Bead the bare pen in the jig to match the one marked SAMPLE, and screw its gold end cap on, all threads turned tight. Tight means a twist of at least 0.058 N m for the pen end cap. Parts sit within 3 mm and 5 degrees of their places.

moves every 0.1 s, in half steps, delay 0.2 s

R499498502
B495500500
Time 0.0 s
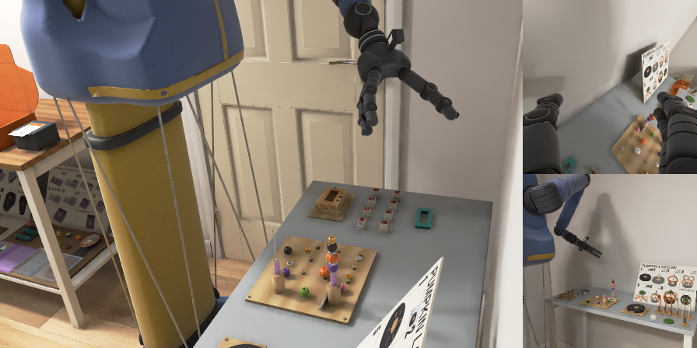C527 R562598487521556420405491469152t500408677i515590678m485590678e537454508

B482500500
B467500500
B455500500
B449500500
R496496505 B451500500
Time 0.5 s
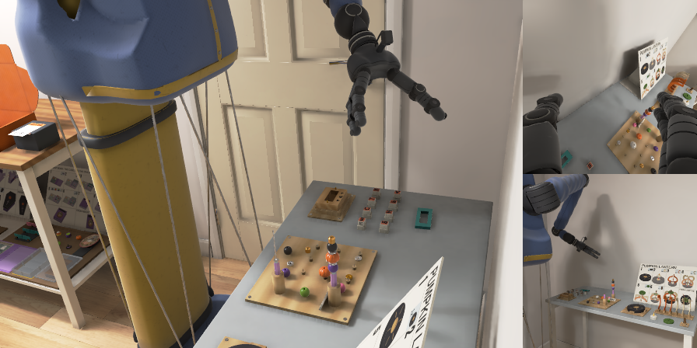C527 R555599492520557420405491469152t500408677i515590678m485590678e531454512

B461500500
B477500500
hold
hold
hold
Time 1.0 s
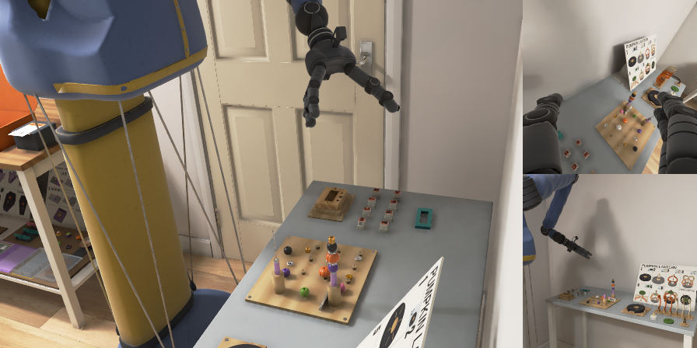C527 R536598502521556420405491469152t500408677i515590678m485590678e513454522

hold
hold
hold
hold
hold
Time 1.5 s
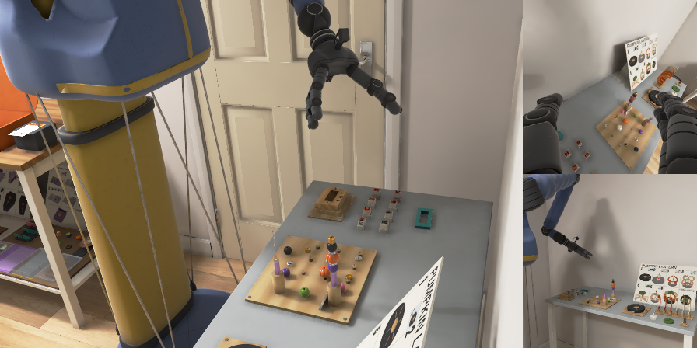C527 R537598502521556420405491469152t500408677i515590678m485590678e513454523

hold
hold
hold
hold
hold
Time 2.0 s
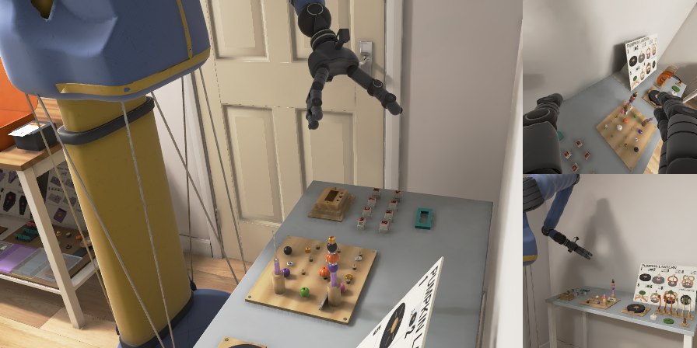C527 R538599502521556420405491469152t500408677i515590678m485590678e513454523

hold
hold
hold
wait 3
R472508487511498499500t500504500i500496500m500496500e487480478
R444520471521498500500t500512500i500488500m500488500
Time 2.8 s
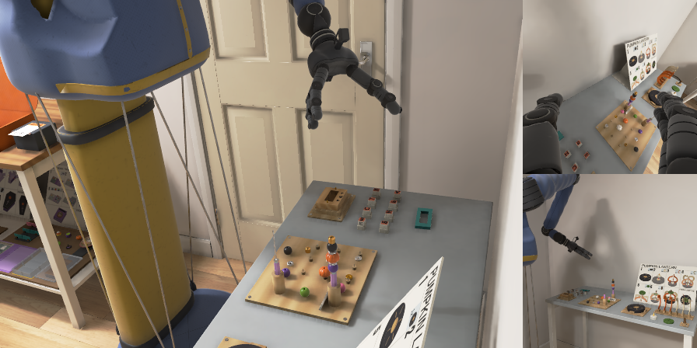C527 R538599502521556420405491469152t500408677i515590678m485590678e513454523

R430526462530496499500i500489500m500489500
R430528459534496497500t500510499i500490499m500490499
R434526460535496498500t500507499i500490499m500490499
R441524468533496499500t500506500i500489500m500489500e436486349
R447522473530496499500t500506500i500488500m500488500e431492355
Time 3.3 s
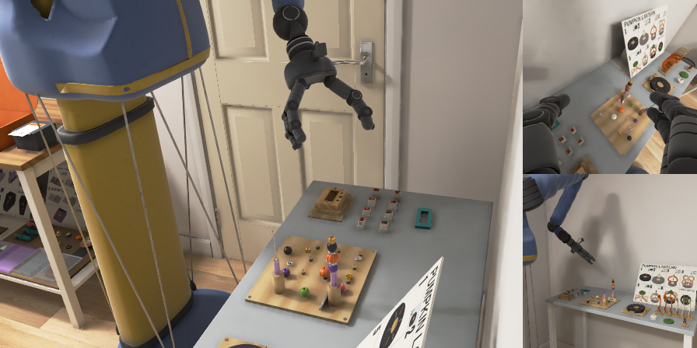C527 R523605494524572435406500465131t500422677i515576678m485576678e507449503

R450520476528496501500t500507500i500488500m500488500e423500353
R454520477528496500500t500508500i500495500m500495500
R457522477527498499500t500508500i500495500m500495500
R458522475525498498500t500508500
R460522476523496498500t500502500i500495500m500495500
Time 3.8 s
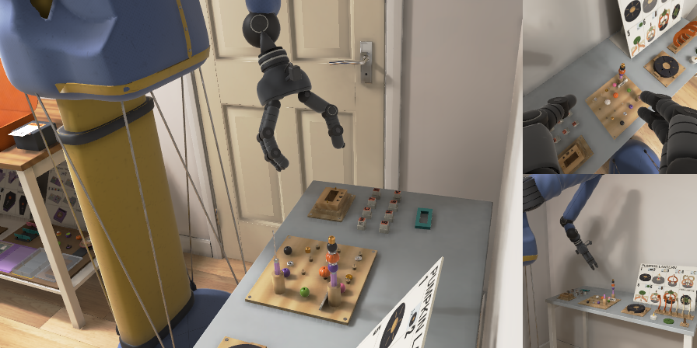C527 R510612487526586456407509463105t500433677i515561678m485561678e489447467

R460522479523496498500t500499500i500499500m500499500
R459526481521498500500t500501500i500499500m500499500e380542375
R459530481521498500500t500512500i500492500m500492500e377548385
R459532481520498498500t500503500i500501500m500501500e370554390
R460532479520498498500t500501500e362564396
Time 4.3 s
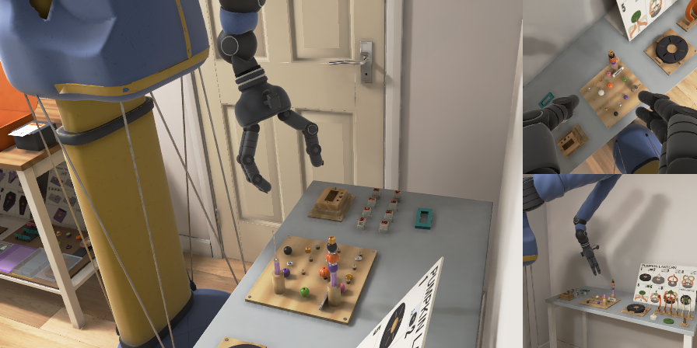C527 R500619481528593475408518464097t500438677i515557678m485557678e463455435

R460534479t500497500e373586403
R461536480506498500500e391600418
R475524489e428572449
Re466532479
hold
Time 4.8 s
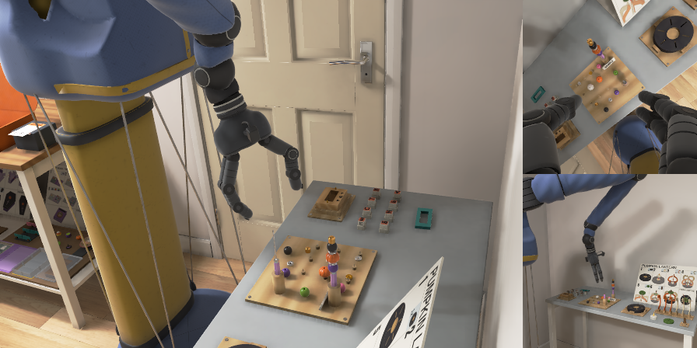C527 R490629475529595486409522465094t500441677i515558678m485558678e435473412

hold
hold
hold
R496496502
hold
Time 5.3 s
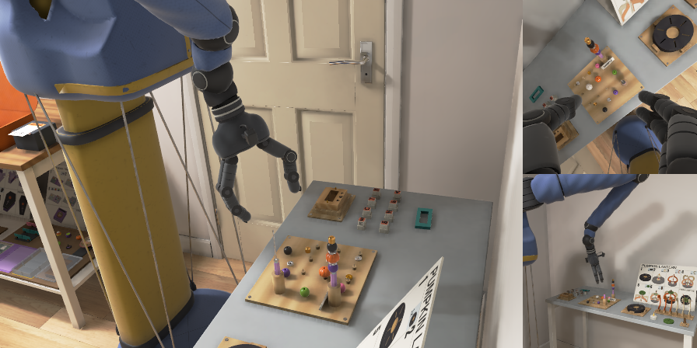C527 R490629475529595486409522465094t500441677i515558678m485558678e432476410

hold
hold
R502520504502510501500t500509500i500491500m500491500e496538489
R506544502505520504500t500512498i500488499m500488499e496574481
R509566502509532505500t500511497i500488496m500488496e494604476
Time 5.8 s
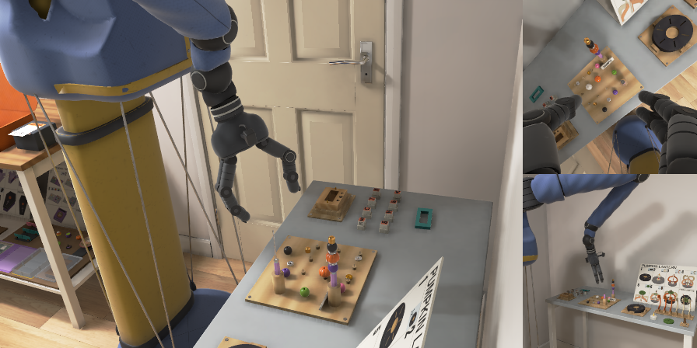C527 R489629475529595486409523465094t500441677i515558678m485558678e431476410

R512574502512540505500t500510491i500488489m500488489e488618477
R512578502513544503500t500511486i500487483m500487483e489612482
R510574503513544503500t500512486i500489487m500489487e496588492
R510574503514544502500t500509491i500490493m500490493e504570498
R512578505514546499500i500490498m500490498e501562498
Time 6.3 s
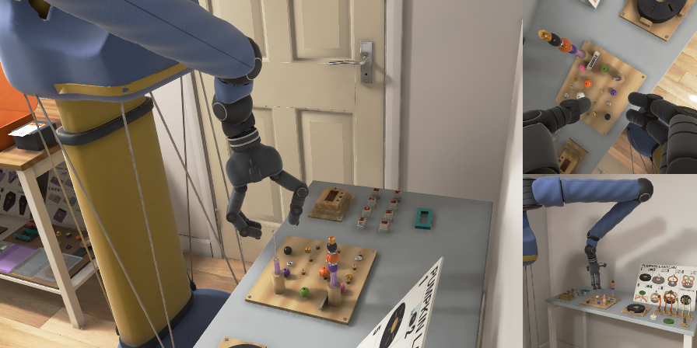C527 R492648475520597487402520499052t500461665i515535664m485535664e433501406

R512576502514542499500t500503499i500488500m500488500e483576496
R510564501511534499500t500503500i500495500m500495500e459592489
R502558501508524499500t500506500i500495500m500495500e448600490
R500538500504516498500t500506500e457572492
R500526503
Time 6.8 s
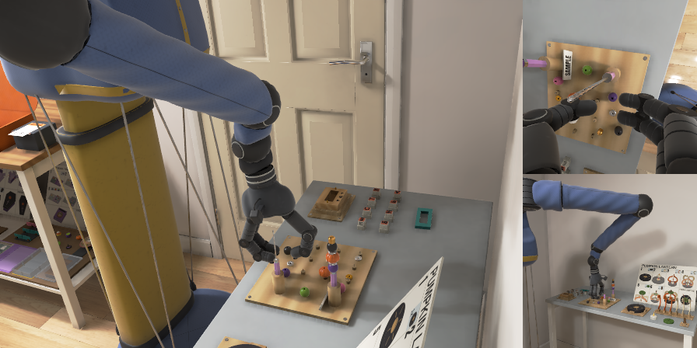C527 R495668475515599492408516536030t500470659i515523660m485523660e432520405

R502510504500502497500t500504500
Rt500504500
Rt500501499i500498499m500498499
R499498502500500500500t500503498i500496499m500496499
Rt500501499i500499499m500499499
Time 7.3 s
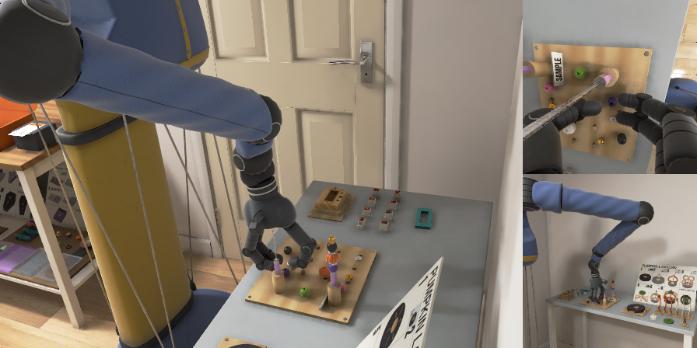C527 R495672475516599493410517541021t500477659i515520660m485520660e428530405

R500502503t500502501i500501501m500501501
R502506504i500502501m500502501
R502506504
R502506501
R500506503
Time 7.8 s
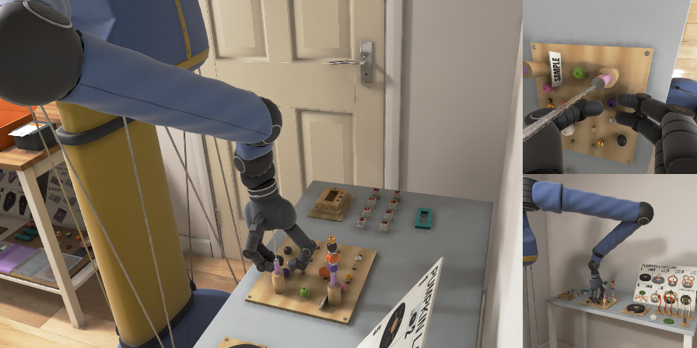C527 R495674475515599493410517541018t500479659i515519660m485519660e428531405

R500506503
R500506503
R499508502
R497508503
R497506503
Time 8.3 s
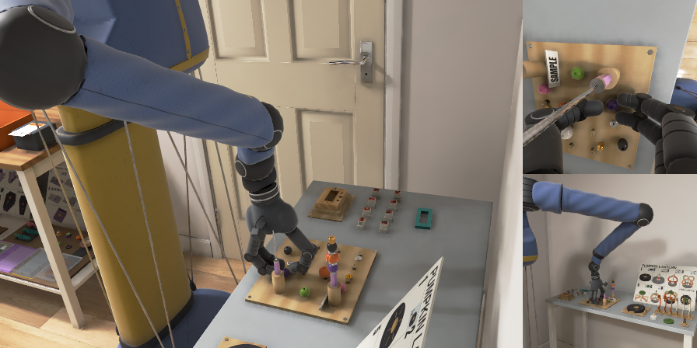C527 R496676475515599493410517541018t500479659i515519660m485519660e428532405

R499506502
R499506502
R500508503
R500496503
hold
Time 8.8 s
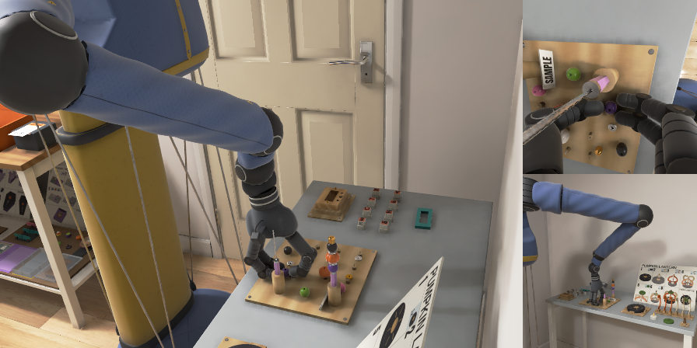C527 R495678475515599493410517541017t500479659i515519660m485519659e428534406

hold
hold
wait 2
Rt500505500i500495500m500495500
hold
Rt500505500i500495500m500495500
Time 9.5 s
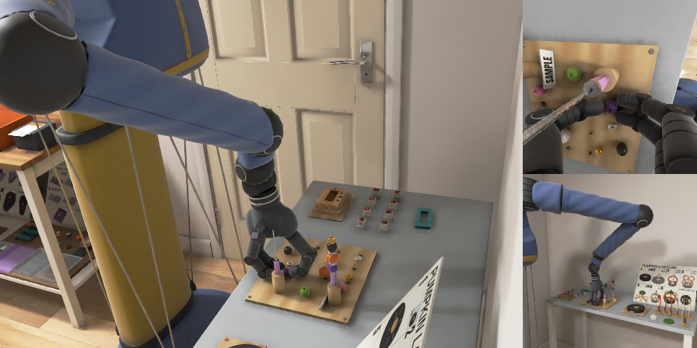C527 R496678475515599493410517541017t500479659i515519660m485519660e428534406

Rt500504500i500495500m500495500
Rt500499500i500495500m500499500
Rt500500499i500499499m500499499
Rt500502497i500499498m500498498
Rt500503498i500500499m500499499
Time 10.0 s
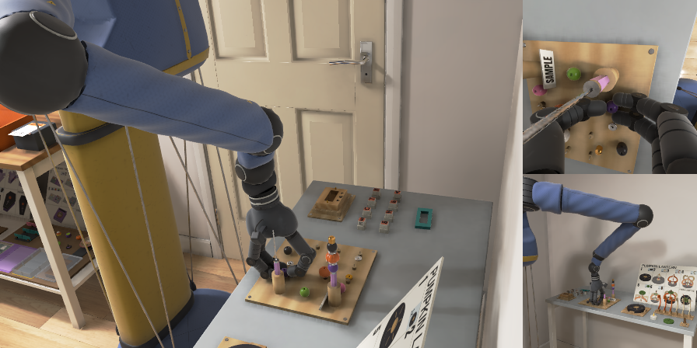C527 R496678475515599493410517541008t500483659i515513661m485514661e428534406

Rm500498500
Ri500498500
Ri500498499m500498499
hold
hold
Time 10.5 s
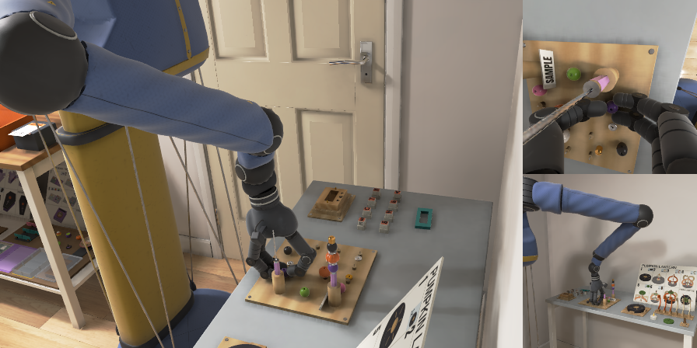C527 R496678475515599493410517541007t500484658i515513660m485514660e428534406

hold
hold
R500498503
R502498504
Rm500498499
hold
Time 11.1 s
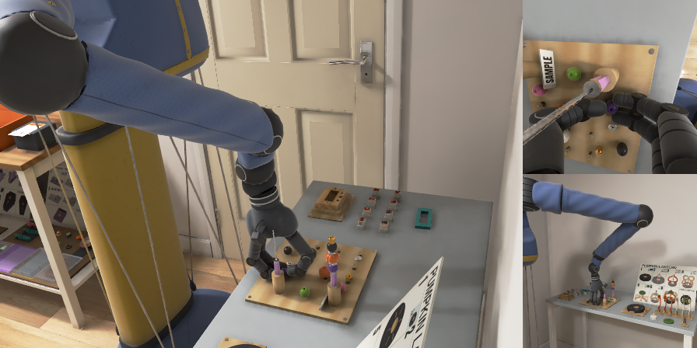C527 R496678475515599493410517541007t500484658i515513660m485513660e428534406

Ri500498499
hold
R499486502
R500472503
R500452503
R499436504
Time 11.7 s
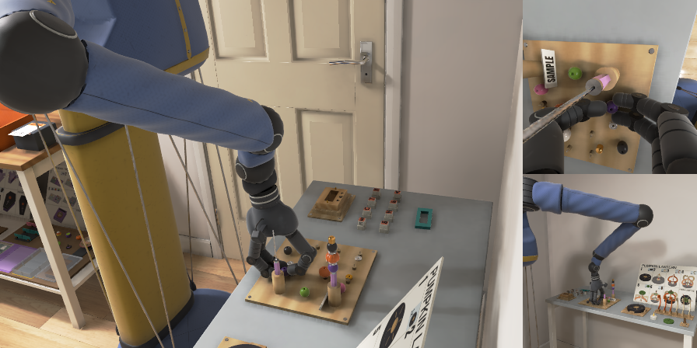C527 R496677475516599493410517541007t500484658i515513660m485513660e428534406

R499416504e486450488
R499402504500500500500e486436488
R500394500e480432486
R498392496e476434488
R490404487e461440488
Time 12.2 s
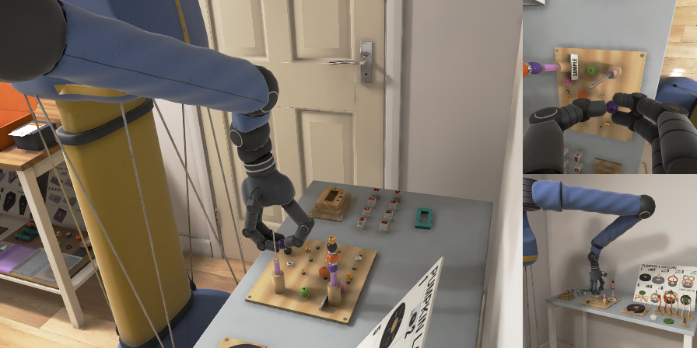C527 R496657476516598493411518541007t500484658i515513660m485513660e426523403

R484422473e444450486
R480446465500500500500e436466483
R479468466
R484482479
R496486492
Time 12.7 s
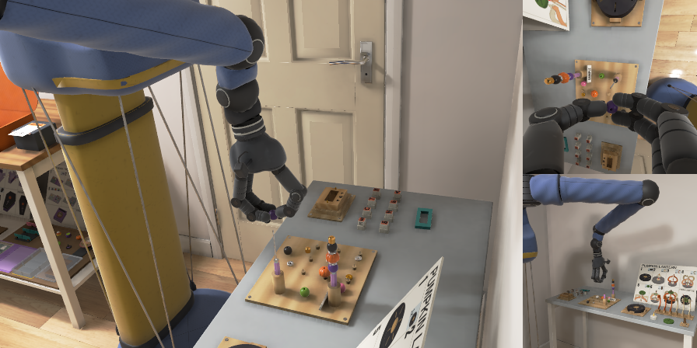C527 R492637469516598493411518541007t500484658i515513660m485513660e415508400

hold
hold
hold
R498498499
R500502494
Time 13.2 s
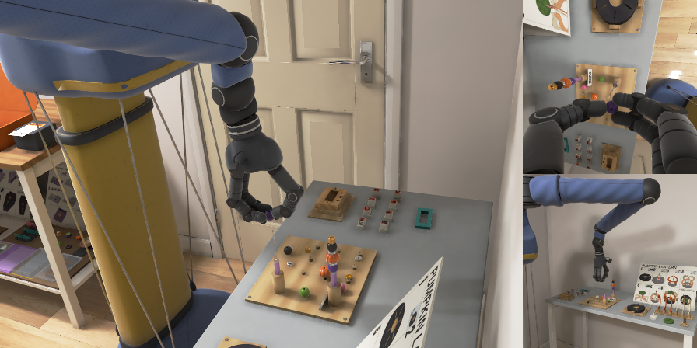C527 R491636467516598493410518541007t500484658i515513660m485513660e411507399

R502504494
R502504494
R502504494
R501506496
R500506497
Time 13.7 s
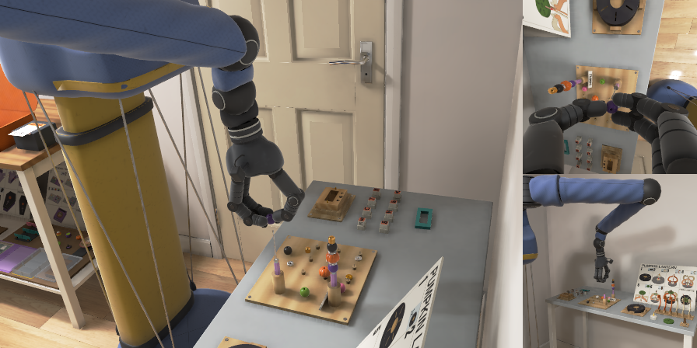C527 R492637465516598493410518541007t500484658i515513660m485513660e410508399

R500506500
R502508501
R500508503
R500508503
R499506502t500502500m500497498
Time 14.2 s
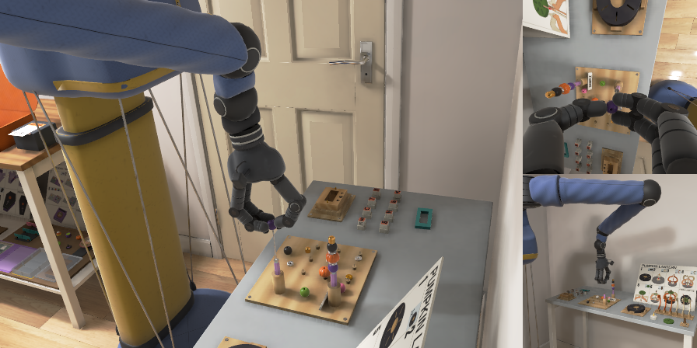C527 R492640464516598493410518541007t500484658i515513660m485513660e409509399

R499506502
hold
R499500504
hold
hold
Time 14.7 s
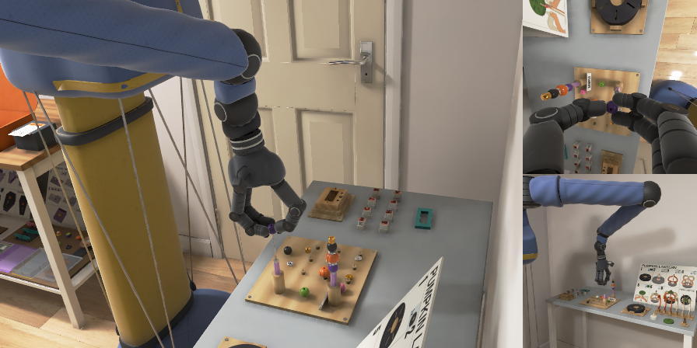C527 R492641464516598493410518541006t500484659i515513660m485513659e409511399

R499514502
R499532502
R497544500
R497546503e503524503
R497544503
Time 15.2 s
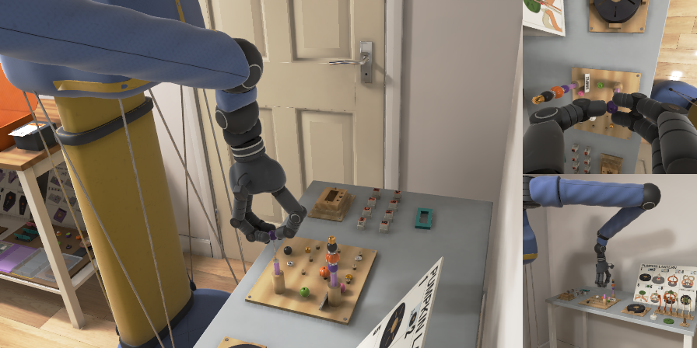C527 R492646464516598493410518541006t500484659i515513660m485513659e410513399

R497538503
R496530502
R497520500
R499510502
R497502503
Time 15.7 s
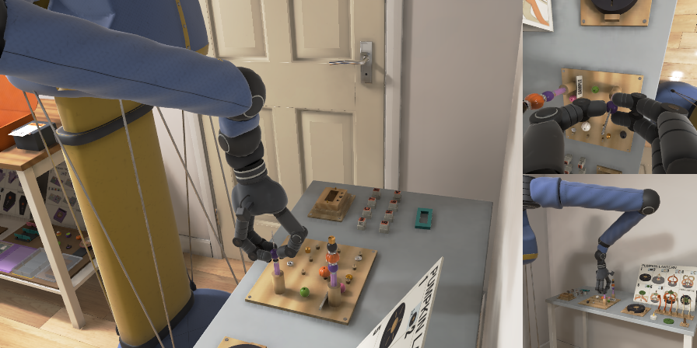C527 R492657463516598493410517541006t500484659i515512659m485513659e412519400

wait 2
Rm500499500
Rt500501500i500499500
Rt500499500i500501500m500501500
Rt500498500i500503500m500502500
Rt500496500i500504500m500504500
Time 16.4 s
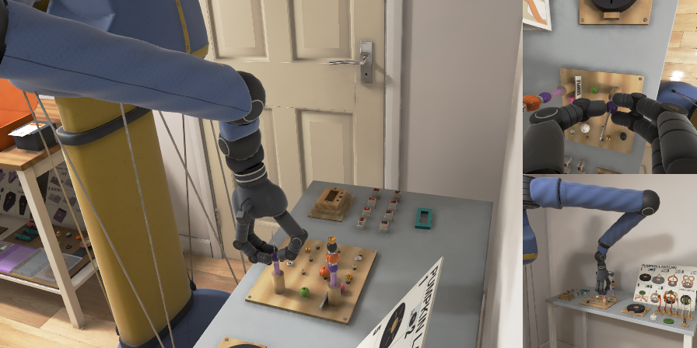C527 R492658464516598493411518541006t500484659i515512659m485513660e412520400

Ri500504500
hold
Ri500502500m500502500
Rt500500499
hold
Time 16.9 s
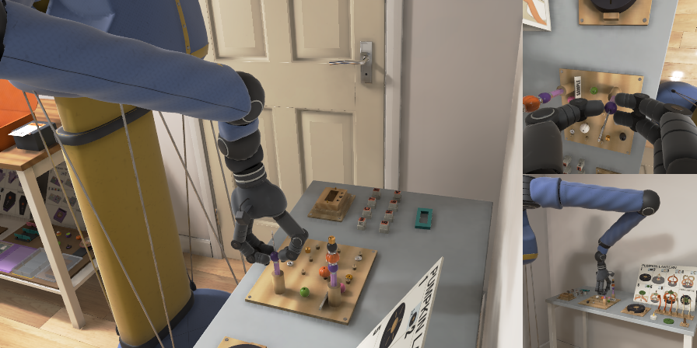C527 R491658463516598493411518541015t500480659i515517660m485517660e411520400

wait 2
R500476503
R500452503
R502428504
R502416507499498502500e493452496
R508414528500492506500
R516426553502486507500
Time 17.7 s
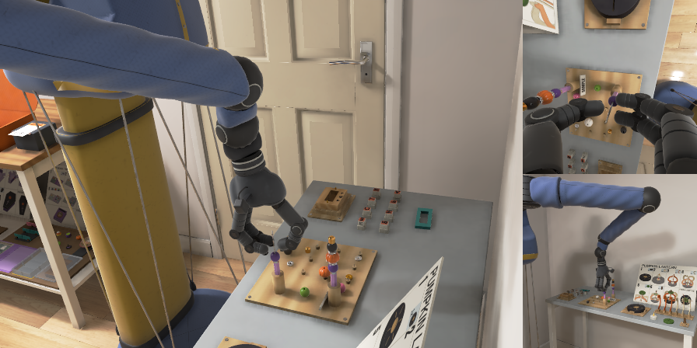C527 R492650464517598493411518541016t500480658i515518660m485518660e410516399

R523470578504480511500e579482518
R527518589504474514500e607506525
R521566571503472515500e599534529
R512592542503472515500
R504604517502474513500
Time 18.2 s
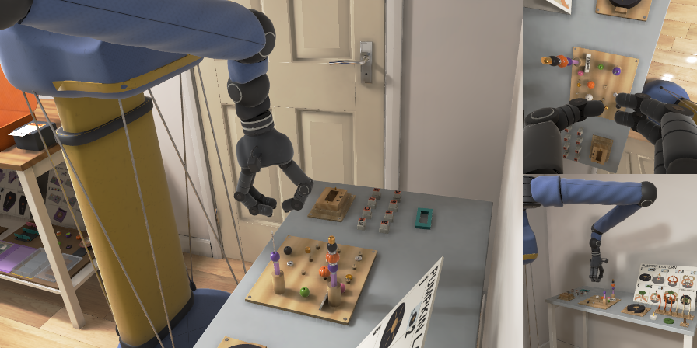C527 R496639478511599497405511528016t500480658i515518660m485518660e426508403

R498606506502478510500
R496596502500486506500e521556512
R499582502500492503500e514550512
R500560503e504544508
R499544502e496530502
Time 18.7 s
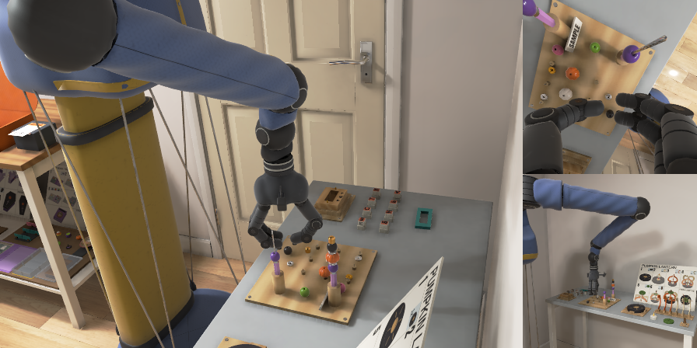C527 R497665483500600500400500507016t500480658i515518660m485518660e440524409

R499522502
R499506502
hold
hold
hold
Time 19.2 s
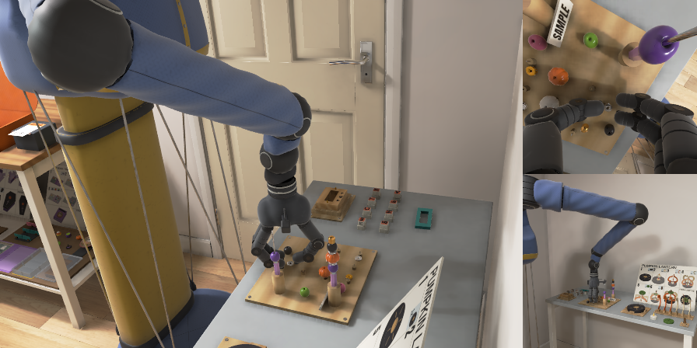C527 R497675483499600500400499506016t500480658i515518660m485518660e442530410

R502500504498500499500
R503504505
R503508505
R502508504
R499508504
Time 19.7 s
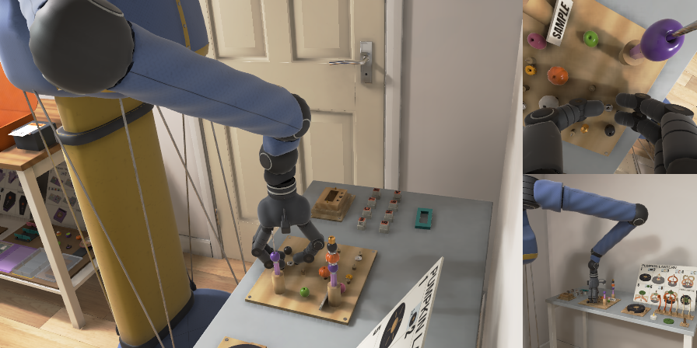C527 R498676483500600500400500506016t500480658i515518660m485518660e442531411

R499506504
R500506503
R500506503
hold
R499498502
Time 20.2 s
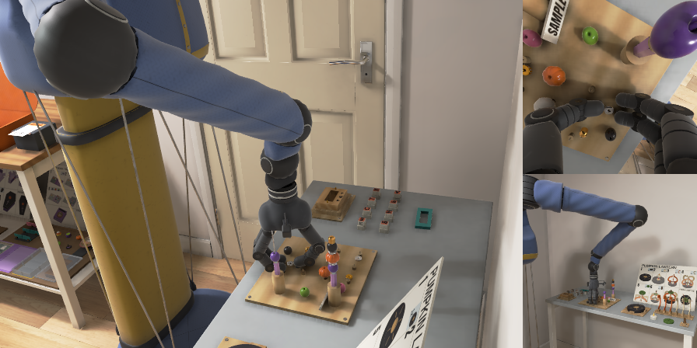C527 R498679483500600500400500506016t500480658i515518660m485518660e443532411

Rt500500501i500501501m500501501
hold
Rt500501501
R500498503m500501501
hold
Rt500503500i500497500m500497501
Rt500505500i500495500m500495500
Ri500495500m500495500
R499498502t500504500i500495500m500495500
Rt500501500i500495500m500499500
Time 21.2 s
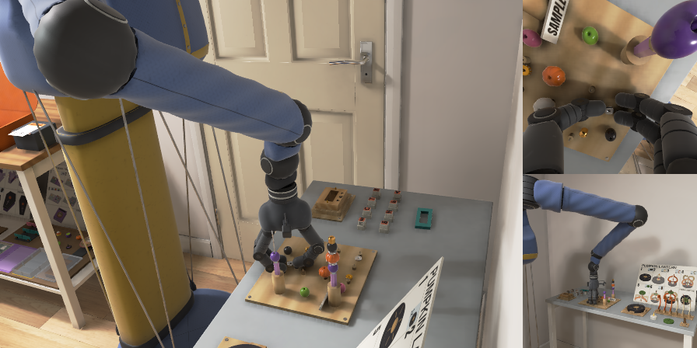C527 R498679483500600500400500506011t500483659i515516660m485516660e442533411

Rt500499500i500495500
R500498503t500500499i500498499
Rt500502499m500498499
Rt500503499m500497499
hold
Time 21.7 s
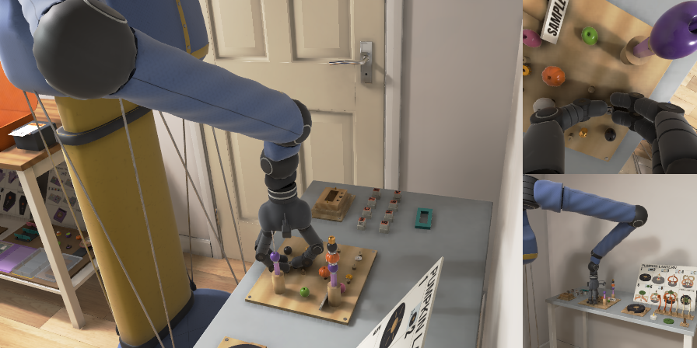C527 R498679483500600500400500506005t500485659i515509660m485514660e442533411

hold
Ri500499500
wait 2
R499482502
R497464503
R499444504
R497428503500502500500
R500410503e485442484
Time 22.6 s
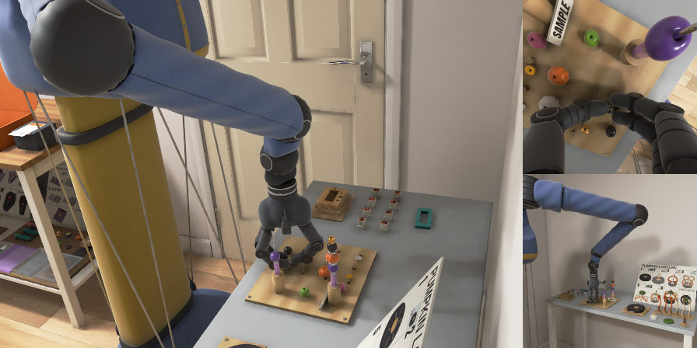C527 R498675483500600500400500506004t500485659i515509659m485514661e442531411

R499398502e485436487
R497390497e479428485
R492394488e467432483
R479414463
R468436442
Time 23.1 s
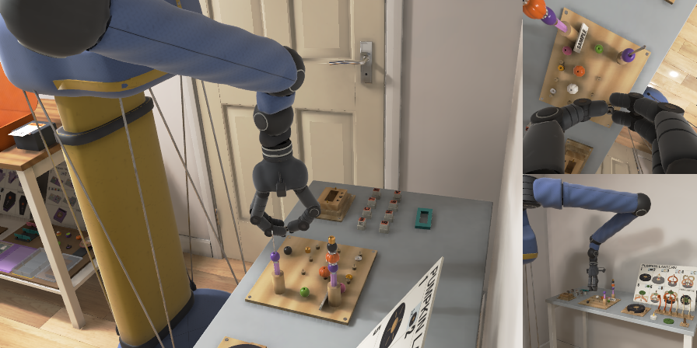C527 R497652483501600500400501507004t500485659i515508659m485514661e438516407

R466460435
R471476441e426480479
R478486458
R486488473
R492494488
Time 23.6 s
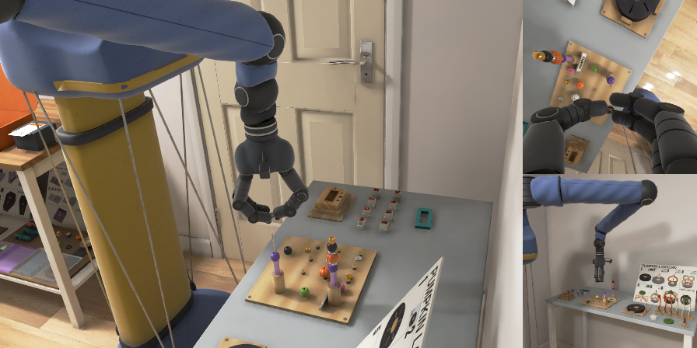C527 R490638469501600500400501507004t500485659i515508659m485514661e420506401

hold
hold
hold
R503498497
R505500491
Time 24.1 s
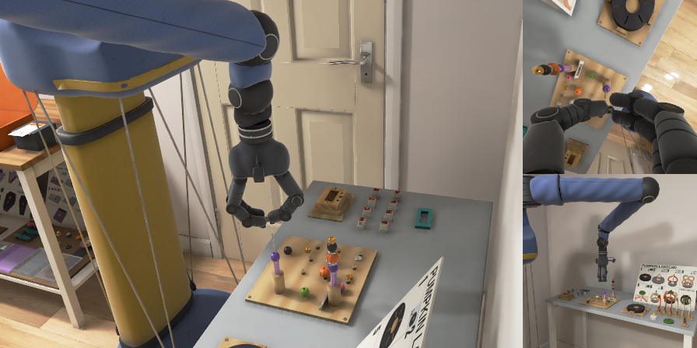C527 R489637465500600500400500507004t500485659i515508659m485514661e415504400

R508502488
R508504488
R505508494
R501510498
R499506502
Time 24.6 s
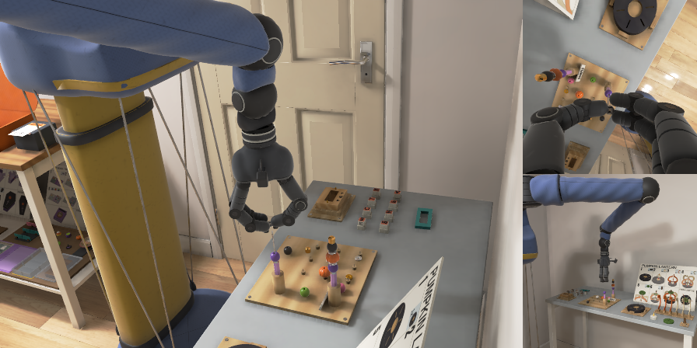C527 R490638462500600500400500507004t500485659i515508659m485514661e415505400

hold
hold
R500500503
R502502504501500498500
R502504504
R500502503
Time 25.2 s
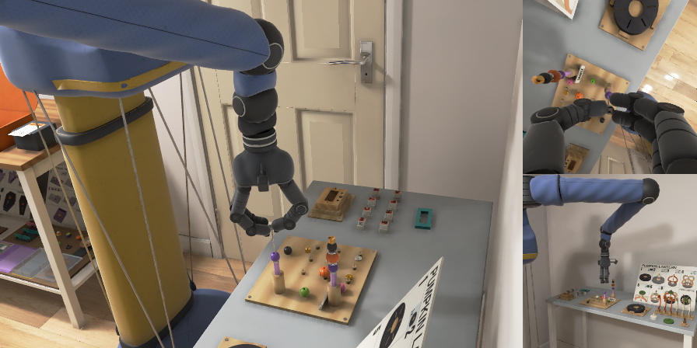C527 R490639462500600500400500507004t500485659i515508659m485514661e415506400

R499502502
R497502503
R499504504
R500506503
R500512503
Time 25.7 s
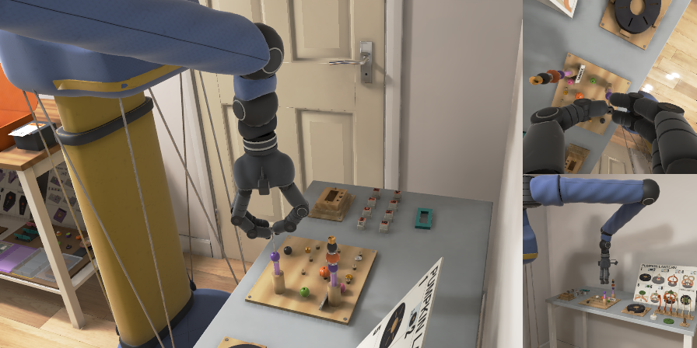C527 R491641462501600501400501507004t500485659i515508659m485514661e415507400

R499516502
R499524504e504512501
R499530504
R499534504
R500534503
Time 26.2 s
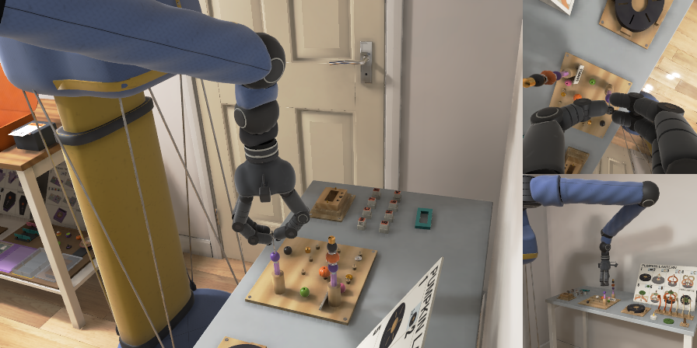C527 R491645462501600500400501507004t500485659i515508659m485514661e416509400

R500528503
R499520504
hold
R499500502
R499498502
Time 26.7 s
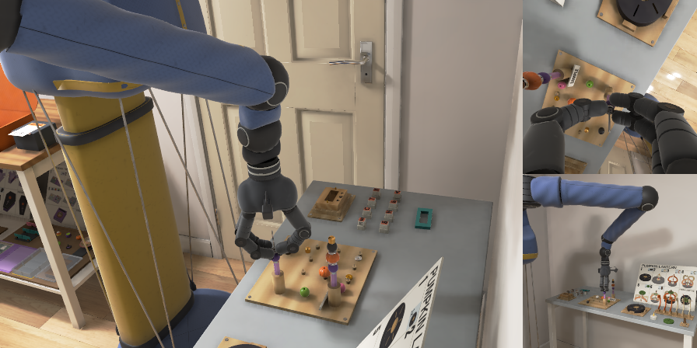C527 R491654462501600501400500507004t500485659i515508659m485514661e418514401

hold
hold
Rt500501500m500499500
Rt500499500i500501500m500501500
Rt500497500i500503500m500502500
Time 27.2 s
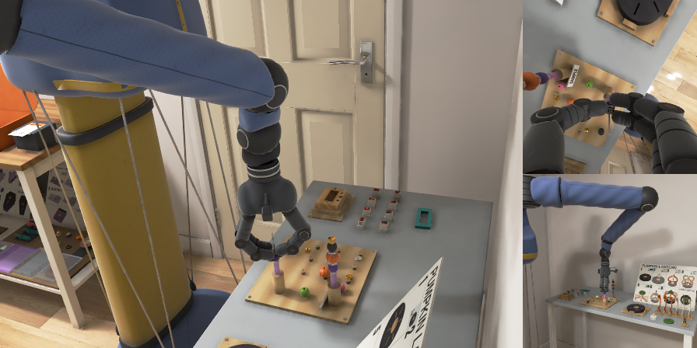C527 R491654462501600501400501507004t500485659i515508659m485514660e418515401

Rt500496500i500504500m500504500
Ri500507500m500504500
Ri500506501m500502500
hold
Rt500500499
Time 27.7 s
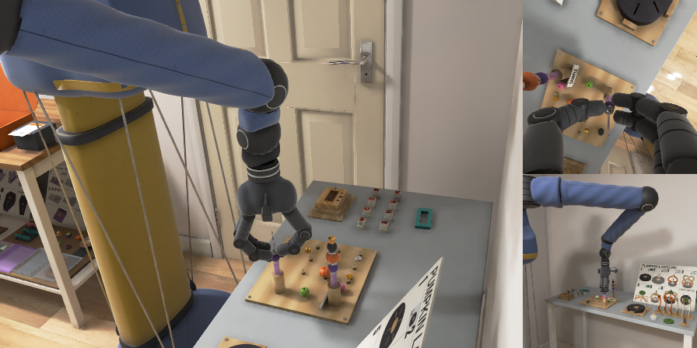C527 R491654462501600501400501507011t500482659i515513659m485517661e418515401

Ri500501500
Ri500501500
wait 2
R500478503t500493500i500508500m500507499
R500456503
R499436504496498499500t500494500i500506500m500506500e493462496
R499426507493494499500e500454500
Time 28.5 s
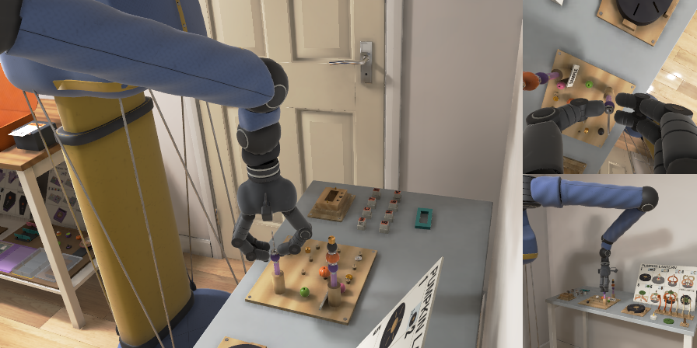C527 R491653462501600500400501507017t500480658i515519660m485519660e417514401

R514416512488488498500e519452506
R531420516486482498500e542452512
R559458524483478499500e580474523
R582500530481478497500e614492536
R589532534480476496500e623516544
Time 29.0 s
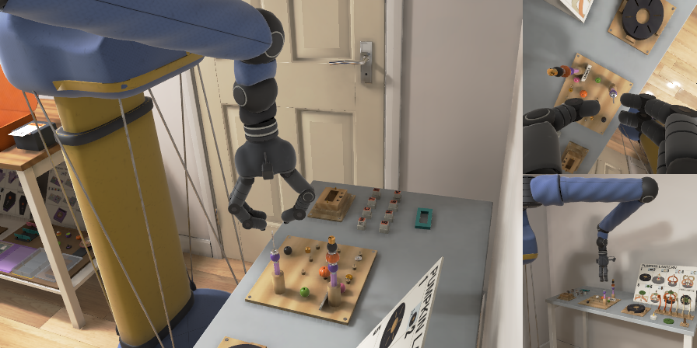C527 R494634463503600493400503498028t500474658i515525660m485525660e421502402

R583544531480476493500e606530542
R560566525481476492500e582548536
R537582518482478490500e560558528
R517594511483478489500e536570520
R503594505485482490500e519572511
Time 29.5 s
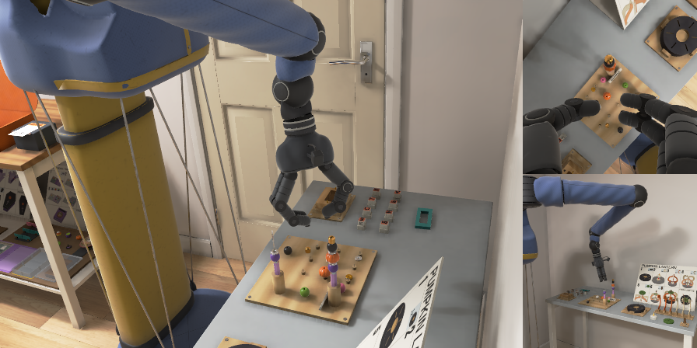C527 R514643469510597478403505477028t500474658i515525660m485525660e449506412

R496584502491488492500e506562508
R496572502495494496500e497554500
R496556502497496497500e496544502
R499540502
R500520503
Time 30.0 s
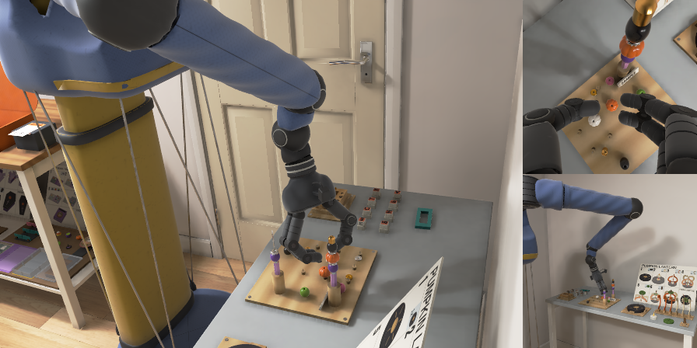C527 R517665471519594471407507463028t500474658i515525660m485525660e457522417

R499504502501500498500
hold
hold
R499498504
R499502504
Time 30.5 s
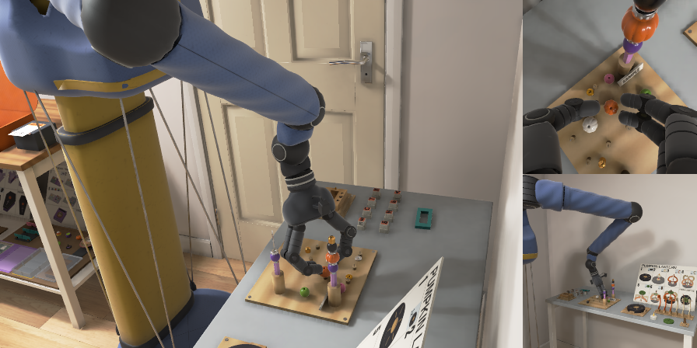C527 R517671470520593471408508462028t500474658i515525660m485525660e456526417

R499508504
R500510503
R499508504
R497508503
R497508503
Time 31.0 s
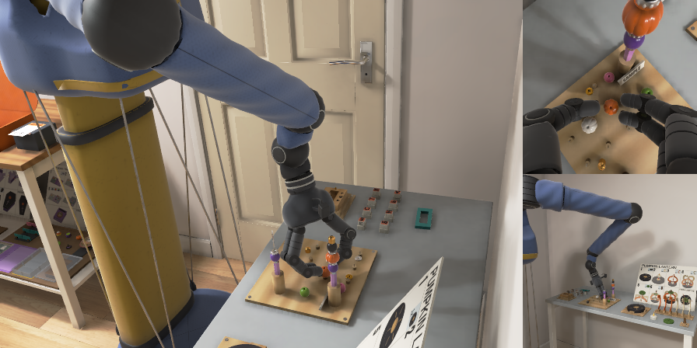C527 R517673471520594471408508462028t500474658i515525660m485525660e456527418

R499508502
R500508503
R500508503
R499504504
hold
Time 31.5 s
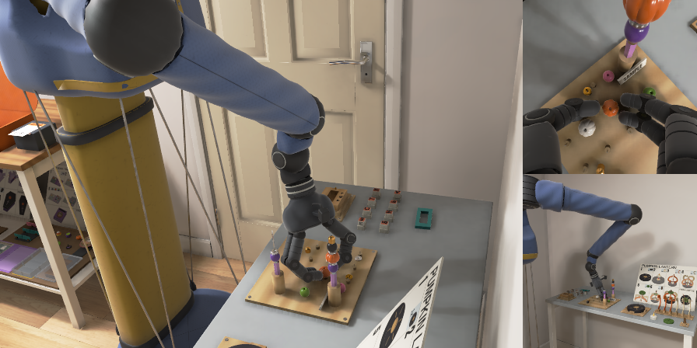C527 R517676471520593471408508462028t500474658i515525660m485525660e456529418

hold
hold
Rt500506500i500495500m500495500
hold
Rt500505500i500495500m500495500
Rt500498500i500495500m500495500
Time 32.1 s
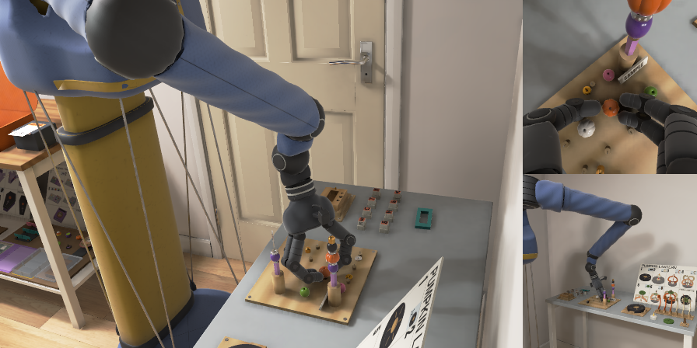C527 R517677471520594471408508462023t500477658i515522660m485523660e457530418

Ri500495500m500495500
Ri500495500m500500499
Ri500495500m500502500
Rt500503499i500500499m500498499
Rt500504499i500500499m500496499
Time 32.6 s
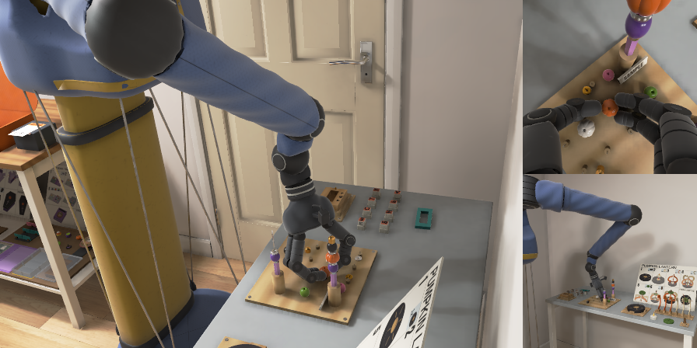C527 R517677471520594471408508462019t500476659i515516660m485518660e456530418

hold
Ri500498499
hold
hold
R499482502
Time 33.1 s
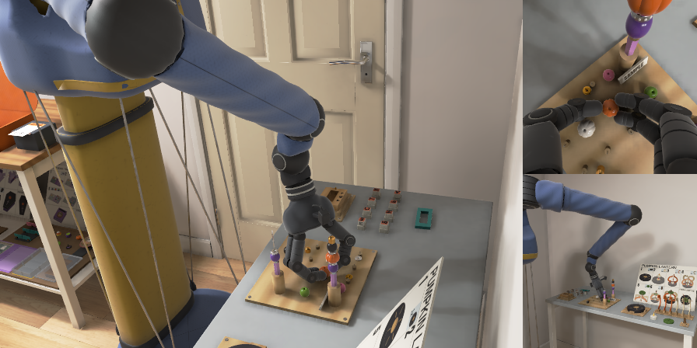C527 R517677471520594471408508462017t500478659i515516660m485517660e457530418

R499466502
R500448503
R502434504e496456492
R502416504500506500500e499442492
R500404503500512500500t500503499
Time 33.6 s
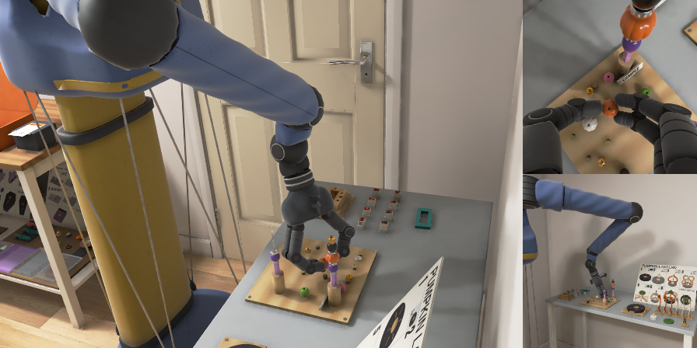C527 R517669471521593471408509462016t500478659i515516660m485517660e456526417

R497396503499516502500
R490398502500518503500t500504498i500497499m500497499
R464412499500520503500e488440492
R434432494499522502500e478444489
R413458492499522502500i500498499e481442492
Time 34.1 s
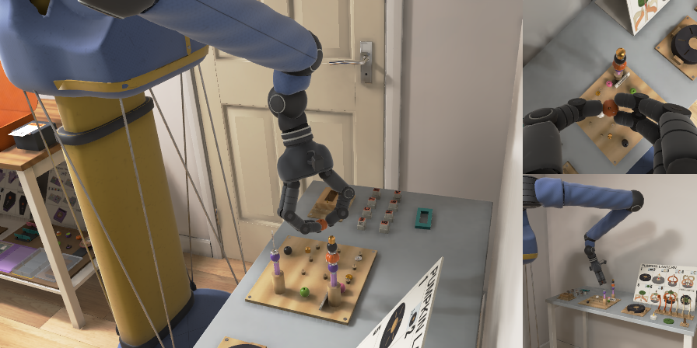C527 R515644471517594470404509473016t500478659i515515660m485517660e455510416

R406478491499520502500e475456489
R414488493499516502500e466478484
R424494494500512503500e465496483
R443490493500508503500
R459494496499506502500t500503499i500499500
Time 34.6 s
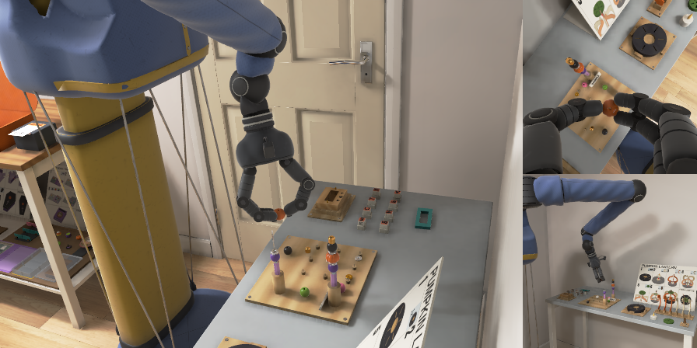C527 R493637468512594467401509490016t500478658i515515660m485517660e449498413

R476500501499504502500t500502499
R492496504
hold
Rm500498500
hold
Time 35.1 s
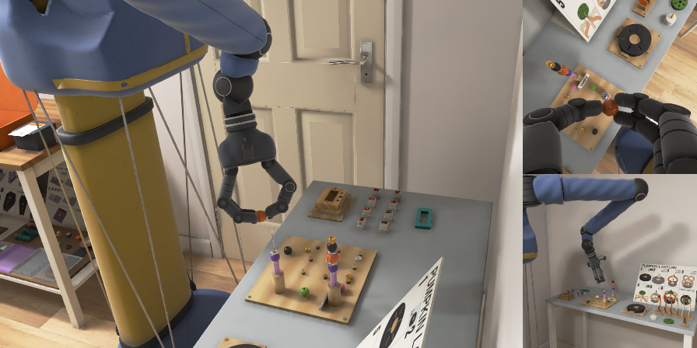C527 R486636467510594467401508493015t500478658i515515660m485516660e445497411

R503498500
R508500496
R510500495
R508500496
R507500498
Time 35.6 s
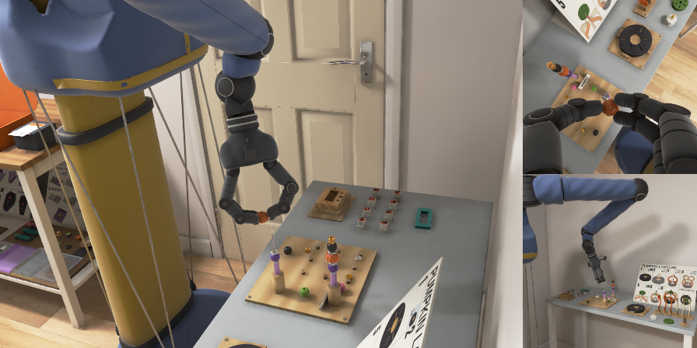C527 R487636466510594466401508493015t500478658i515515660m485516660e445497411

R508500496
R508500496
R508502496
R508502496
R508502496
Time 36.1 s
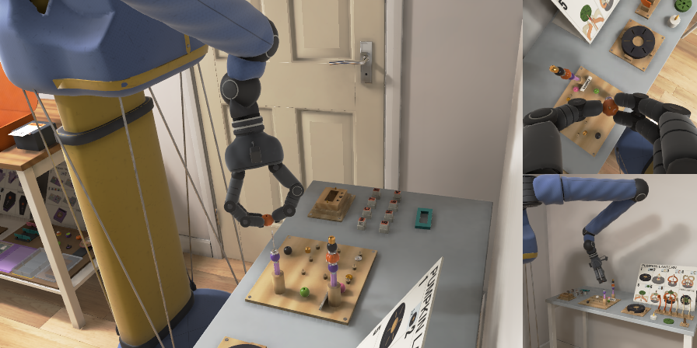C527 R489637464510594467401508493015t500478658i515515660m485516660e444498410

R506504500
R502508501
R500510503
R500508503
R500508503
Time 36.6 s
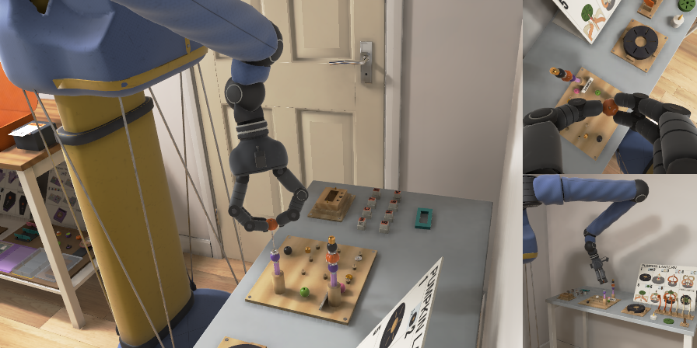C527 R491639463510594466401508493015t500478658i515515660m485516660e444499410

R500506503
R500506503
hold
R497500503
hold
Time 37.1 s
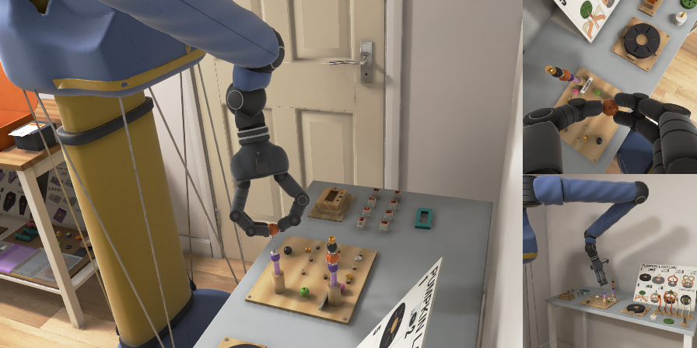C527 R491642463510594466401508493015t500478658i515515660m485516660e444501410

hold
R499500504
R500514503
R500528503
R499536504e500528500
R499536504e503528500
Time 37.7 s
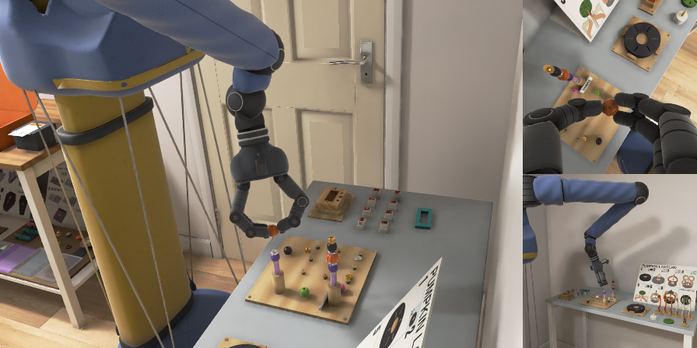C527 R491643463510594466401508493015t500478658i515515660m485516660e445502410

R499528504e498522499
R499520504m500498498
hold
hold
R499498502t500502500m500498499
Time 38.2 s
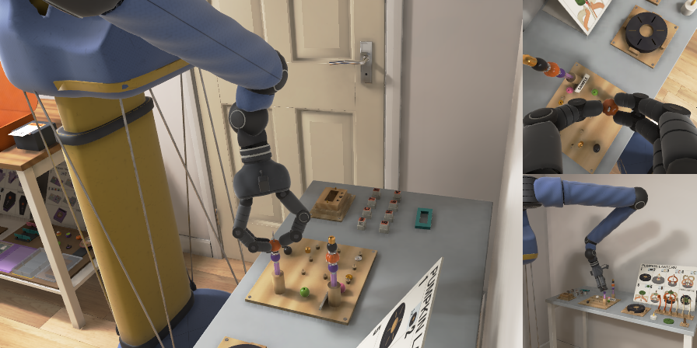C527 R491652463510594466401508493015t500478658i515515660m485516660e447508411

hold
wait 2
Rt500501500m500499500
Rt500499500i500499500m500499500
Rt500498500i500502500m500502500
Rt500497500i500503500m500503500
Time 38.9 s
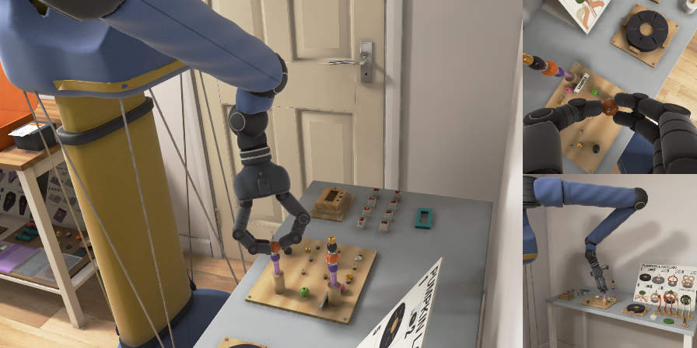C527 R491652463510594466401508493015t500478658i515515660m485516660e447509411

Rt500497500i500504500m500504500
Ri500503500
Rt500501500i500504500m500503500
hold
Rm500502500
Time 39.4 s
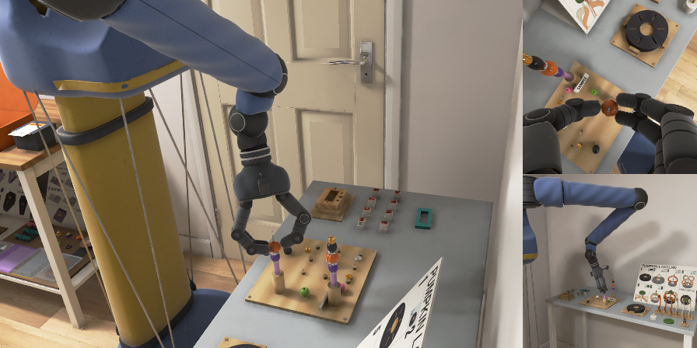C527 R491653463510594467401508493022t500475658i515519660m485519660e447509411

hold
hold
hold
R500478503
R500456503500502500500
R500436503503510503500
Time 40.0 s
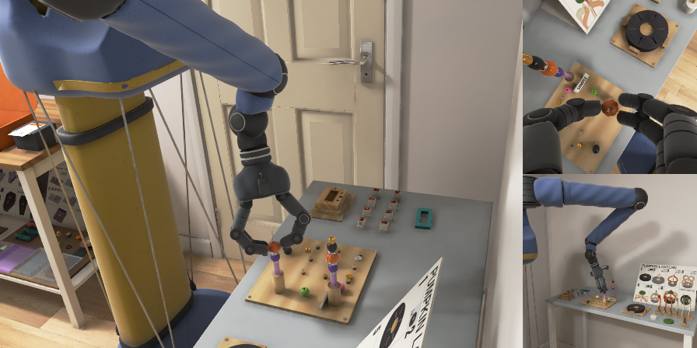C527 R491652463510594467401508493023t500476658i515522660m485522660e447509411

R500426506506518502500
R515420510510532503500e488440498
R531432516515544504500
R555478525517552504500
R569532530519556503500
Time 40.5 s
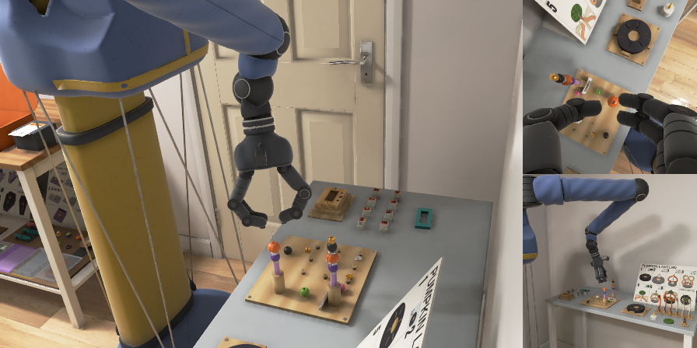C527 R493635464503596471401507511023t500476658i515522660m485522660e444498410

R575560532521558500500
R575564532521560497500
R569564533521560494500e510564503
R567562533519560490500
R568562534519560487500
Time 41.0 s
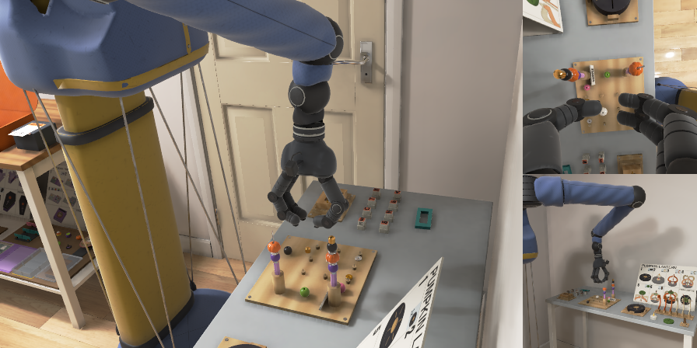C527 R511646472492599490420499559023t500476658i515522660m485522660e451505414

R568564534517558486500
R567564533516554485500
R565562532513548485500
R555556528510540485500e496562507
R544550522506530487500e496552507
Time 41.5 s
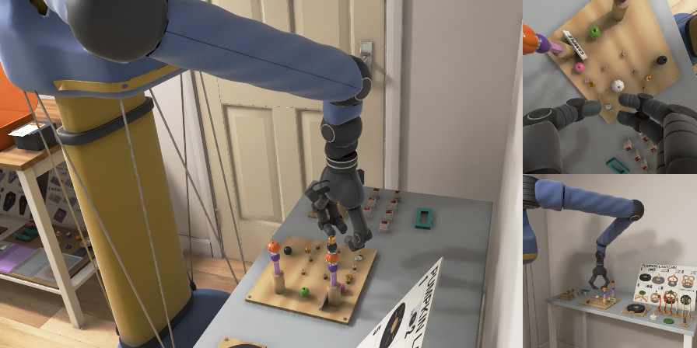C527 R529663481500600507459493591023t500476658i515522660m485522660e453523415

R527542515503520490500e493544505
R513534509504512493500e495532503
R505518504501506496500e493518499
R500504503
hold
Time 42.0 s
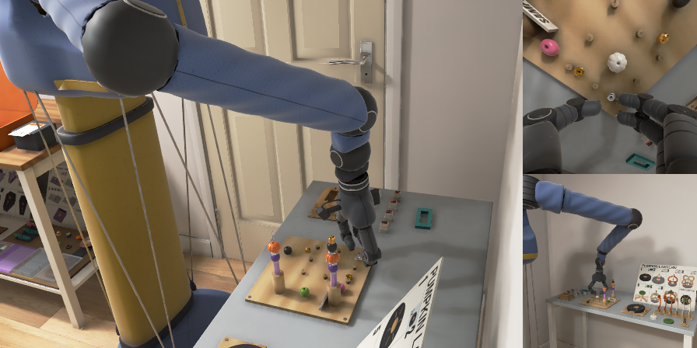C527 R538675485509599511479491597023t500476658i515522660m485522660e454535418

hold
Rt500504500i500497500m500496500
R499500504500500497500t500502500i500499500m500499500
R499504507t500503500i500497500m500497500
R499508510t500501500i500499500m500499500
R501506508i500498500
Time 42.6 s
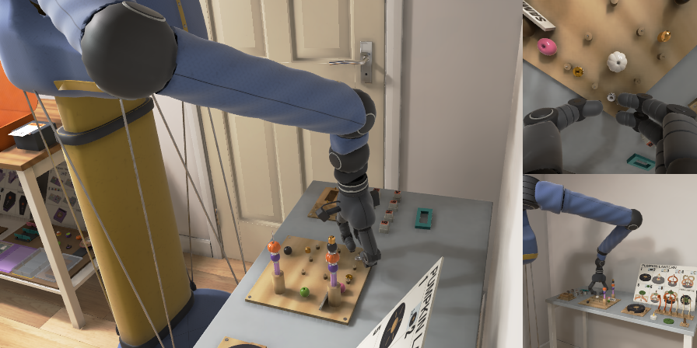C527 R538675485510599511479491597019t500479658i515520660m485520660e453536417

R500506506m500499500
R500506503
R499508502
R499506502
R499504502
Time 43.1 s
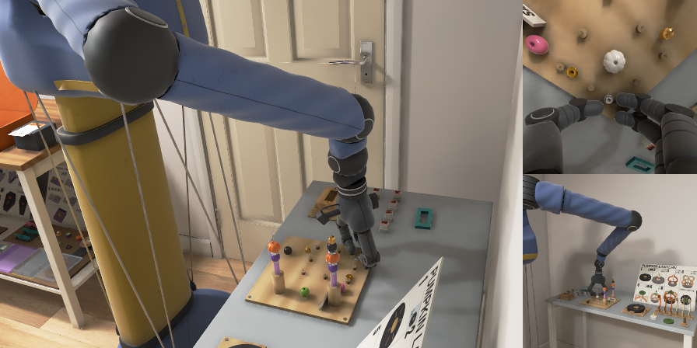C527 R538678486511599511479491597016t500480658i515518660m485519660e454538418

R500498503
hold
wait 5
Rt500504500i500495500m500495500
hold
Rt500504500i500495500
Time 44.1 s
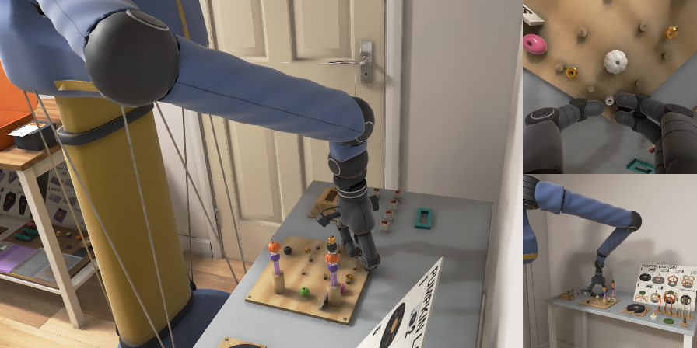C527 R538679486511599511479491597016t500480658i515518660m485518660e454539418

Rt500504500i500495500m500495500
Rt500500501i500499500m500495500
Rt500498500i500501500
Rm500495500
Rt500502499i500498500m500500499
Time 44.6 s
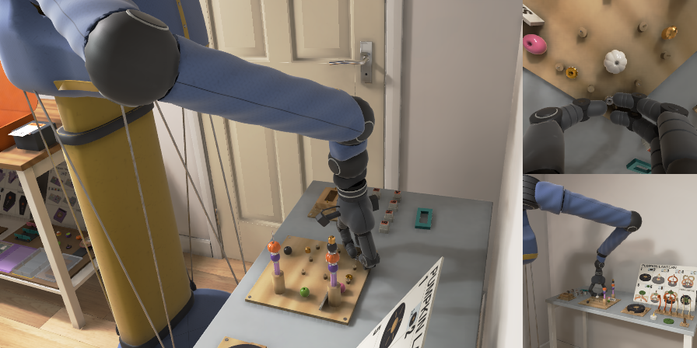C527 R538678486511599511479491597006t500484659i515513660m485510660e454539418

Rt500503499
Ri500498500m500502500
hold
Ri500498499
hold
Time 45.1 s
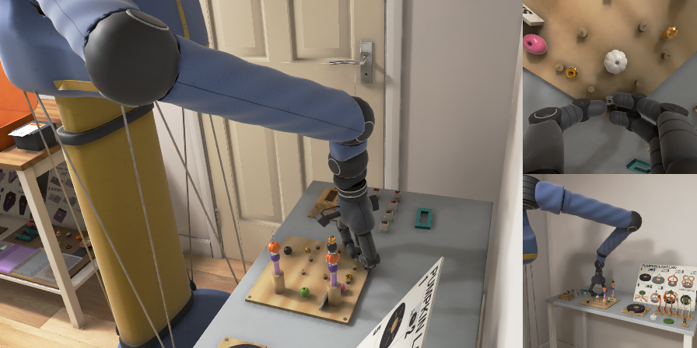C527 R538678486511599511479491597005t500484658i515513660m485510659e454539418

hold
R497484503
R497468503
R500448503500502500500
R499436502500506500500
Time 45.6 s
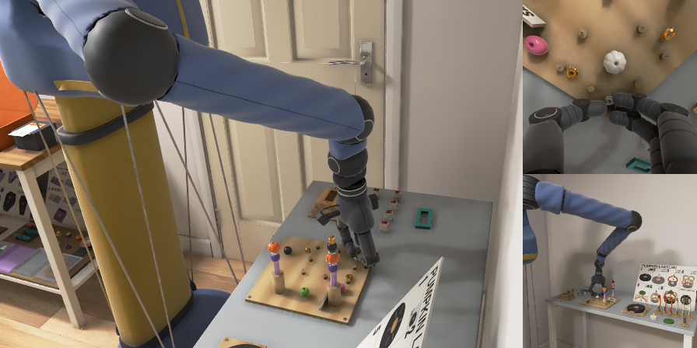C527 R538677486511599511479491597005t500484658i515513660m485510659e454538418

R485424496500510500500t500503499i500497499m500499500e480456480
R471420488500512500500
R448424477500514500500
R429436469499518502500
R419448463499520502500i500496498
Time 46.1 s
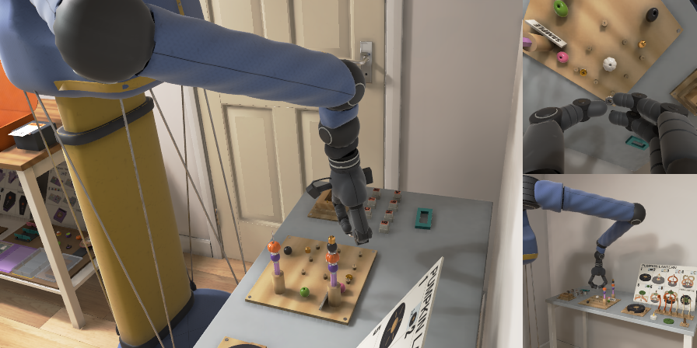C527 R534659484512599510486491599004t500485659i515514661m485509659e448529413

R419452463502518501500
R417454461502518501500e409470468
R418454464500518503500
R422456465500518503500
R429458469499514502500
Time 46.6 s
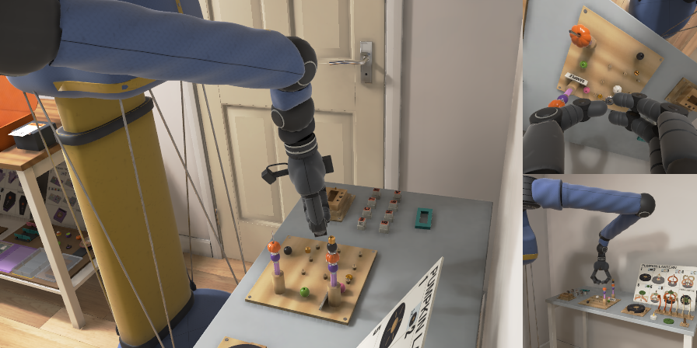C527 R513646474514599508503491600004t500485659i515514661m485509659e426521403

R438466474499512502500
R450472479500508503500
R463480485502506501500
R475484489
R487490497
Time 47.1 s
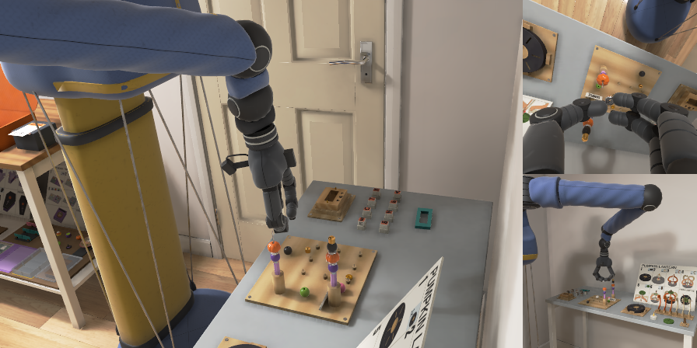C527 R497637466514599507515491599004t500485659i515514661m485509659e405515399

R496494502499500502500
hold
hold
R494504500
R491508498
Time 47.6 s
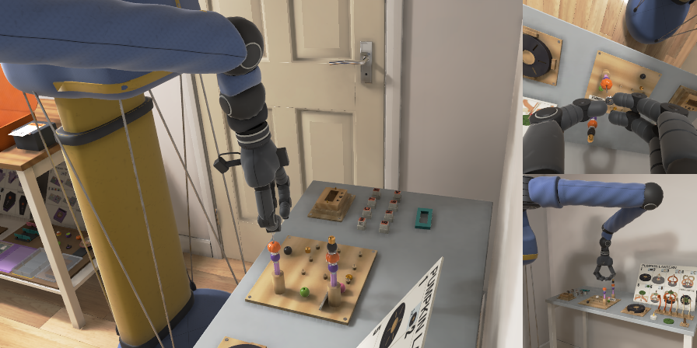C527 R494636464514599506516491598004t500485659i515514661m485509659e401515398

R491512498e488500498
R494512500e493502499
hold
hold
hold
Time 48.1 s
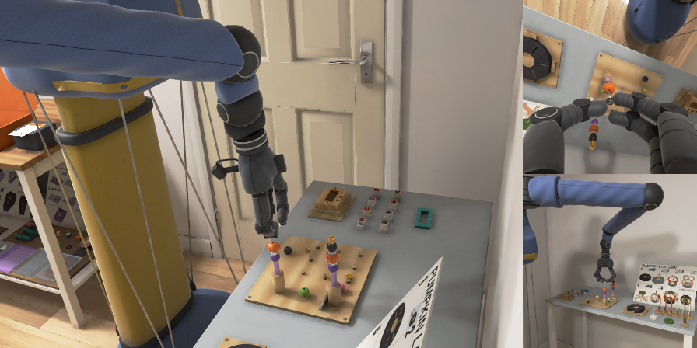C527 R493639464514599506516491598004t500485659i515514661m485509659e400515398

hold
R500498503
R500500503
R500502503
R500504503
R500504503
R499502504
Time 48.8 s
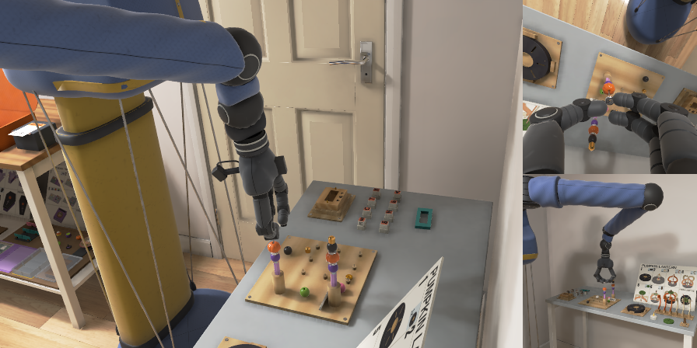C527 R493640464514599506516491598004t500485659i515514661m485509659e400516398

R499502504
R500504503
R499506502
R499508502
R499508502
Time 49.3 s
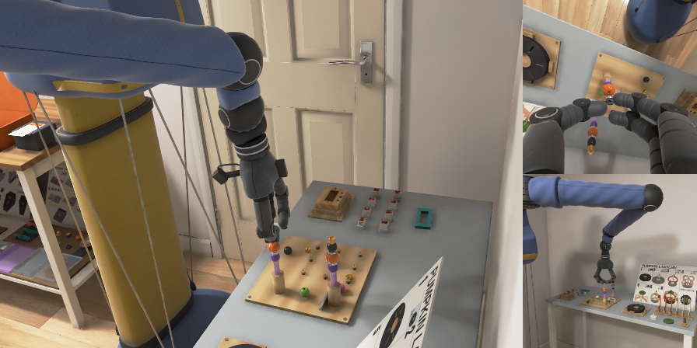C527 R493641464514599506516491598004t500485659i515514661m485509659e401517398

R500508503
R499508504
R499510504
R497510503
R499510502
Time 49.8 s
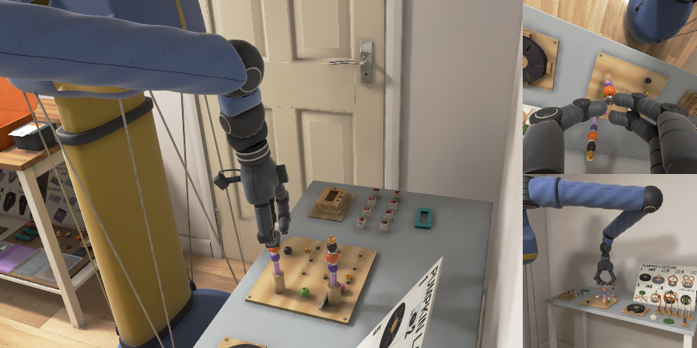C527 R493644464514599506516491598004t500485659i515514661m485509659e401518398

R500508503
R499508504
R499508504
R499506502
hold
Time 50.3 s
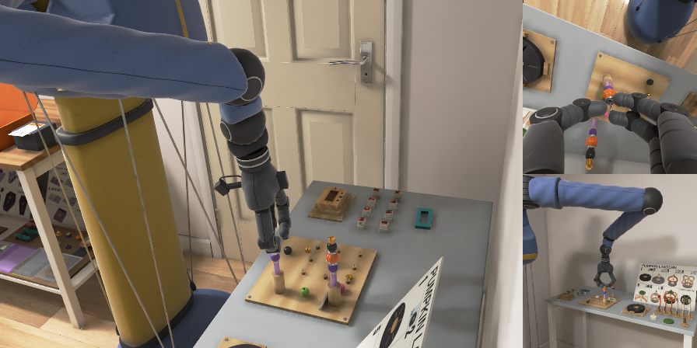C527 R493647464514599506516491598004t500485659i515514661m485509659e401520398

hold
hold
Ri500498500
Rt500501500i500499500
Rt500499500i500501500m500501500
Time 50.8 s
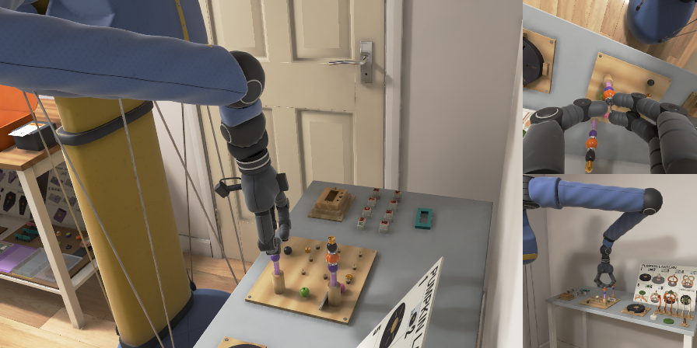C527 R493648464514599506516491598003t500486658i515513660m485509659e401521398

Rt500497500i500503500m500503500
Rt500495500i500504500m500504500
Ri500504500m500504500
Rt500498500i500502500m500506500
hold
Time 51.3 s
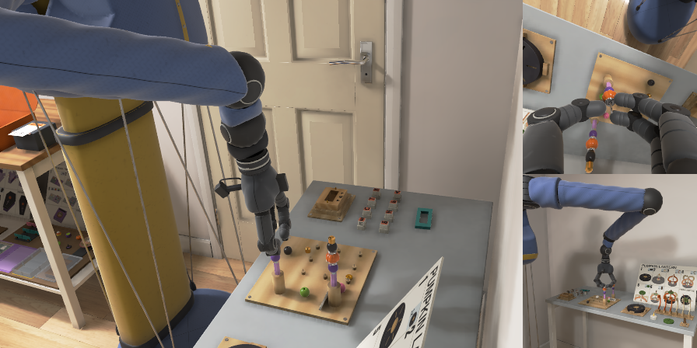C527 R493648464514599506516491598009t500482658i515516660m485512659e401521398

hold
hold
R499476504t500498501i500503500m500503501
R499454504e490474497
R501432508498500499500i500502500
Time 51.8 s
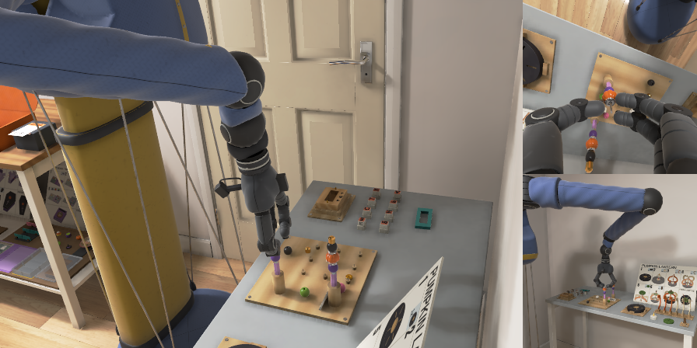C527 R493648464514599506516491598014t500481658i515517660m485517659e401521398

R503428518t500499500m500501500
R507456551496498499500
R512496581494498500500
R517530598494498500500e599526519
R515548597494496498500e598532523
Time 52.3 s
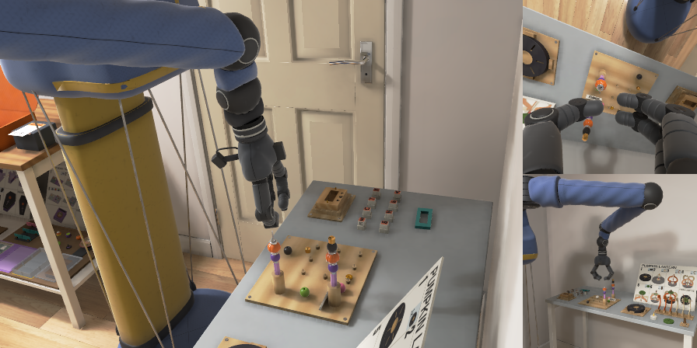C527 R494635470515599505515493599018t500479659i515520660m485519660e403514398

R512560591494496498500e593546526
R508568580494498498500e582562530
R505582556494498498500e556566524
R501592533e526568519
R500588513497498497500e501566511
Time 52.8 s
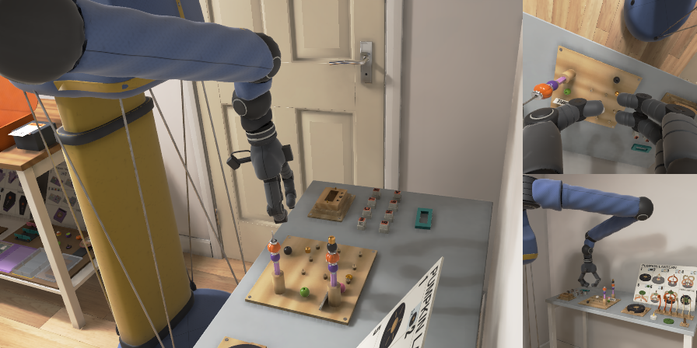C527 R497650493516599500513498599018t500479659i515520660m485520660e430524405

R497578503e489556507
R499560502e487540502
R499542502e487528502
R499520502
hold
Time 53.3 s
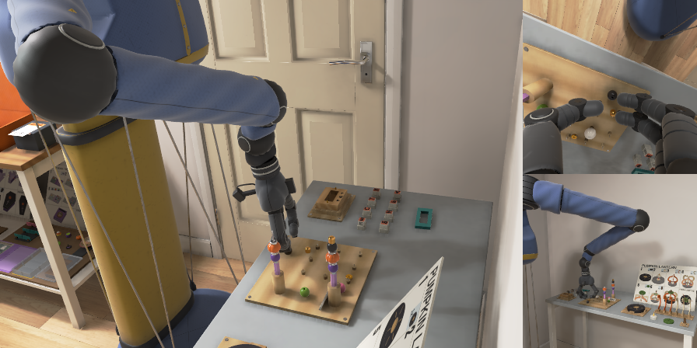C527 R498671495517599498512500599018t500479659i515520660m485520660e435539409

hold
hold
R499500504
R499504504
R499508504
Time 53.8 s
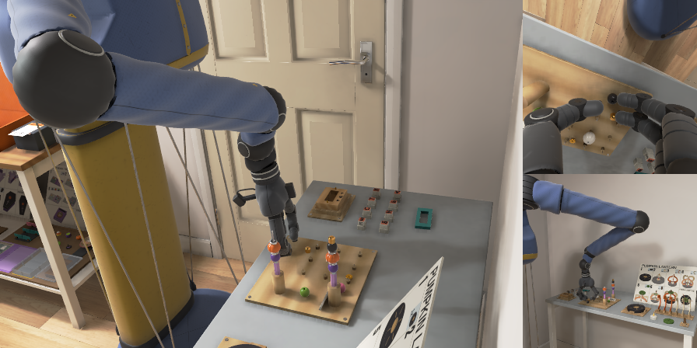C527 R498673495517599498512500599018t500479659i515520660m485520660e434541410

R499510504
R497510503
R497508503
R497508503
R499508504
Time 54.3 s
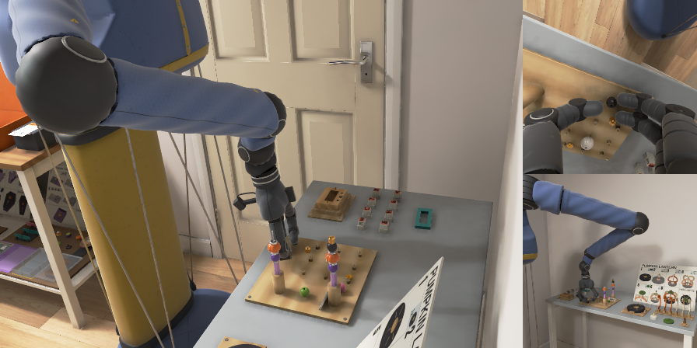C527 R497675495517599498512500599018t500479659i515520660m485520660e434543410

R499508504
R499506502
R499502502
hold
hold
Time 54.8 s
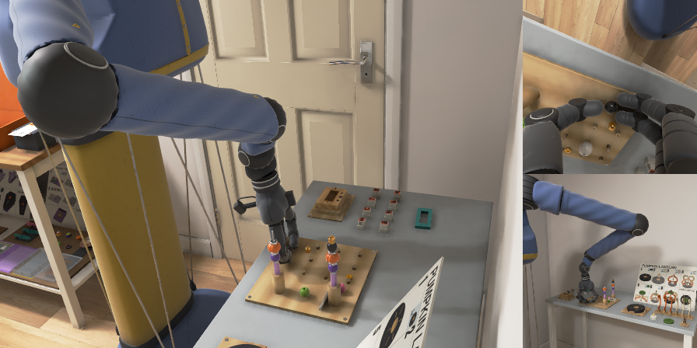C527 R497678495517599498512500599018t500479659i515520660m485520660e434545411

Rt500506500i500495500m500495500
hold
Ri500495500m500495500
Rt500503500i500495500m500495500
Rt500498500i500495500m500495500
Rt500499499i500500499m500500499
Rt500502498i500500499m500500499
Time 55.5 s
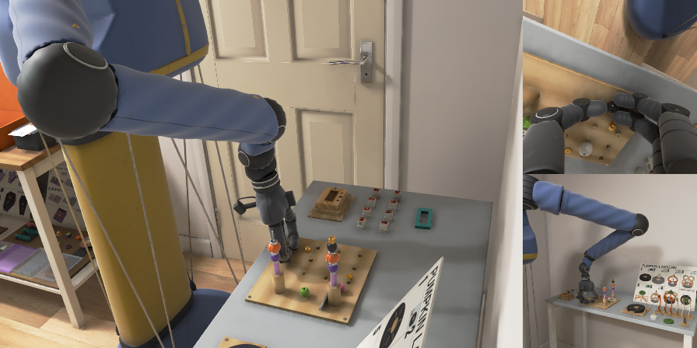C527 R497678495517599498512500599008t500484659i515514660m485514660e434545410

Rm500500499
Rt500504498i500499499m500498499
Rt500503499i500498499
hold
hold
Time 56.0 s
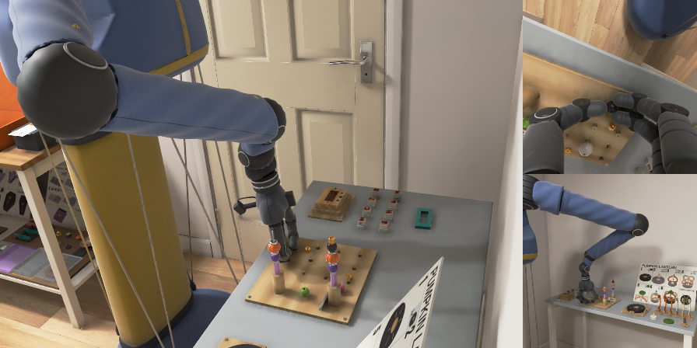C527 R497678495517599498512500599007t500484658i515513660m485514660e434545411

R500484503
R500468503
R500450503498498499500e498468490
R497440503e499462492
R500424503500492500500e495450488
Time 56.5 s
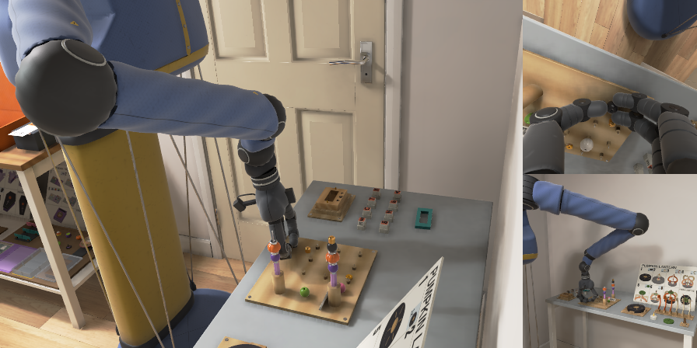C527 R497675495517598498512500599006t500485658i515513660m485513660e434543410

R499412502500484500500e489440485
R498404493500480500500
R496406481499476502500
R491420455499474502500
R487436432499474502500
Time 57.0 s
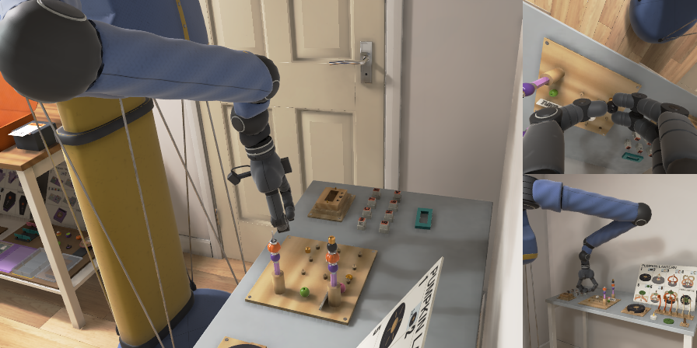C527 R497655495519598500502500600006t500485658i515513660m485513660e432529406

R485452419500476503500e395458469
R485462419502476501500e397460476
R487470426500480500500
R489474438500486500500
R491480455499490502500
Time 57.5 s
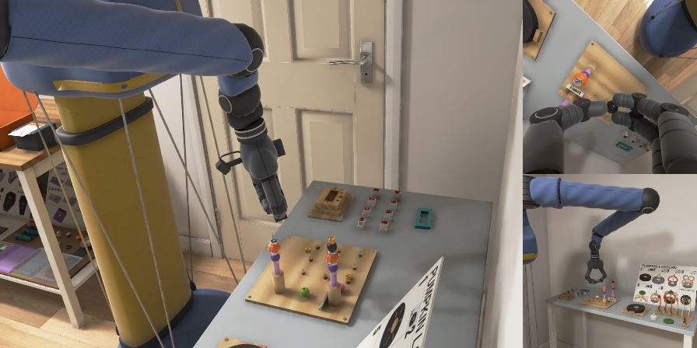C527 R494640477518598504479500598006t500485658i515513660m485513660e410516399

R493484468497494500500
R497490482
hold
hold
hold
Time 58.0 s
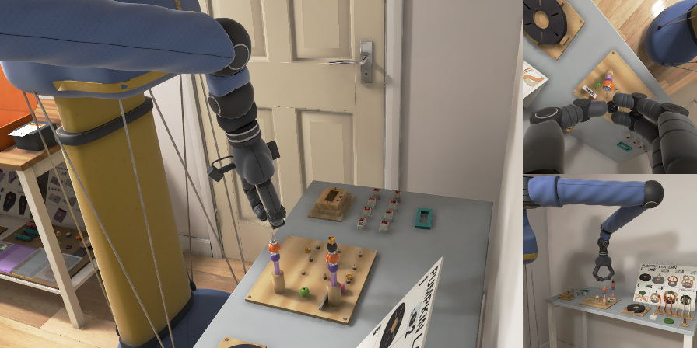C527 R492635466517598505470501596006t500485658i515513660m485513660e398513398

R499500502
R497502497
R495504496500498500500
R495506496
R498508496500500500500
R500508497
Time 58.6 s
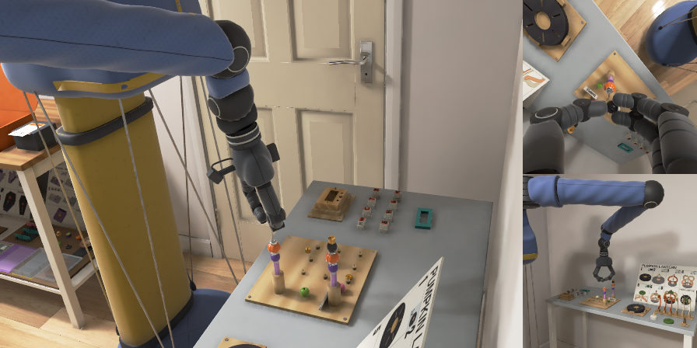C527 R492636464517598505470501595006t500485658i515513660m485513660e397513398

R499508502
R497508503
R497508503
R500508503
R500508503
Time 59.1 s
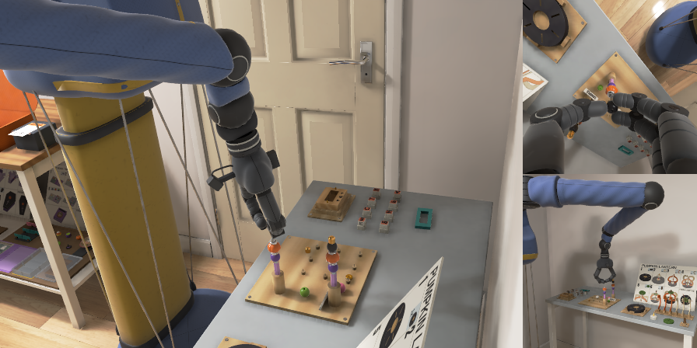C527 R491639463517598505470501595006t500485658i515513660m485513660e397515398

R500508503
R497508503
R497508503
R499510502
R500510503
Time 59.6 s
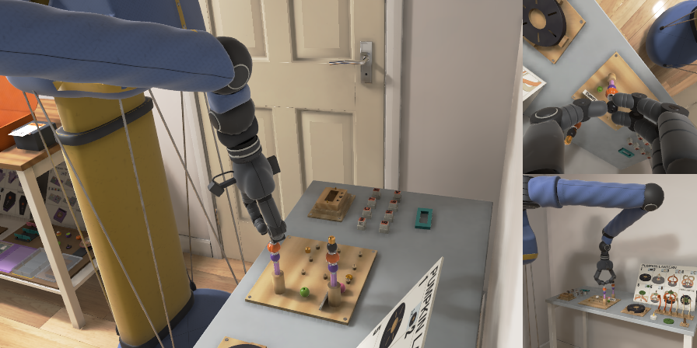C527 R491642463517598505470500595006t500485658i515513660m485513660e397517398

R500510503e500500500
R499508504
R499508504
R497508503
R499504502
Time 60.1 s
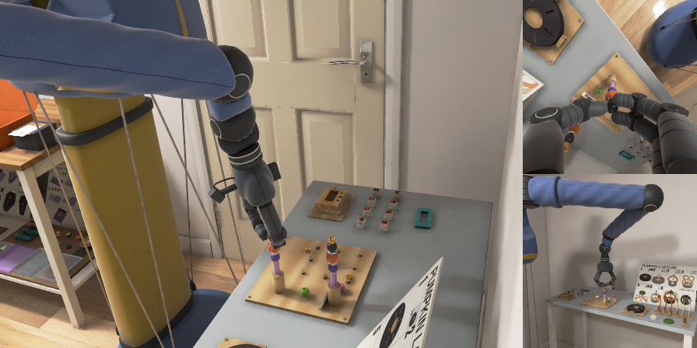C527 R491645463517598505470500595006t500485658i515513660m485513660e398517398

R500496503
R499496504
hold
hold
hold
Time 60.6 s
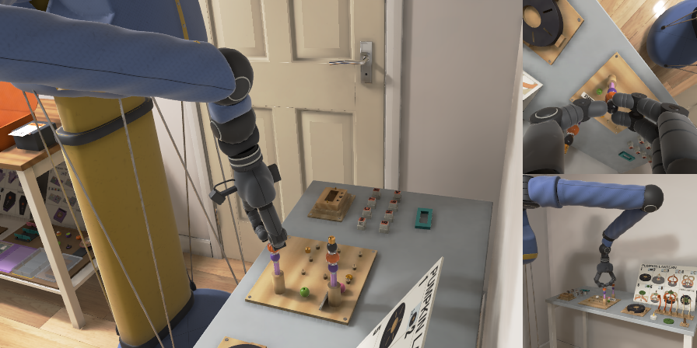C527 R491646463517598505470501595006t500485658i515513659m485513660e398518398

Rt500501500m500497499
Rm500498499
Ri500499500m500499500
Rt500499500i500501500m500501500
Rt500498500i500503500m500503500
Rt500496500i500504500m500504500
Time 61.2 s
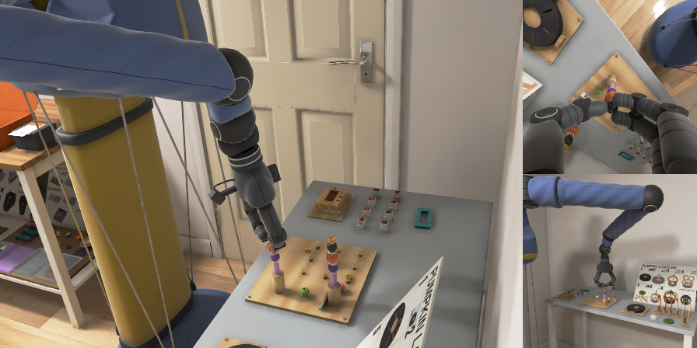C527 R491646464517598505470500595006t500485658i515513660m485513660e398518398

hold
hold
Ri500502500m500502500
hold
Rt500499500
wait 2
R499478502
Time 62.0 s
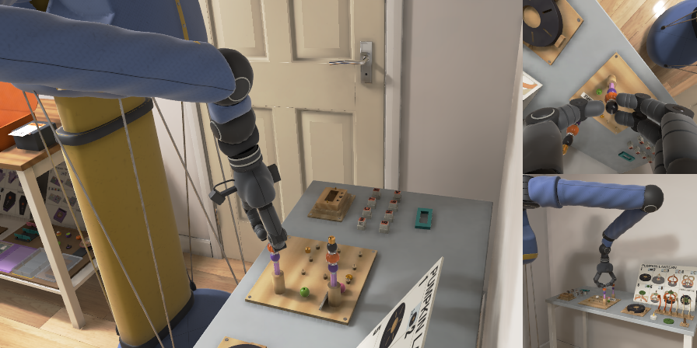C527 R491646464517598505470500595016t500480658i515518660m485519660e398518398

R500456503500498500500
R502436504499490502500
R507432511499478504500
R518472534496466507500e550482503
R532522556495458509500e593506511
R539560565495452509500e615526522
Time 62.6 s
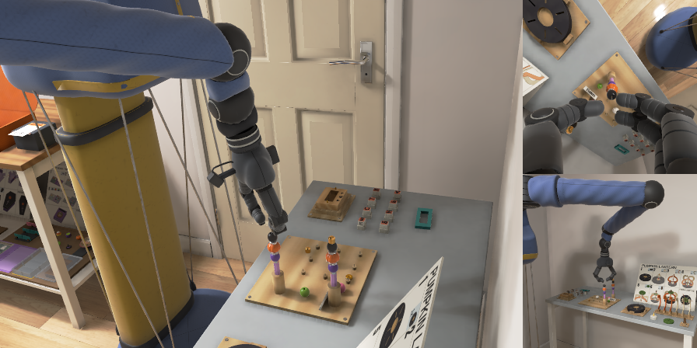C527 R492635464516599506463501593016t500480658i515518660m485519660e397513398

R536576562495450509500e611538526
R532578561494448508500e613540533
R529580561492448506500e612542538
R530574560493450505500
R530574557493454505500
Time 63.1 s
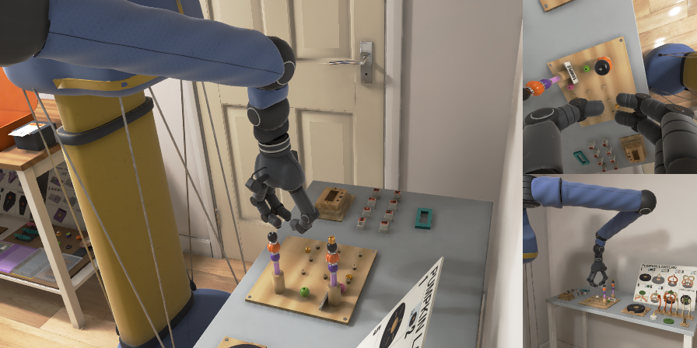C527 R500650479505600506427500569016t500480658i515518660m485519660e426519403

R527568549493462502500
R520560541494472500500
R512548526496482502500
R506536515497488500500
R502518507
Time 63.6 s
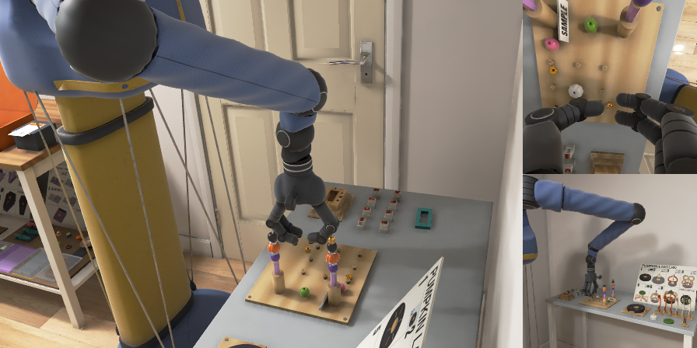C527 R507669492500600501407500537016t500480658i515518660m485519660e450530415

hold
hold
hold
R500498503t500501500
R499502504m500499500
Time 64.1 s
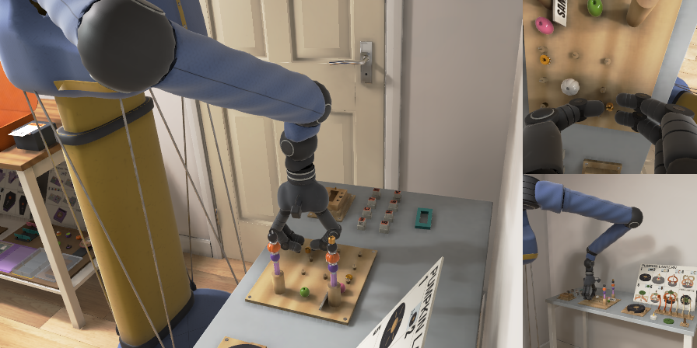C527 R508674493500600500405500532016t500480658i515518660m485519660e453533417

R499506504
R499506507
R500506506
R499506504
R499508502e503500503
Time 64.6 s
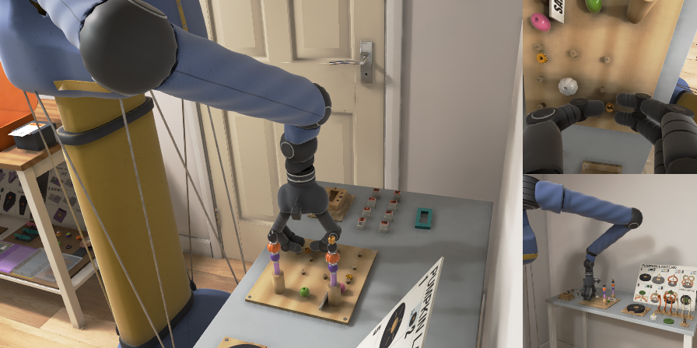C527 R508676494500600500405500532015t500481658i515518660m485518660e454534417

R499508502e503500503
R500506503e499508502
R499506504e497508500
R497506503e497506500
Re497506500
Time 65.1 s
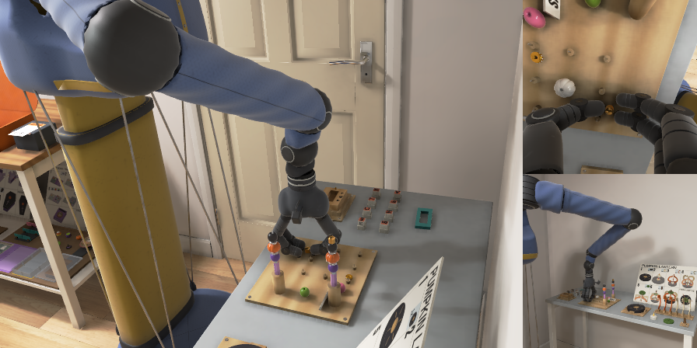C527 R508678494500600500405500532015t500481658i515518660m485518660e455535418

R500498503
Rt500500501i500500501m500501501
hold
hold
Rt500499500
hold
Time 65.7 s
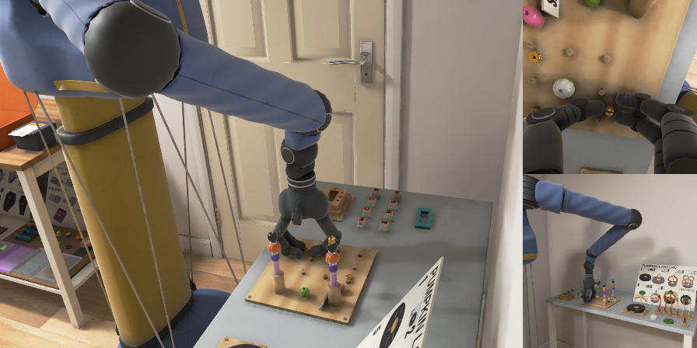C527 R508679494500600500405500532015t500481659i515518660m485518660e454536418

Rt500501500i500499500m500500501
Rt500505500i500495500m500495500
hold
R499498502t500504500i500495500m500495500
Rt500503500i500495500m500495500
Rt500498500i500495500m500501500
Ri500495500m500501500
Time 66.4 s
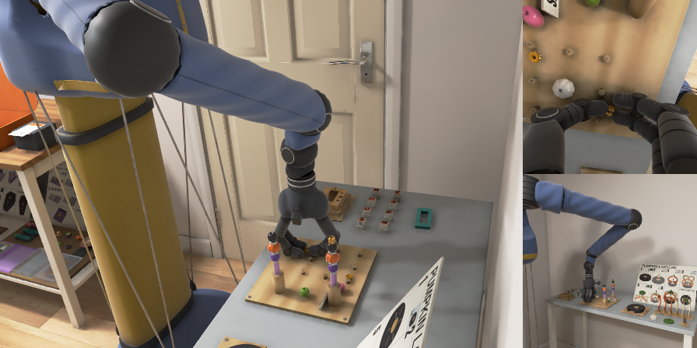C527 R508679494500600500405500532006t500485659i515513660m485514660e454536418

Rt500501499i500499499m500498499
Rt500506497i500498498m500495498
Rt500509496i500496497m500492497
Rt500509495i500496497m500492496
Rt500507497i500497499m500492497
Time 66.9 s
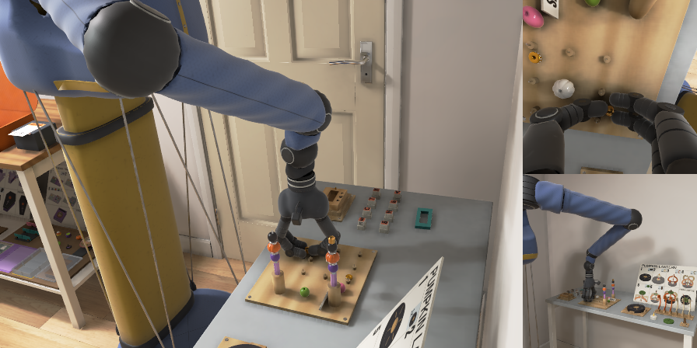C527 R508679494500600500405500532003t500485658i515508659m485513660e454536418

R499500504t500504498i500501501m500494498
Ri500503502
Ri500502501m500494497
Rt500505497i500500499m500493497
R499498502t500506496i500498499
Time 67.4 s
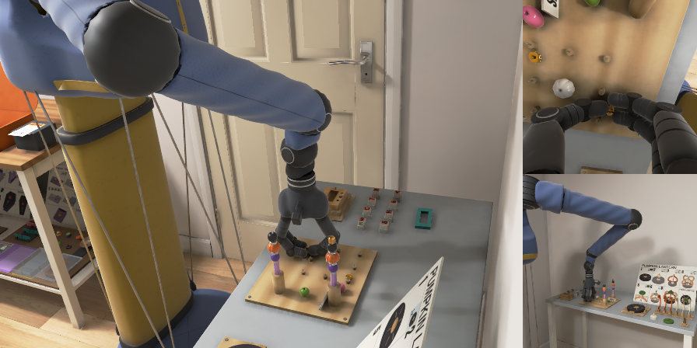C527 R508679494500600500405500532002t500486658i515507658m485513660e454536418

Rt500507496m500492496
Ri500498499m500491495
Rt500505498i500501501m500493497
R499490504t500503498i500502501m500494497
R499474504
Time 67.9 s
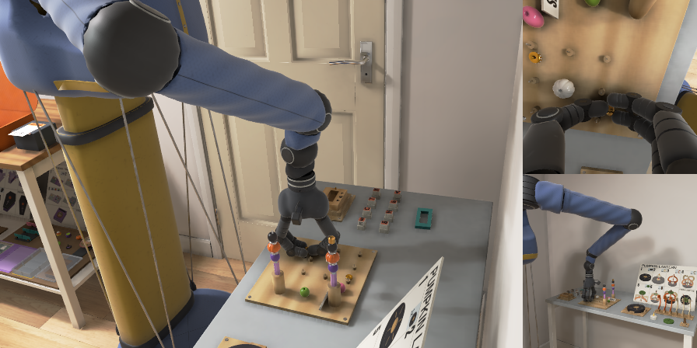C527 R508679494500600500405500532000t500486658i515505657m485514660e454536418

R500454503500488500500
R500438500499470502500
R497430497499454502500
R495428493500442500500e493432486
R490432484500436500500t500505498m500493497e483432483
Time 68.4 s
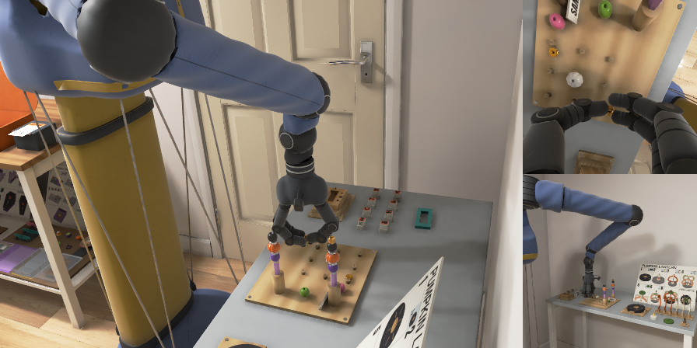C527 R508669494500600500402500518002t500486658i515507658m485514660e454530417

R487438476499434502500t500505497i500499499m500492496
R483448470499432502500t500506496i500498499
R482454469499432502500t500507496m500491495
R482456466499434502500t500508496i500497499m500490495
R480456468500434503500e465456483
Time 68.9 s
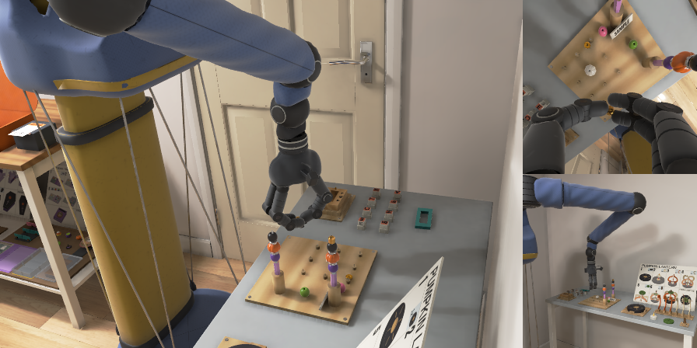C527 R505653488500600500408500460001t500486658i515506657m485514661e450514413

R482456466500434503500t500508495m500489494e462452483
R482458466499432502500t500509495i500498500m500488494e457458482
R480458468499432502500e455462482
R482458466500434500500e455460485
R480456465499434502500e449468483
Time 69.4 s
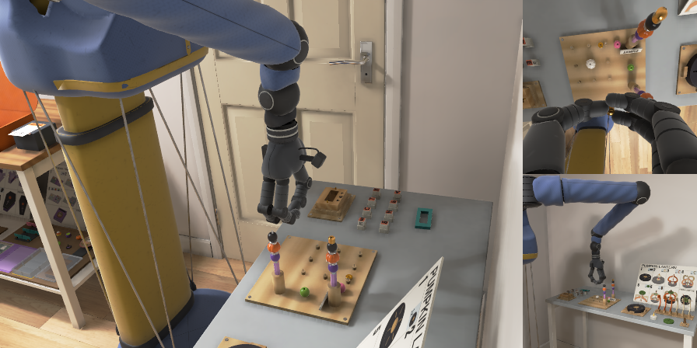C527 R500643478500600499448500414000t500487659i515503657m485514661e440502408

R480454465499434502500e437494478
R478456461500434503500e428496476
R477454457500434503500
R478474461499436502500
R480506468499440502500
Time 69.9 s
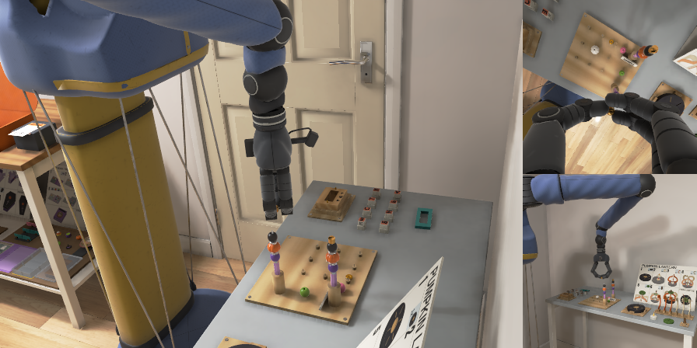C527 R495632467500600500506500400000t500487659i515502657m485514661e426496404

R487528478500456500500
R495536490500478500500
R498528499
Rt500507496i500501500m500488494
Rt500504497i500503501m500491495
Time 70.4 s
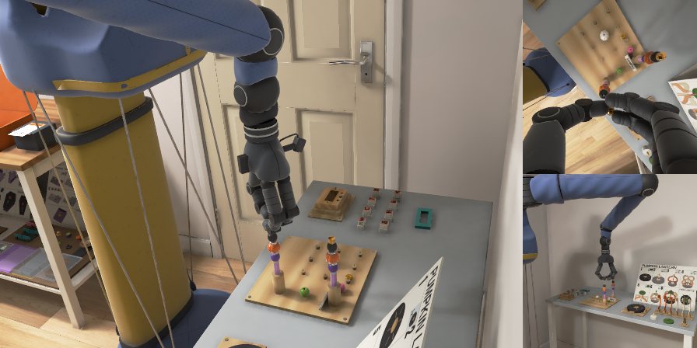C527 R491636461500600500543500410000t500487659i515502657m485514661e418496401

Rt500503498m500491496
R497498503500498500500i500503501
R500500506m500492496
R502500510
R502500513e510500503
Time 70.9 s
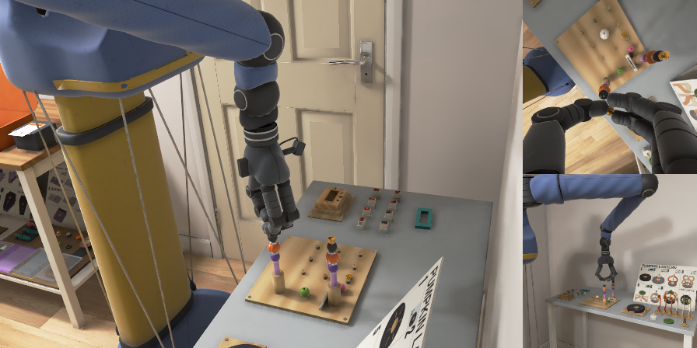C527 R491636461500600500544500410001t500486659i515505658m485513661e418497401

R501502514
R501502514
R501502514
R502502513
R502504513
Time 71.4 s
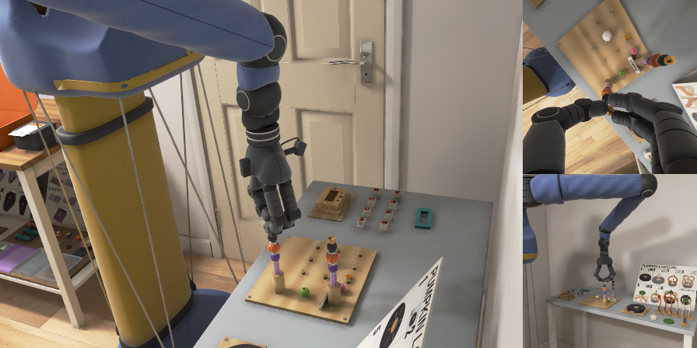C527 R492638463500600500544500410001t500486659i515506658m485513661e421497402

R501506511
R499508507
R499508504
R500508503
R500506503
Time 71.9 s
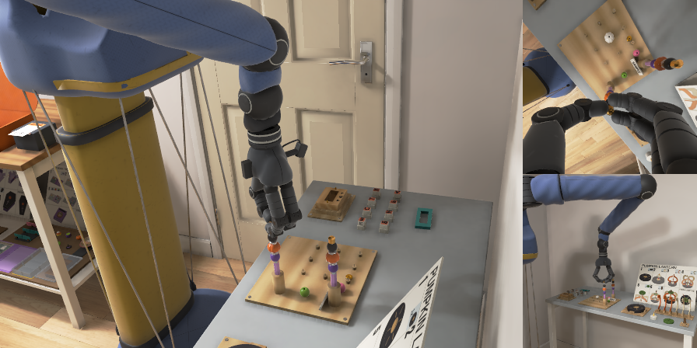C527 R492640465500600500544500410001t500486659i515506658m485513661e423499403

R500504503
R500502503
R497502503
R497502503
Rt500505498i500499500m500492496
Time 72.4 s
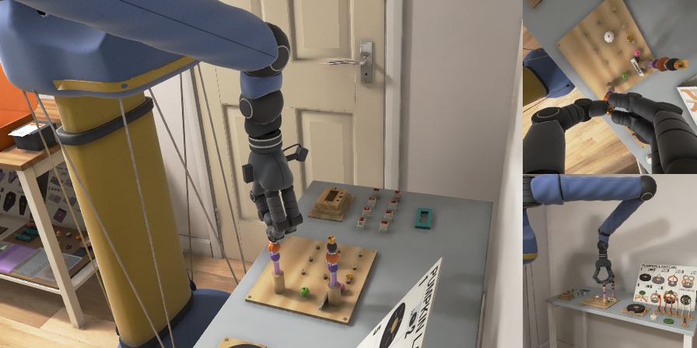C527 R492642465500600500544500410001t500486659i515506658m485513661e424500403

R500498503t500506497i500498500m500491495
Rm500490495
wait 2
R497498503
hold
Rt500505497i500501500m500491495
R500498503500504500500t500504498m500492496
R500498503500514500500
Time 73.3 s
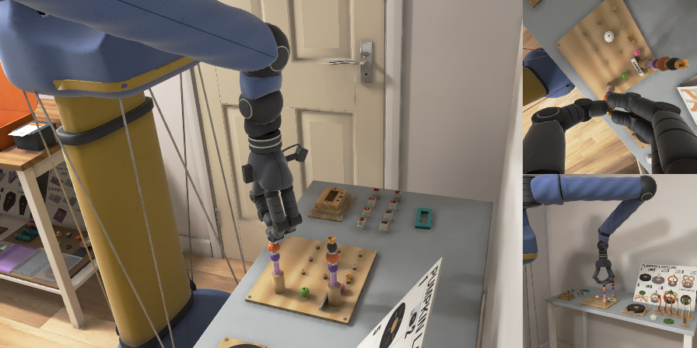C527 R492642465500600500544500410000t500486659i515504658m485513661e423500403

R500498503500526500500
R500498500498538499500
R500498500498550499500
R500498500500566500500t500505497m500491495
R501498498501580498500t500506497i500499500m500490495e485512496
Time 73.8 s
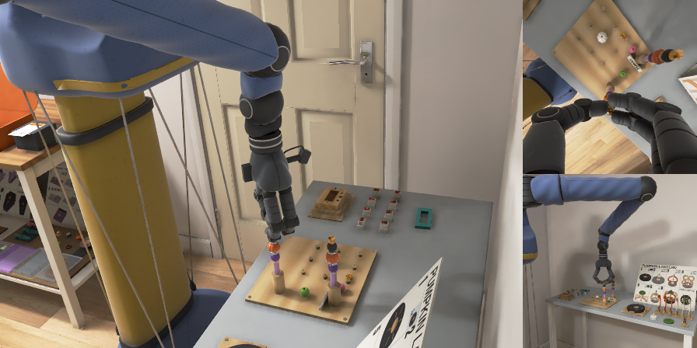C527 R493642465500600500527500404001t500486659i515505658m485513661e423501402

R501498496501592498500t500507496i500498499m500490494
R498498496500598500500t500508496m500489494
R495498496500600500500t500509495i500498498m500488493e483516496
R497498497498598499500
R494498498500598497500
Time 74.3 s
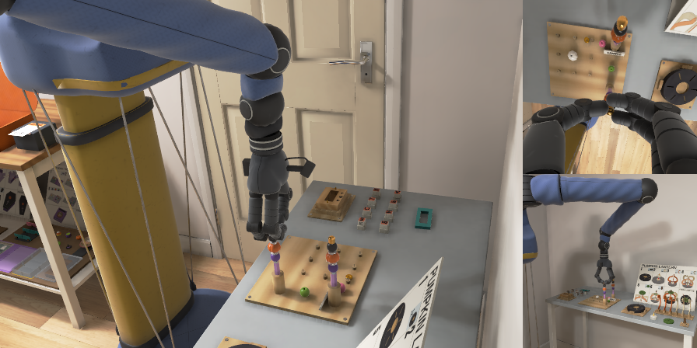C527 R493642463500600500455500411000t500486659i515504657m485513661e420505401

R493498499501600498500i500499500e481516494
R491498498500600500500
R494498500500600500500
R493498502500600500500e483516496
R493498502498600499500
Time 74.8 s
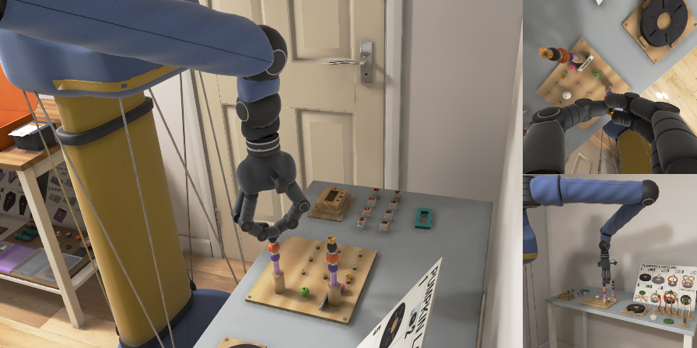C527 R491642462500600500402500480000t500487659i515502656m485514661e416508401

R492498504498598499500e485510496
R492498504500598500500e487510497
R493498505501598498500e486512498
R494498508500596500500
R495498509500596500500
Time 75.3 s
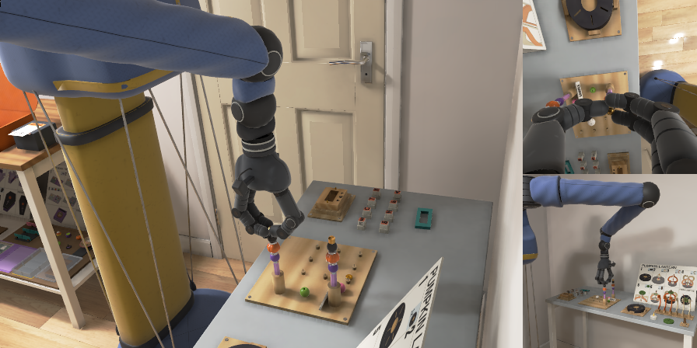C527 R490642462501600500424501565000t500487659i515502656m485514661e413511400

R495498509500596500500
R496498507500596500500e493512499
R498498509500594500500e496508499
R499498510498594499500e498506499
R499498510498596499500e496514499
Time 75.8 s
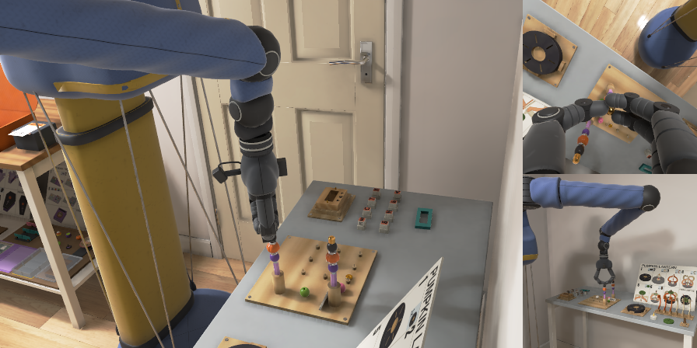C527 R489642464501600500502500600000t500487659i515502656m485514661e412515400

R501498508500596500500e497516500
R501498508500596500500
R504498508501596498500e499512502
R504498508501596498500e503506503
R505498507500596500500
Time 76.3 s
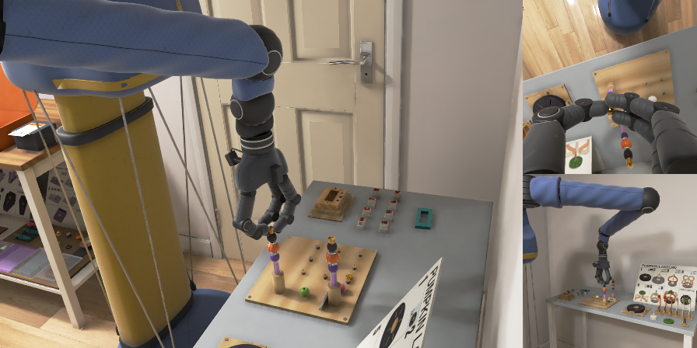C527 R489642465501600499577500563000t500487659i515502656m485514661e413517400

R506498505500598500500
R505498504500578500500
R500498503500540500500
hold
hold
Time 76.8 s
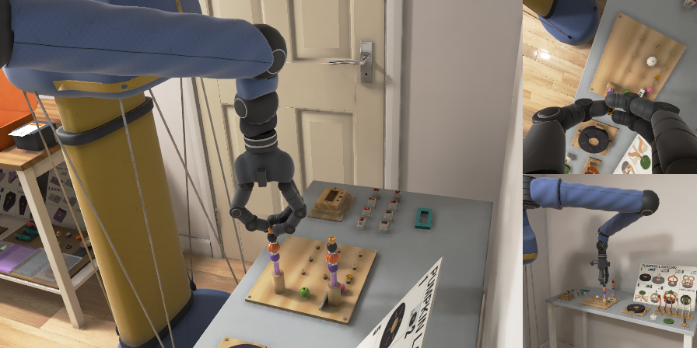C527 R491642466500600499599500485000t500487659i515502656m485514661e414520400

R499498502500498500500t500505497i500501500m500491495
R498498499500494500500t500502499i500501500m500497498
R498498496500488500500t500499500m500501500
R497498495500482500500t500498500i500502500m500502500e491490498
R498496496500466500500t500496500i500503500m500503500
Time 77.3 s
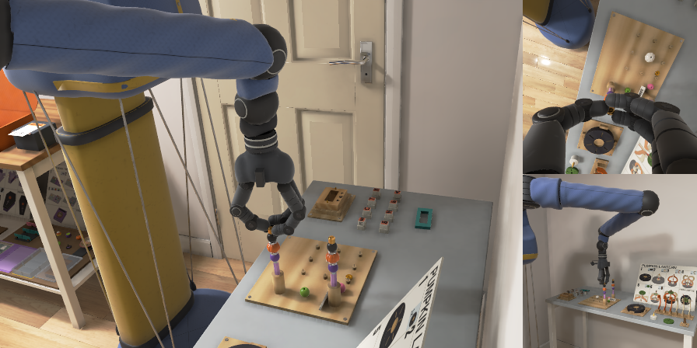C527 R491642466500600499598500482000t500487659i515503656m485514661e413520400

R498496496500448500500t500495500i500505500m500504500
R500496497500428500500t500494500i500512502m500505500
R503496497499414502500i500512503m500502500
R505496497499406502500m500501499e503488500
R507498498499404502500i500505502
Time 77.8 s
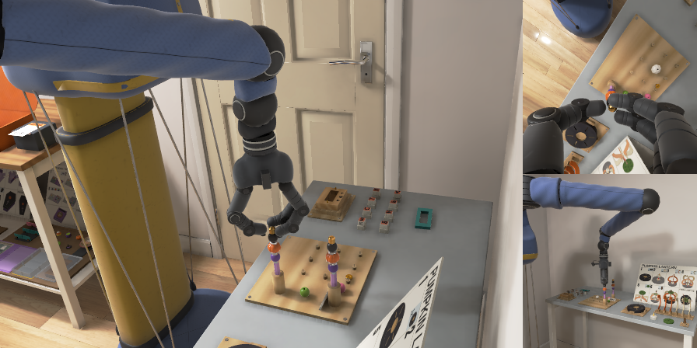C527 R490642464500600500598500520010t500481659i515509657m485519661e412518400

R507496501500402500500m500500499
R507498504500402500500e504492501
R506496505500402500500e509486502
R505496507499402502500e510486501
R501496508499400502500e506488500
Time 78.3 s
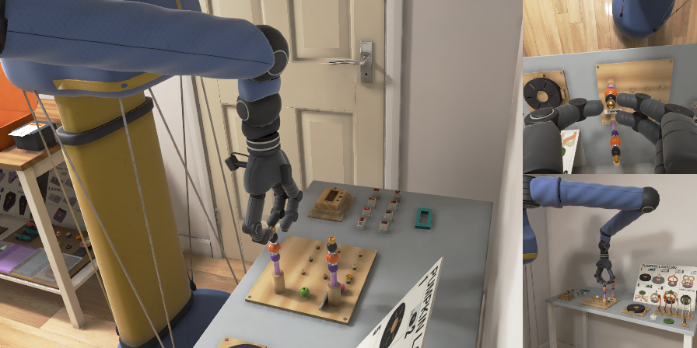C527 R492642463500600500547500588018t500479659i515518660m485519660e414516400

R501496511500398500500
R501496511500398500500
R497498510499398502500
R495498509499398502500
R495498509500398500500e501482498
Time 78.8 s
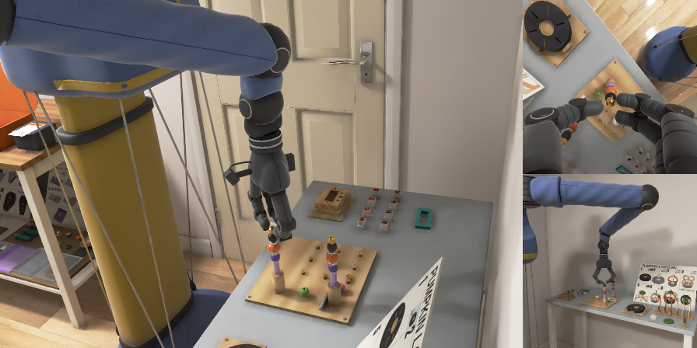C527 R493642464500600500458500591018t500479659i515518660m485519660e417513401

R494498508500400500500e501478498
R494496508500400500500e501484498
R492496506499400502500e498492499
R493498505499402502500
R495496503500402500500e496488499
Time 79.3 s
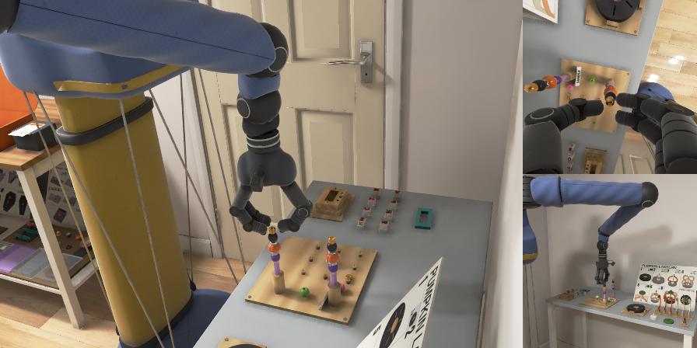C527 R492642466500600500402500522018t500479659i515518660m485519660e419509401

R493498502500402500500
R492496501500402500500
R492498501500404500500e491488498
R493498499500404500500
R497496497499404502500
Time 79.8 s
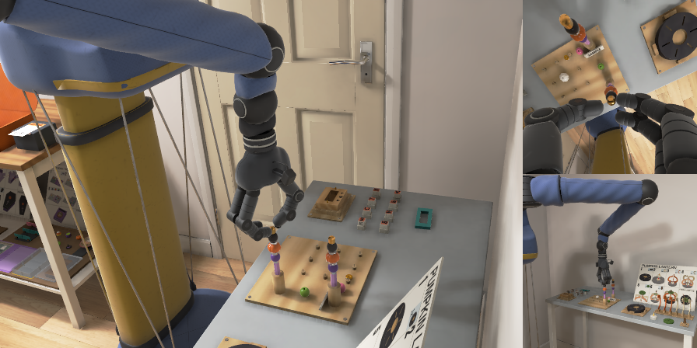C527 R490642466500600500422500437018t500479659i515518660m485519660e419506401

R497498497499402502500
R498498496500402500500e493490499
R497498495500402500500
R498496496500410500500e499488502
R498494499500442500500
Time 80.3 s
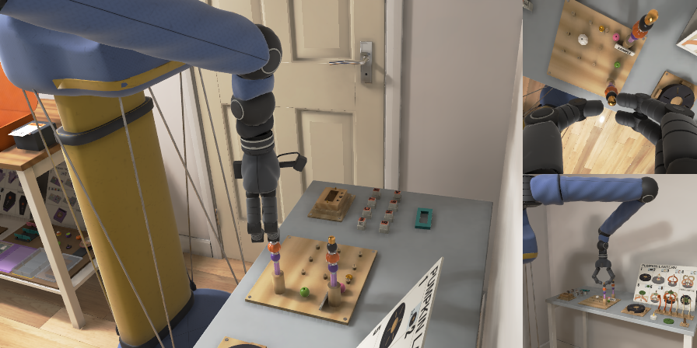C527 R489642465500600500500500400018t500479659i515518660m485519660e419503401

hold
hold
R500498503
Rt500505499i500496500m500496500
Rt500506499i500495500m500495500
R500498500498502499500i500495500m500495500
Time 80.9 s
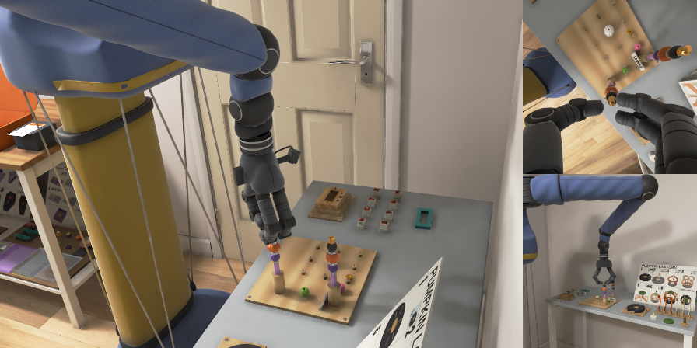C527 R489642464500600500542500409018t500479659i515518660m485519660e419501401

Rt500504500i500495500m500495500
R499496502500502500500i500501500m500495500
Rt500498500m500495500
Rm500495500
Rt500501499i500498499m500499499
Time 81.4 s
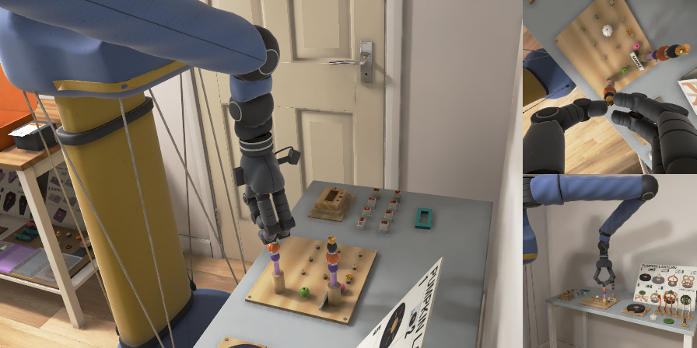C527 R489642463501600500541500409005t500485659i515514660m485512660e418501401

R499498504499502502500t500506498i500495498m500498498
R499498504499508502500t500503500i500497500m500498500
R500498506500518500500t500499501i500500501m500501501
R500498506500534500500t500502499i500497499m500499500
R499498507498550499500t500506497i500494497m500496498
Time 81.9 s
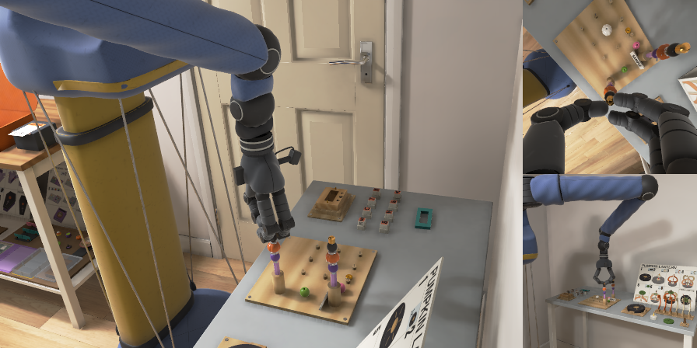C527 R489642463500600500538500408002t500486658i515514660m485508659e419501401

R499498510498572499500t500508495i500493496m500494497e494512498
R499498510500588497500e496512499
R502498510501594498500t500509495i500491496m500496498e496514499
R504498508500596500500e498514499
R504498508500596500500
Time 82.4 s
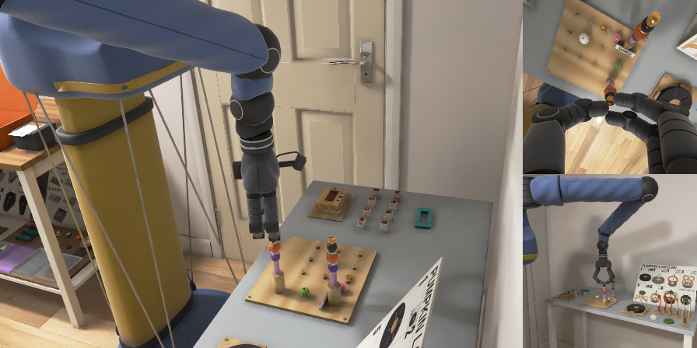C527 R489642465501600499486499401000t500487658i515514660m485503657e419503401

R505498507498596499500i500490495
R505498507498596499500
R506498505500598500500
R506498505501598498500e498508499
R506498502498598499500
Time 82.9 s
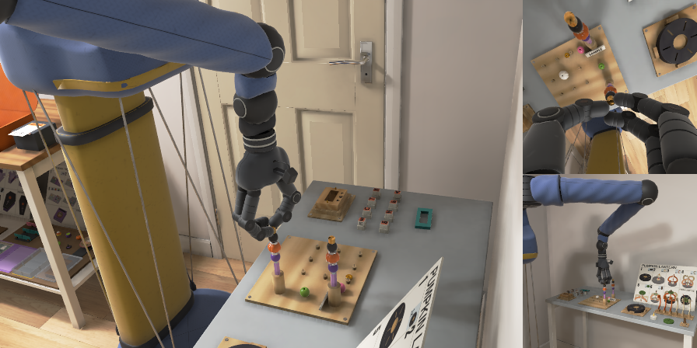C527 R490642466500600499415499447000t500488658i515515661m485502657e419507401

R504498501498600499500
R506498500500600500500e494512498
R504498498501600498500
R504498498498602499500
R501498496498602499500e488516498
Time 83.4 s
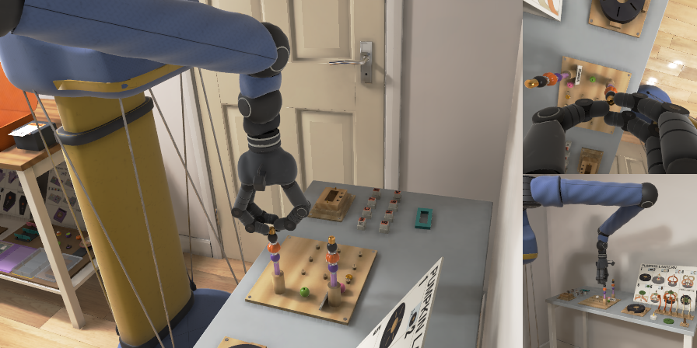C527 R492642466500600499406500534000t500488658i515515661m485502657e419510401

R501498496500600500500
R501498496501600498500e487510497
R498498496498602499500
R497498495498602499500
R495498496500600500500e484512497
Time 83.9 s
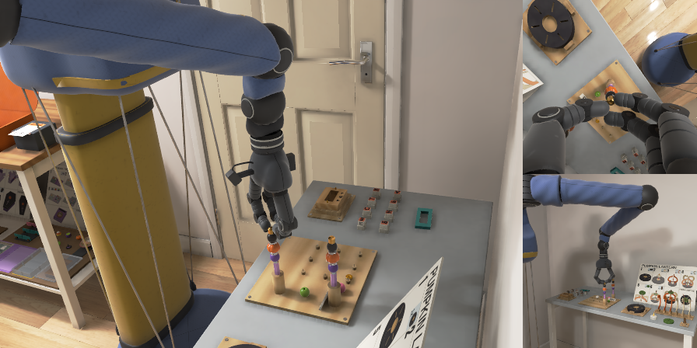C527 R493642464499600500470500595000t500488658i515515660m485502657e418513401

R495498496500600500500
R494498498500600500500
R491498498500602497500e479512498
R492498501500602497500e481506497
R492498501498600499500
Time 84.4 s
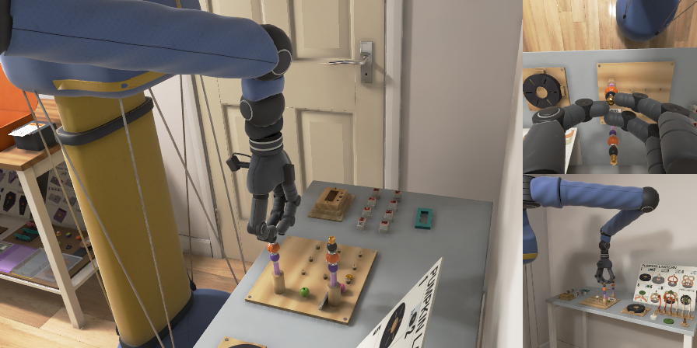C527 R492642463499600500558501582000t500488658i515515660m485502657e414516400

R490498502500600500500
R492498504500600500500
R492498504500598500500e484510497
R493498505498596499500e487506497
R494498508498596499500e487508497
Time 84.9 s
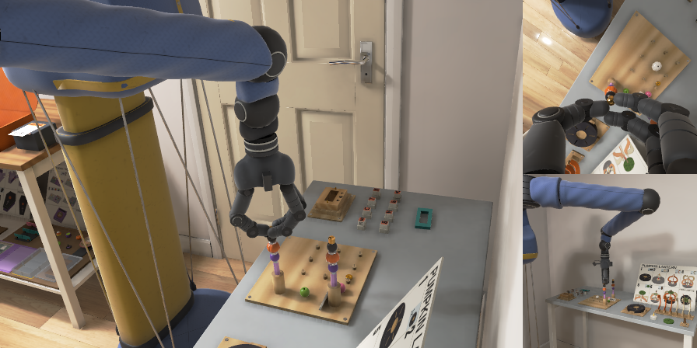C527 R490642462500600500600500503000t500488658i515515660m485502657e411519400

R495498509498592499500e487512497
R496498507500562500500e493508499
R497498503500526500500
hold
Rt500508496m500499500
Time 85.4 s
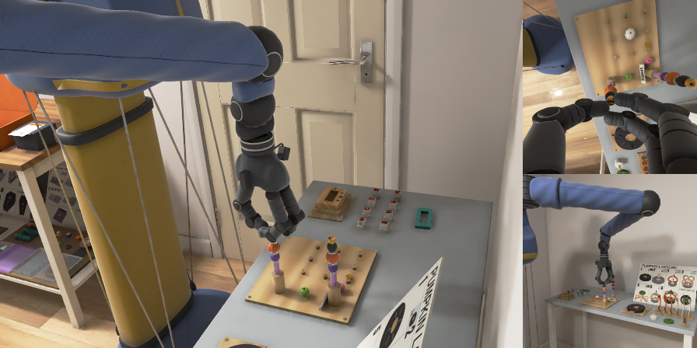C527 R489642463500600500573500432000t500488658i515515660m485502657e410521400

Rt500505497i500492497m500500501
R499498504500498500500t500502499i500497499m500500501
R500498503500496500500t500499500i500501500m500500499
R500498503500490500500t500498500i500502500m500502499
R500498503500482500500t500496500i500504500m500504499
R502498501500466500500t500495500i500505500m500505500
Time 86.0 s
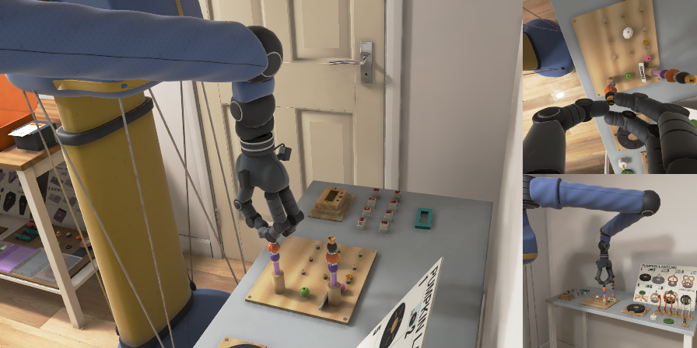C527 R489642463500600500572500431000t500487659i515515661m485502658e409521400

R503498500499450502500t500494500i500507500m500513502
R503498500499432502500i500503500m500512503e501492498
R504496501500414500500i500499500m500510503
R504496501500406500500e503486500
R506498502500402500500
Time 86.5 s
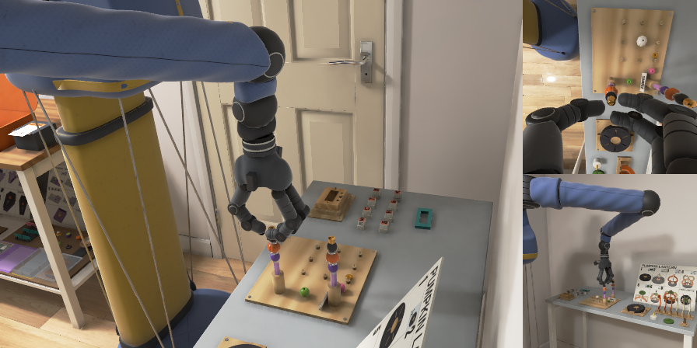C527 R490642462500600500592500462015t500480659i515522661m485514658e410520400

R507496501499402502500
R507496504499402502500m500501500e506492500
R506498505499400502500e506492500
R505498507500400500500e504490501
R504498508500402500500e509488502
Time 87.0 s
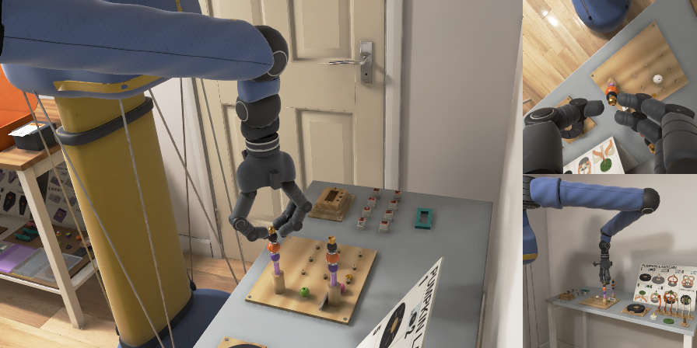C527 R491642462500600500588500547017t500480659i515519661m485518660e413517400

R504496508500402500500
R504496508499402502500
R504494508499402502500e507490501
R501498511499400502500e507492501
R501498511500400500500e503488500
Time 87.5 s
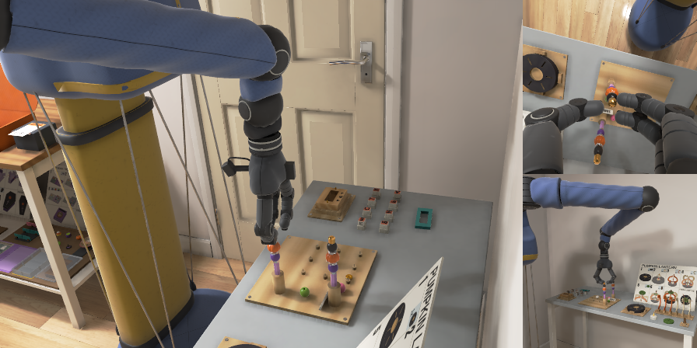C527 R493642463500600500518500598017t500480659i515519661m485519660e415515400

R498498512500402500500
R495496509499402502500
R495498509499402502500e503490500
R496498507500402503500
R495496506502402501500
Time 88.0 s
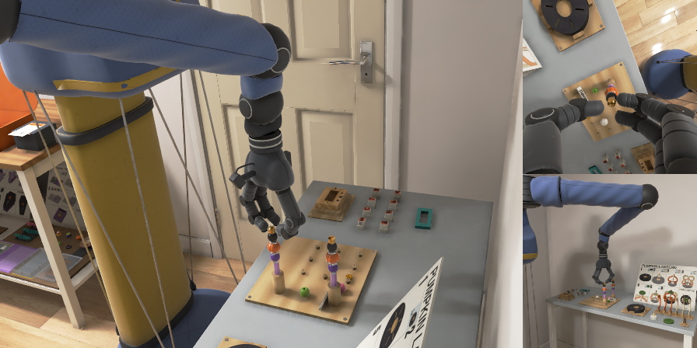C527 R493642465500600499433501575017t500480659i515519661m485519660e418512401

R492498506500400500500e494488498
R492496506500400500500
R492496504499402502500
R493496502500402500500e496490499
R493498502500402500500
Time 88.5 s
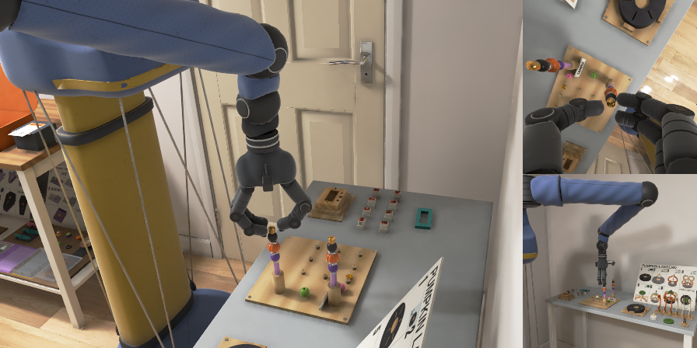C527 R491642466500600499400500494017t500480659i515519661m485519660e419508401

R493498502500400500500
R493496499499400502500e496488499
R494498498499402502500
R497498497499402502500
R497498497502402501500e493490499
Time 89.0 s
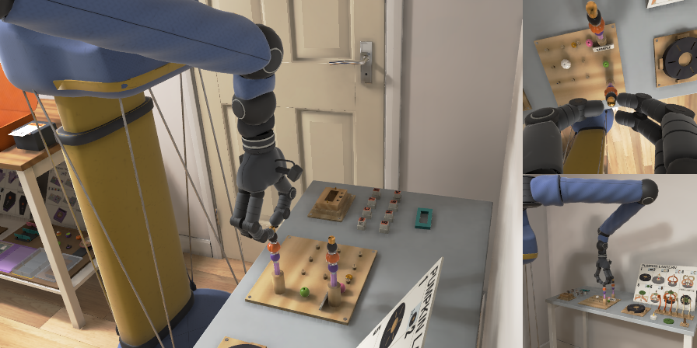C527 R489642466500600499443500418017t500480659i515519661m485519660e419505401

R498496496502402501500
R498496496499410502500
R498496499500444500500
R499498502500480500500
hold
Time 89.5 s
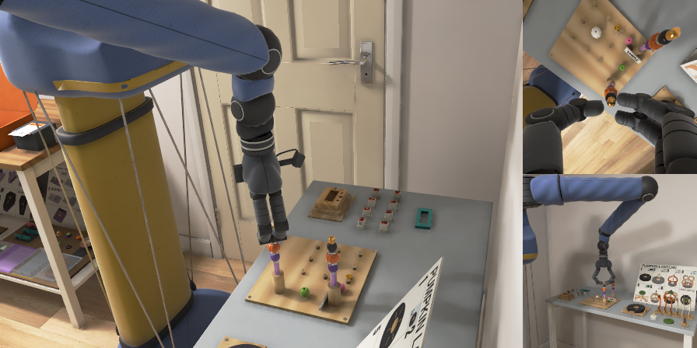C527 R489642464500600499527500404017t500480659i515519661m485519660e419502401

hold
R499498504500502500500t500505500i500494500m500495500
R497498503
R499496502500502500500t500505500i500494499m500495500e496494499
Rt500504500i500499499m500495500e497496500
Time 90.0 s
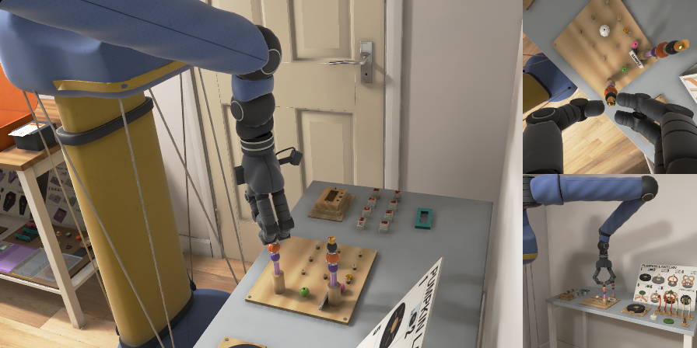C527 R489642464500600500535500406012t500482659i515517661m485517660e419502401

R499496504500502500500t500503500m500495500
Rt500498500m500495500
R500496503m500495500
R500498503500502500500t500503498i500497499m500499499
R500498503500508500500t500507496i500494497m500497497
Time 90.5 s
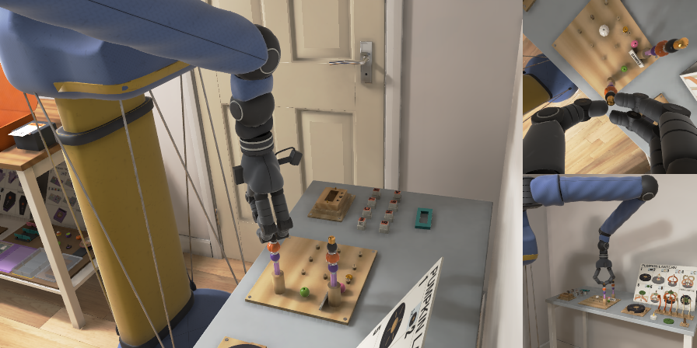C527 R489642464500600500534500406005t500485659i515515660m485509660e419501401

R499496504498518499500t500510495i500492496m500496496
R499496504498534499500t500506497i500494497m500497498
R499498507500550500500t500507496i500492496m500498499
R501498508500572500500i500491496e498512499
R501498508500588500500t500507496m500499500
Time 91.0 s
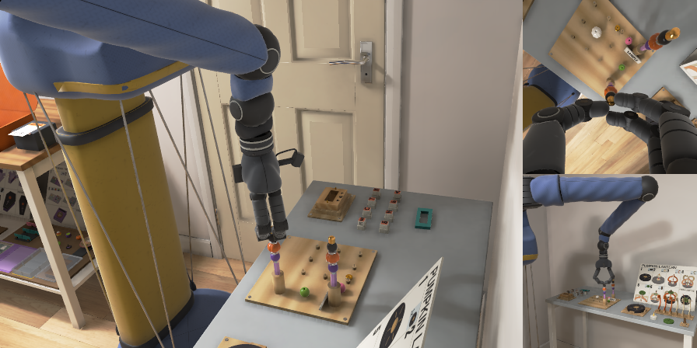C527 R489642464500600500516500401000t500488658i515515660m485505657e419502401

R504498508500596500500t500508496i500490496m500498500
R504498508500598500500
R504498508500598500500e500512500
R503498505498598499500i500489495m500498500e500508500
R506498505498598499500
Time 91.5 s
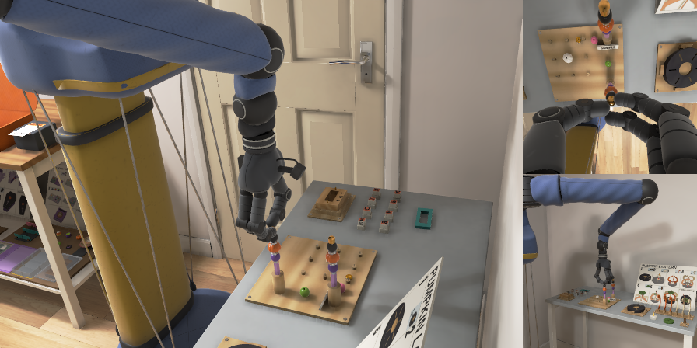C527 R490642466500600500439500421000t500488658i515515661m485503657e419506401

R506498505500600500500e497516497
R505498504500600500500
R504498501500598500500
R506498500500598500500
R504498498500598500500
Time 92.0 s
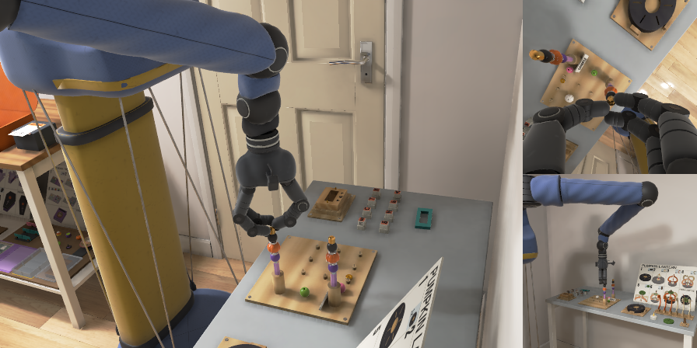C527 R491642466500600500400500499000t500488658i515515661m485502657e419508401

R504498498498600499500e494504498
R503498497498600499500t500509495i500488494m500499499
R503498497500598500500
R501498496500598500500e485512496
R500498494500598500500
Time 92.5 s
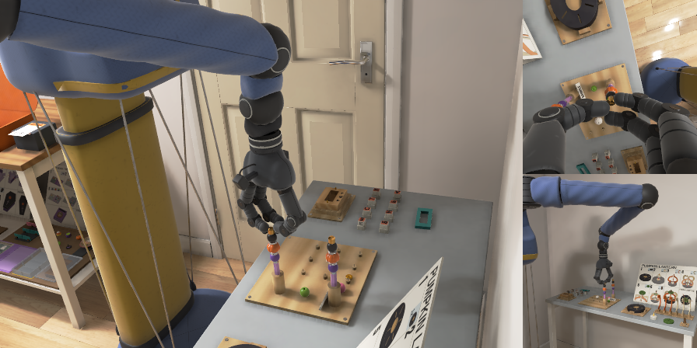C527 R493642465500600500437500578000t500488658i515515661m485502657e418511401

R498498496500600500500
R497498497498600499500e484514497
R497498497498598499500
R494500498500598500500e484510497
R493500499500598500500
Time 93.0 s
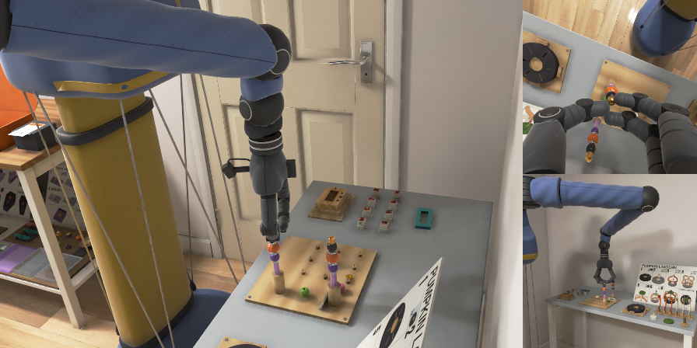C527 R493642463500600500522500598000t500488659i515515661m485502657e415515400

R493498499498598499500
R493498499498600499500e484510497
R492500501501600498500
R492500504501598498500
R490498505500598500500e490510499
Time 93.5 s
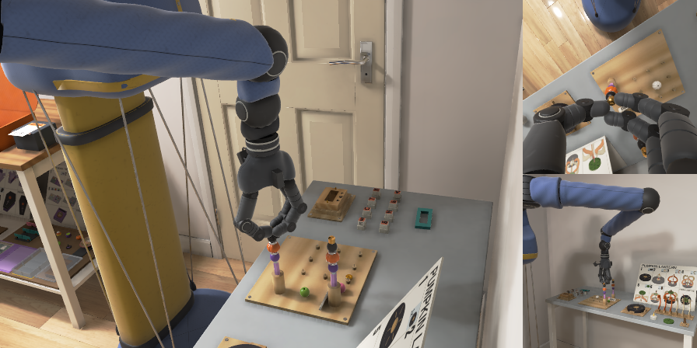C527 R491642462500600500590500543000t500488659i515515661m485502657e412517400

R493498505500598500500e494506500
R495498506498598499500e494508500
R492498506498600499500e492512501
R494500508500588500500
R496500505500550500500
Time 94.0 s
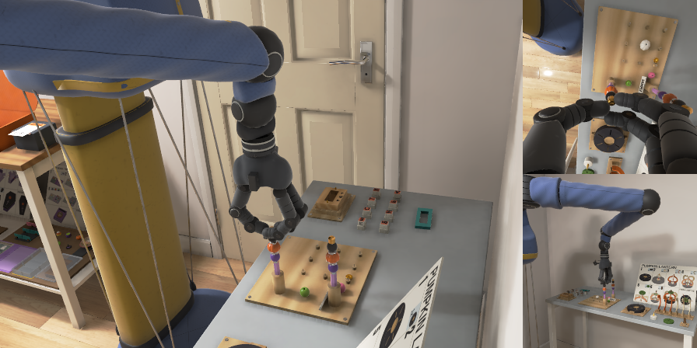C527 R490642462500600499590499456000t500488659i515515661m485502657e410520400

R497498503500516500500
hold
R500498503
Rt500505497i500491496
R500498503500498500500t500501499i500498499
R500498503500494500500t500499500i500501500m500501500
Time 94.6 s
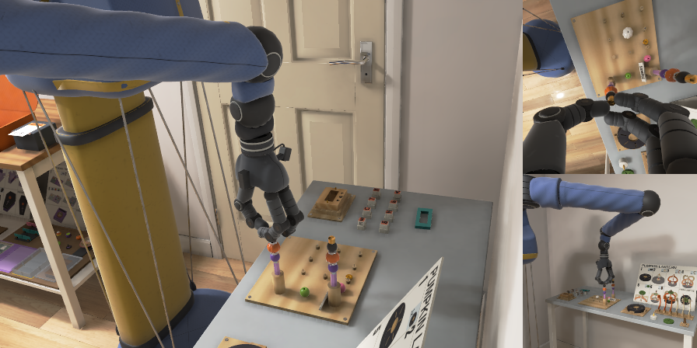C527 R489642463500600500571500430000t500488659i515515661m485502657e409521400

R500498503500488500500t500497500i500503500m500503500
R500498503500478500500t500496500i500504500m500504500
R500498500499462502500t500494500i500506500m500508501
R503498500499444502500t500494500i500505499m500512502e501492498
R506496500500424500500i500501499m500511502
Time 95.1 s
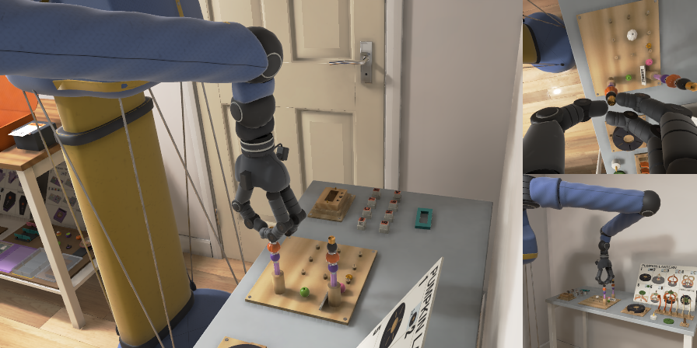C527 R489642463500600500579500439005t500485659i515518661m485505657e409521400

R506496500500410500500i500498499m500508502
R504498501500404500500e500492500
R506498502500402500500
R507496504499402502500
R506498505499402502500e510490501
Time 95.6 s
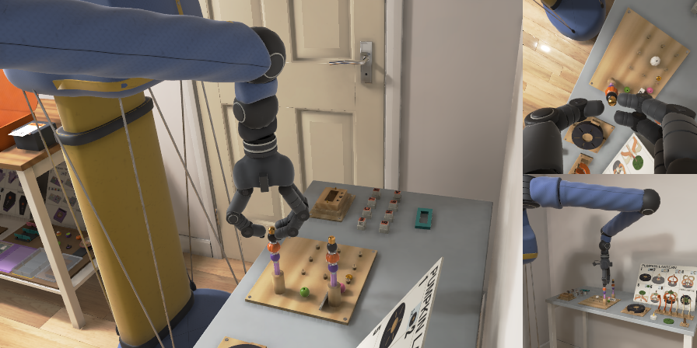C527 R491642462500600500600500510017t500480659i515520660m485518660e411519400

R506496505500402500500e507486501
R505496507500402500500m500501500e507486501
R504498508500402500500
R504496508500402500500
R502498510499402502500e506494500
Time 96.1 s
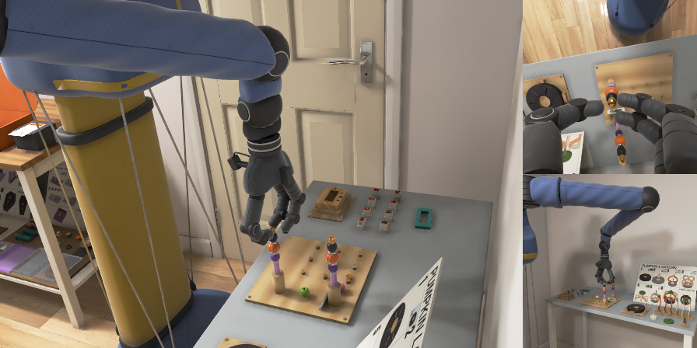C527 R492642463500600500554500584017t500480659i515519660m485519660e414516400

R502498510499402502500e512490502
R502498510499400502500e512488502
R499498510500400500500e503488500
R497496510500402500500
R495496509500402500500
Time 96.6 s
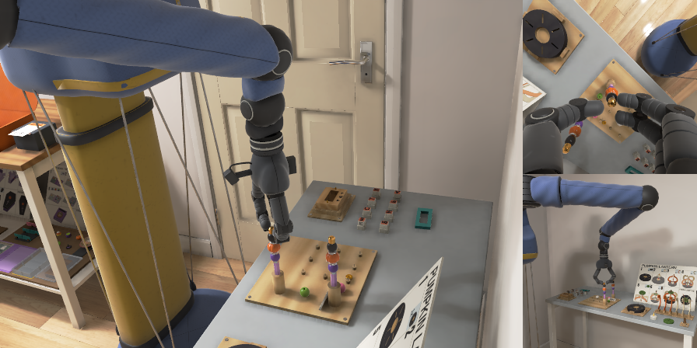C527 R493642464500600500467500595017t500480659i515519660m485519660e417513401

R495496509500402500500
R494498508500402500500
R495498506499402502500
R495496506499402502500e506482500
R493496505500402500500e501478498
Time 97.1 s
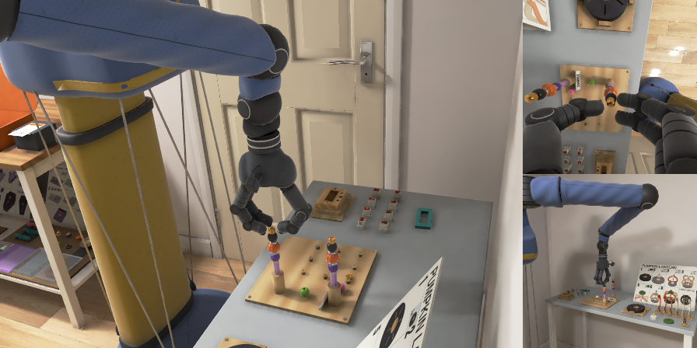C527 R492642466500600500406500534017t500480659i515519660m485519660e418512401

R493496505500402500500
R490498502500402500500e491488498
R492496501500402500500e496488499
R493498499500402500500
R494498500500402500500
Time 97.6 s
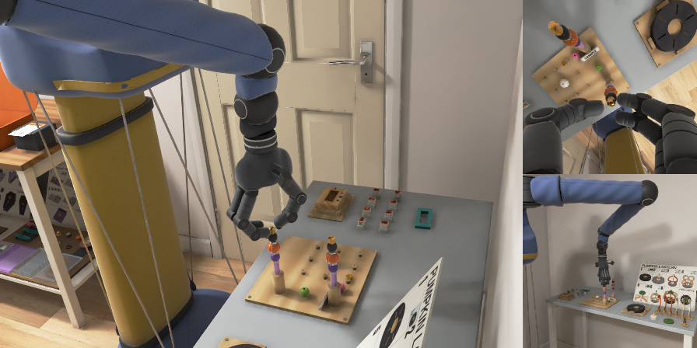C527 R490642466500600500415500447017t500480659i515519660m485519660e419507401

R494498498499406502500e496488499
R496496499499436502500
hold
hold
R500498503
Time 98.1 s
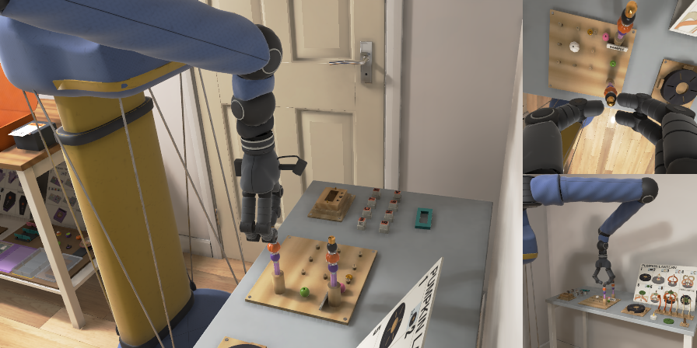C527 R489642465500600500472500404017t500480659i515519660m485519660e419504401

Rt500504500i500497500m500497500
Rt500505500i500495500m500495500
R497498503500502500500t500505500i500495500
Rt500504500i500495500m500495500
Rt500503500i500495500m500495500
Rt500503500i500501500m500495500
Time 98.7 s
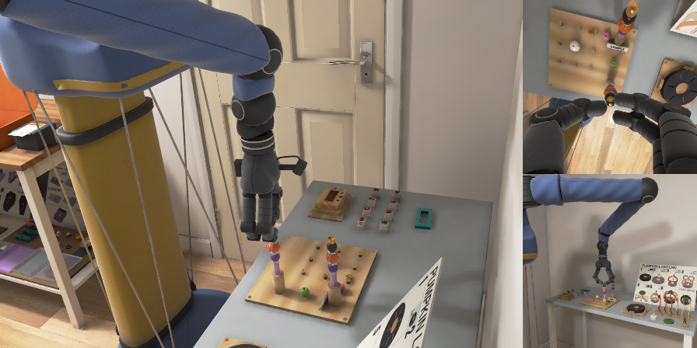C527 R489642465500600500471500404008t500485659i515515660m485515660e419504401

R500498503500502500500t500498499i500501499m500495500
Rt500500499i500498499m500501500
R499498502500502500500t500504497i500493497m500498498
R500496503500508500500t500511494i500490496m500494496
R499496504500516500500t500515491i500487494m500490494
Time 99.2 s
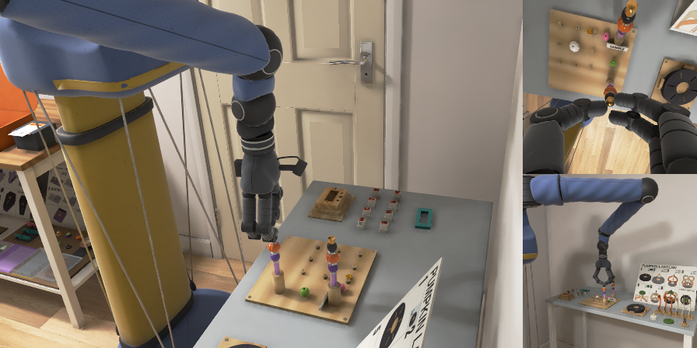C527 R489642465500600500470500405004t500485658i515514660m485510660e419504401

R500496506500532500500i500487493
R502498507500548500500t500514491i500485493m500494498
R505498507498568499500t500514491i500484492
R505498507498586499500i500483492
R503498505500594500500t500515490
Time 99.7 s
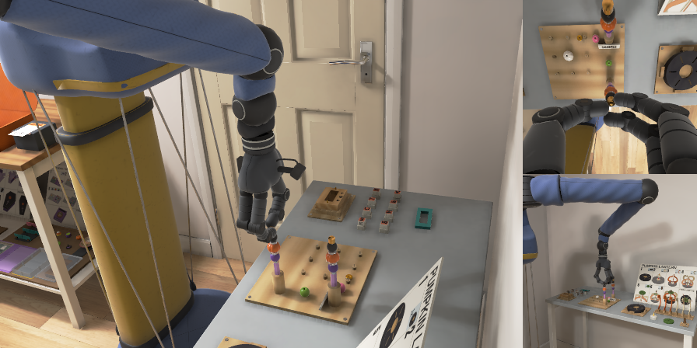C527 R489642466500600500444500417000t500487659i515515661m485501655e419506401

R505498504501596498500e498504499
R506498502501598498500
R507498504500600500500
R506498502500602500500t500515490i500481491m500496498
R507498501500602500500e493512496
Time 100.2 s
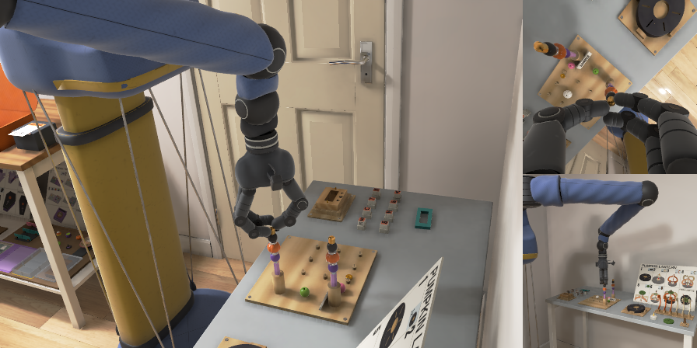C527 R491642466500600500401500488000t500488659i515515661m485501656e419508401

R504498498500602500500
R505500497500600500500
R504500495500600500500e485514496
R501500496500602500500
R500500494498602499500
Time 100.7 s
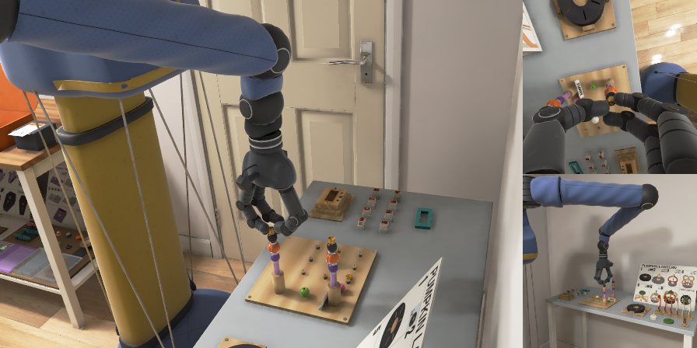C527 R493642465500600501431499572000t500488659i515515662m485500656e418512401

R498500496498602499500e483514496
R498498496500602500500
R497500497500600500500e483512496
R495500496500600500500
R493500496498602499500e484510497
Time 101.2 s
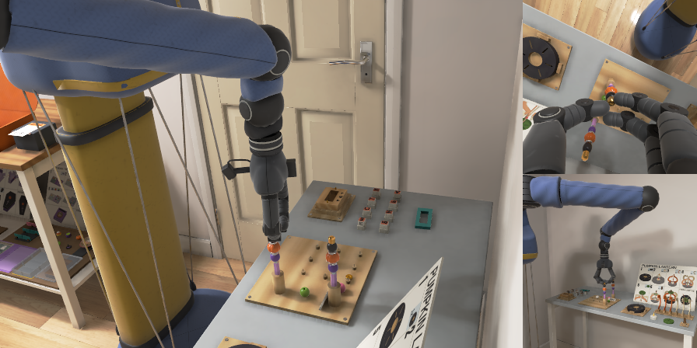C527 R493642463500600501517499599000t500488659i515515662m485500656e415515400

R491500498498600499500e484510497
R492498501500594500500e484510497
R493500499500588500500
R493500502500580500500
R493498502500570500500
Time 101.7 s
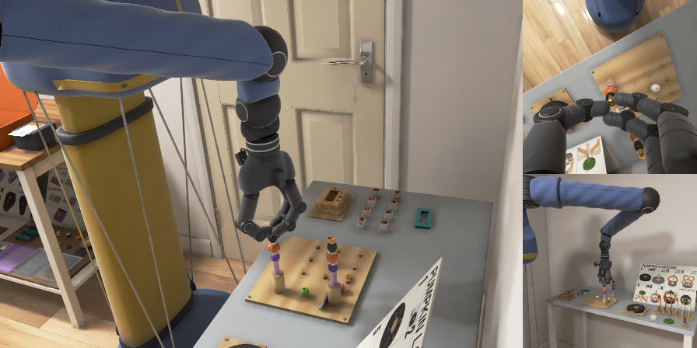C527 R492642462500600500587499549000t500488659i515515662m485500656e412517400

R495498503498558499500e493504499
R495500503498546499500t500515490i500480489
R497500503500526500500
hold
hold
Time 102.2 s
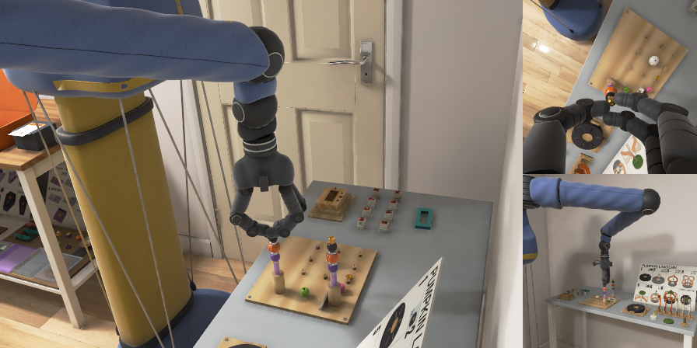C527 R491642462501600500600499497000t500489659i515515662m485500656e410519400

R500498503500500500500
hold
hold
hold
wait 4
Rt500514491i500481489
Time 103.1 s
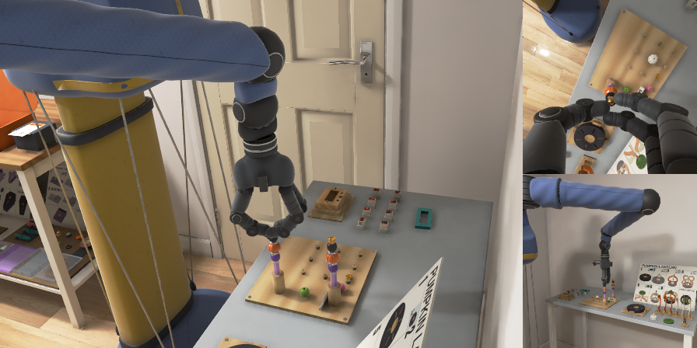C527 R491642462501600501600499496000t500489659i515515662m485500656e410519400

Rt500507496i500490495m500498499
R496498502t500499500i500499500m500501500
Rt500498500i500502500m500502500
Rt500497500i500503500m500503500
Rt500496500i500504500m500504500
Rt500492500i500508499m500513502
Rt500485500i500516498m500520503
Rt500480502i500521504m500523504
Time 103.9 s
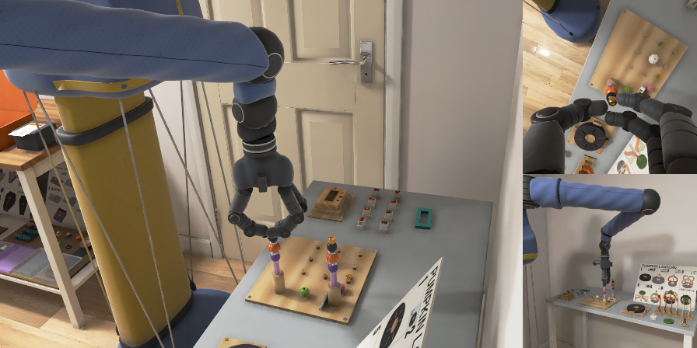C527 R490642462501600501600499496005t500484659i515519662m485504656e410519400

Rt500484501i500513502m500522504
Ri500504500
Rt500497500
hold
hold
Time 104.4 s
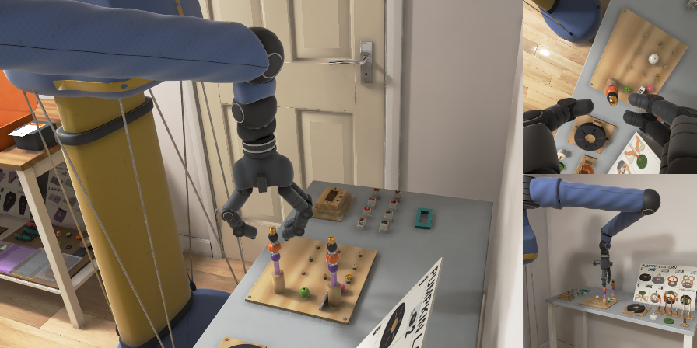C527 R490642462501600501600499496050t500463660i515537663m485534662e410519400

Rm500501500
R500496503
R500494503
R500486503
R499474504e500480500
R499458504498500499500e503456500
R499444504497500497500
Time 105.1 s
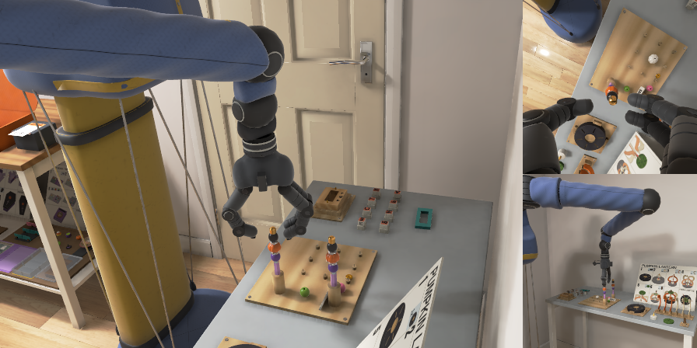C527 R490641462501600501600499496050t500463661i515536662m485535662e409519400

R499434504494500495500
R496428505492500491500
R499426504492500488500e484426500
R496432505492498488500e482424500
R499440504492498491500
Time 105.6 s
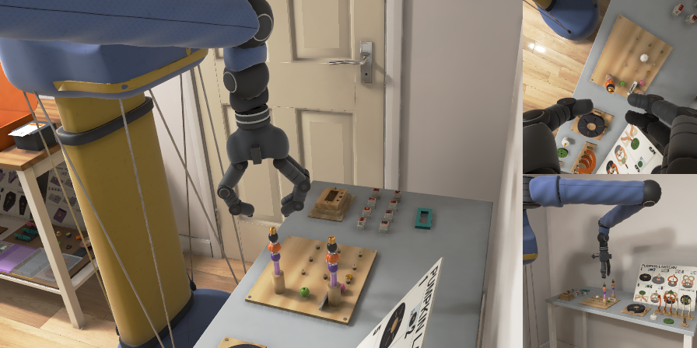C527 R490627462505600497600494496050t500463661i515536662m485536662e407509399

R499452504494500495500
R500470503497500497500
R500486503
hold
hold
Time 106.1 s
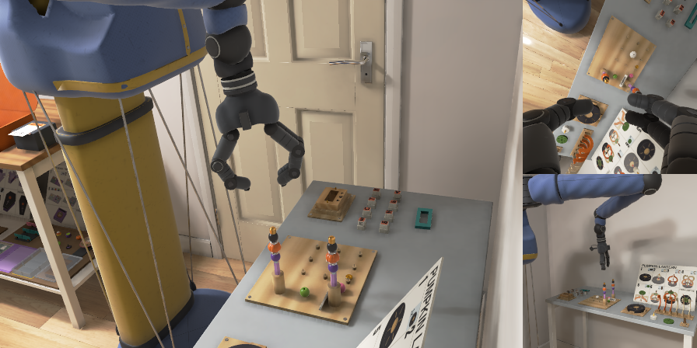C527 R490614462513599491599487497050t500463661i515536662m485536662e405497399

hold
hold
hold
hold
hold
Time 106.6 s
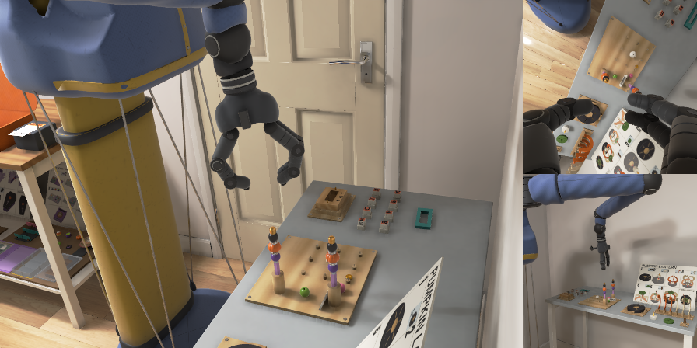C527 R490613462513599491599487497050t500463661i515536662m485536662e405497399

hold
hold
hold
hold
hold
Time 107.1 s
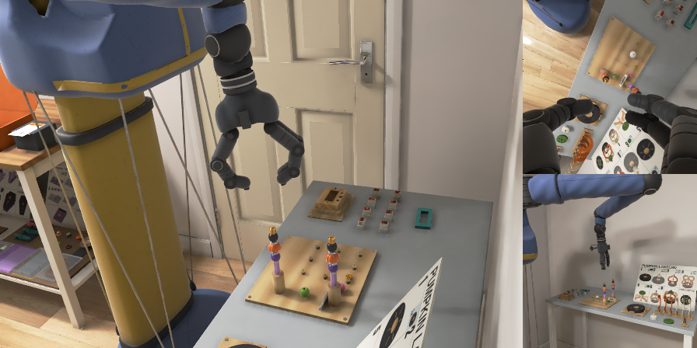C527 R490613462513599491599487497050t500463661i515536662m485536662e405497399

done
